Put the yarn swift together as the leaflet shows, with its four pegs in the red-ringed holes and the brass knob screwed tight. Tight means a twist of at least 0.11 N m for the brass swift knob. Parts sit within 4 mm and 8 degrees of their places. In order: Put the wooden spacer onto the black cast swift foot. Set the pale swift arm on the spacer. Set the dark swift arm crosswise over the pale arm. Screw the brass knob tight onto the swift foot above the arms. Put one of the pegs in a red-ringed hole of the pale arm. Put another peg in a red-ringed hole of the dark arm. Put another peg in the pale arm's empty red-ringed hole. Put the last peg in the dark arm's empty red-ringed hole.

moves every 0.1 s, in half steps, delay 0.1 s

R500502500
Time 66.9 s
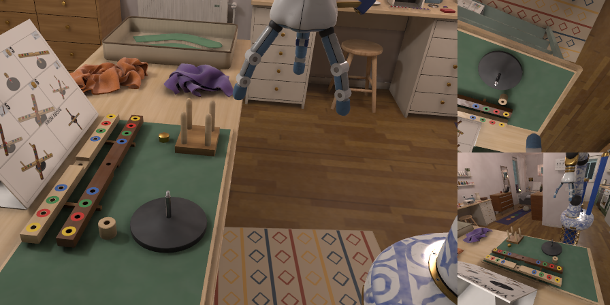C533 R525564393500600500476500403142t500418647i571541647m429541647e602503366

R500508500
R500522500e500518500
R500538500e500536500
R500546500e500544500
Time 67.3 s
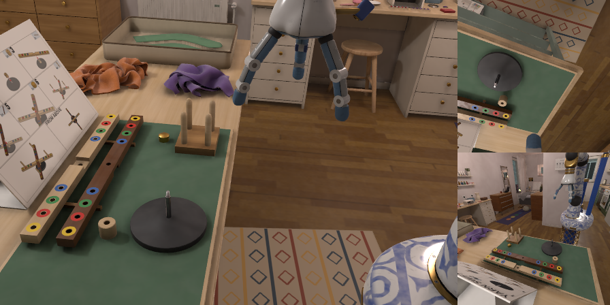C533 R525569393500600500476500403142t500418647i571541647m429541647e602507366

R500548500e500542500
R500542500e500540500
R500526500e500532500
hold
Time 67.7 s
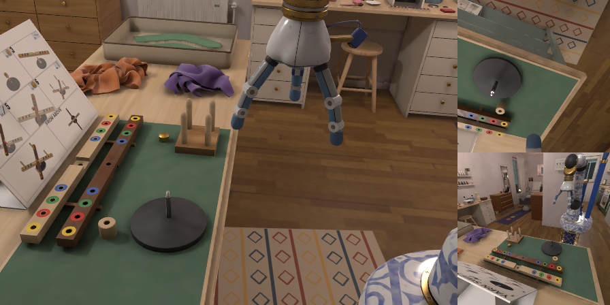C533 R525577393500600500476500403142t500418647i571541647m429541647e602514366

hold
hold
hold
hold
B503496500
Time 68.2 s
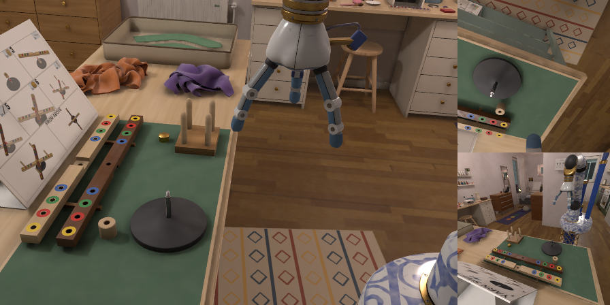C533 R525577393500600500476500403142t500418647i571541647m429541647e602515366

R500502500 B509487500
B516478500
B523470500
B528463500
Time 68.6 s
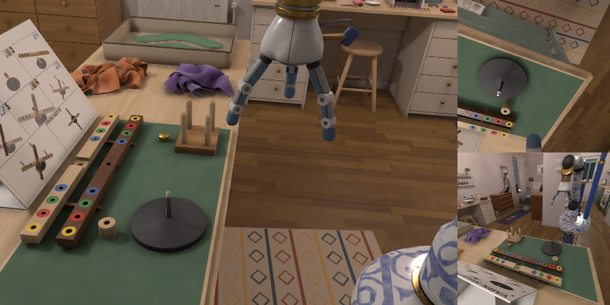C533 R522577402500600500476500403142t500418647i571541647m429541647e598515377

B532457500
B535452500
B537449500
B538449500
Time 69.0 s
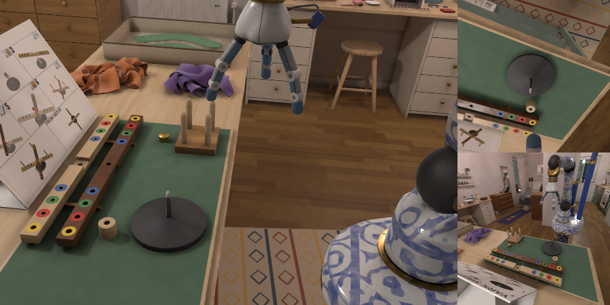C533 R512577424500600500476500403142t500418647i571541647m429541647e588515400

B537450500
B534453500
B530458500
B526465500
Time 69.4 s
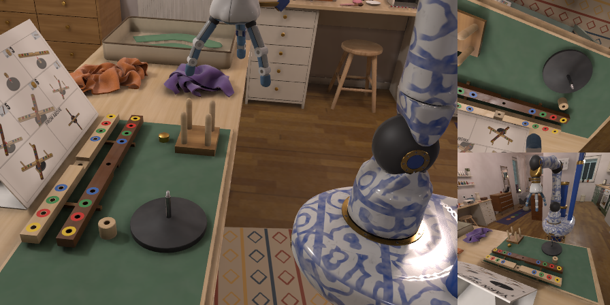C533 R502577449500600500476500403142t500418647i571541647m429541647e578515424

B521473500
B514482500
B507491500
hold
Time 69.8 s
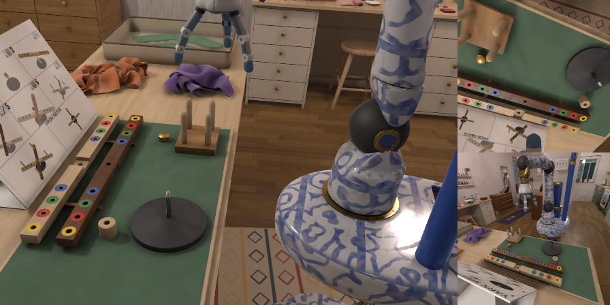C533 R496577461500600500476500403142t500418647i571541647m429541647e573515434

hold
hold
R491512489500508500500t500501500i499500500m501500500
R480522475500518500500t500507500i494497500m506497500
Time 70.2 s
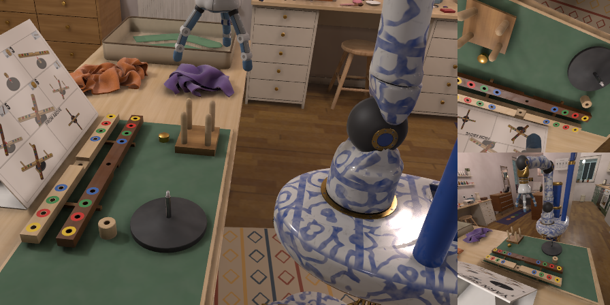C533 R496577461500600500475500403142t500418647i571541647m429541647e573515434

R470532462500528500500t500512500i490494500m510494500
R463540453500536500500t500511500i490494500m510494500
R457546445500542500500t500509499i491495499m509495499
R453548440500546500500t500506500i491495500m509495500
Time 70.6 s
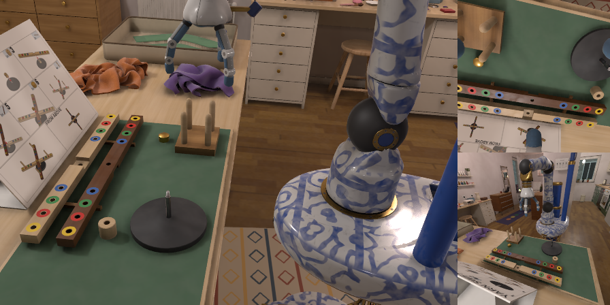C533 R489584452500600500453501412123t500430647i560535647m440535647e566516433

R452550439498546501500t500505500i491494500m509494500
R452552439498546501500t500505500i490494500m510494500
R452552439500548503500t500507500i490494500m510494500
R452550439500548503500t500508500i490495500m510494500
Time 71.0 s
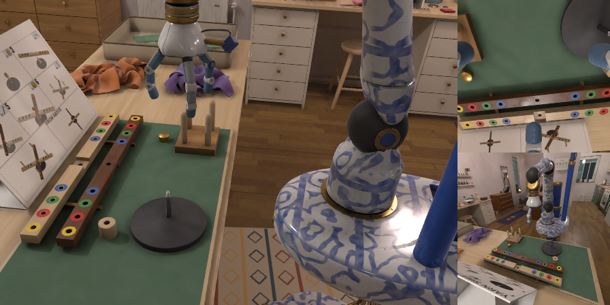C533 R478595438501600500425501434102t500437647i550528647m450528647e556518430

R452550439498546501500t500508500i490494500m510494500
R451552437498546501500t500508500i490494500m510494500
R449550438501548502500t500508500i490494500m510494500
R452550439501548502500t500509500i489494500m511494500
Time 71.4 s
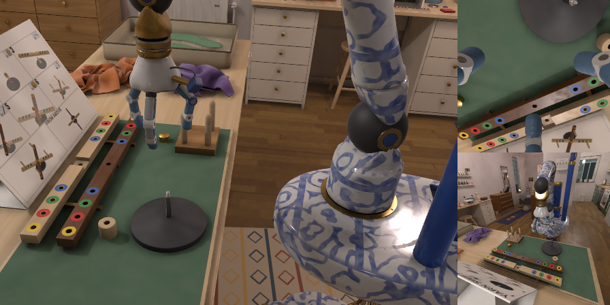C533 R467606424501600500406501465078t500447647i538522647m462522647e543522425

R452550439498546501500t500509500i491495500m509495500
R452550441498544501500t500512500i495497500m505497500
R455548446500542503500t500512500i497498500m503498500
R459546451500538503500
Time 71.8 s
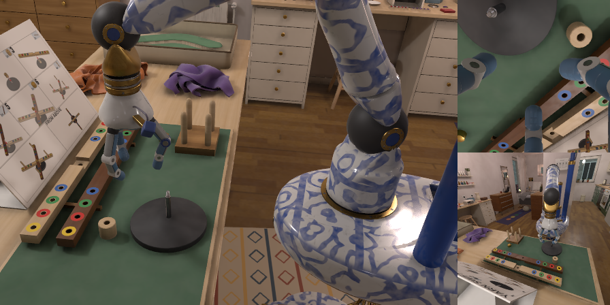C533 R456617411501600501400501500056t500459647i529517647m471516647e531529418

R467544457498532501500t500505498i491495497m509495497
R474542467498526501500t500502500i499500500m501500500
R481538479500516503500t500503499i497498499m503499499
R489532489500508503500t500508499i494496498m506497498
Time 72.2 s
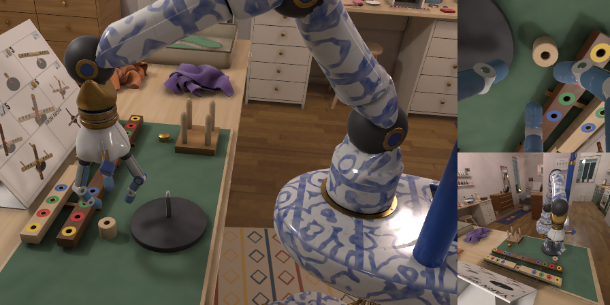C533 R449627402501600500403501523044t500466646i525514646m476514646e523536413

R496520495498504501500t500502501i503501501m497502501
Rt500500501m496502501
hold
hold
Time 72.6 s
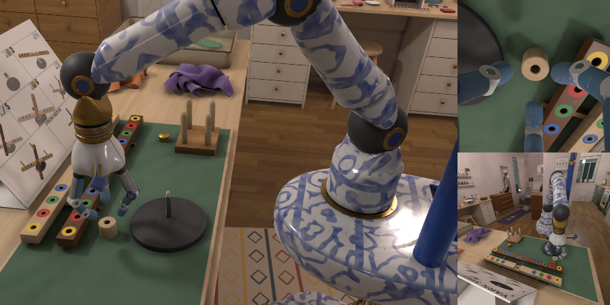C533 R448630401500600500403500525044t500469647i526515647m474515646e522536412

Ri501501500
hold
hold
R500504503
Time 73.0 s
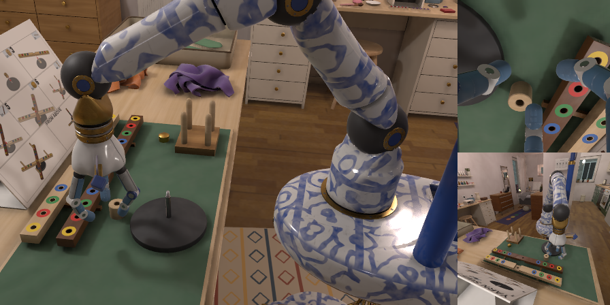C533 R448630401500600500403500525047t500468647i528516647m473516646e523536412

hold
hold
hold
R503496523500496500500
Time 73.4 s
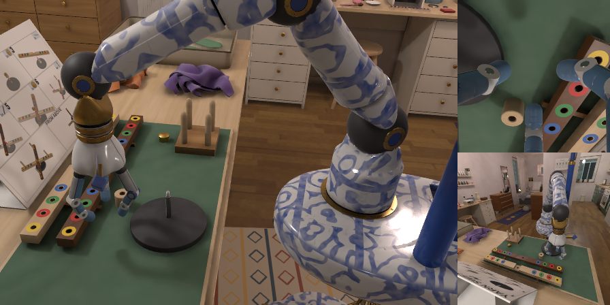C533 R448630401500600500403500525047t500468647i528516647m472516646e522536412

R504490548500490500500
R506486569500482500500
R507490581500478500500e513484530
R508514572500478500500
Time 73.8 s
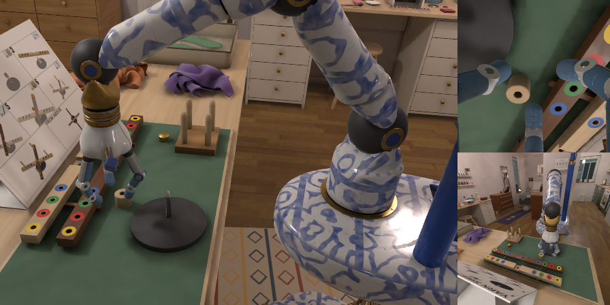C533 R450627415500600499401500513047t500468647i528516647m472516646e524533419

R505542552500480500500
R502554529502484499500
R502554509503490500500
R501546502501494502500
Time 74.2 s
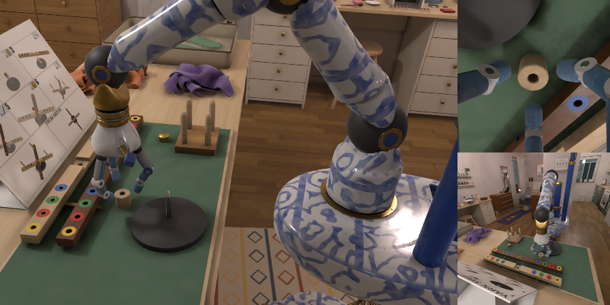C533 R451638423500600500400500501047t500468647i528516647m472516646e521536421

R500534500500496500500
R500518500500498500500
hold
hold
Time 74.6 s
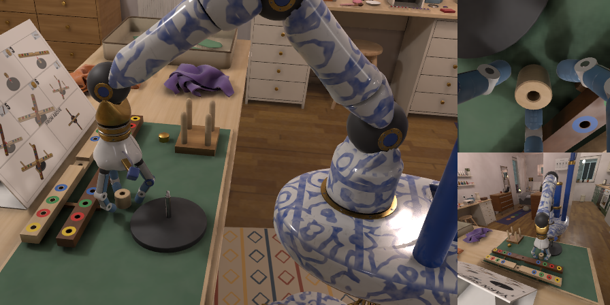C533 R450642423500600500400500499047t500468647i528516647m472516646e519537421

R500502500
Rt500503500i497498500m502499500
Rt500505500i495497500m504498500
Rt500505500
Rt500505500i495497500m504498500
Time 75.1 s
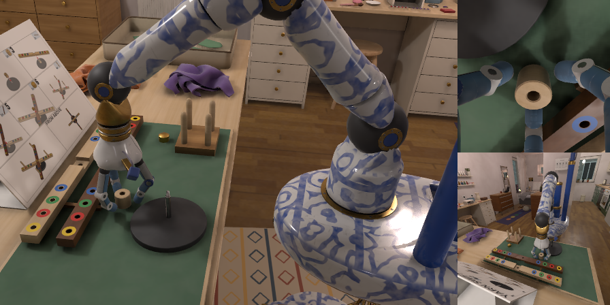C533 R450642423500600500400500499040t500473647i524514647m475514646e519537421

Rt500505500i495497500m504498500
Rt500505500i495497500m504498500
Rt500505500i495497500m504497500
Rt500505500i495497500m504497500
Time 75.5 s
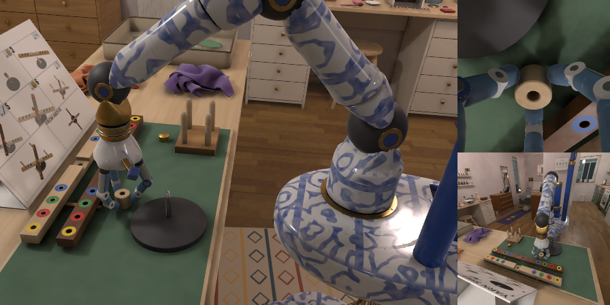C533 R450642423500600500400500499029t500478647i519511647m479512647e520537421

Rt500505500i495497500m504497500
Rt500504498i495497497m504497498
Rt500509495i487493493m512493494
Rt500515492i480489488m519489489
R500500500t500516492i480489488m521489488
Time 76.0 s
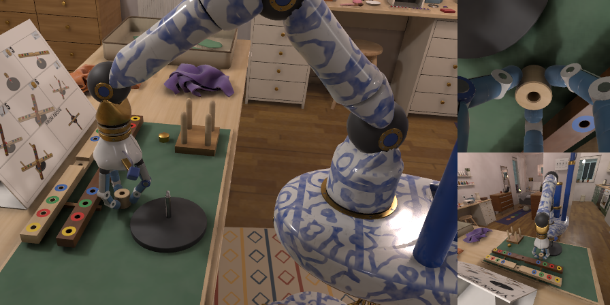C533 R450642423500600500400500499025t500480646i517510646m480511647e520537421

R502484499
R504466499m520489489
R513448495
R524434489500502500500
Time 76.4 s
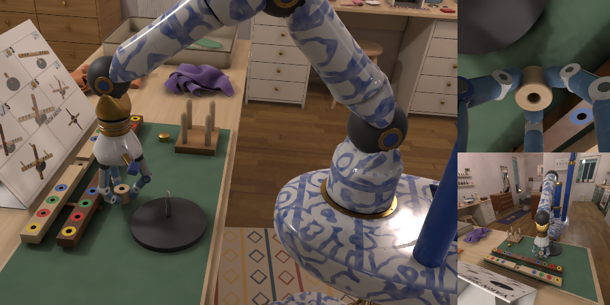C533 R451638422500600500400500499024t500481646i517509646m481511646e521535421

R542428482500506500500
R557428476500508500500
R563436474499508498500
R560448473500508497500
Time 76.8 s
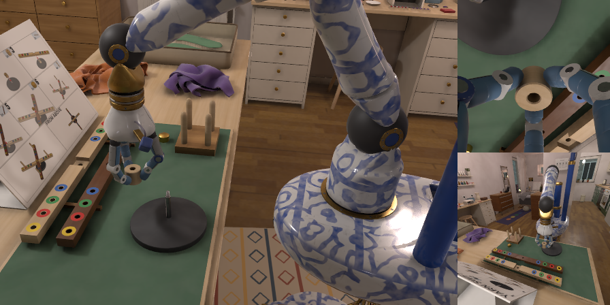C533 R461620418499600500400499503024t500481646i517509646m481511646e538524422

R554462478500508497500
R548474480500506497500
R536494484
R520510490499502498500
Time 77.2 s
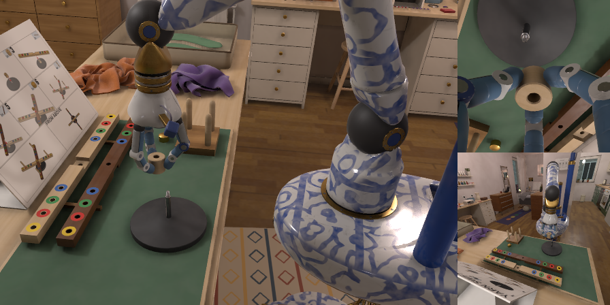C533 R472613413500600500400500508024t500481646i517509646m481511646e547521423

R509510495
hold
R500502500
hold
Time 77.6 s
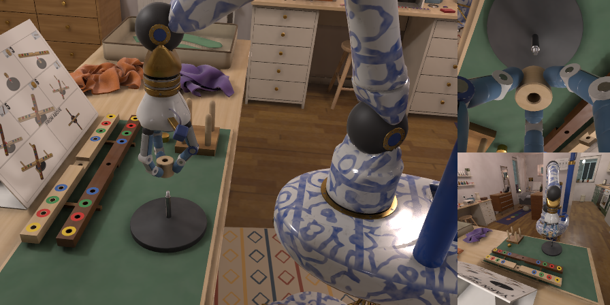C533 R475614412500600500400500509024t500481646i517509646m481511646e549520423

hold
Ri480491489m520488489
R502508496
R504518489
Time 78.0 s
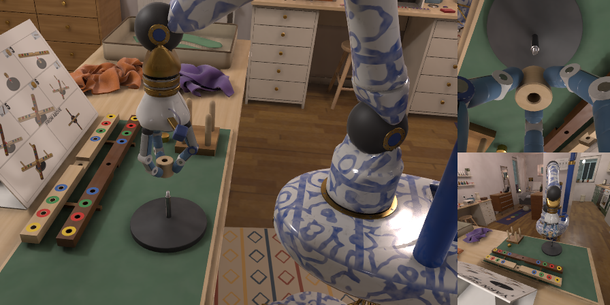C533 R475614412500600499400500509024t500481646i516509646m481511646e549520423

R506524485
R506528485
R504526489
R501522494
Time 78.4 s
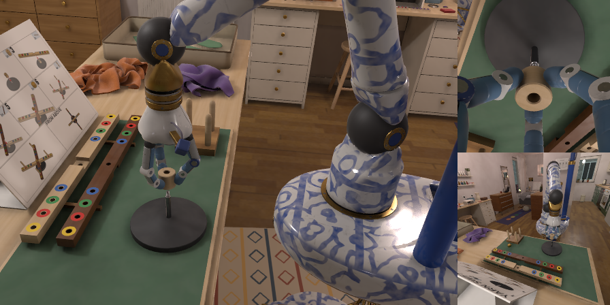C533 R476619408500600500400500509024t500481646i516509646m481511646e547521421

R502520499
R503520500
R500520500
R500518500
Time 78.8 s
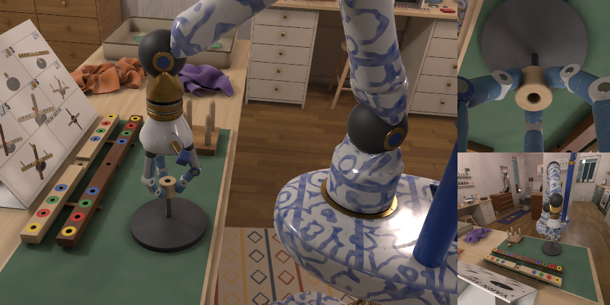C533 R476623408500600500400500509024t500481646i516509646m481511646e546521421

R500520500
R500526500
R500532500
R501536502
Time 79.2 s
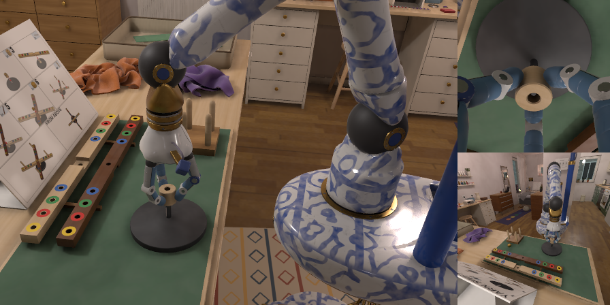C533 R476629408500600500400500509024t500481646i516509646m481511646e543522420

R501536502501500502500
R500532500
R501526502
R500520503
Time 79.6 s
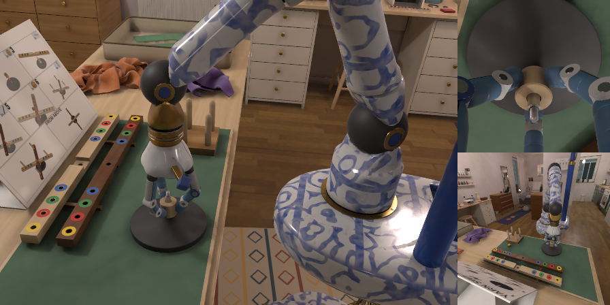C533 R476636408500600500400500509024t500481646i516509646m481511646e540524419

R500512500
R500506500
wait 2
Rt500492500i504502499m495503500
Rt500494499i507504502m491505503
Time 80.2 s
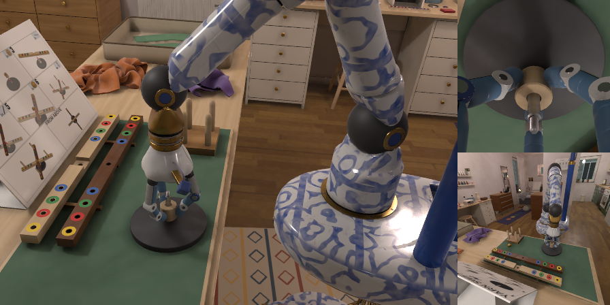C533 R476637408500600500400500509024t500481646i516509646m481511646e539524419

Rt500495498i508505502m490506503
Rt500496499i510506503m490506502
Rt500498501i508505502m492505501
Ri508505501m493504500
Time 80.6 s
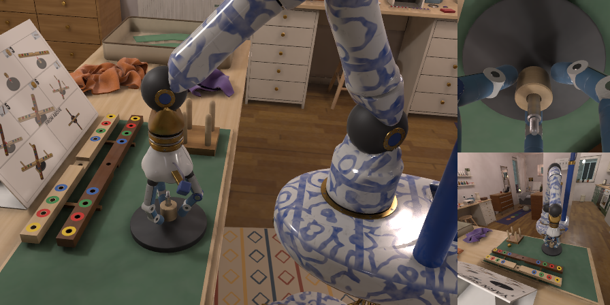C533 R476637408500600500400500509040t500475644i524514648m472516649e539524418

Rt500500502i507504500m493504500
Ri507504500m493504500
Ri507504500m493504500
Ri507504499m493504499
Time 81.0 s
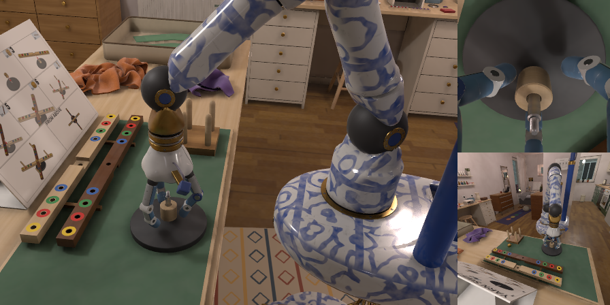C533 R476637408500600500400500509056t500474646i534519649m463521649e539524418

Ri507504499m493504499
Ri507504499m493504499
R500498500i508505499m493504498
R500480500i508505499m494504499
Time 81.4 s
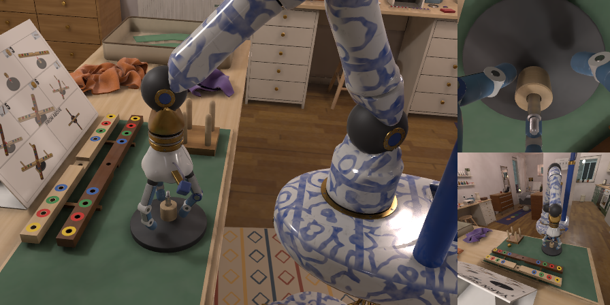C533 R476637408500600500400500509068t500474646i541524648m455526648e539524419

R498456501i508505499
R493432508
R481420518
R454432539
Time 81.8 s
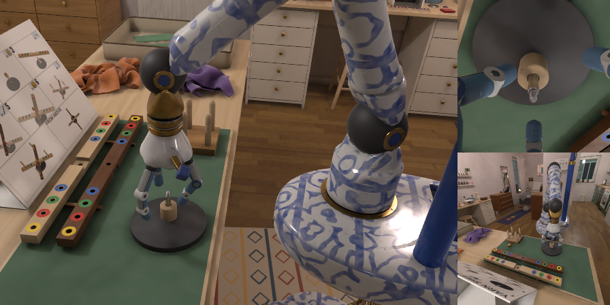C533 R475625409499600500400499509078t500474646i549529647m450529647e545522421

R428456561
R413486573
R409510579
R408524580
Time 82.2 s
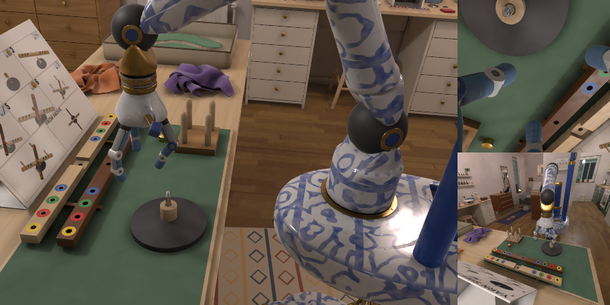C533 R459617423500600500400500509078t500474646i550529647m450529647e533527424

R408532580e415556515
R409534579
R412534576
R420532570
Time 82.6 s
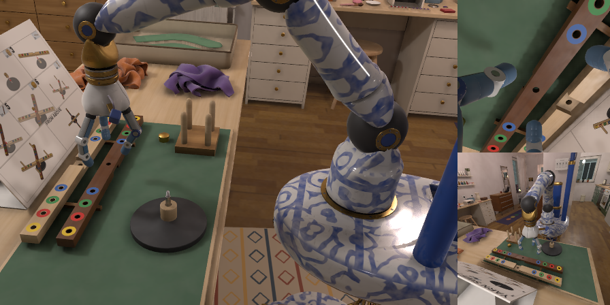C533 R439622441501600500400501509078t500474646i550529647m450529647e514541429

R427532562
R439532552
R452534543
R468536527
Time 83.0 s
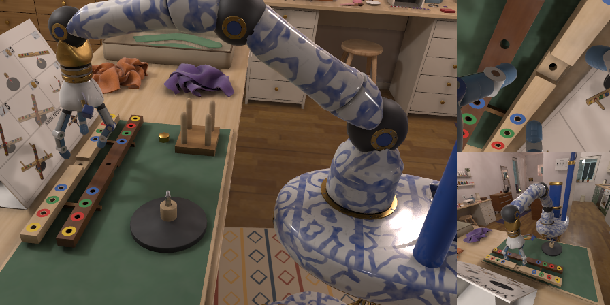C533 R425628453501600500400501509078t500474646i550529647m450529647e502558437

R483534514
R492520506
hold
hold
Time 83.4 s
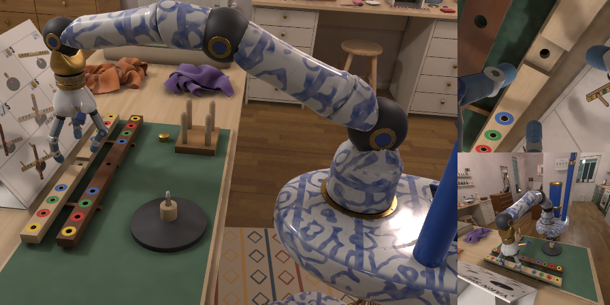C533 R421634456500600500400500509078t500474646i550529647m450529647e500562438

hold
R500514497
R500524497
R500528497
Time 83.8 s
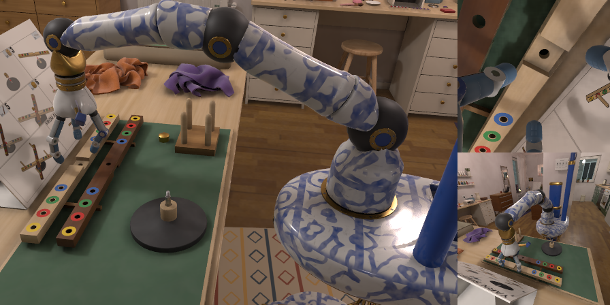C533 R421635456500600500400500509078t500474646i550529647m450529647e500562438

R502528499
R500524500
R500518500
R500510500
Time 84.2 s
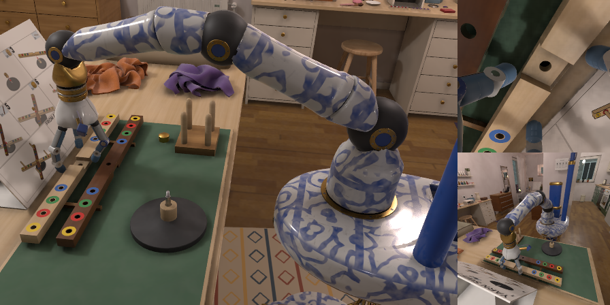C533 R421640456500600500400500509078t500474646i550529647m450529647e499563438

hold
hold
Rt500505502i492495500m507495500
hold
Rt500506501m507496500
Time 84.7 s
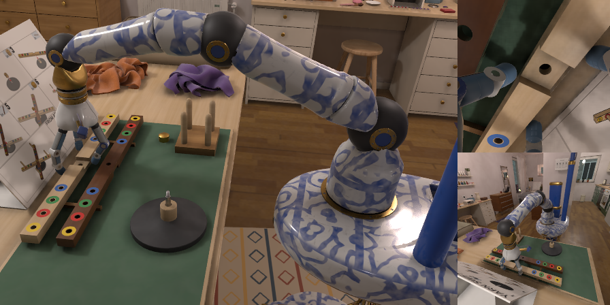C533 R421641456500600500400500509073t500476647i547527647m453527647e499563438

Rt500510499
Rt500511498
R500504500t500511498
Rt500513495i499498499m501497499
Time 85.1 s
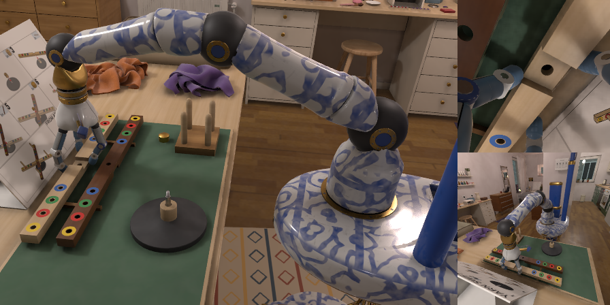C533 R421641456500600500400500509063t500482649i543526647m457527647e499563438

Rt500516493i498496499m502494499
Rt500517491i497494499m501492499
Rt500517491i497491500m502489499
Ri496488500m504488499
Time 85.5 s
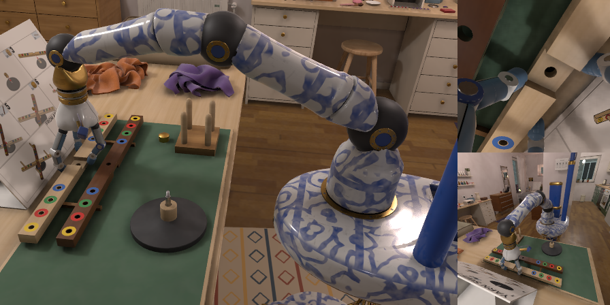C533 R421641456500600500400500509062t500485647i542528646m457528646e499563438

Rt500517490m506487499
R500498500
R500482500
R505464496
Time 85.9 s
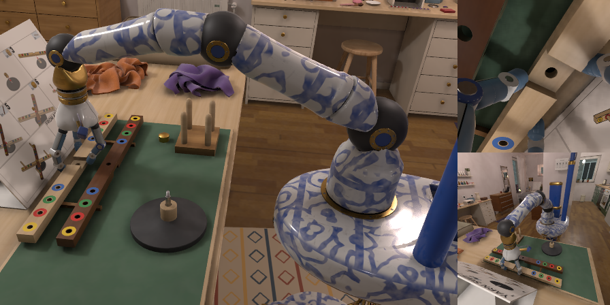C533 R421641456500600500400500509061t500485647i542528647m457528646e499563438

R519446485
R533436471
R548440455
R563452444
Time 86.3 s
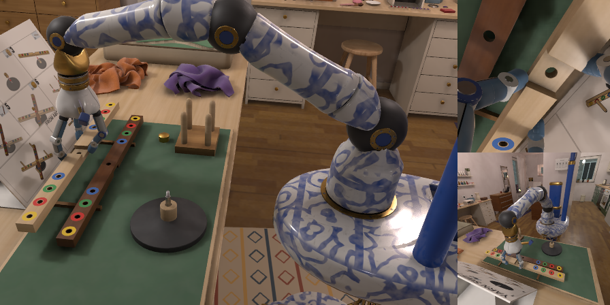C533 R426629451499600500400499509061t500485646i542528647m457528646e507550434

R570464437
R574470435
R572474433
R574476432
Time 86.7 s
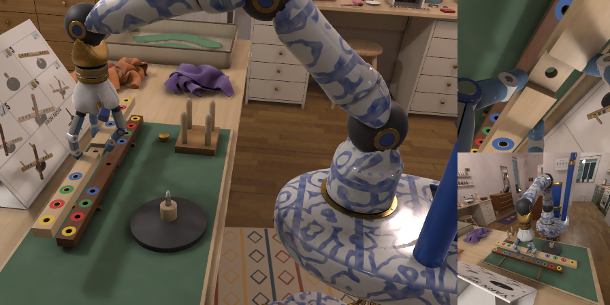C533 R439621439499600500400499509061t500485646i542528647m457528646e518538428

R574476432
R572476433
R570478437
R566482441
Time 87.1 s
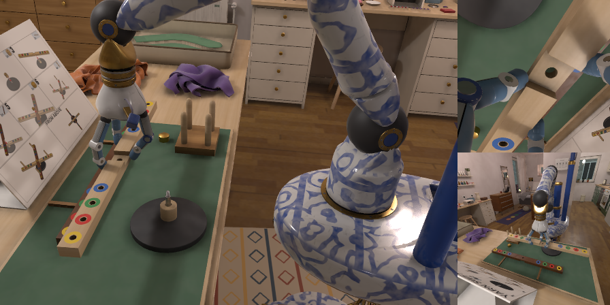C533 R457615422499600500400499509061t500485646i542528647m457528646e537525422

R558488447
R547498456
R532510470
R519518482
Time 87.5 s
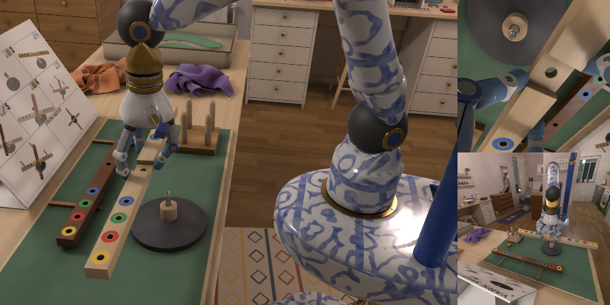C533 R469614411499600500400499509061t500485646i542528647m457528646e545522421

R508514494
hold
hold
hold
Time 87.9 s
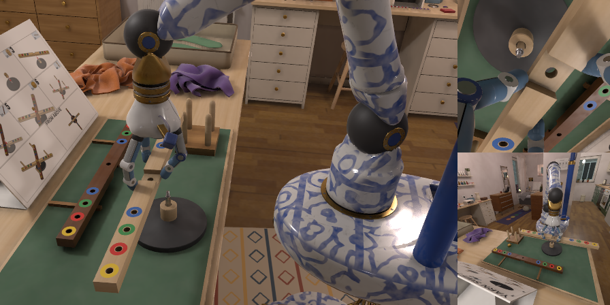C533 R471616410500600500400500509061t500485646i542528647m457528646e545522421

R515508506498500501500
R528516513498500504500
R532520515499500506500
R528520513499500506500
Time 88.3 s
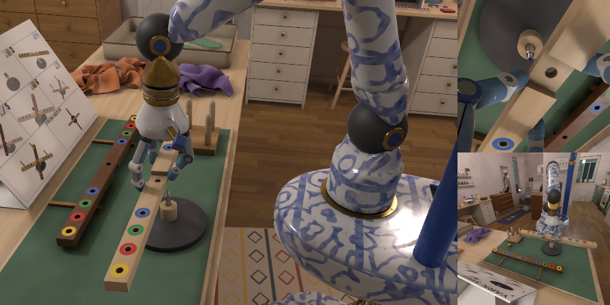C533 R475619412497600500400497509061t500486646i542528647m457528646e549520423

R520522510
R511522507500500503500
R502520503
R500518500
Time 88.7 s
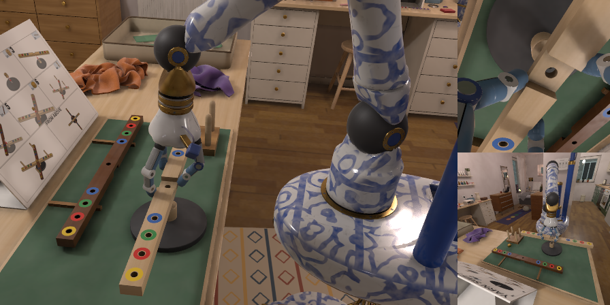C533 R478623413495600499401495509061t500485646i542528647m457528646e550519424

R500516500
R500516500
R500514500
R500516500
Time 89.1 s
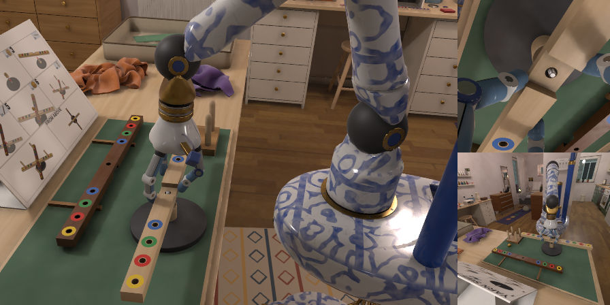C533 R478627413495600499401495509061t500485646i542528647m457528646e549520423

R500518500
R503518500
R503514500
R500512500
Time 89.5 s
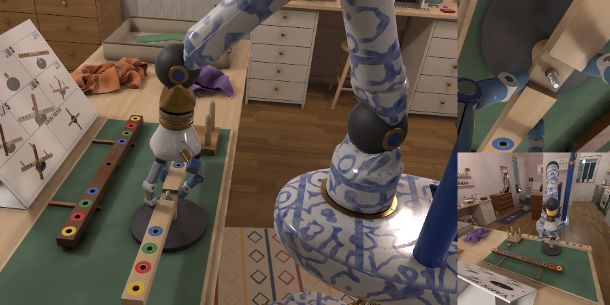C533 R478630413495600499401495509061t500486646i542528647m457528646e547521422

hold
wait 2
Rt500495499i509505500m491505500
Ri510506499m490506499
Rt500495498i510506499m490506499
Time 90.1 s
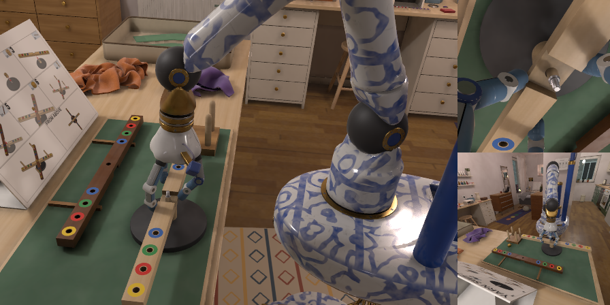C533 R478631413495600499401495509066t500484646i545529647m455529646e546521422

R500504500t500493499i510506499m490506499
Rt500495501i506502500m495502500
Rt500497502i504500501m497500501
Rt500500502i504499501m498499501
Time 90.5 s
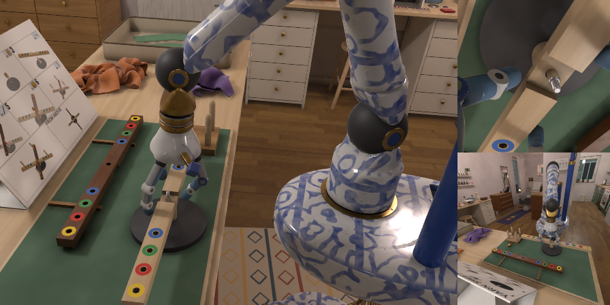C533 R478631413495600499401495509087t500476646i556535646m444535646e546521422

Rm498499501
Ri504501500m497500501
Ri504502500m497501501
Ri504502500m497501500
Ri504502500m496502500
R500498500i504502500m496502500
R500478500
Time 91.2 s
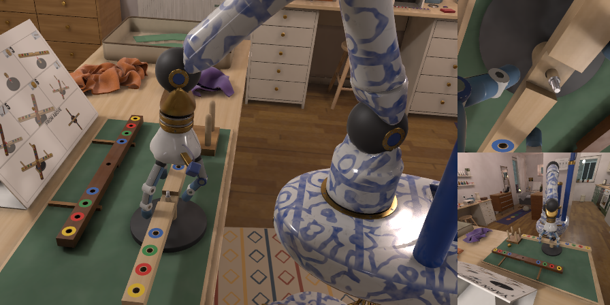C533 R478631413495600499401495509095t500477647i564537647m439536647e546521422

R497456502m496502500
R484438512
R464434526500500497500
R436460545
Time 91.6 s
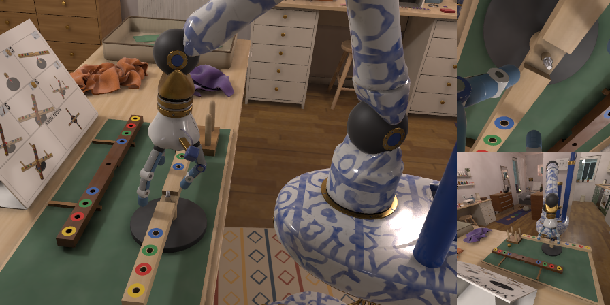C533 R476622414494600499401495509100t500477647i566538647m434538647e550519424

R411494562502500496500e428528493
R403522568502500496500
R408538564500500497500
R417544560
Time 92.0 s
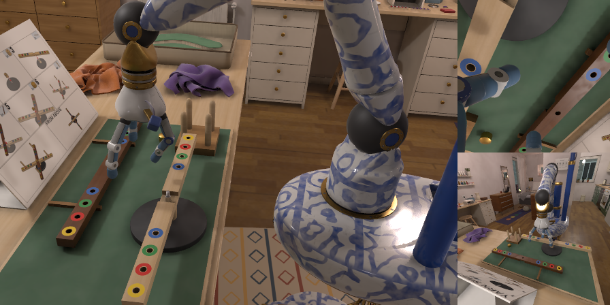C533 R457619428498600500400498509101t500477647i566538647m434538647e531528424

R425544553500500500500
R440542544502498499500
R453542534
R469538522
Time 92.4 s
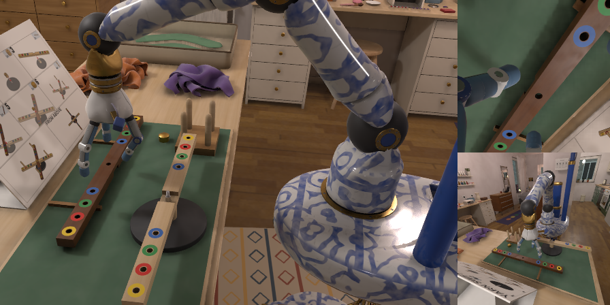C533 R442627439501600500400501508101t500477647i566538647m434538647e516539428

R484534512
R495520504
hold
hold
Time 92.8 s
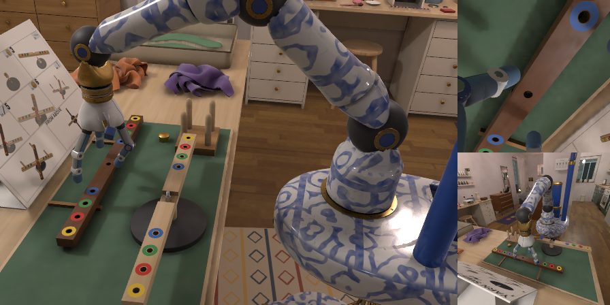C533 R439633442500600500400500508101t500477647i566538647m434538647e514542429

R500502500
R500504500
R498516501
R498526501
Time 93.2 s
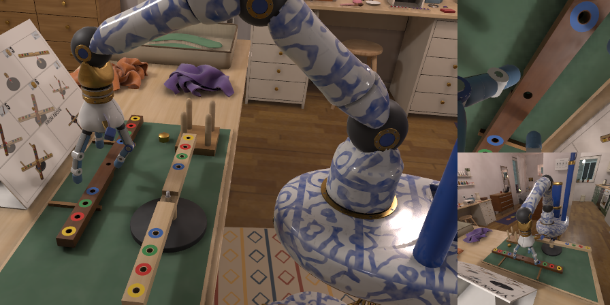C533 R439634442500600500400500508101t500477647i566538647m434538647e513542429

R498532501
R500530500
R501526502
R501520502
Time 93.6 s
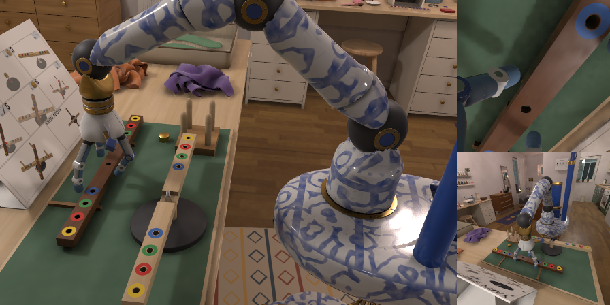C533 R439640442500600500400500508101t500477647i566538647m434538647e511544429

R500512500
hold
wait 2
Rt500505502i497498500m503498500
hold
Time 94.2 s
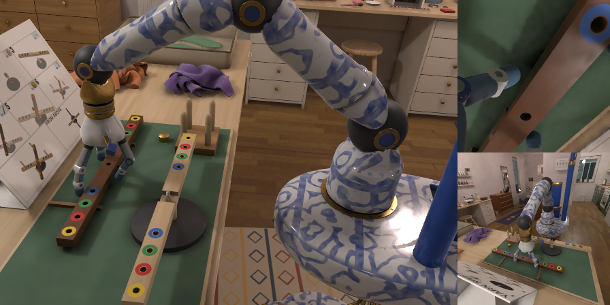C533 R438641442500600500400500508099t500478647i565538647m434538647e511545429

Rt500505501i497498500m503498500
Rt500509499i497498500m503498500
Rt500510498i497498500m503498500
Rt500510498i497498500m503498500
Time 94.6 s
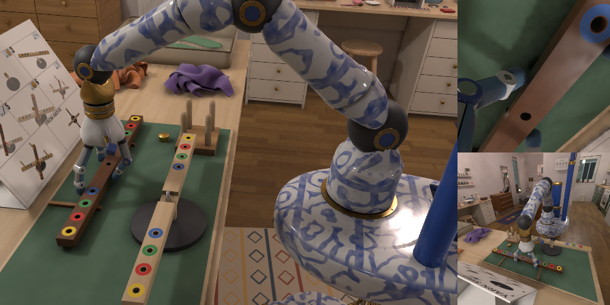C533 R438641442500600500400500508088t500485648i562536647m438536647e511545429

Rt500511496i497498500m503498500
Rt500513495i497497500m503498500
Rt500514493i496496500m504498500
Rt500514492i496494501m504496500
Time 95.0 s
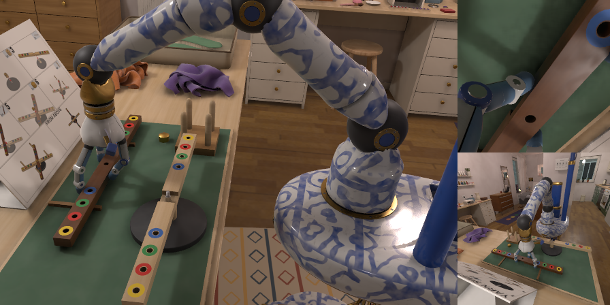C533 R438642442500600500400500508082t500493647i560537646m441537647e511545429

Rt500513492i495490502m504493501
Rt500512492i493487502m505489501
R500498500t500510493i494487502m506487502
R500482500500492500500
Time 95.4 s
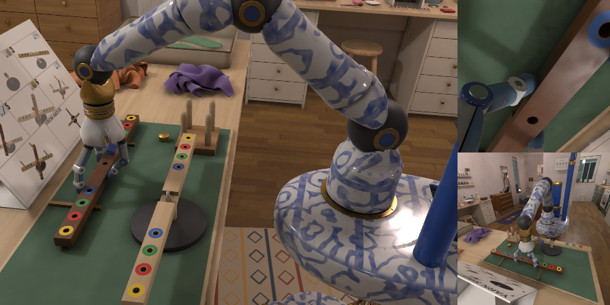C533 R438641442500600500400500508081t500493646i560536646m441537646e511545429

R503462500500480500500
R509448495500468500500
R517440489500460500500
R526440482500456500500
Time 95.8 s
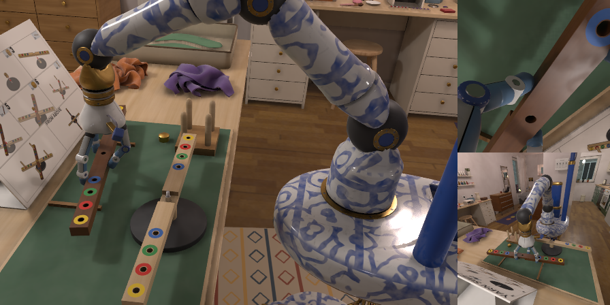C533 R440632441500600500401500490081t500492646i560535647m442535647e514541430

R536448477500454500500
R542456472502452499500
R548464467500450497500
R556470464499450498500
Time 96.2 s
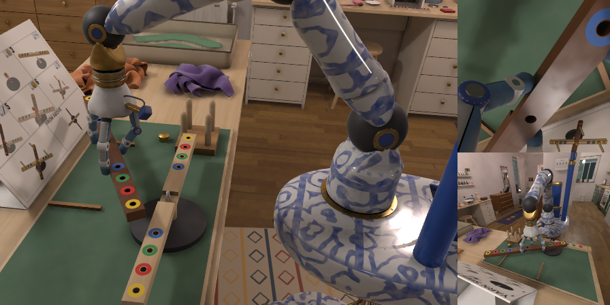C533 R449620435500600500413500450081t500492646i560535647m442535647e526531430

R559476462500452500500
R562482459500452500500
R565486457499452498500
R568488457500452497500
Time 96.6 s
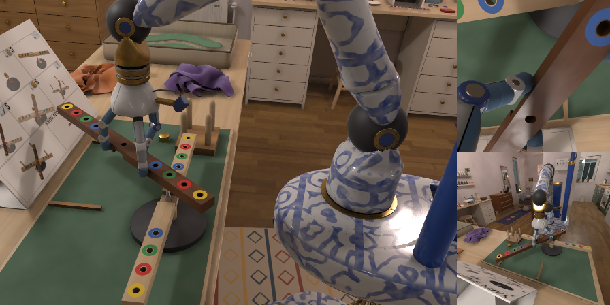C533 R463615425499600500438499422081t500492646i560534647m442535647e539523429

R567488455502452499500
R564490458500454500500
R559494462499456498500
R548502467499460498500
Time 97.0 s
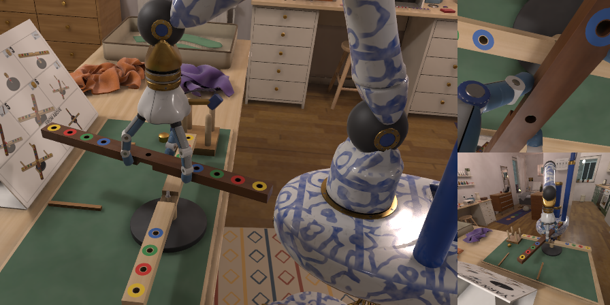C533 R477613416500600500470500405081t500492646i560534647m442535647e551519428

R539508475499468498500
R526514485499476498500
R514518492500482500500
R505514496
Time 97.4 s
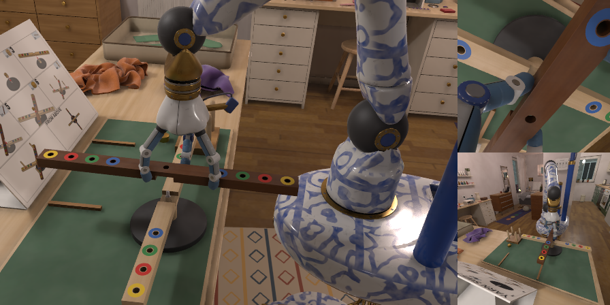C533 R483616412500600500490500401081t500492646i560534647m442535647e555518428

R502504499500498500500
hold
hold
R500514500497502500500
R500526500
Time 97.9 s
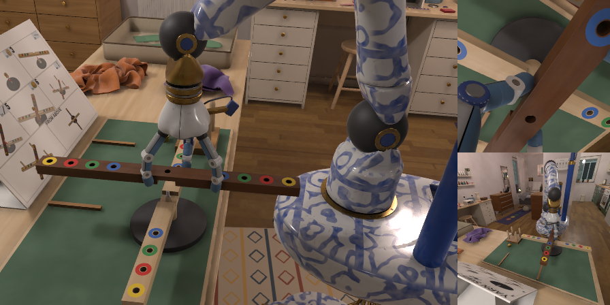C533 R484617412500600500491500400081t500492646i560534647m442535647e554518428

R500528500497500502500
R499526498497500502500
R500522500
R500520500
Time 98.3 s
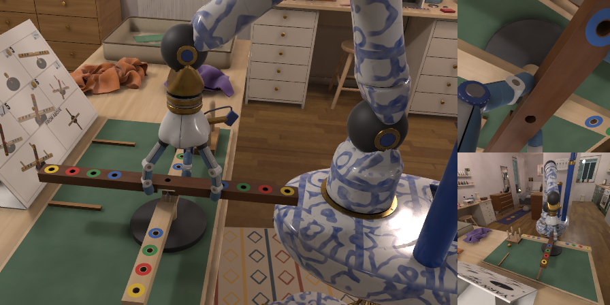C533 R483623411500600498490498401081t500492646i560534647m442535647e552519428

R502516499
R500514500
R500514500
R500514500
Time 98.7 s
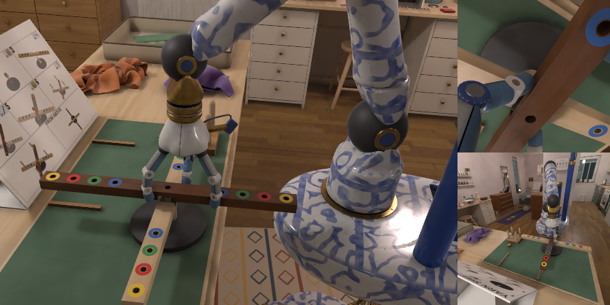C533 R483626411500600498490498401081t500492646i560534647m442535647e550519427

R500516500
R500518500
R500518500
R500514500
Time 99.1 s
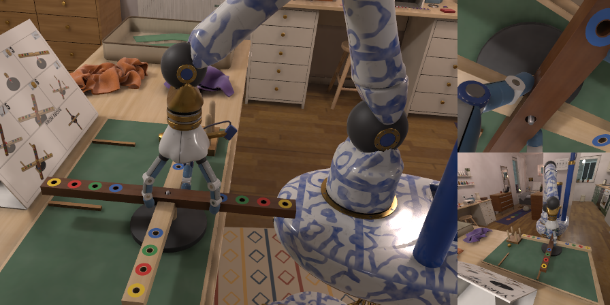C533 R483630411500600498490498401081t500492646i560534647m442535647e548520427

R501508502
hold
hold
Rt500495499i501501501m498501501
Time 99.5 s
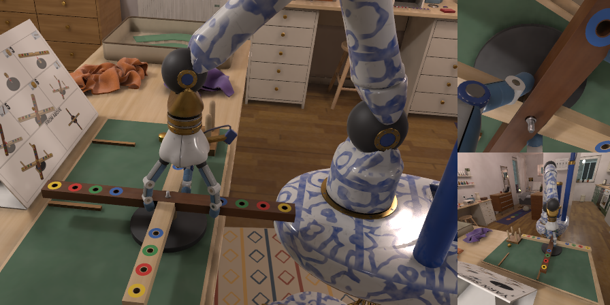C533 R483631411499600497490497401081t500492646i560535647m442535647e547520427

Ri500500501m500500501
Rt500495499i499499502m501499502
Rt500495499i499499502m500498502
Rt500493499i500499501
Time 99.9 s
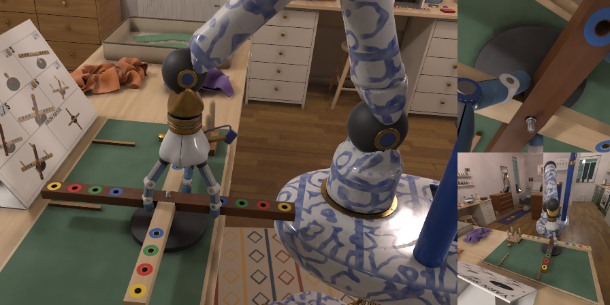C533 R483631411499600497490497401085t500487645i560535648m441537648e547520427

Rt500491501i503500500m497498501
Rt500491502i507502499m493500499
Ri510503497m489502497
Ri511505496m488503496
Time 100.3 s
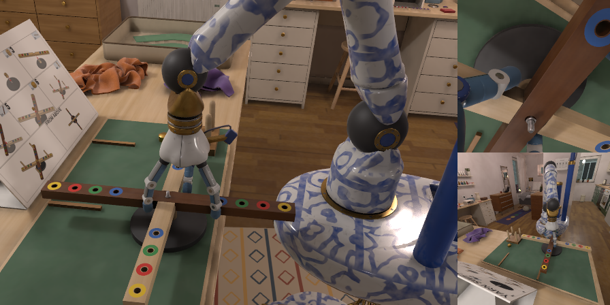C533 R483631411499600498490498401100t500477646i566537648m435538648e547520427

R500504500i505503498m489504496
Ri499501500m497503498
Rt500499500i496499501m503501501
R500498500t500496501i495498501m507498502
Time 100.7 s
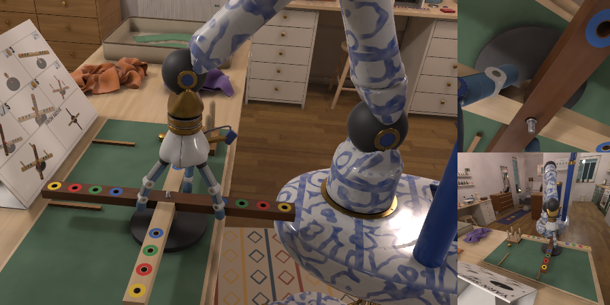C533 R483631411499600498490498401109t500476646i569539646m428541645e547520427

R500480500i492496501m510495502
R500456503500502500500i489494500m512493501
R495436516500504500500i489494500m511494500
R490428536499506498500i490495500m510494500
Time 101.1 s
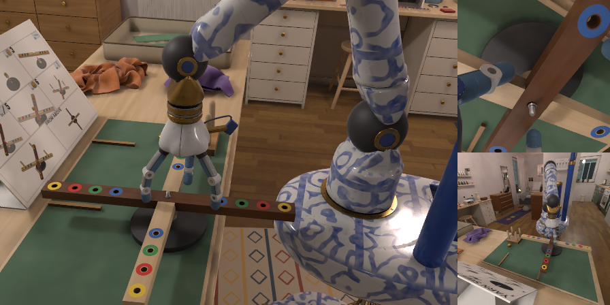C533 R483624412499600498489498401096t500472647i560534647m439535647e550519428

R482436568499512498500i490494500m510494500
R473452595502518499500i489494500m510494500
R469474610502522499500i490494500m510494500
R469494613502522499500i490494500m510494500
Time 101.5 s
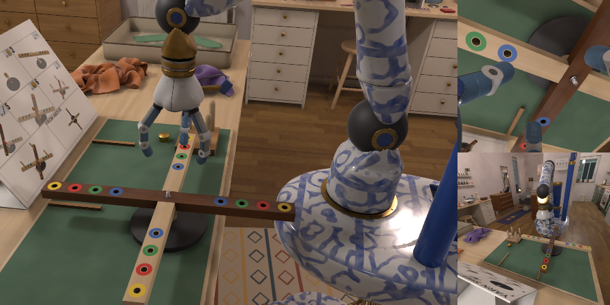C533 R478611432499600497476497403076t500472647i547527647m452528647e554518432

R470504615502522499500i490494500m510494500
R469508616503522500500i490494500m510494500
R469510616503522500500i490494500m510494500e453518521
R470512615503522500500i490494500m511494500
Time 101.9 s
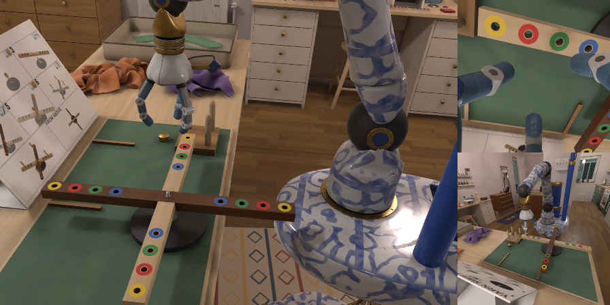C533 R472611458500600498460498408058t500472647i536520647m463521647e545521437

R469520613503522500500i489494500m511494500
R471532609503522500500t500501499i499499499m501499499
R474544594503518500500t500505498i495497498m505497498
R481554573503514500500t500499500i498499500m502499500
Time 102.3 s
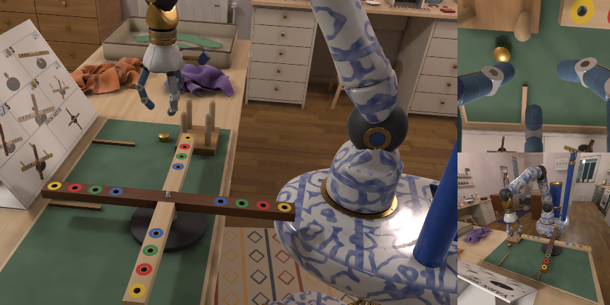C533 R466617481501600498446499416046t500473646i529516646m470517646e533528445

R487560548503510500500
R491560527503506500500t500497501i498499501m503499501
R497552512t500501500i498499500m502499500
R500538503t500506498i494496498m506496498
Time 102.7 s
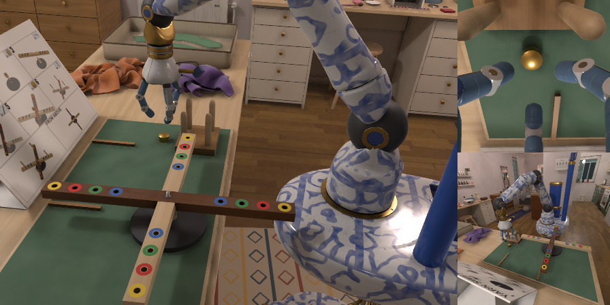C533 R464630489501600499442500419042t500472647i525515646m474515647e526534450

R500520500t500499500i499500500m501499500
Rt500498500
hold
hold
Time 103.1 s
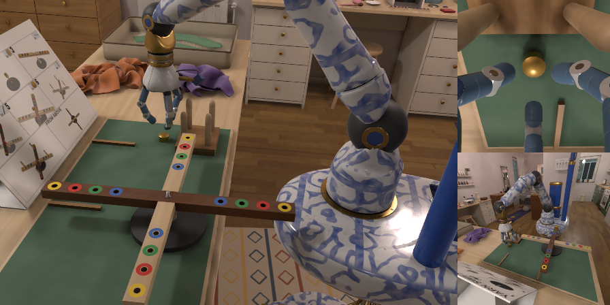C533 R464632489501600500442500419039t500472646i524514646m476514646e525535450

R497520500
R497538500500500503500
R498544501
R500540500
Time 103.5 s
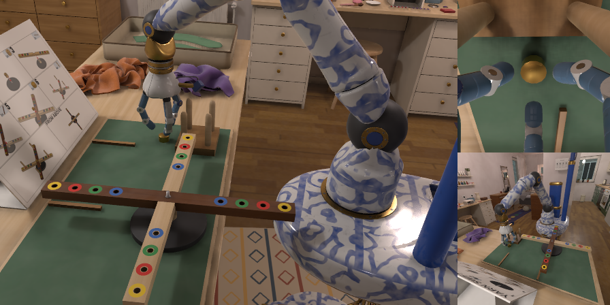C533 R463638489500600500442500419040t500471646i524514646m475514646e523536452

R500534500
R500524500
R502514499
hold
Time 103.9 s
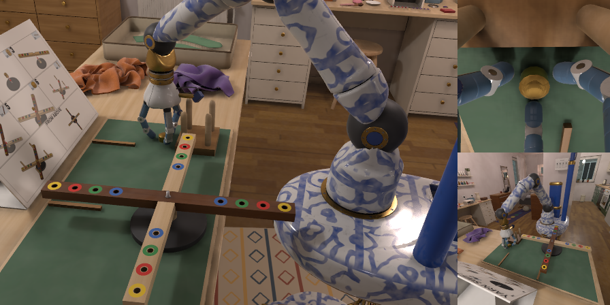C533 R463643489500600500442499419040t500471646i524514646m475514646e522538452

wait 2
Rt500504500i496498500m504498500
hold
Rt500504500i496497500m504498500
Rt500504500i496497500m504498500
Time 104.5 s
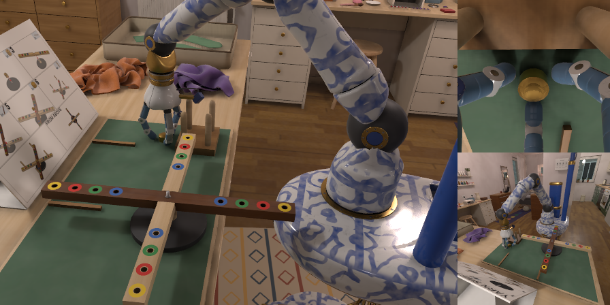C533 R463644489500600500442500419034t500475646i521513646m478513646e522538452

Rt500504500i496497500m504498500
Rt500504500i496498500m504498500
Rt500504500i496498500m504497500
Rt500504500i496498500m504497500
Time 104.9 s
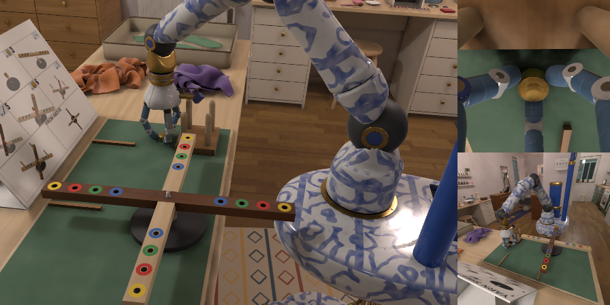C533 R463643489500600500442500419025t500479646i518510647m482511647e522538452

Rt500501500i497498499m503498499
Rt500506497i491495495m509495495
Rt500511494i485491491m515492491
Rt500513494i484491491m516491491
R500490500
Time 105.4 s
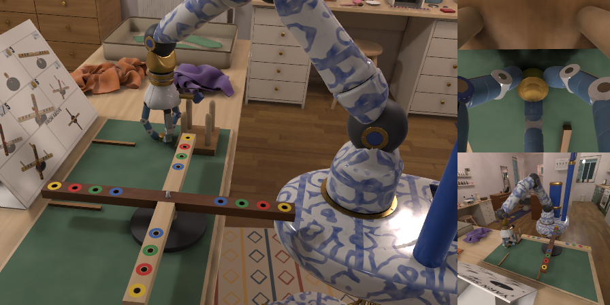C533 R463644489500600500442500419021t500481646i516509646m484509646e522538452

R500470500t500511495
R503450488500492500500
R505430471500478500500
R510426444500460500500
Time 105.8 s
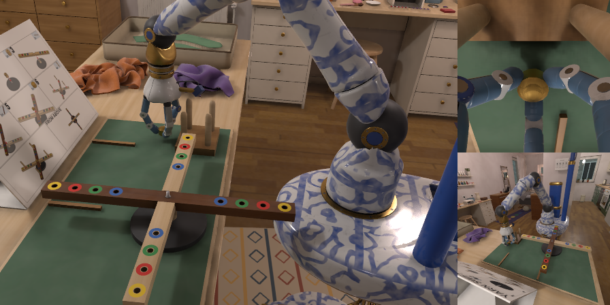C533 R463635487499600500446499416021t500481646i516509646m484509646e527533450

R514434418500438497500
R516450401500424497500
R517466395500420500500
R519478394499420498500
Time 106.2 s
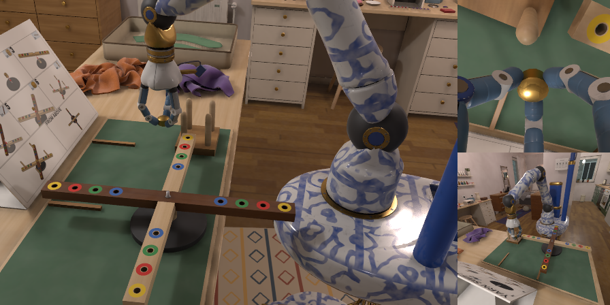C533 R466622469500600501492501400021t500481646i516509646m484509646e538525442

R519484394499420498500
R517488392499420498500
R519488394499420498500
R519488394497420500500
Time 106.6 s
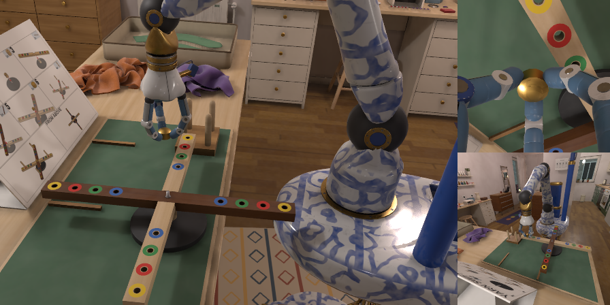C533 R470618445500600501552501414021t500481646i516509646m484509646e545521436

R518488397497422500500
R516488401499426498500
R517490408499432498500i486490492m514492492
R514496421497440500500
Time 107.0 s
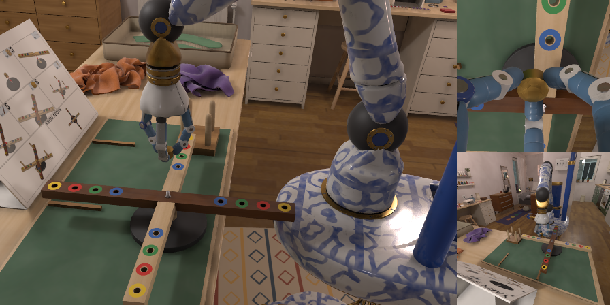C533 R474615422500600501591500458021t500481646i516509646m484509646e548520432

R511502433497448500500
R508512448500462500500
R505520468500476500500
R505520484497488500500
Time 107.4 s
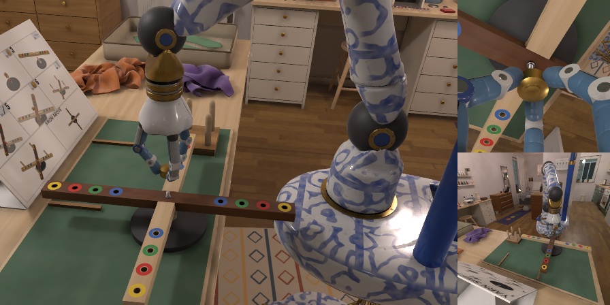C533 R476616408500600501600500492021t500481646i516509646m484509646e547520430

R501512494497496500500
hold
R500500500
hold
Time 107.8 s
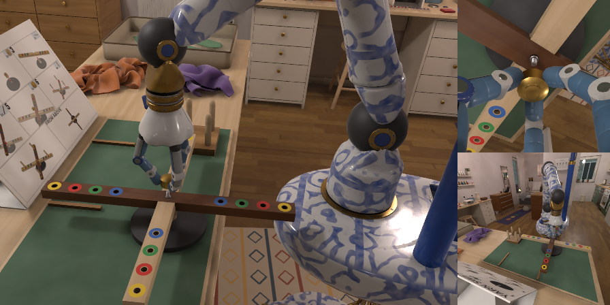C533 R476618407500600500600500496021t500481646i516509646m484509646e546520430

R500506503
R497516510
R497520512
R498520507
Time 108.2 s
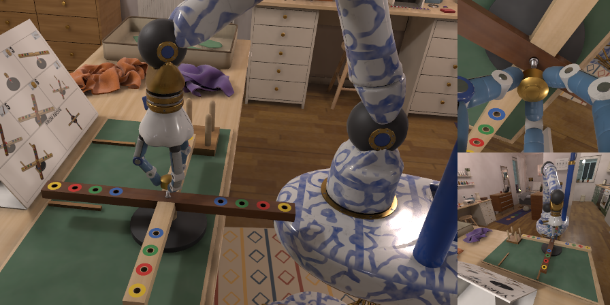C533 R476620408500600499600500496021t500481646i516509646m484509646e545521431

R500518503m513491493e497502492
R501516502
R500512500
R498510501
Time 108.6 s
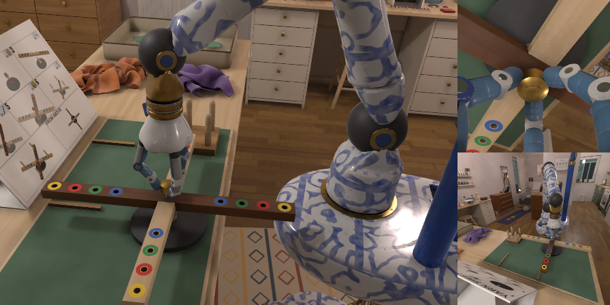C533 R476623409500600499600500496021t500481646i516509646m484509646e544521430

R500508500
hold
R500504500
hold
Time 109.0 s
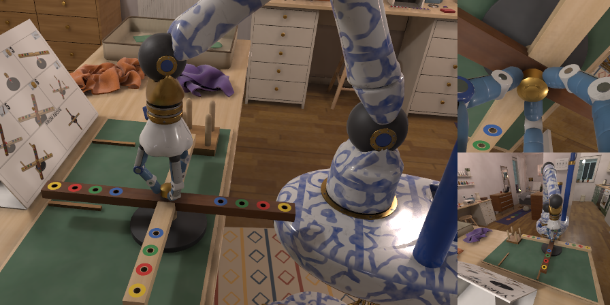C533 R476624409500600499600500496021t500481646i516509646m484509646e543522430

hold
R500502500501514502500
R500502500501532502500
R500502500500552500500
R500502500500570500500
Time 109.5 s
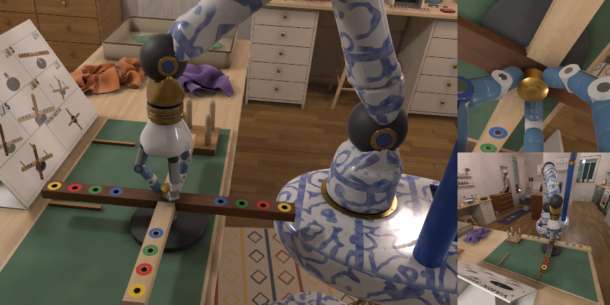C533 R476624409500600500598500479021t500481646i516509646m484509646e544522429

R500502497500588500500
R500502497500602500500
R499502498500610500500
R499502498500612500500
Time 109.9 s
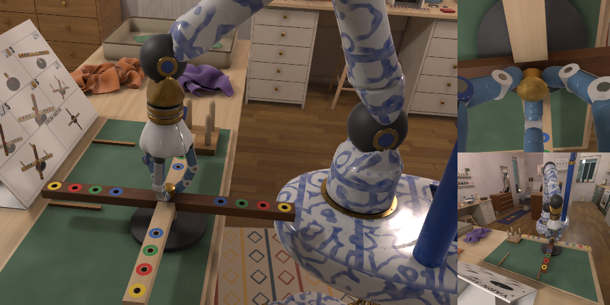C533 R476624408500600500568500427021t500480646i516508646m484509646e544521427

R498502497500612500500
R498502497500612500500
R498502497500610500500
R496502498500612500500
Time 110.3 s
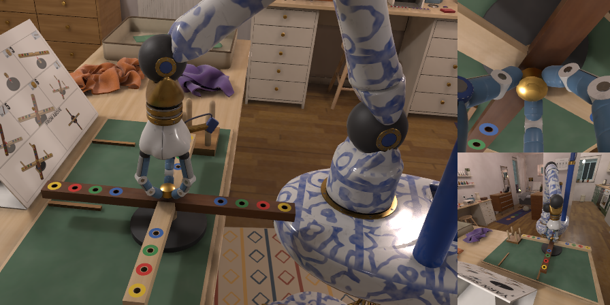C533 R476624408499600500489500401021t500480646i516507646m485509646e544521425

R496502498500612500500
R497502500500612500500t500513494i486493492m512492493
R497502500500612500500
R497502500500612500500
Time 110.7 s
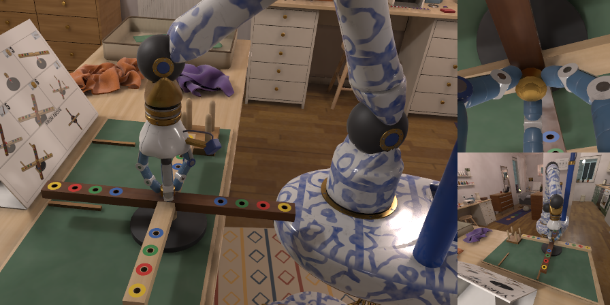C533 R475624408500600500412500453021t500479646i516507646m484508646e544522422

R497502500500610500500
R497502500500612500500
R496502501500612500500
R497502502501612502500i488493494e506500482
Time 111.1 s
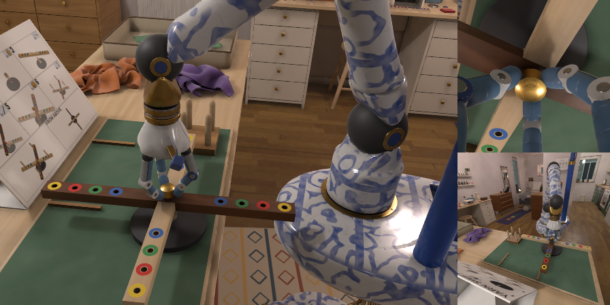C533 R475624408501600500407501536021t500479646i515508645m483508646e544522420

R498502501501612502500
R498502501501612502500
R498502501501610502500
R498502501500612503500
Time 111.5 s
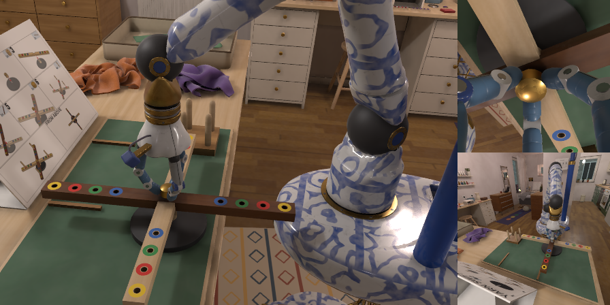C533 R475624409500600500457500590021t500480646i514508645m483508646e545522417

R498502501498612501500t500514494i489491494m515493493
R500502503500612500500
R500502500500610500500
R500502500500612500500
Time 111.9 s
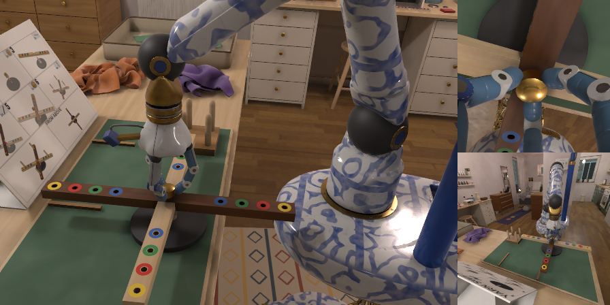C533 R476624409500600500550500587021t500481646i515509646m483509646e546522414

R501502502502612499500
R500502500502608499500t500512494i488490492m514491492
R500502500501588502500e507504469
R501504502500566500500e508516433
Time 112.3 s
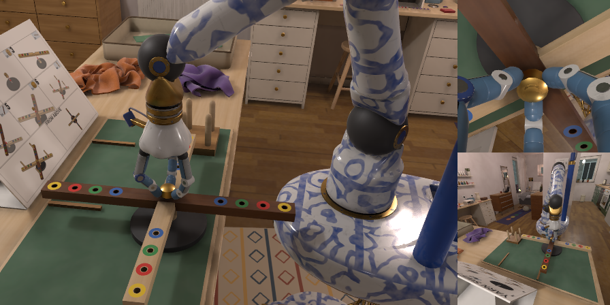C533 R476625409500600500598500522021t500481646i515509646m484509646e547523409

R501504502500552500500e510530409
R498502501503538500500e509534417
R498502501501524502500e506526442
R498502501500510500500
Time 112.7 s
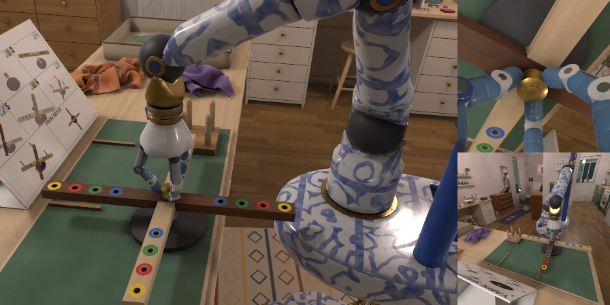C533 R476625408500600500599500486021t500481646i516508646m484509646e549529393

hold
hold
R500502503500498500500t500507497i493495496m507494496e502502496
R500502503500494500500t500501500i499499500m501499500e503506490
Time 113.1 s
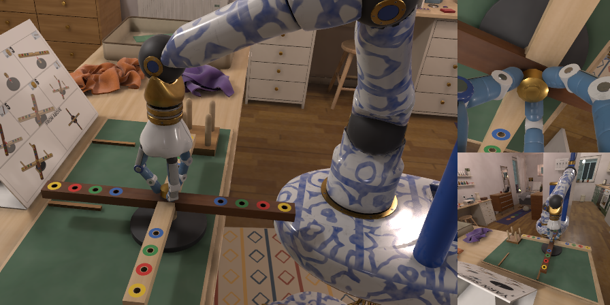C533 R476625408500600500599500484021t500481645i516508646m484510646e549530391

R498502501500480500500t500499500i501500500m499500500e500506490
R497502500500464500500t500498500i501500500m499501500
R497502500500440500500t500498500i502500500m499501500
R497502500500418500500t500497500i502500500m498501500
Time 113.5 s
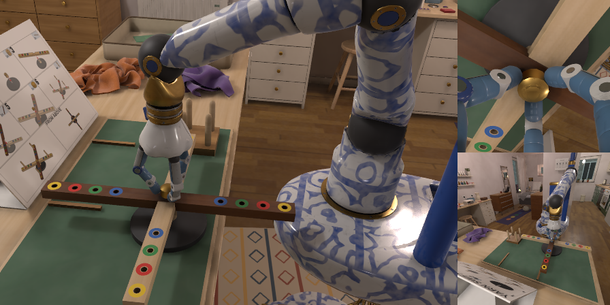C533 R476624408500600500600500505025t500479646i518511646m482510646e548530392

R500504500500402500500t500499500i502500499m498501500
R500502500500394500500
R500500500498392501500
R500502500498390501500t500499500i502501500m499501500
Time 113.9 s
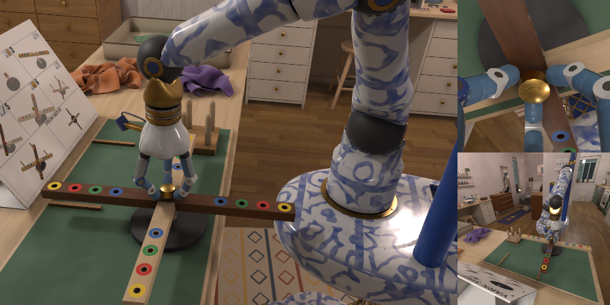C533 R476625408500600500576499565029t500477646i519510646m480511646e548527398

R500502500500390500500t500498500i502502501m499501500
R500502500500390500500
R500502500500390500500t500498501m499501500
R500502500500390500500
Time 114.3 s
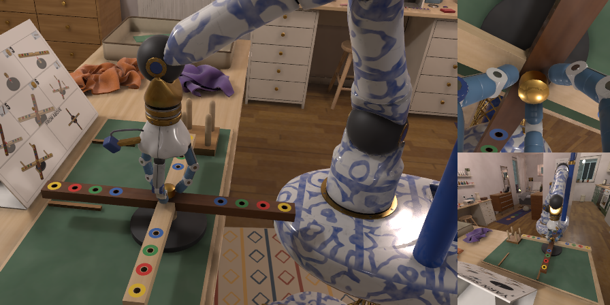C533 R475625408500600500491500600032t500476646i521512646m479512646e547524407

R500502500499390498500
R501502502499392498500m499500500
R500502500498390501500
R500502500498390501500
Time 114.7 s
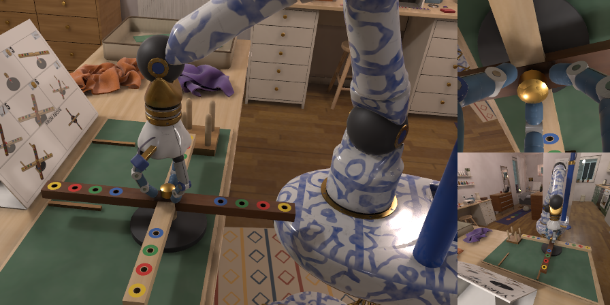C533 R475625408500600500419500559034t500475647i521512646m478513646e546522413

R500502500499390498500
R498502501500390500500
R500502500500390500500e501498507
R500502500500392500500
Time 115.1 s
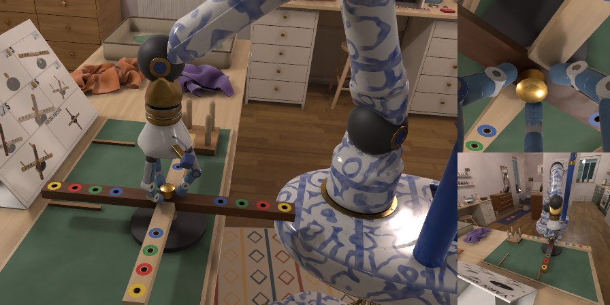C533 R475625408499600500403499478034t500475647i521512646m478513646e546522416

R500502500500390500500
R501502502500390500500
R500502500500390500500
R500502500500390500500
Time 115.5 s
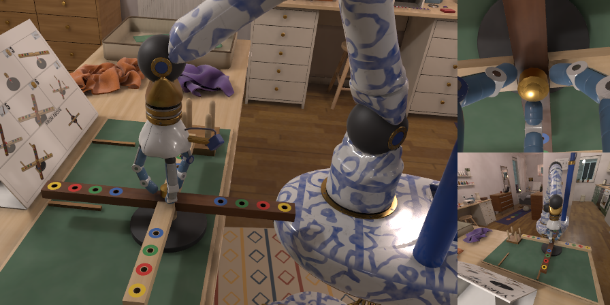C533 R475625408500600500452500412034t500475647i521512646m478513646e545522419

R500502500500390500500
R500500500500390500500
R500500500500390500500
R500502500500390500500
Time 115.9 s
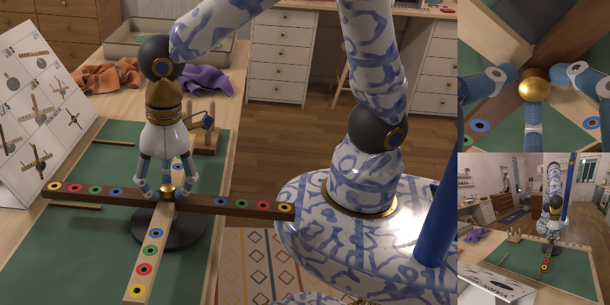C533 R475624408500600500535500406034t500475647i521512646m478513646e545522421

R500502500500390500500e499500506
R500502500500394500500
R500502500500406500500
R500502503500424500500
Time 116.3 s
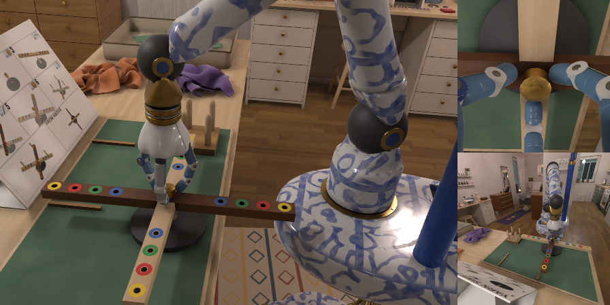C533 R475624408500600500592500461034t500475647i521512646m478513646e544522423

R500502500500446500500
R500502500500466500500
R500502500500484500500
hold
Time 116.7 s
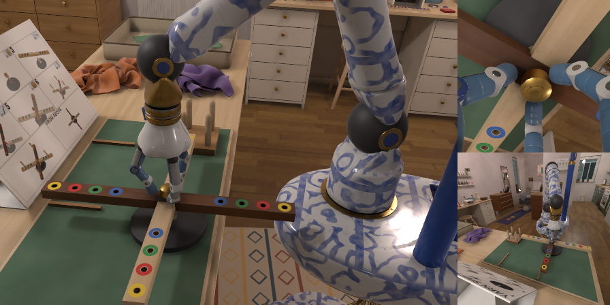C533 R475624408500600501600500497034t500475647i521512646m478513646e544522424

hold
Rt500503500i498499500m502499500
R501502502500502500500t500506500i496498500m504498500
hold
R500502500498502501500t500506500i496498500m504498500
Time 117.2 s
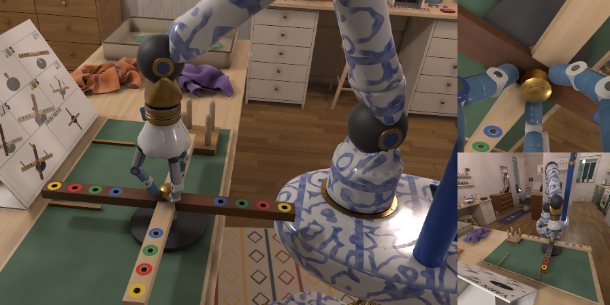C533 R475625408500600501600500497028t500478647i519511647m480511646e544522424

R500502500500504500500t500506500i499500500m504498500
R500502500500506500500t500506500i500500499m504498500
R500504500500514500500t500503498i496497498m503498498
R500504500500526500500t500507496i489493495m509494495
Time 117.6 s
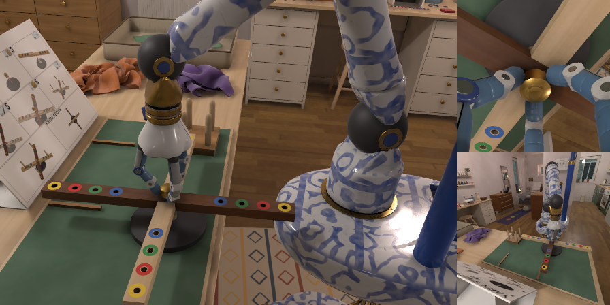C533 R475624408500600500600500493024t500483648i519511647m482511647e544522424

R500502500500546500500t500509494i485492493m512492493
R500502500500566500500i487494494m511493494
R500502500500588500500i486494494m511492494
R500500500500604500500t500510495i485493493m512491493
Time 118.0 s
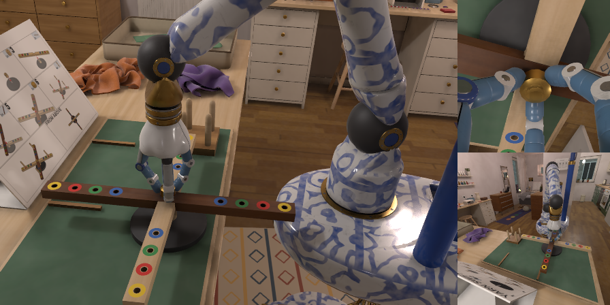C533 R475625408500600500588500453022t500483646i518510646m484511646e544522423

R500500500500608500500t500512495i483492492m513490493e505500484
R500502500500610500500t500513494m514490492
R499502498500612500500
R499500498500612500500
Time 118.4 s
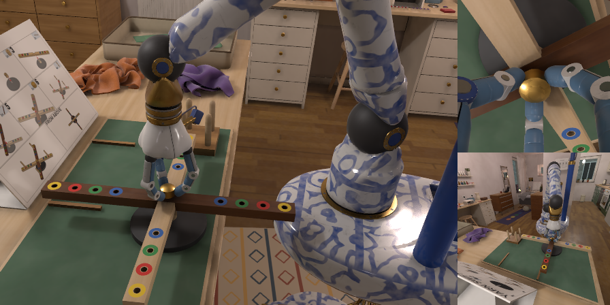C533 R475625409500600500524500403021t500483646i517510646m484510646e545522420

R499500498500610500500
R499502498500610500500
R499502498500610500500
R499500498500610500500
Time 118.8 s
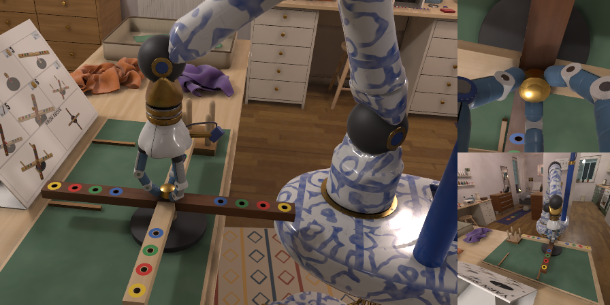C533 R476625409500600500442500418021t500482646i517509646m484510646e545522418

R499502498500610500500
R499502498500610500500e504502479
R497502500500612500500
R497502500500612500500
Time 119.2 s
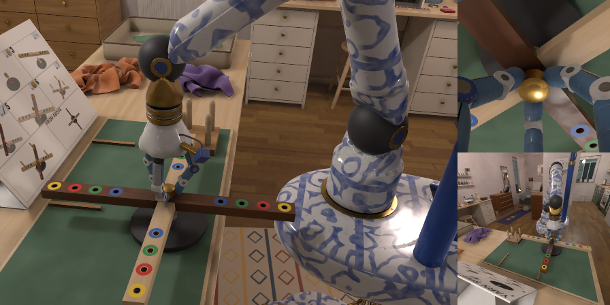C533 R476625408500600500401500490021t500482646i516509646m483509646e546522414

R497500500500610500500
R497502500503610500500
R497502500503612500500
R498502501500612500500i486492493
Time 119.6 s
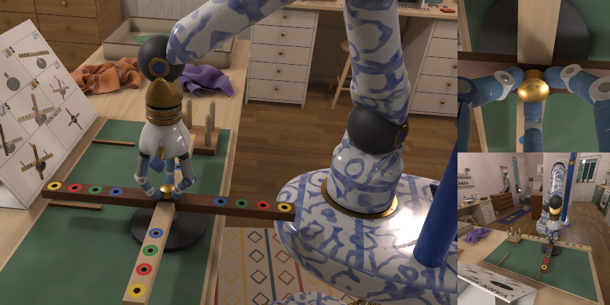C533 R476625408500600500420500560021t500482646i516510646m483509646e546523411

R498502501500610500500
R498502501501610502500e507506474
R500502500501610502500
R500502500500610500500
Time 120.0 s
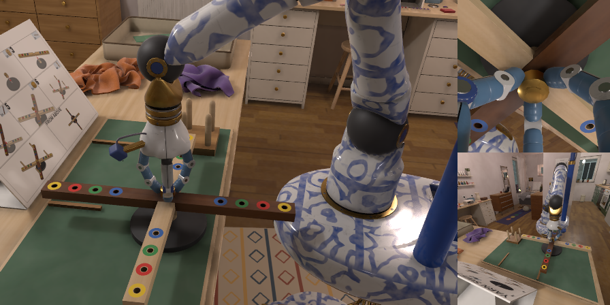C533 R476625408500600500504500600021t500482646i516510646m483509646e547524405

R498502501500610500500i486490492
R498502501502612499500
R498502501502612499500e505514461
R500502500500608500500
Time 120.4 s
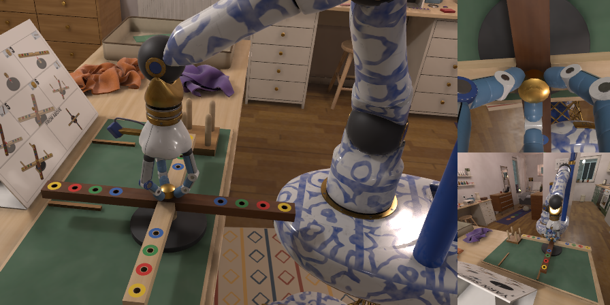C533 R476625408500600500578500562021t500482646i516510646m483509646e548527399

R500502500501594502500
R498502501500576500500
R500502500500554500500e500518467
R500502500502534499500e502520463
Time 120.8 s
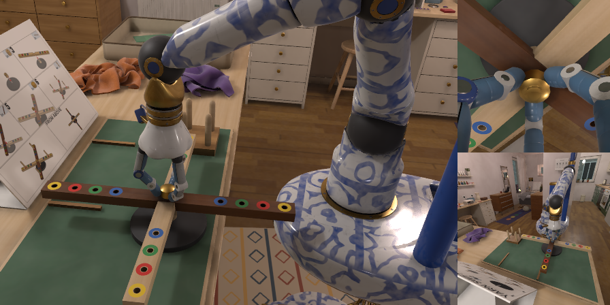C533 R476625408500600500600500501021t500483646i517510646m483510646e548530391

R500502500502516499500
hold
hold
R500502500500498500500t500510495i489493494m511492494e502504493
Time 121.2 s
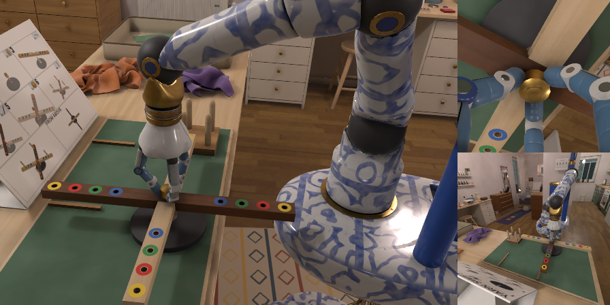C533 R476625408500600500599500490021t500483646i517509646m483510646e548532389

R500500500500494500500t500503499i496497499m504497499e501506489
R500500500500480500500t500499500i501500500m499500500e501504492
R498502501498466501500t500499500i501500500m499501500
R500502500498442501500t500498499i501500499m499501499
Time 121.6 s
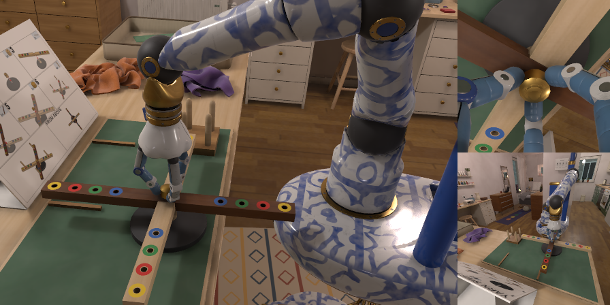C533 R476625408500600500600500501024t500481647i518511647m482510646e548532388

R500502500500418500500t500498500i502500500m498502500
R500502500500404500500t500496500i503502500m497502500
R500502500500396500500i503502500
R501502502500394500500t500496500
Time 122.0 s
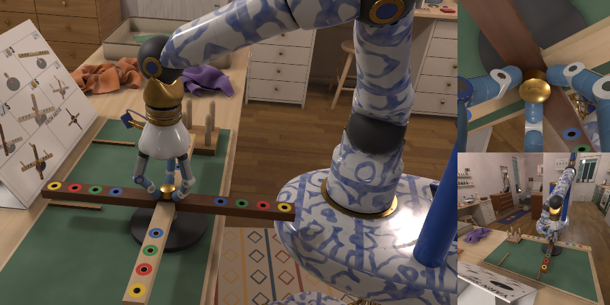C533 R475625408500600500579500561029t500478646i520511647m480512646e548528396

R500502500500394500500
R500502500500392500500
R500500500500392500500
R498500501497394500500
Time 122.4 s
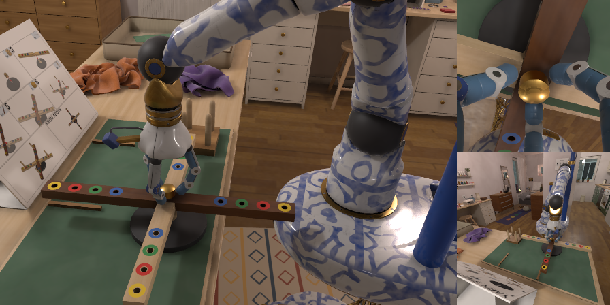C533 R476625408500600501509499600033t500475646i522512646m479512646e547525404

R500502500499394498500
R500502500500394500500
R500502500498392501500
R500502500500394500500
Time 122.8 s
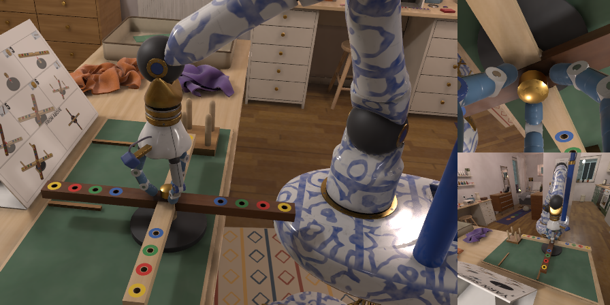C533 R475625408500600500432500574034t500475646i522512646m479512646e547523410

R500502500500394500500e500498513
R500502500499392498500
R501502502499392498500
R498502501500394500500
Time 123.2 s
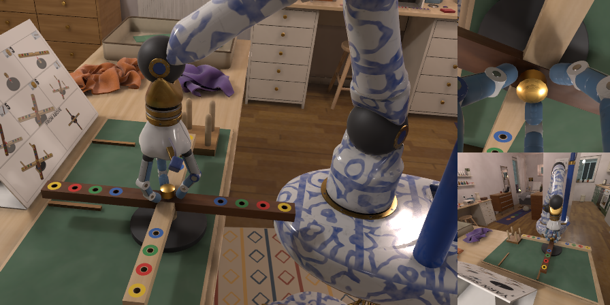C533 R475625408500600500400500500034t500475646i522512646m479512646e546523413

R500502500500394500500
R500502500500392500500
R500502500500392500500
R500502500500394500500
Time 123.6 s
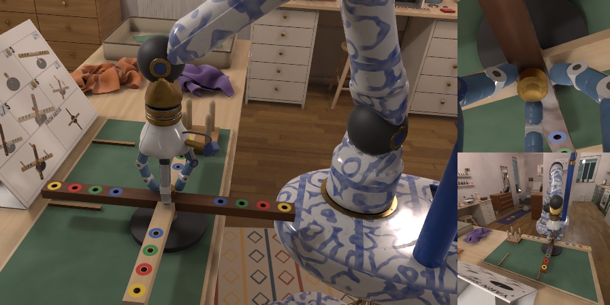C533 R475625408500600500433500426034t500475646i522512646m479512646e545522417

R500502500499394498500
R500502500500394500500e499498506
R500502500500392500500
R502502499500392500500
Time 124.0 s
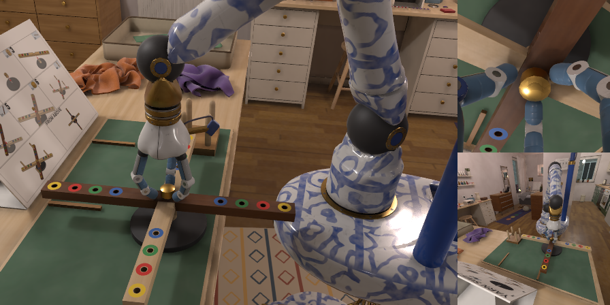C533 R475625408500600500509500400034t500475646i522512646m479512646e545522419

R500502500500394500500
R500502500500394500500
R500502500500396500500
R500502503498408501500
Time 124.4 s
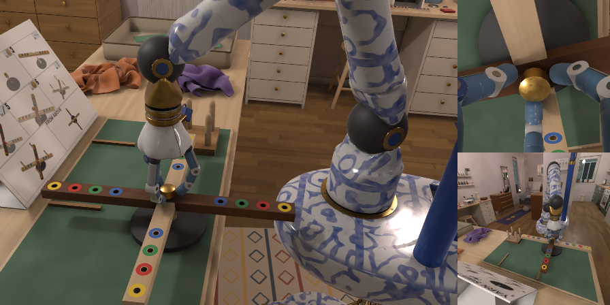C533 R475625408500600500573500431034t500475646i522512646m479512646e544522421

R500502500497424500500
R500502500500446500500
R500502500500466500500
R500500500500484500500
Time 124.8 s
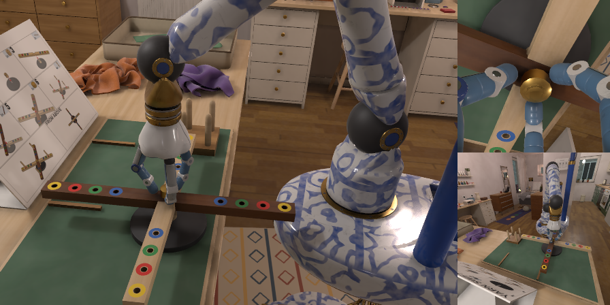C533 R475625408500600500599500486034t500475646i522512646m479512646e544522423

hold
R500502500
hold
Rt500502500i498499500m502499500
Rt500505500i496498500m503498500
R500502500500502500500m503498500
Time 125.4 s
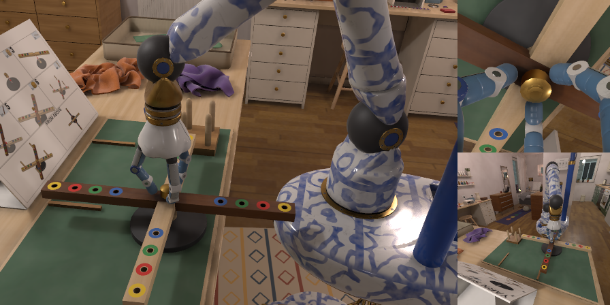C533 R475625408500600500599500490032t500476646i521512646m479512646e544522423

Rt500505500i496498500m504498500
R500502500500502500500t500505500i501500500m504498500
R500502500500504500500i501500500m499500500
R500502500500506500500m499500500
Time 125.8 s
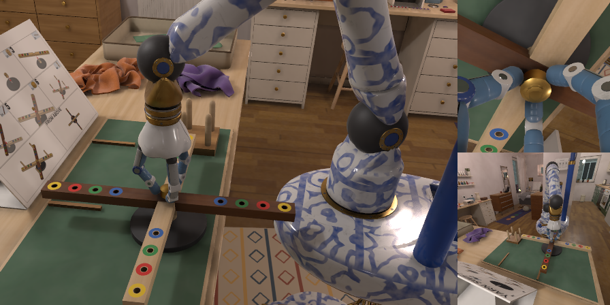C533 R475625408500600500599500488025t500482647i519511647m482511647e544522423

R500502500500514500500t500504498i493496497m506496497
R500502500500526500500t500509496i486492494m513492494
R501504502500546500500
R501502502500566500500t500508496i488494495m510494495e506500488
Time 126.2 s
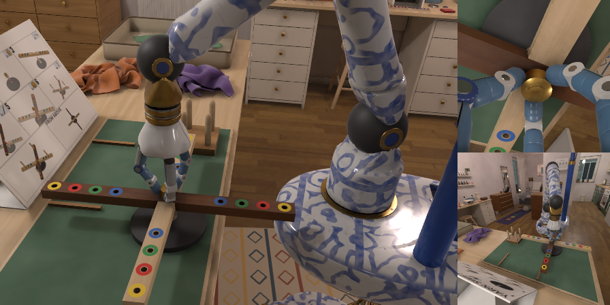C533 R475625408500600500596500472021t500483646i519510646m484509646e544522423

R500502500500586500500i487494495m510494495
R502502499500602500500t500510495i486493494m512494494
R500502500500608500500t500511494i484493492m513493493
R502502499500610500500t500512494i483492492m514493493
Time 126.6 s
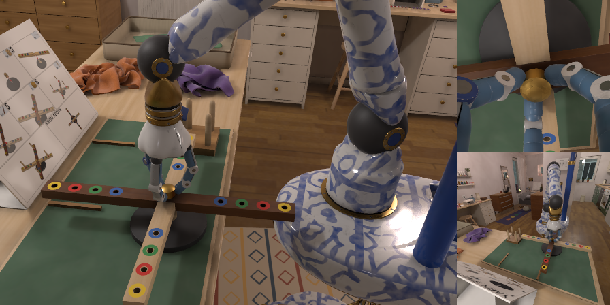C533 R475625409500600500556500417021t500483646i518509646m484509646e545522420

R502502499500610500500
R500502497500610500500
R500502497500610500500
R500502497500610500500e504502482
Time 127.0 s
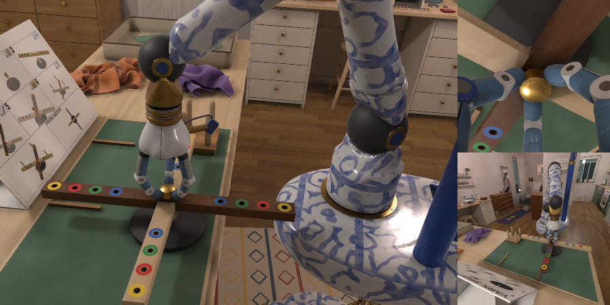C533 R475625409500600500475500403021t500483646i518508646m484508645e545522418

R499502498500610500500
R499502498500610500500
R499502498500608500500
R498502497500610500500
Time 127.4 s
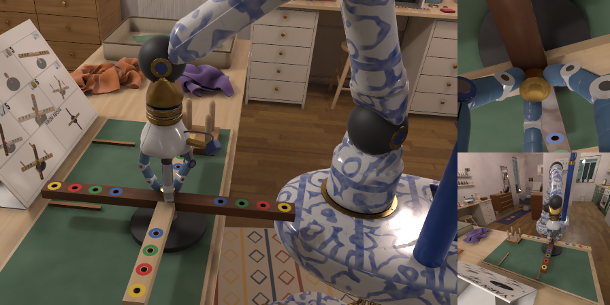C533 R476625409500600500411500455021t500482646i518508646m484508645e546522415

R498502497500610500500
R498502497500610500500e506504478
R498502497500610500500
R496502498501610502500
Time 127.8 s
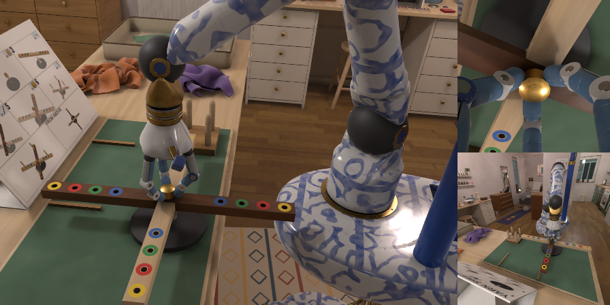C533 R476625408500600500407500538021t500482646i517508646m483508646e547523411

R497502500501610502500
R497502500500610500500i486492492m514494493
R497502500500610500500e502506473
R497502500500610500500
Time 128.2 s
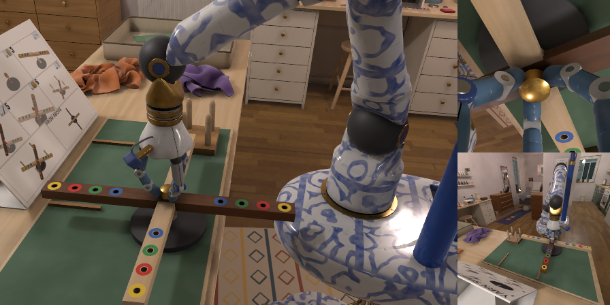C533 R476625408500600500467500594021t500482646i517508646m483507646e547524406

R497502500500610500500
R497502502503610500500
R497502502503610500500e504514464
R498502501500610500500
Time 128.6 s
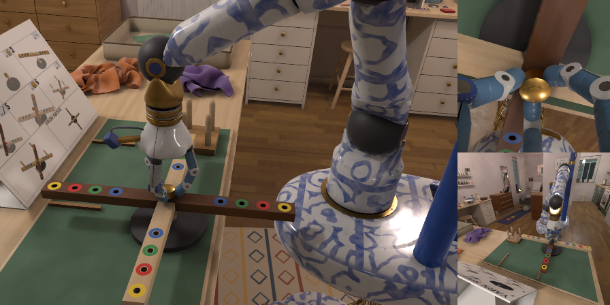C533 R476625408500600500549500587021t500483646i517509646m483508646e548526399

R498502501500610500500
R500502503500606500500
R500502503500594500500e504520459
R500502503502576499500
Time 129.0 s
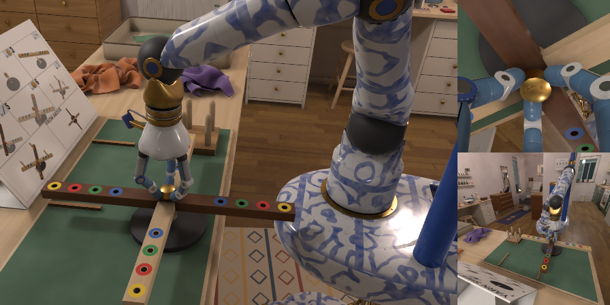C533 R476625408500600499597500523021t500483646i518509646m483508646e548531391

R500502503502554499500
R500502503500534500500e503514478
R501502502500516500500
hold
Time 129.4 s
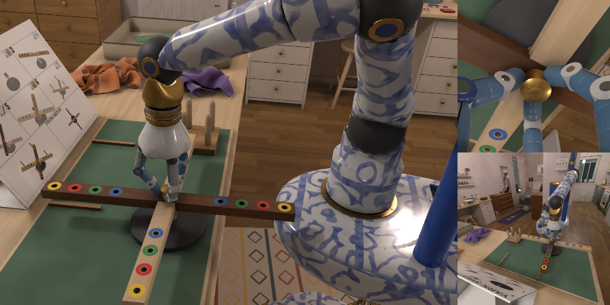C533 R475625408500600500599500487020t500483646i518509646m483508646e548534386

Rt500510496i487492494m511493495
Rt500509496i489493494m509494495
Rt500507497i491494496m508495497
R501502502500498500500t500503499i497498499m503499499e501502494
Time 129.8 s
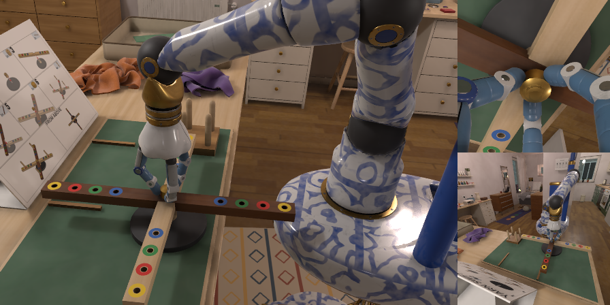C533 R475625408500600500599500486021t500483646i518509646m483508646e548534385

R501502502500494500500t500500499i500501500m500501500e501506489
R500502500500482500500t500499500i501501500m499501500e501506492
R500502500500464500500t500498500i502501500
R501502502500440500500t500498500i502500500m499502500
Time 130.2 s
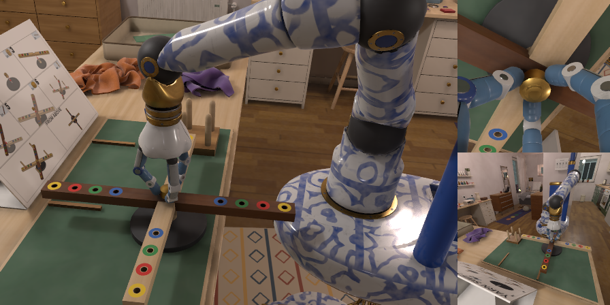C533 R475625408500600500600500496025t500481646i519510646m481509646e548534385

R501502502500418500500t500496499i503501499m498503499
R498502501500404500500m497502499
R500502500500396500500t500498500i501501500m498501500
R500502500498394501500t500498501m499501501
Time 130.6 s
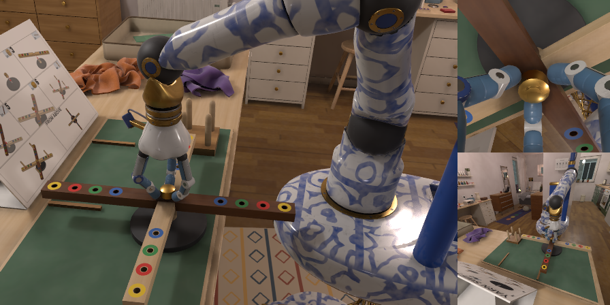C533 R475625408500600500582500558031t500477645i522511646m479511646e548529393

R500502500498392501500t500498501i500501501
R500502500500394500500m500501500
R500500500500394500500
R500500500500392500500t500499500
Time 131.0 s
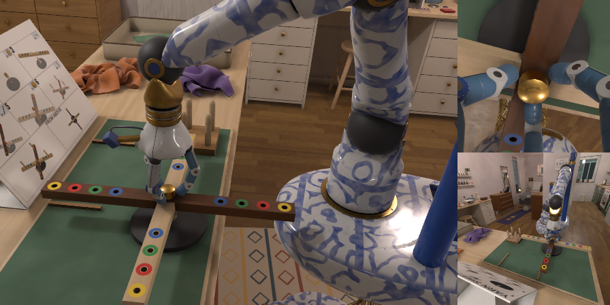C533 R475625408500600500522500597033t500476646i522512647m479512646e547526400

R500502500500392500500m499501500
R500502500499394498500
R500502500499392498500
R500502500498392501500
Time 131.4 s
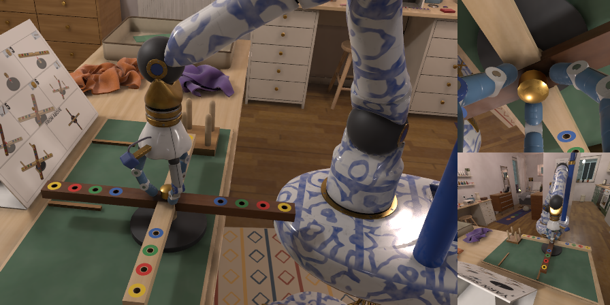C533 R475625408500600501443500582034t500475646i522512647m478513646e547524407

R500502500498394501500e500496516
R500502500500394500500
R500502500500392500500
R501502502499392498500
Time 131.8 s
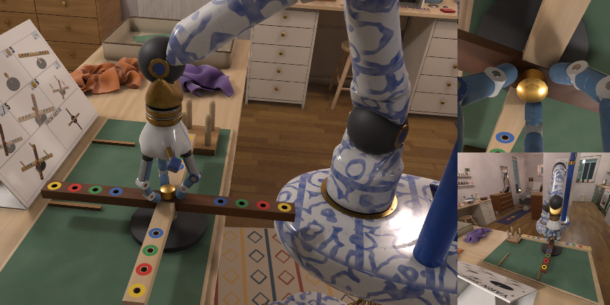C533 R475625408499600500400499503034t500475646i522512647m478513646e546523412

R500502500499394498500
R500502500500392500500
R500502500500392500500
R500502500500392500500
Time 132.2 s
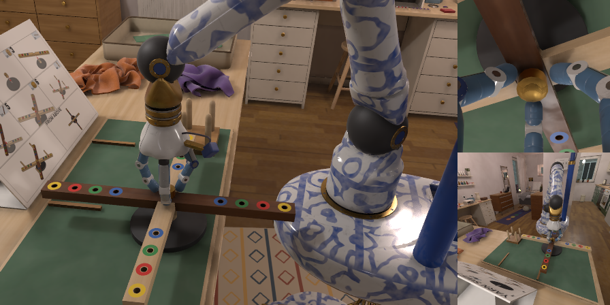C533 R475625408500600500431500428034t500475646i522512647m478513646e545522416

R500502500500392500500
R500502500500394500500e501498507
R500502500500392500500
R500502500500392500500
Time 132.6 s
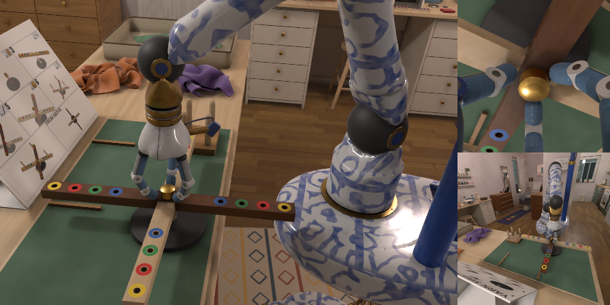C533 R475625408500600500507500400034t500475646i522512647m478513646e545522418

R498502501500394500500
R500502500500394500500
R500502500500394500500
R501502502498406501500
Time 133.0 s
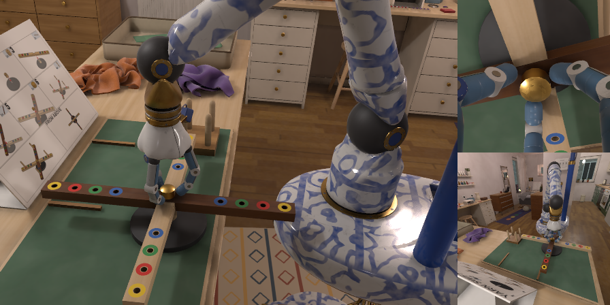C533 R475625408500600501578500437034t500475646i522512647m478513646e544522421

R500502500497424500500
R500502500500448500500
R498502501500468500500
R500500500500484500500
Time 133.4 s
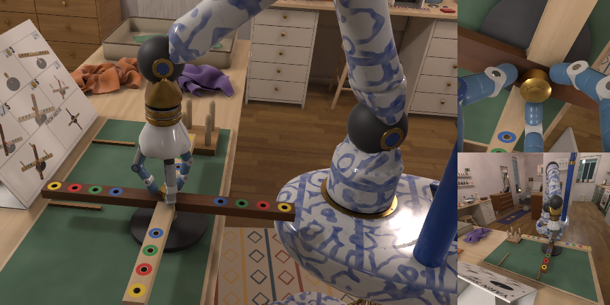C533 R475625408500600500599500484034t500475646i522512647m478513646e544522423

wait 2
R500502500500500500500
Rt500502500i497499500m502499500
Rt500505500i495498500m504498500
R501502502500502500500e504500492
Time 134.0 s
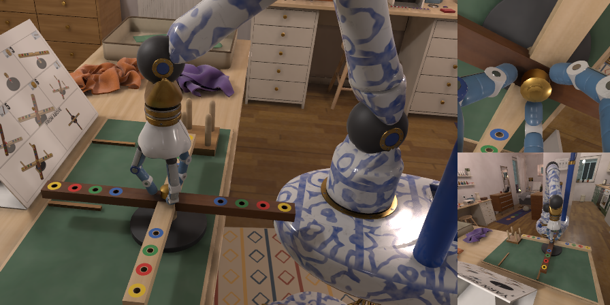C533 R475625408500600500599500489033t500475646i521512647m478512646e544522423

Rt500505500i495497500m504498500
R500502500500502500500t500505500i495497500m504498500
R500502500500504500500t500505500i499500499m504498500
R499504498500506500500t500501500i498499499m501500500
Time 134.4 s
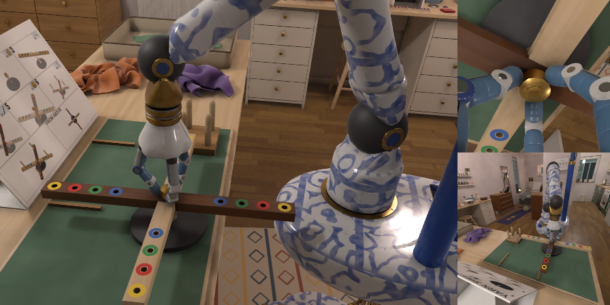C533 R475625409500600500599500487024t500481647i518510647m481511647e544522422

R500504500500514500500t500508496i487492493m511493494
R500502500500526500500t500516491i476486486m521487487
R500502500500546500500t500522487i469483479m528483480
R500502500500566500500m527485481
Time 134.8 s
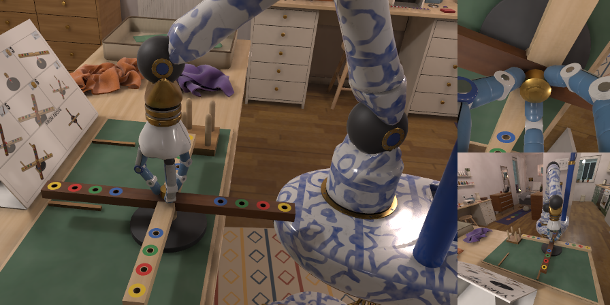C533 R475625408500600500596500471020t500483646i517509647m484509646e544522421

R500500500500586500500m526485482
R500500500500600500500m526486482
R502500499500606500500
R502500499500608500500
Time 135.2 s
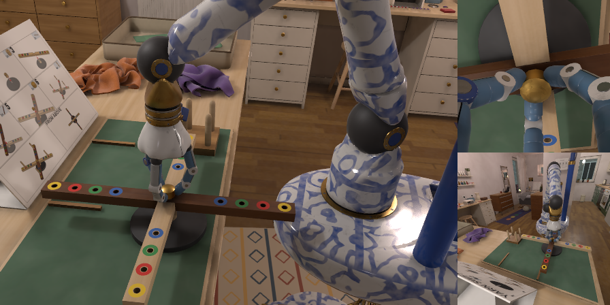C533 R475625409500600500555500417019t500483646i517509646m484509646e545522420

R500500497500608500500
R500500497500608500500
R499500498500608500500e505502481
R499500498500608500500
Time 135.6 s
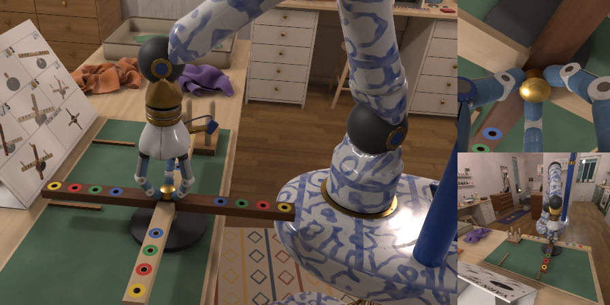C533 R476625409500600500475500403019t500483646i517508646m484509645e545522417

R499500498501608502500
R499500498500608500500
R499500498500608500500m526487483
R499500498500610500500
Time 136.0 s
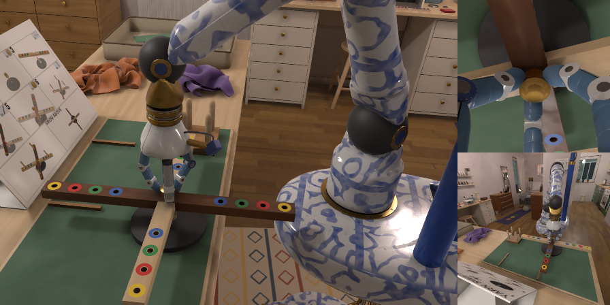C533 R476625409500600500412500453019t500483646i517508646m484508645e546522414

R498500497500610500500
R496500498500608500500e504504476
R497500500501608502500
R497502500503608500500
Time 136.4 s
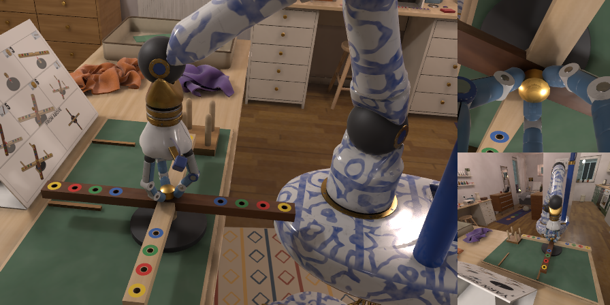C533 R476625408500600500406500535020t500482646i516508646m484508646e547523409

R497502500500608500500
R497500500500608500500
R497500500500608500500i471485480m527489483
R497502500500608500500e505508471
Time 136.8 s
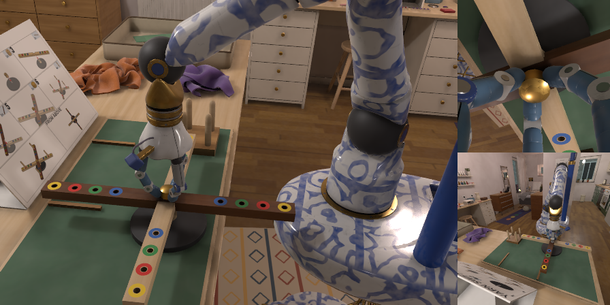C533 R476625408500600500463500593020t500483646i516509646m484508646e547524405

R498502501501608502500
R498500501503608500500
R498502501502608499500
R498502501500608500500
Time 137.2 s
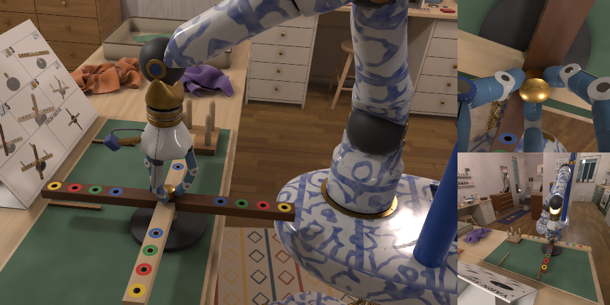C533 R476625408500600500534500594020t500483646i516509646m484509646e548526400

R500500503500608500500e502520458
R500500503500606500500
R498502501500594500500
R500502503500576500500
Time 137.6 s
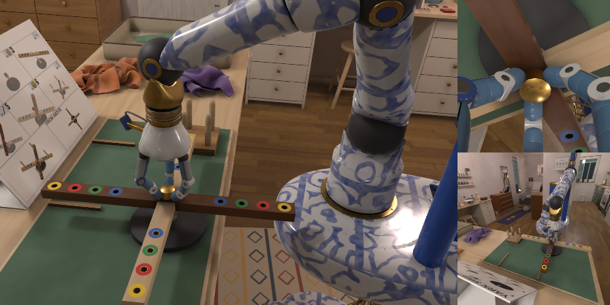C533 R475625408500600500595500530019t500483645i516509646m484509646e548532389

R500500503502558499500
R501500502500544500500
R501502502500532500500e502514480
R501500502500522500500
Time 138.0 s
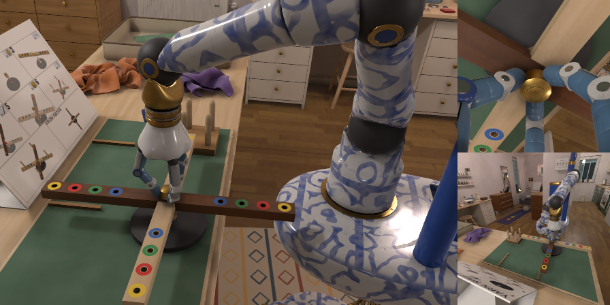C533 R475625408500600500599500489020t500483646i518507646m485510646e548535384

Re500508487
Rt501521488i468488479m524485483
hold
R501500504500502500500
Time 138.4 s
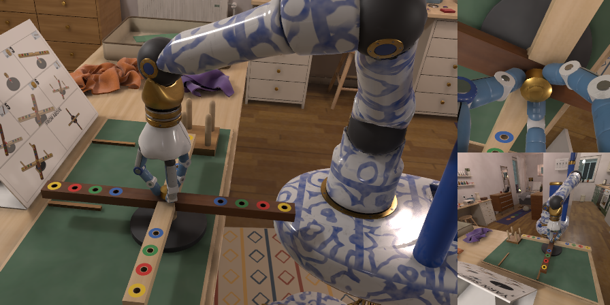C533 R475625408500600500598500482020t500483645i518507646m486511645e548536382

hold
R501500502500500500500t501521488i467489479m523484483
Rt501516492i475489486m518487488
R502500503500498500500t500506498i491497497m507496497
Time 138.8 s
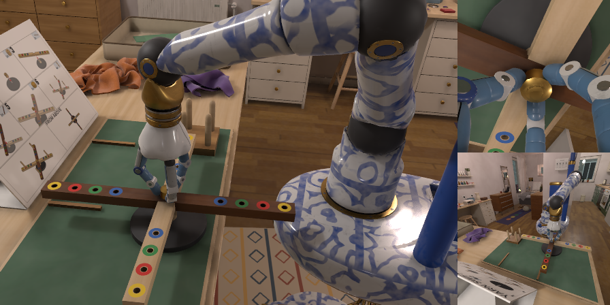C533 R475625408500600500598500481020t500483645i518508647m486510645e548537382

R501500504500494500500t500499500i501500500m500501500
R500502503500482500500t500499500i501501500m499501500
R501502502500466500500t500498499i501501499m499501499
R501502502500440500500t500498499i502501499m499501499
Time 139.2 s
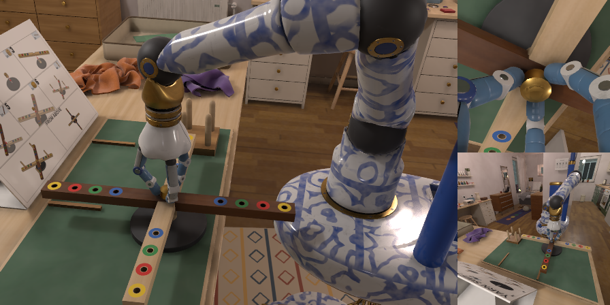C533 R475625408500600500600500491024t500481646i520509647m483511646e548535383

R501502502500422500500t500496499i504501499m498503499
R500502503500428500500t500497500i504501500
R500502500500438500500
R499502498500438500500t500498501i500502501m498500501
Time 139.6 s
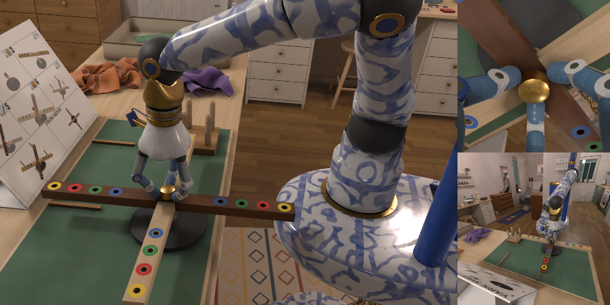C533 R475625409500600500590500543031t500477645i523510646m481514645e548531390

R500502500500436500500i499502500m498499501
R500500500500448500500t500498501m498499501
R500500500499468498500i499501500
R500502500499484498500m499500500
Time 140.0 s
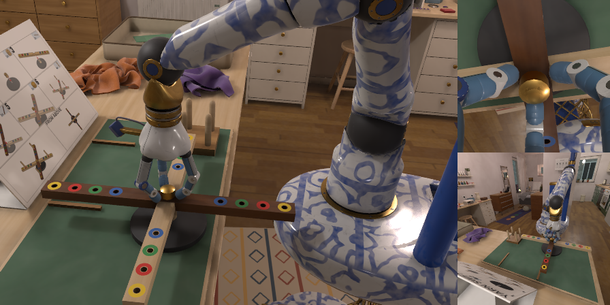C533 R475625408500600501565500576033t500476646i522512646m479513646e548528395

hold
hold
Rt500502500i497499500m502498500
Rt500505500i495498500m503497500
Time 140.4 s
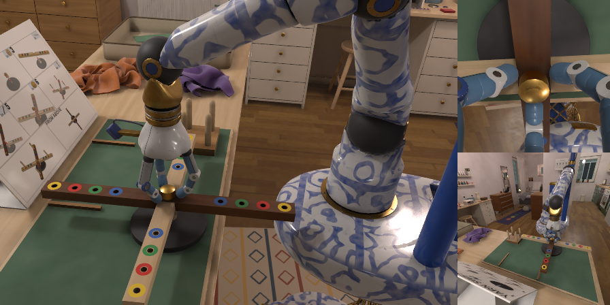C533 R475625408500600500562500579034t500475646i522512647m478513646e547528395

hold
Rt500505500i495497500m504498500
R500502500500502500500t500505500i495497500m500501500
Rt500505500i495497500
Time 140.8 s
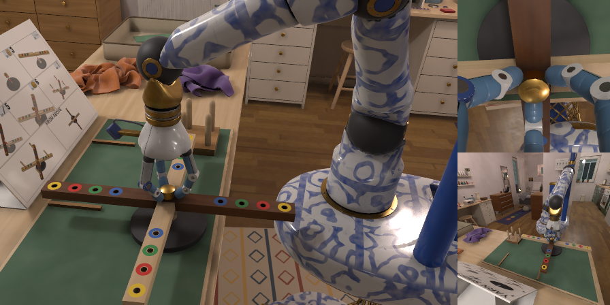C533 R475625408500600500562500578024t500481647i517510647m481511647e547528395

R500502500500506500500t500504498i493496497m507496497
R500504500500510500500t500512494i483490490m518489491
R501504502500516500500t500513493i482489489m518489491
R500502500500524500500t500514492i481489487m518489490
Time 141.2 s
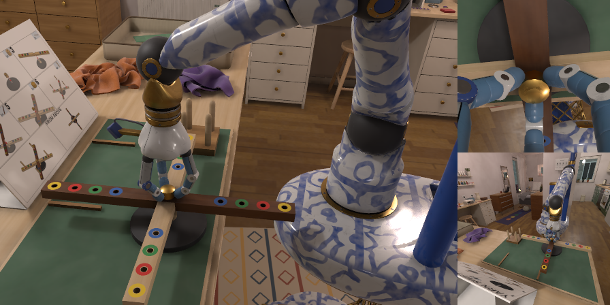C533 R475625408500600500568500573021t500482646i516508647m483511646e547529394

R500502500500524500500t500516491i479489486m519488489
R500502500501522502500t500518490i476488484m520485487
R500500500501522502500t500520489i473488482m522483485
R498500501500524500500t500521488i470487480m523481483
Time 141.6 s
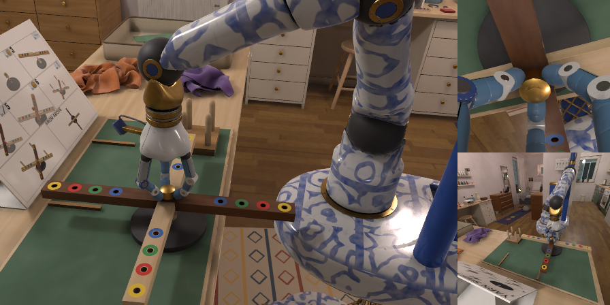C533 R476625408500600500580500560020t500483646i518507646m485512645e548529392

R498500501500522500500
R500500503500518500500i469488479m522481484
R500500503500512500500i469489480m521481484
R500500503500508500500
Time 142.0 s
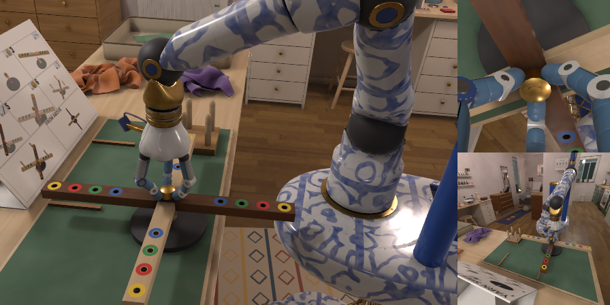C533 R476625408500600500587500549020t500483646i518506646m486511645e548530391

hold
Ri468489479m521481484
hold
hold
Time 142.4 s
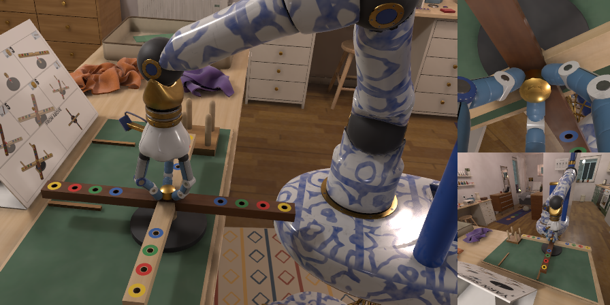C533 R476625408500600500588500548020t500483646i518506646m485511645e548530391

Rt500511495i483494492m511490494
R500498503t500499500i500499500m501500500
R500496503i501500500m500501500
R498494501t500499500i501501500m499501500
R498478501500492500500t500499499i501501499m499501499
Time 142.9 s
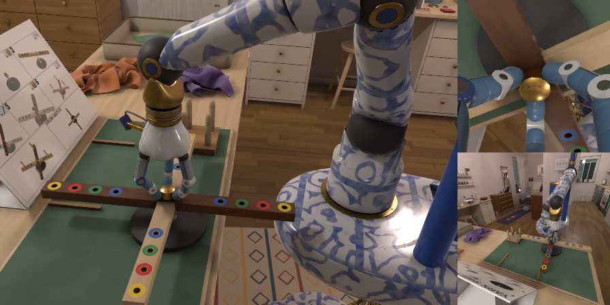C533 R476625408500600500588500548025t500480646i519507647m483512646e548530391

R500458503500480500500t500498499i502502499m499501499e518486516
R501436512500464500500t500497500i503502500m498501499e523478533
R502422522500450500500t500496500i503504500m497500500e524470550
R501422547500436500500t500497501m497500501e518468562
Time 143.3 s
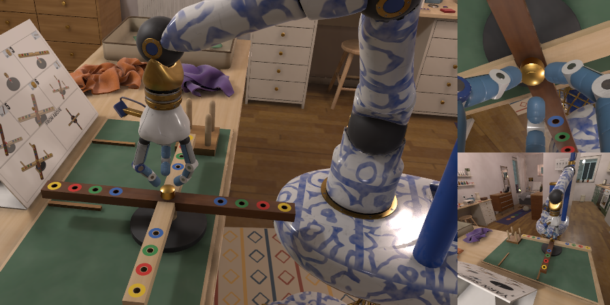C533 R476613410500600500576500565029t500478646i522509646m482513646e553525398

R501434570499424498500i500503500
R500458591499420498500t500499501m498500501
R501480608502420499500
R501500616502422499500t500499500i500501500
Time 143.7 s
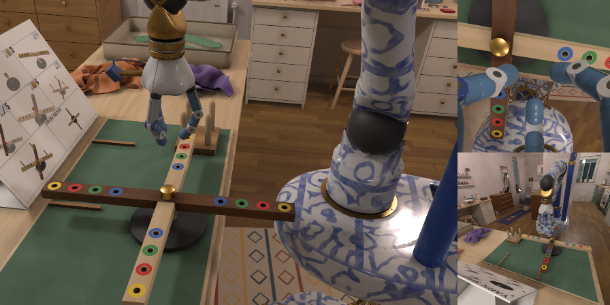C533 R476600427500600499528501596033t500475647i522512646m479513646e553520413

R501514621500426500500
R502522626501428502500
R502526623501430502500
R502532613500434500500
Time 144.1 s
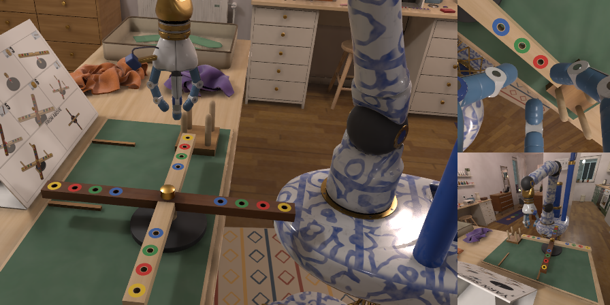C533 R477603454500600499472500596034t500475646i522513646m479513647e546521421

R500540601501438502500
R501548583501442502500
R504552563503450500500
R501556537503462500500e469516512
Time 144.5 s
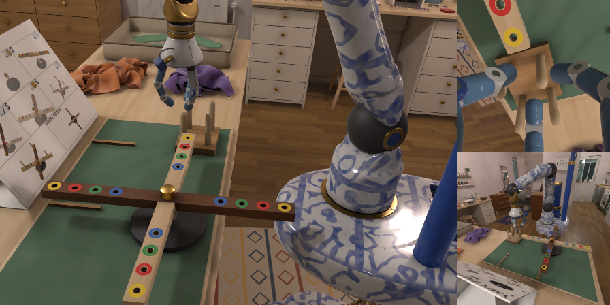C533 R477612475500600499432501574034t500474646i522513646m479513647e536525428

R501554517501474502500e475514504
R499546506501482502500
R500534500501490502500
R500518500500496500500
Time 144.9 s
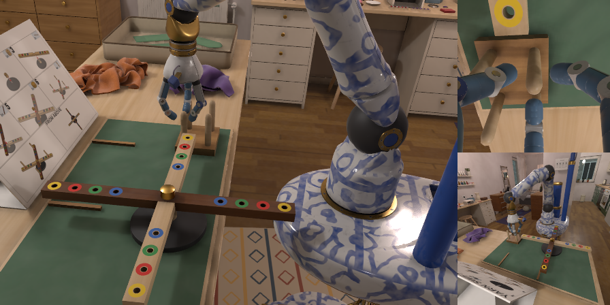C533 R477623479500600500420500559034t500474646i522513646m478513647e531528429

R500506500500498500500
hold
hold
Rt500505500i496498500m504497500
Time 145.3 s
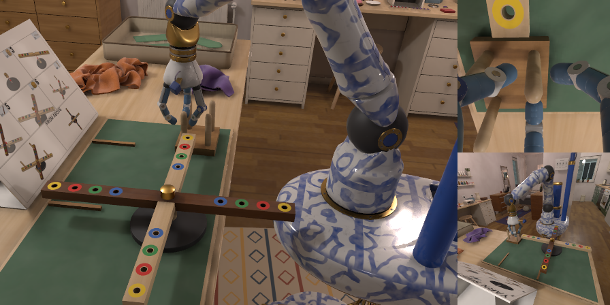C533 R477624479500600500419500558034t500474646i522513646m478513647e531528429

hold
Rm504497500
Rt500505500i496498500m505497500
Rt500505500i496498500m505498500
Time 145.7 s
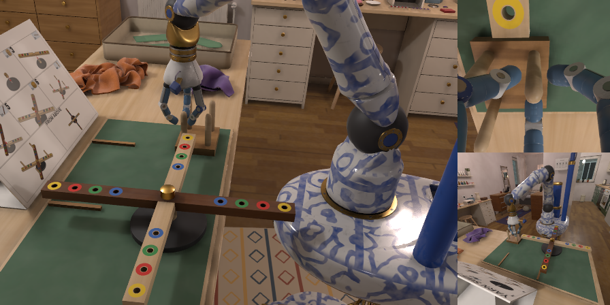C533 R477624479500600500419500558026t500479646i519511646m482510647e531528429

Ri496498500m505497500
Rt500505500i496498500m505497500
Rt500505500i496498500m505497500
Rt500505500i496498500m505497500
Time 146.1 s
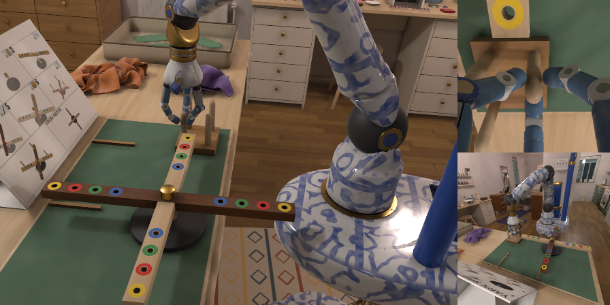C533 R477624479500600500419500558016t500484646i515509646m487508647e531528429

Rt500501500i499499500m502499499
Rt500506496i491495495m509495494
Rt500512493i484490490m517490489
Rt500516491i480488487m520488486
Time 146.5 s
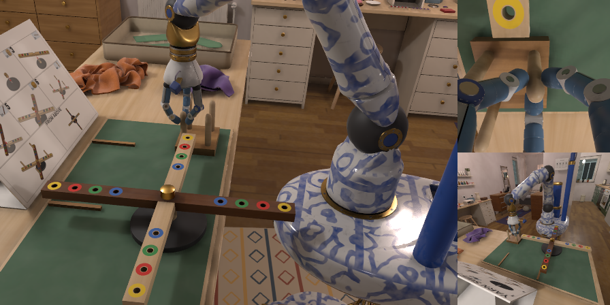C533 R477624479500600500419500558011t500487646i513508647m489506647e531528429

Rt500515492
R500492500m519489487
R500472500
R501446494500498500500
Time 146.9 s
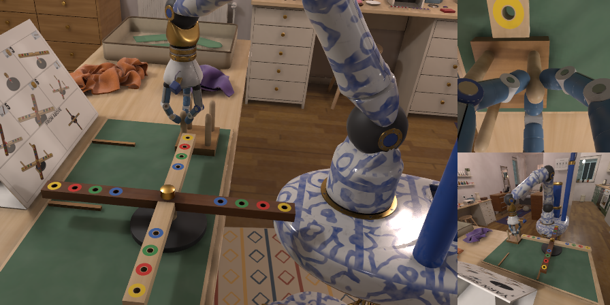C533 R477622479500600500419500558010t500487646i513507646m490506646e533527429

R499424486500494500500
R497412467500486500500
R496408440500476500500
R495420412499466498500
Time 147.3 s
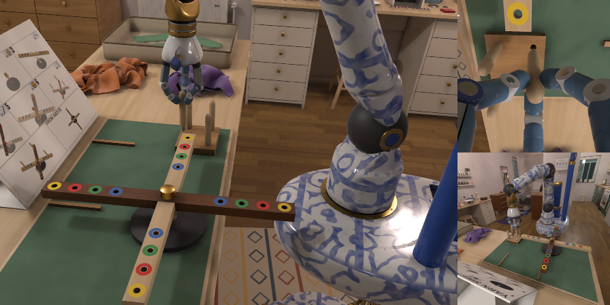C533 R477607475499600500416499554010t500487646i513507646m490506646e540523428

R493442394499458498500
R492464382499454498500
R494482378499452498500
R492492377499450498500
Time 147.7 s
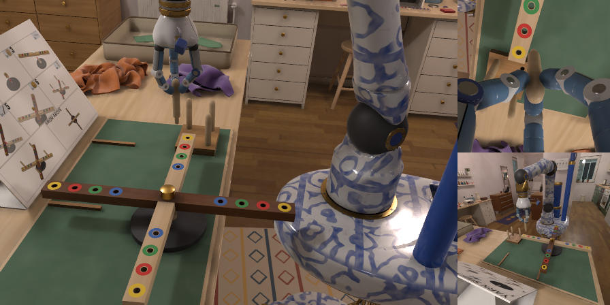C533 R475593449500600500402499522010t500487646i513507646m490506646e553519426

R491498375499450498500
R493502374500450500500
R492504377498450501500e495504468
R492502377497452500500
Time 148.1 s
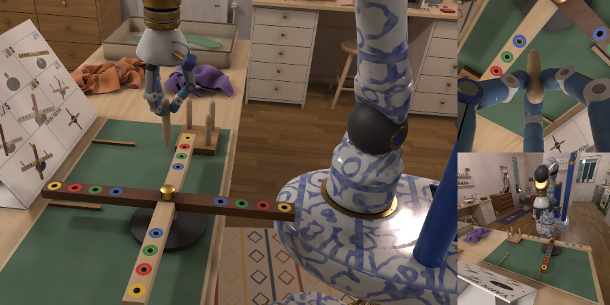C533 R473592422500600501401500483010t500487646i513507646m490506646e554519420

R492502377499452498500
R491502378499450498500
R492504377497450500500
R493504381498454501500
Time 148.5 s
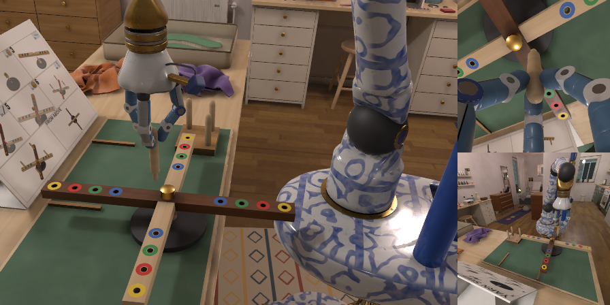C533 R471592394501600501415501447010t500487646i513507646m490506646e549522411

R495504392498458501500
R494508408497462500500
R494512424497468500500
R496518442498478501500
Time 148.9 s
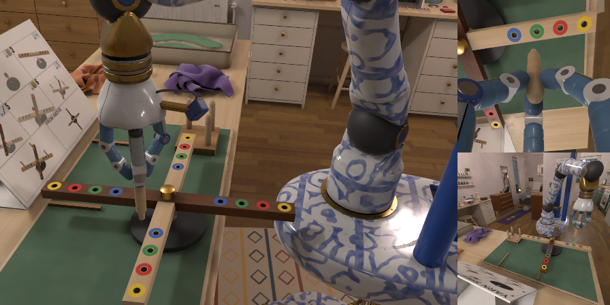C533 R470592373500600501433501426010t500487646i513507646m490506646e544526405

R499526463498486501500
R499522483498492501500m518490488
R499512496
R500504500
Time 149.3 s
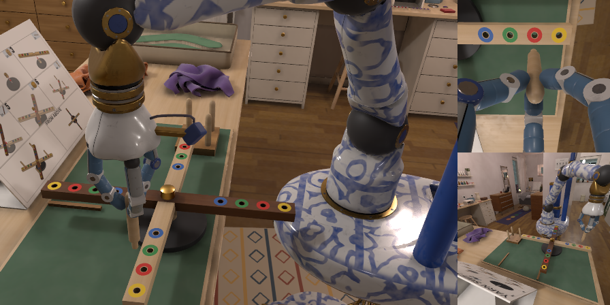C533 R469597364500600500443500418010t500487646i513507646m490506646e542529400

hold
hold
R507516502499500498500
R512530503498500497500
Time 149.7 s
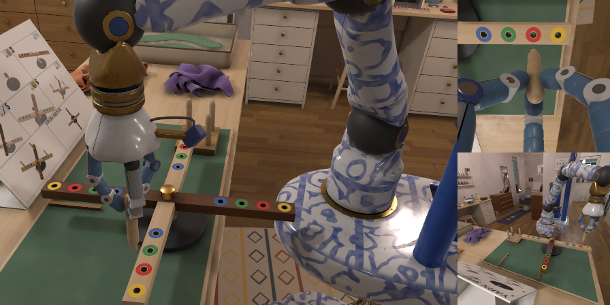C533 R470598364500600500443500418010t500487646i513507646m490506646e542528401

R510536503
R508536501497500500500
R506530501e503500495
R501524502
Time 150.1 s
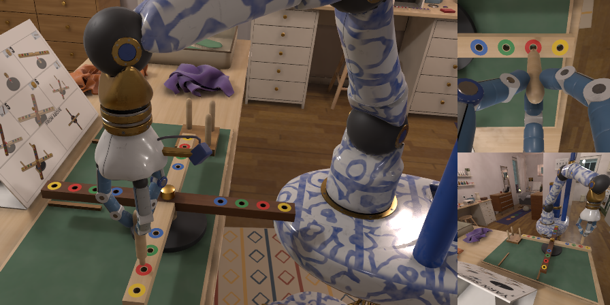C533 R472605364501600498443499418010t500487646i513507646m490506646e543528400

R500520500
R500516500
R501516502
R501518502
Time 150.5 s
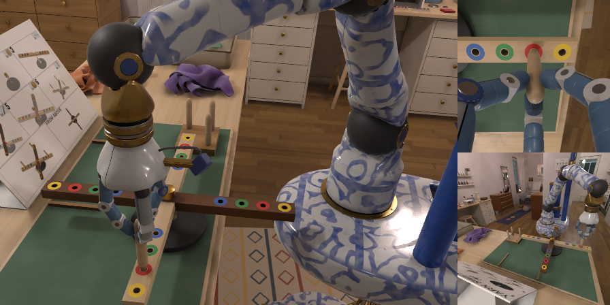C533 R472609364501600498443499418010t500487646i513507646m490506646e542528400

R500518500
R500516500i480489487
R500510500
hold
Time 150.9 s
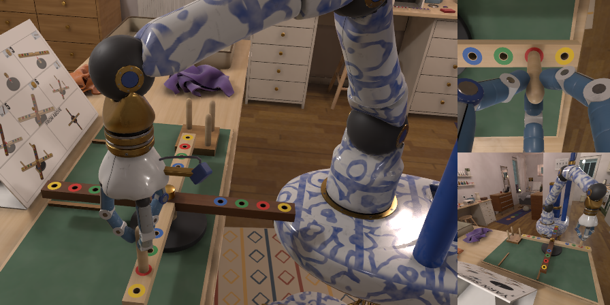C533 R472612364501600498443499418010t500487646i513507646m490506646e542529399

hold
Rt500507497i490494495m510495495
R500500500t500500501i499500500m501500500
R500498500t500499500i501500500m499500500
Rt500499500i501501500m499501500
R500500500t500498499i501501499m498501499
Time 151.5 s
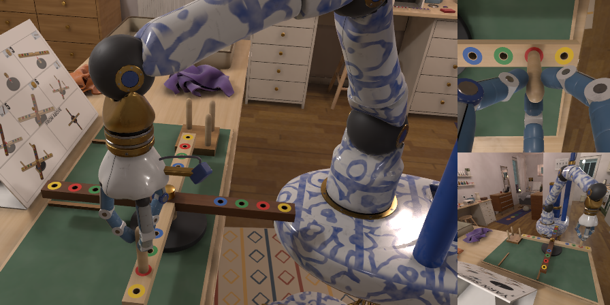C533 R472611364501600498443499418014t500485647i515508647m488507647e542529399

R500496500500502500500t500497499i502501499m498501499
R500478500500506500500t500492500i507504500m492505500
R501458502502510499500i506503500
R503438513502520499500i504502501
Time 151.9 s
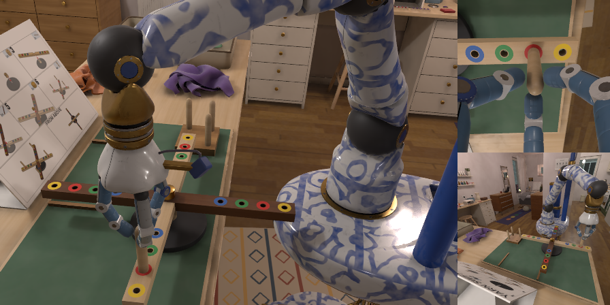C533 R472608364501600498441499419022t500480646i518510646m484509646e542528400

R506424531500530500500
R512432564500538500500
R515450595502544499500
R517474613502546499500
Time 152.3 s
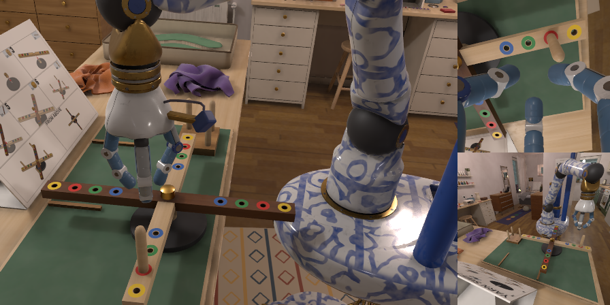C533 R474591378500600498420499440030t500477647i520512647m480512647e549523409

R522496622502544499500
R522510625503540498500
R522516625503540498500
R522518625502540499500
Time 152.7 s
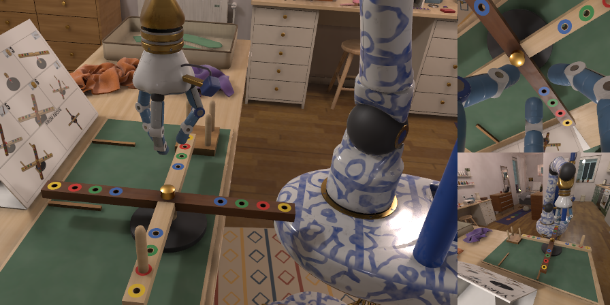C533 R479592405501600498405500469030t500477647i520511647m480512647e558518421

R523518624502538499500
R520516624503538500500
R520516624504538499500
R523518624503538498500
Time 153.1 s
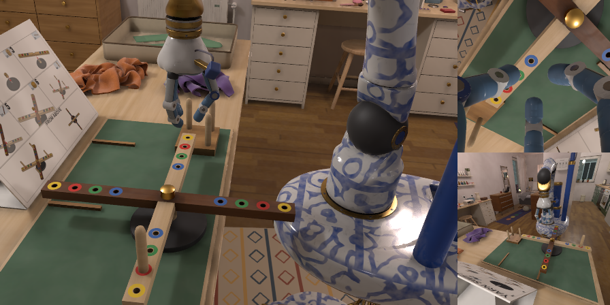C533 R483595429500600498400500495030t500477647i520511647m480512647e562516428

R522520622502538499500
R520522624503540500500
R521528621503540500500
R518542608503538500500e467504493
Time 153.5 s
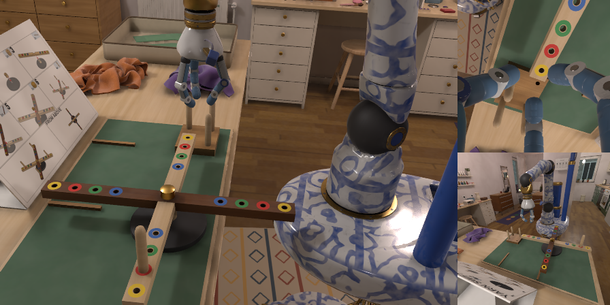C533 R489600460500600498404501529030t500477647i520511647m480512647e562516432

R514554593503536500500
R511564570503532500500
R508570549503526500500
R503568526503520500500
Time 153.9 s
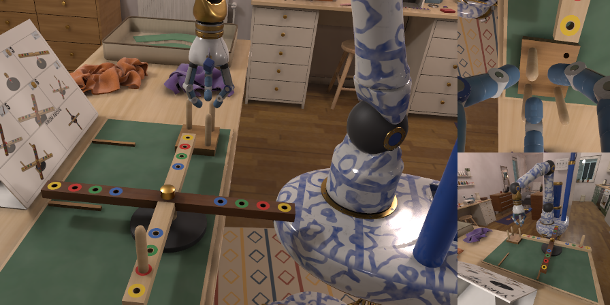C533 R492613476500600499414501551030t500477647i520511647m480512647e551519430

R500560510503514500500
R501548502503508500500
R500534500501506502500
R500518500
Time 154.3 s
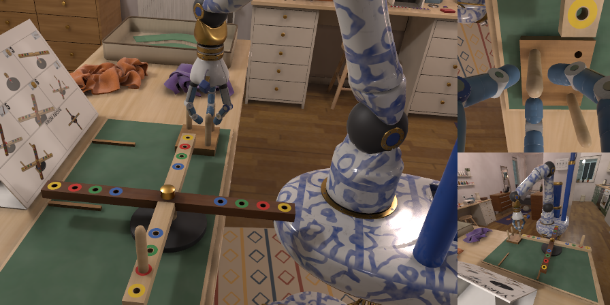C533 R492623477500600500418500558030t500477647i520511647m480512647e545521429

hold
hold
Rt500503500i497499500m503498500
Rt500505500i495497500m504497500
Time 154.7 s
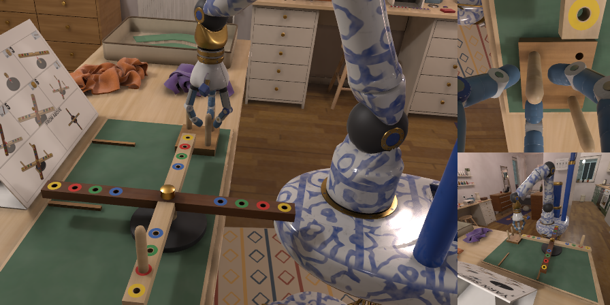C533 R492624477500600500419500558029t500477647i520511647m480512647e544521429

Rt500505500m504497500
Rt500505500i495497500m505497500
Rt500505500i495497500m505497500
Rt500505500i495497500m505497500
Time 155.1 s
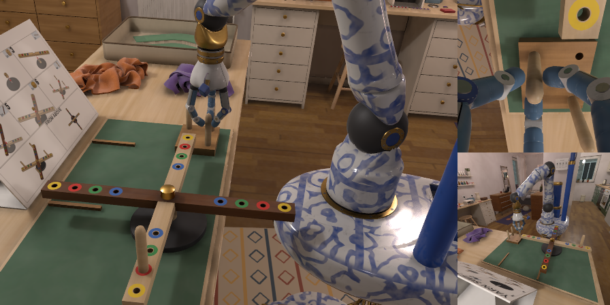C533 R492624477500600500419500558017t500484647i514508647m485508647e544521429

R500504500t500505500i495497500m505497500
Rt500501500i498499499m502499499
Rt500506497i491495495m509495495
Rt500512493i483490489m516491489
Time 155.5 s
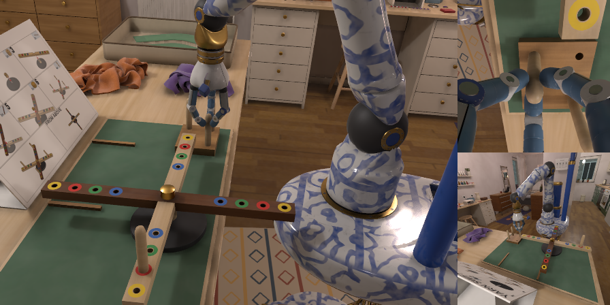C533 R492624477500600500419500558012t500486647i513507647m487507647e544521429

R500498500t500516491i479488486m521488486
R500480500m520489487
R499460498
R492436493t500514492
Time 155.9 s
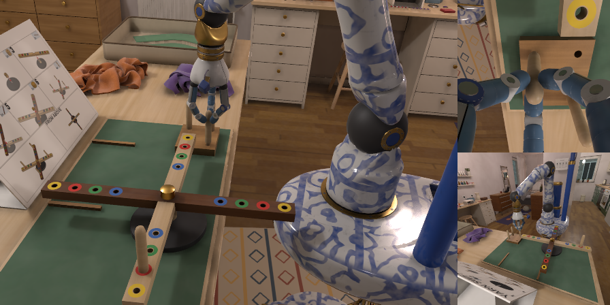C533 R492619477499600500419499558010t500488646i512506647m489506646e547520429

R486418485
R467410467
R448414449
R431432432
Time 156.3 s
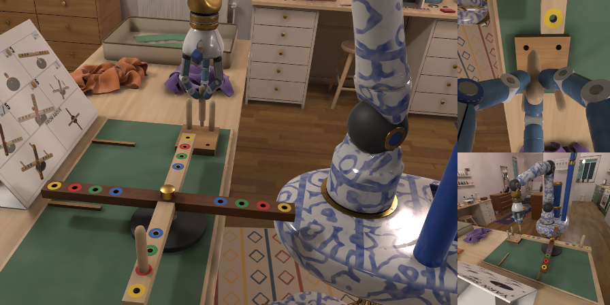C533 R485600470499600500419499558010t500488646i512507647m489506646e553518429

R422452419499498498500e456516463
R415472411
R410488408
R411498409
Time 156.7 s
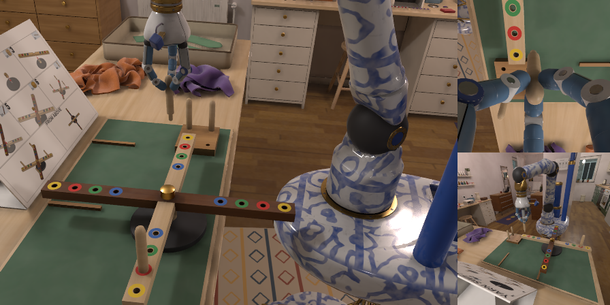C533 R467592452500600500418500558010t500488646i512507647m489506646e542523421

R411504409
R410504408
R411506409
R419506416
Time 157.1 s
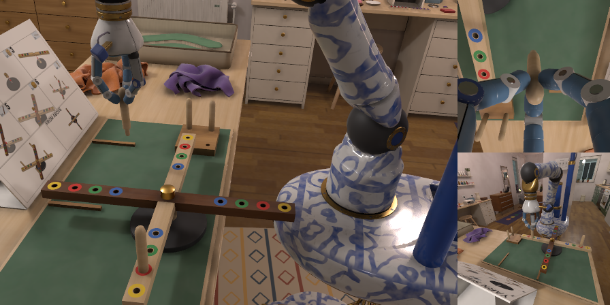C533 R447591432501600501418500558010t500488646i512507647m489507646e526533414

R427508425498498501500
R438514437
R449520448
R466524466
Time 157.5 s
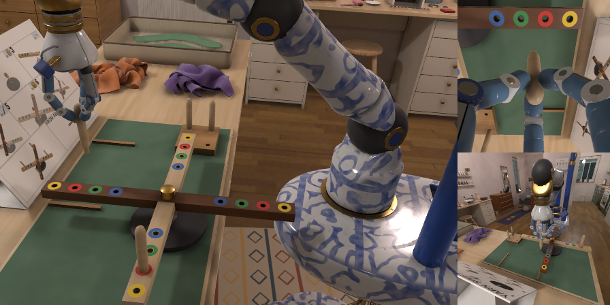C533 R434593418501600501418500557010t500488646i512507647m489507646e513545412

R480528480
R491520492
hold
hold
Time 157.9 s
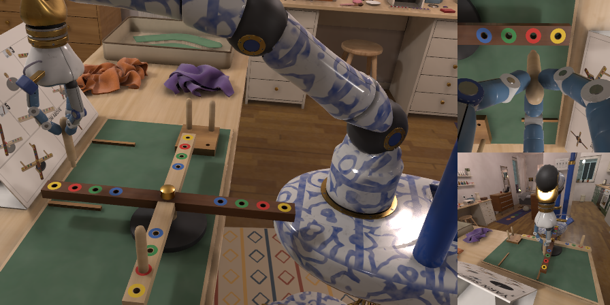C533 R431597415500600500418500557010t500488646i512507647m489507646e511548411

hold
R502516493500500503500
R504530489498500504500
R504534489
R502536493498500501500e509498483
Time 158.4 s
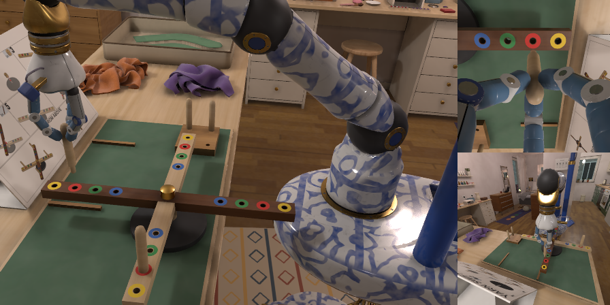C533 R431601413499600499418499557010t500488646i512507647m489507646e513546409

R501532494
R500524497
R501518502i479489486
R500516500
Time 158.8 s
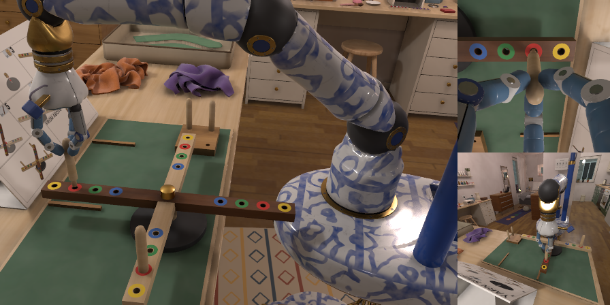C533 R431607413498600499418499557010t500488646i512507647m489507646e514547407

R502516499
R500518500
R500518500
R501516502
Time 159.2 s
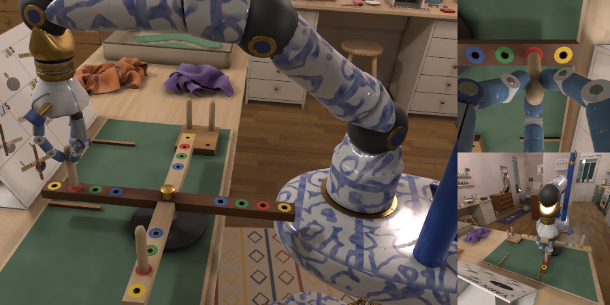C533 R431610412498600499418499557010t500488646i512507646m489506646e514547406

R501510502
R500504500
hold
hold
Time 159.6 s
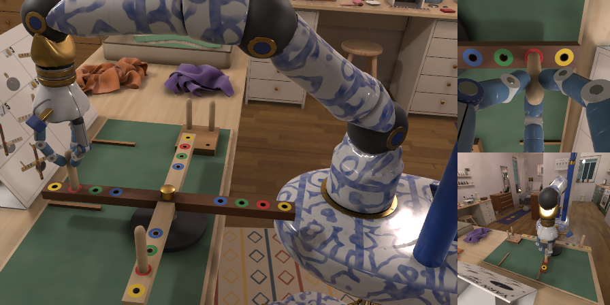C533 R431612412498600499418499557010t500488646i512507646m489506646e514547406

Rt500512494i482490489m517491490
R500500500t500505498i492496496m507496497
R500498500t500499500i501500500m499500500
Rt500499500i501501500
R501500502t500498500i501501500m499501500
R501496502t500498499i501501499m499501499
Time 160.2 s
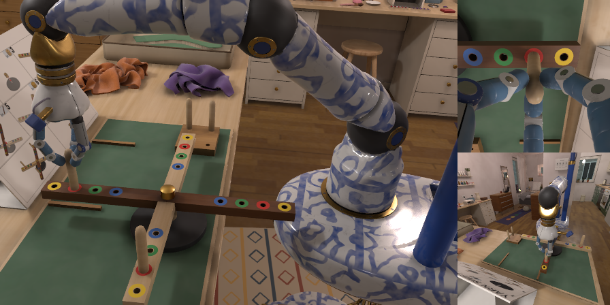C533 R431611412498600499418499557014t500486646i513508647m487507647e514547406

R500480500t500496499i504502499m496502499
R500462500t500493500i507504500m493504500
R504442505500498500500i506503500m494504500
R507426512500496500500t500495501
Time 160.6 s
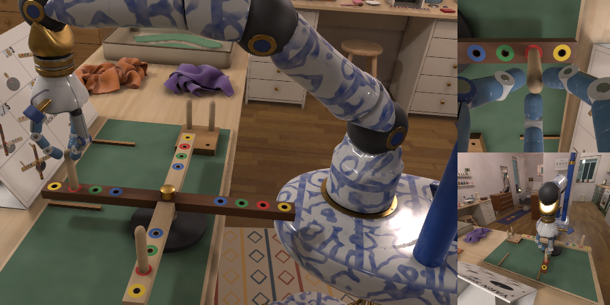C533 R432605413498600499418499557024t500480646i518510646m483510646e514546408

R517416532500488500500m499501500
R532418557500480500500
R544442580500472500500
R554470595502468499500
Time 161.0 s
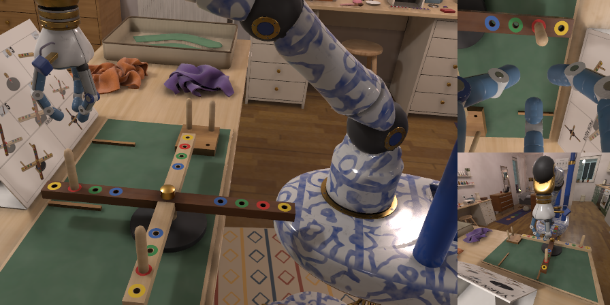C533 R437587422497600498412498547030t500477647i520511646m480511646e519538415

R556494601502466499500e544460527
R557512602502464499500
R557522602503464498500
R557528602503464498500
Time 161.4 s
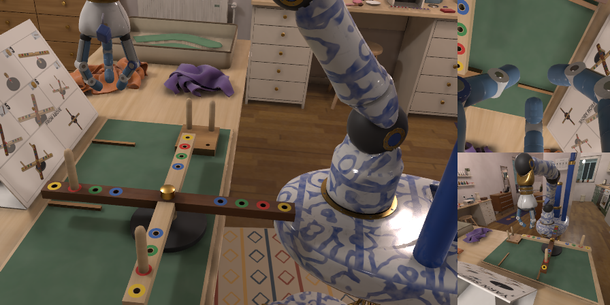C533 R449586444498600498402498522030t500477647i520511646m480511646e529530422

R556530601502464499500
R556530601502466499500
R556530601502466499500
R555532599502466499500
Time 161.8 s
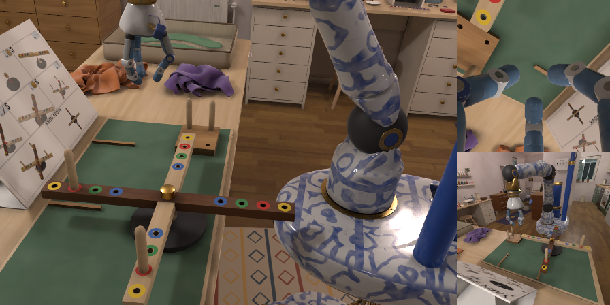C533 R462592467499600499400499494030t500477647i520511646m480511646e535526430

R552540596502466499500
R551546592503468500500e500500526
R544556580503472500500
R536564563502478499500
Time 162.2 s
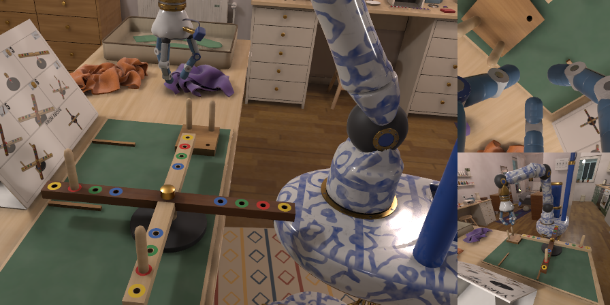C533 R474601488499600499405499470030t500477647i520511646m480511646e535526437

R526568546502484499500
R518568529503490500500
R510562515
R504554505502498499500
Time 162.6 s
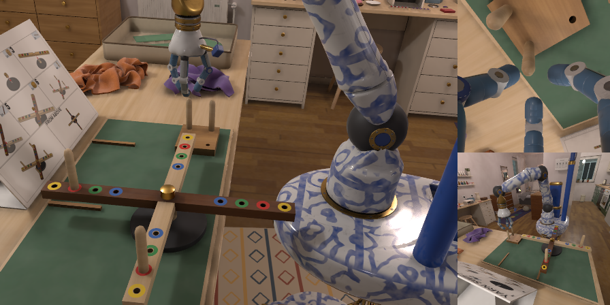C533 R479614497500600499409500459030t500477647i520511646m480511646e532528441

R501540502
R500530500
R499518498
hold
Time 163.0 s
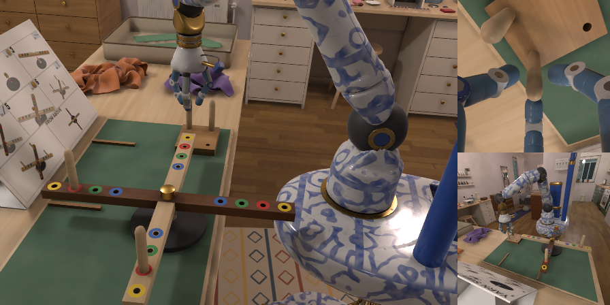C533 R479624498500600500409500459030t500477647i520511646m480511646e529530442

hold
hold
Rt500503500i498499500m502499500
Rt500505500i496498500m503498500
Rm503498500
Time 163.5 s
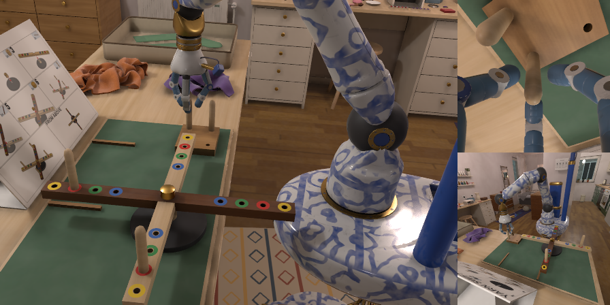C533 R479624497500600500409500459026t500479647i519511646m482511646e529530442

Rt500505500i496498500m504498500
Rt500505500i496498500m504498500
Rt500505500i496498500m504498500
Rt500505500i496498500m504498500
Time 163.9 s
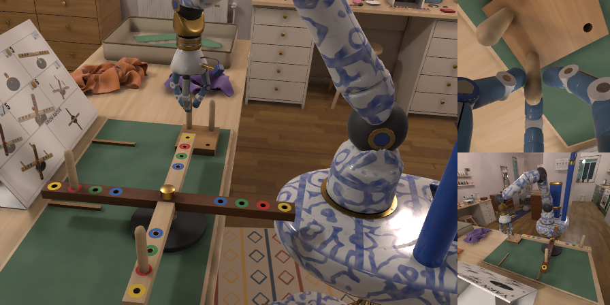C533 R479624497500600500409500459016t500485647i514508646m486509646e529530442

Rt500505500i496498500m504498500
Rt500501500i499499500m500499500
Rt500506496i492495495m508495495
Rt500511493i484491490m515491490
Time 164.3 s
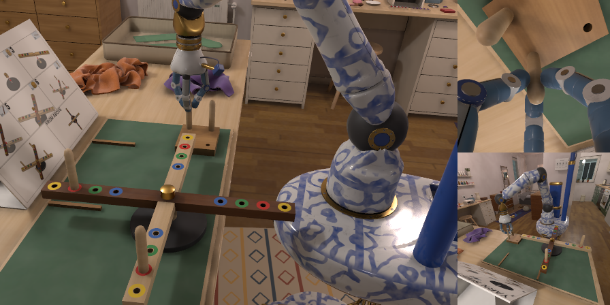C533 R479624497500600500409500459012t500487647i513508647m487508647e529530442

Rt500516491i480488487m520489487
R501498502t500515492i481489488
R500480500
R500460497i482490488
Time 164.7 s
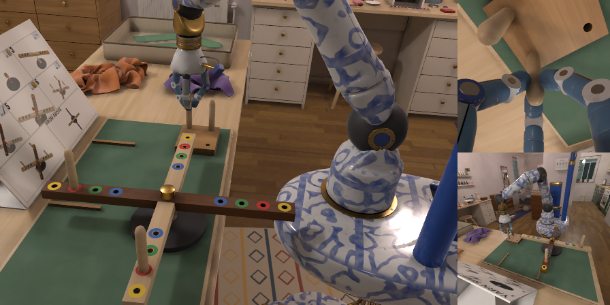C533 R479622497500600500409500459010t500489646i512507646m488507646e530529442

R500436490500496500500
R499418476500490500500
R496412450500482500500
R495414422500474500500
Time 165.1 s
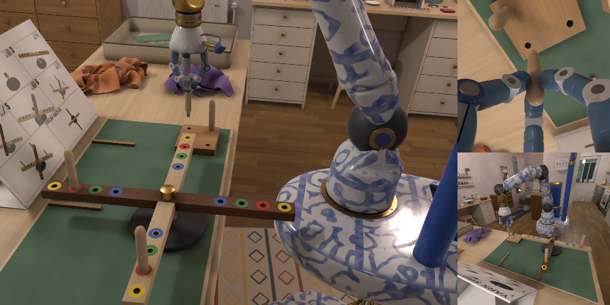C533 R479605491500600500412500452010t500489646i512507646m488507646e538524438

R495428402499466498500
R496446391499460498500
R495464392499462498500
R495478400499464498500
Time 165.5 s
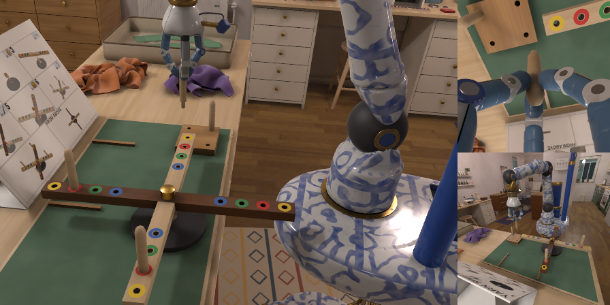C533 R477591469499600501429500430010t500489646i512507646m488507646e550519433

R495500415499470498500
R497520434497476500500
R498532461497486500500
R499534486500494500500
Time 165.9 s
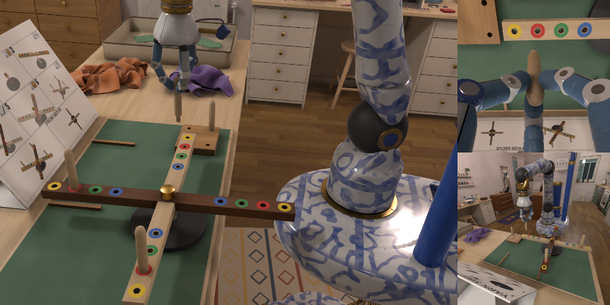C533 R477594454500600500442500418010t500489646i512507646m488507646e553518431

R500524497
hold
hold
hold
R508514501497500500500
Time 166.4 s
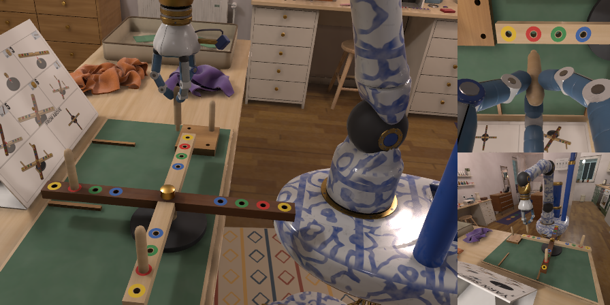C533 R477597454500600500443500418010t500489646i512507646m488507646e553518431

R517528502
R517534502497500500500
R516534500
R508530501498500501500
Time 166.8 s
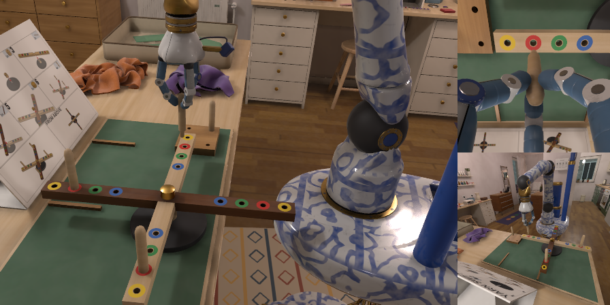C533 R480603454500600498443499418010t500489646i512507646m488507646e554518431

R503524500
R500520500
R500516500
R500516500
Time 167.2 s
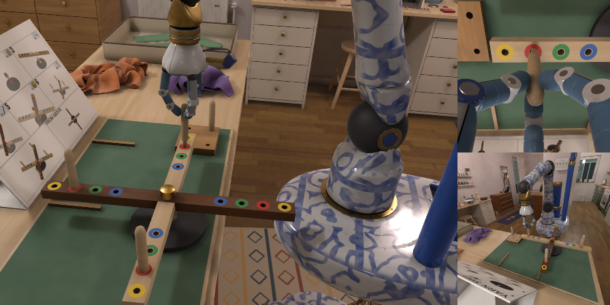C533 R480607454500600498443498418010t500489646i512507646m488507646e553518431

R500518500
R500518500
R500516500e494502492
R500510500
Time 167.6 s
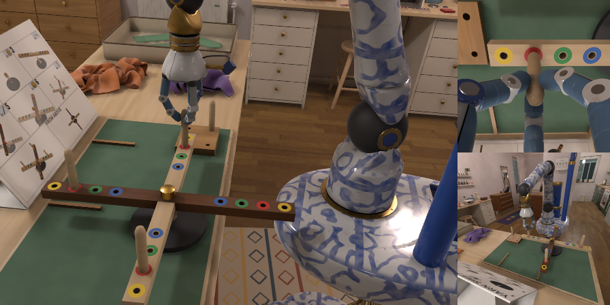C533 R480611454500600498443498418010t500489646i512507646m488507646e552519430

hold
hold
Rt500511495i486493492m515492492
R500500500t500504499i495497498m505497498
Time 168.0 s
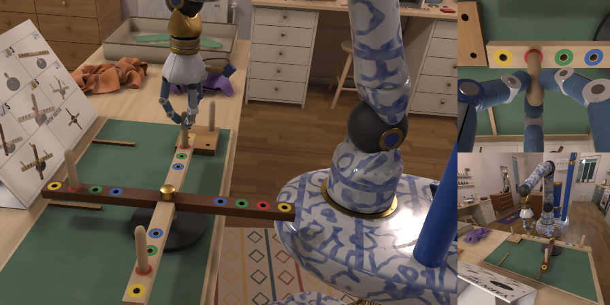C533 R480611454500600498443498418010t500489646i512507646m488507646e551519430

Rt500499500i501500500m499500500
R500500500t500499500i501500500m499501500
R500498500t500498499i501501499m499501499
R500496500500502500500t500498499i502501499m498501499
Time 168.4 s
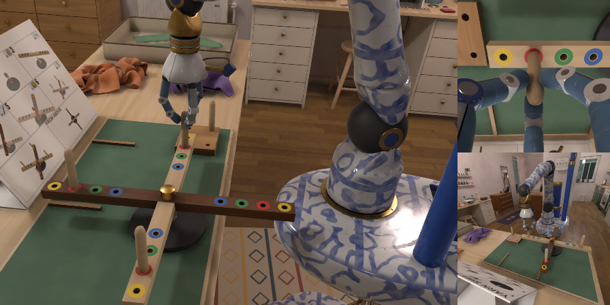C533 R480611454500600498443498418014t500486646i514508646m486508646e552519430

R500482500500510500500t500493500i505503500m495503500
R500464500500518500500t500492500i507504500m494504500
R502446506502532499500t500493501i505503501m496503501
R505436516500546497500m498501501
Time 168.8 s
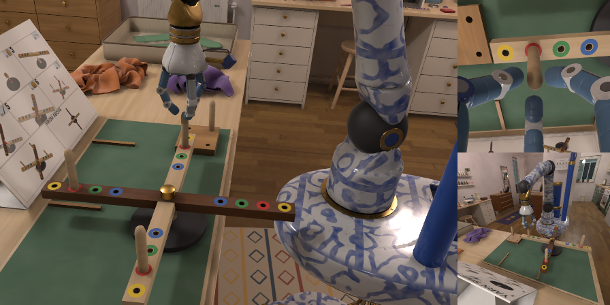C533 R480603454499600499432499427027t500479646i519511646m481511646e555518430

R511446534500558497500
R517466555500568497500t500499500
R523494576502574499500
R527518590502574499500
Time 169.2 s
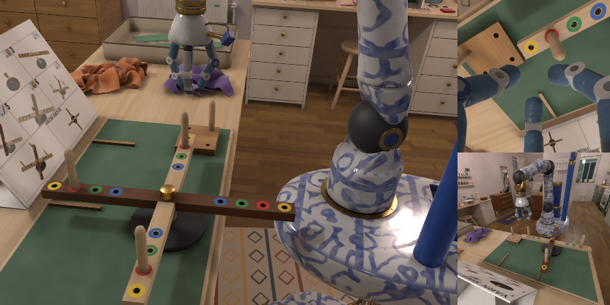C533 R484595466500600499405500469029t500477647i520511646m480511647e557517432

R531538595500570500500
R530552593502568499500
R527556583502562499500
R523560571503556500500
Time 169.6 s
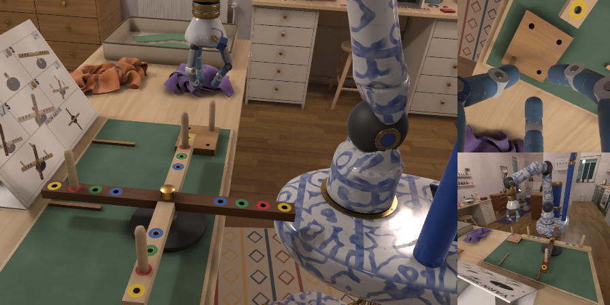C533 R491604486500600499402500521030t500477646i520511647m480511647e549519435

R519562556503548500500e457516506
R514562540502540499500
R507558522502530499500
R503550510503522500500
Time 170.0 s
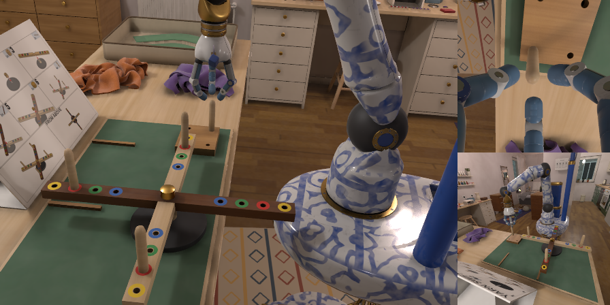C533 R494618496501600499414501551030t500477646i520511647m480511647e540523437

R501540502501516502500
R500530500501510502500
R501518502
R500506500500502500500
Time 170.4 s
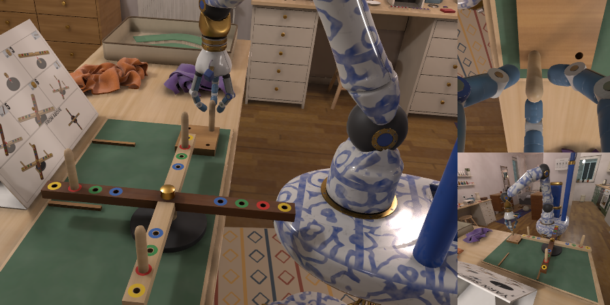C533 R494624496500600500418500558030t500477646i520511647m480511647e537525438

hold
hold
Rt500503500i498499500m503498500
Rt500505500i496498500m505497500
hold
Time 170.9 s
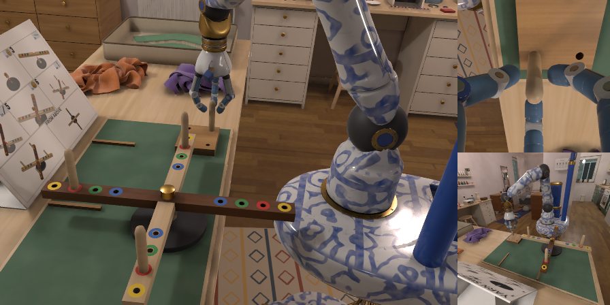C533 R494624496500600500419500558027t500478646i519511647m481511647e537525438

Rt500505500i496498500m505497500
Rt500505500i496497500m505497500
Rt500505500i496497500m505497500
Rt500505500i496497500m505497500
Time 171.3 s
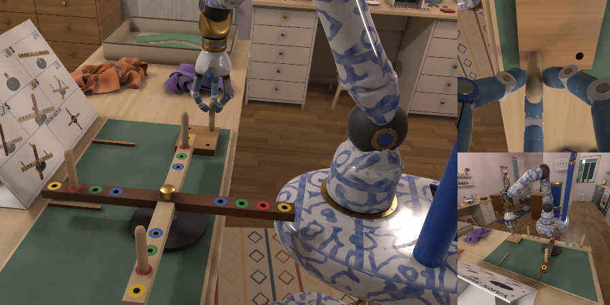C533 R494624496500600500419500558014t500485647i514508647m488507647e537525438

Rt500501500i498499500
Rt500505497i492496496m508495495
Rt500511493i485491490m515491489
R500500500t500516491i479488486m521488485
R500482500i480489487m520489487
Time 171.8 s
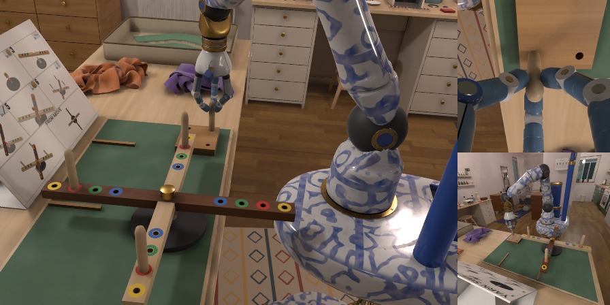C533 R494624496500600500419500558010t500487646i513507646m490506646e537525438

R500460497
R506438485
R510422467
R519424437
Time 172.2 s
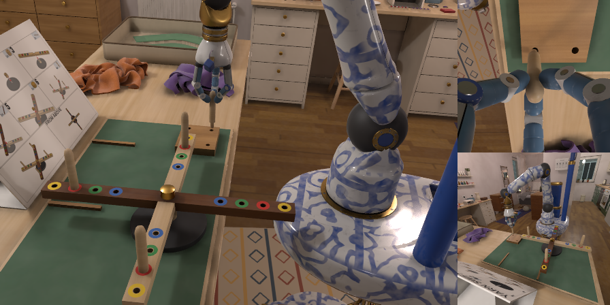C533 R495613494500600500419500559010t500487646i513507646m490506646e546520435

R528434412
R533452393499498498500
R536470383
R539482381
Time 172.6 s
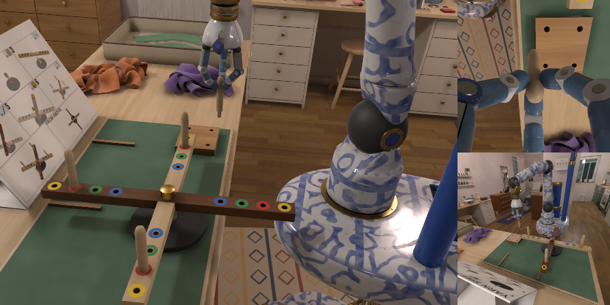C533 R501600473499600500419499558010t500487646i513507646m490506646e573516437

R538488379
R538490379
R538488379499498498500
R539488378
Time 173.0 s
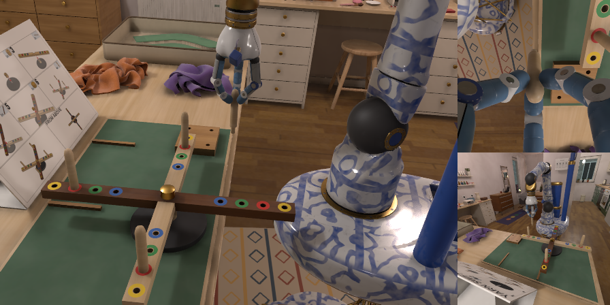C533 R509596447499600501418499558010t500487646i513507646m490506646e590517442

R539490381e527508515
R535492389e513504513
R532496401
R528502415
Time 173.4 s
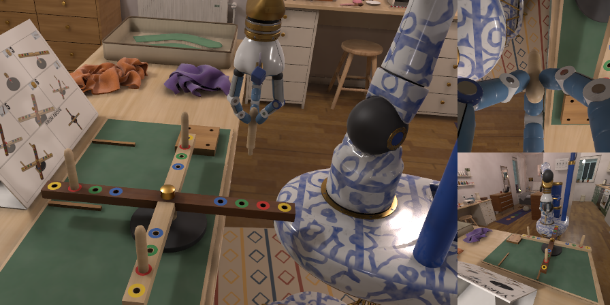C533 R516593422499600501418499557010t500487646i513507646m490506646e594518444

R521508430
R513518452
R508524471
R505518486
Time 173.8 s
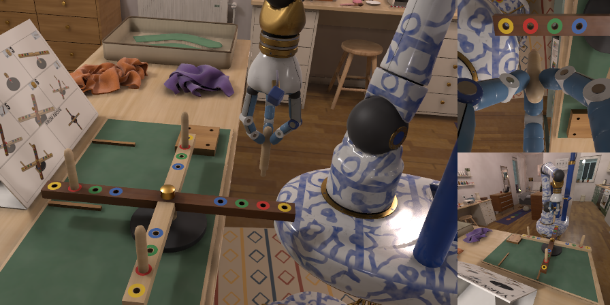C533 R520595409499600501418499557010t500487646i513507646m490506646e593518443

hold
hold
hold
R501516494
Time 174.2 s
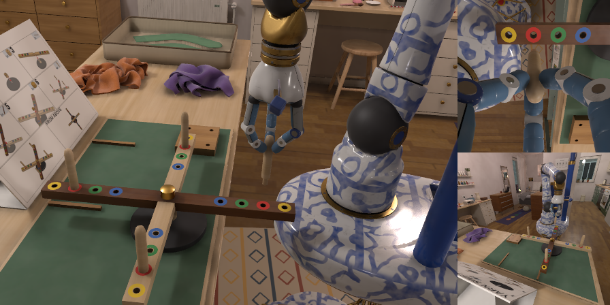C533 R521597407500600500418500557010t500487646i513507646m490506646e592518442

R501530489498500501500
R500534487
R500534490497500500500
R501530494
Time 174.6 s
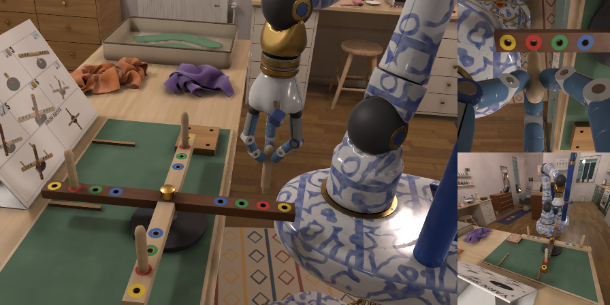C533 R521603405499600499418500557010t500487646i513507646m490506646e590517441

R502524499498500501500
R501518502
R500514500
R500516500
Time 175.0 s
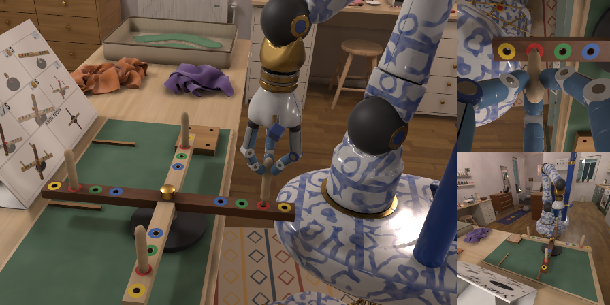C533 R521607405499600498418500557010t500487646i513507646m490506646e589517441

R500520500
R500520500
R500516500
hold
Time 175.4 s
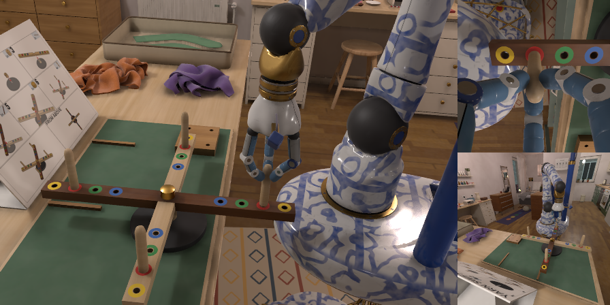C533 R521611405499600498418500557010t500487646i513507646m490506646e588517439

R501504502
hold
hold
Rt500512494i483490490m516491490
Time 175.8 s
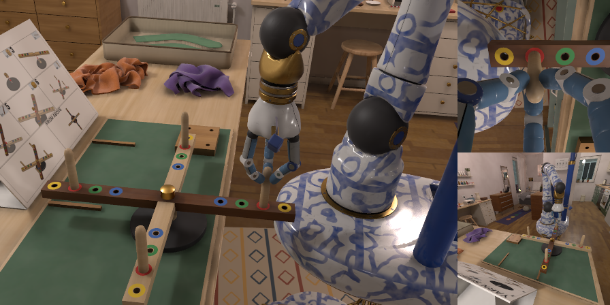C533 R521611405499600498418500557010t500487646i513507646m490506646e588517440

R500500500t500505497i493496496m507496496
Rt500499500i501500500m499500500
R500500500t500499500i501501500m499501500
R500498500t500499500i501501500m499501500
R500496500t500498500i501501500m499501500
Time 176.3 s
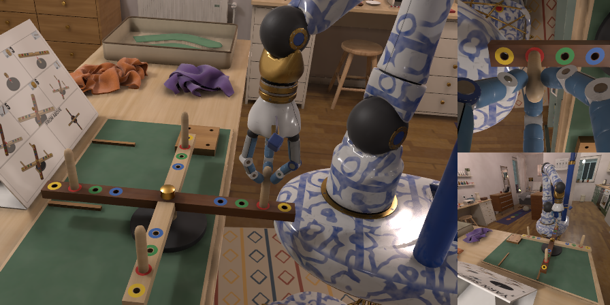C533 R521611405499600498418500557014t500485646i515508646m488507647e588517440

R500484500t500496500i503502500m496502500
R499468498t500489500i509505500m489506500
R500452500t500485500i513508500m485509500
R500440500t500481500i516509500m483510500
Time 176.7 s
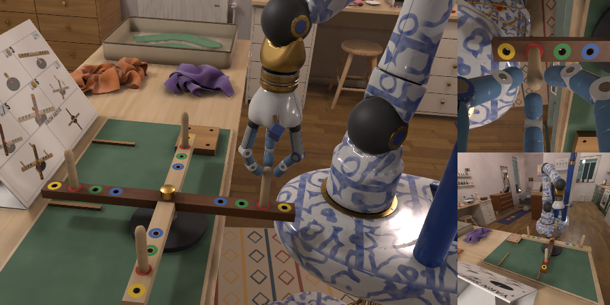C533 R521603405499600498418500557032t500475646i521512646m480511647e591517441

R500434500e511506514
R497432500i507504500
R498440501
R500450500m498501500
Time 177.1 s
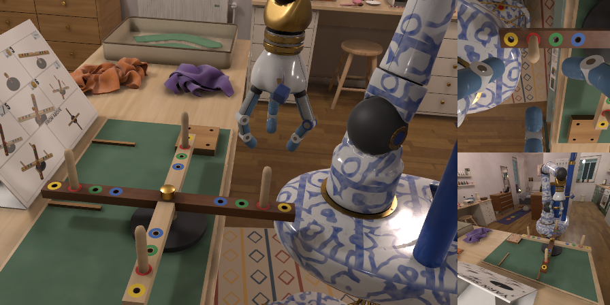C533 R521589405499600498418500557058t500462646i533518647m468518647e593518443

R500460500
R500472500
R500486500
hold
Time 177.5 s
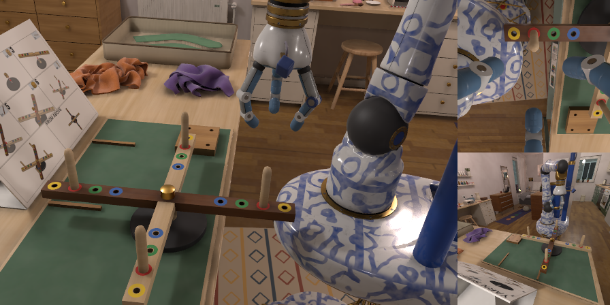C533 R521581405499600498418500557059t500462646i533519647m467519647e594518443

hold
hold
hold
hold
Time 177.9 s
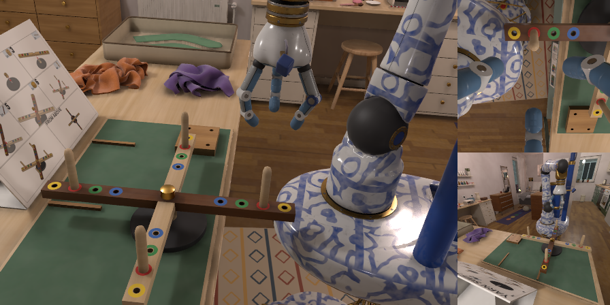C533 R521581405499600498418500557059t500462646i533519647m467519647e594518443

hold
hold
hold
hold
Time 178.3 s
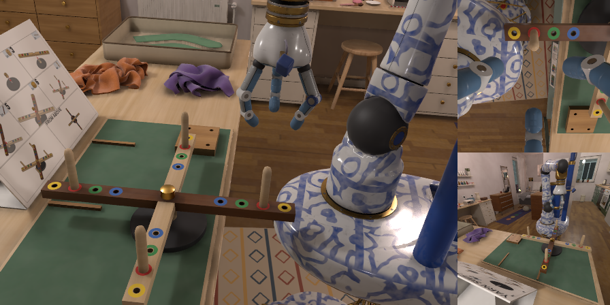C533 R521582405499600498418500557059t500462646i533519647m467519647e594518443

done
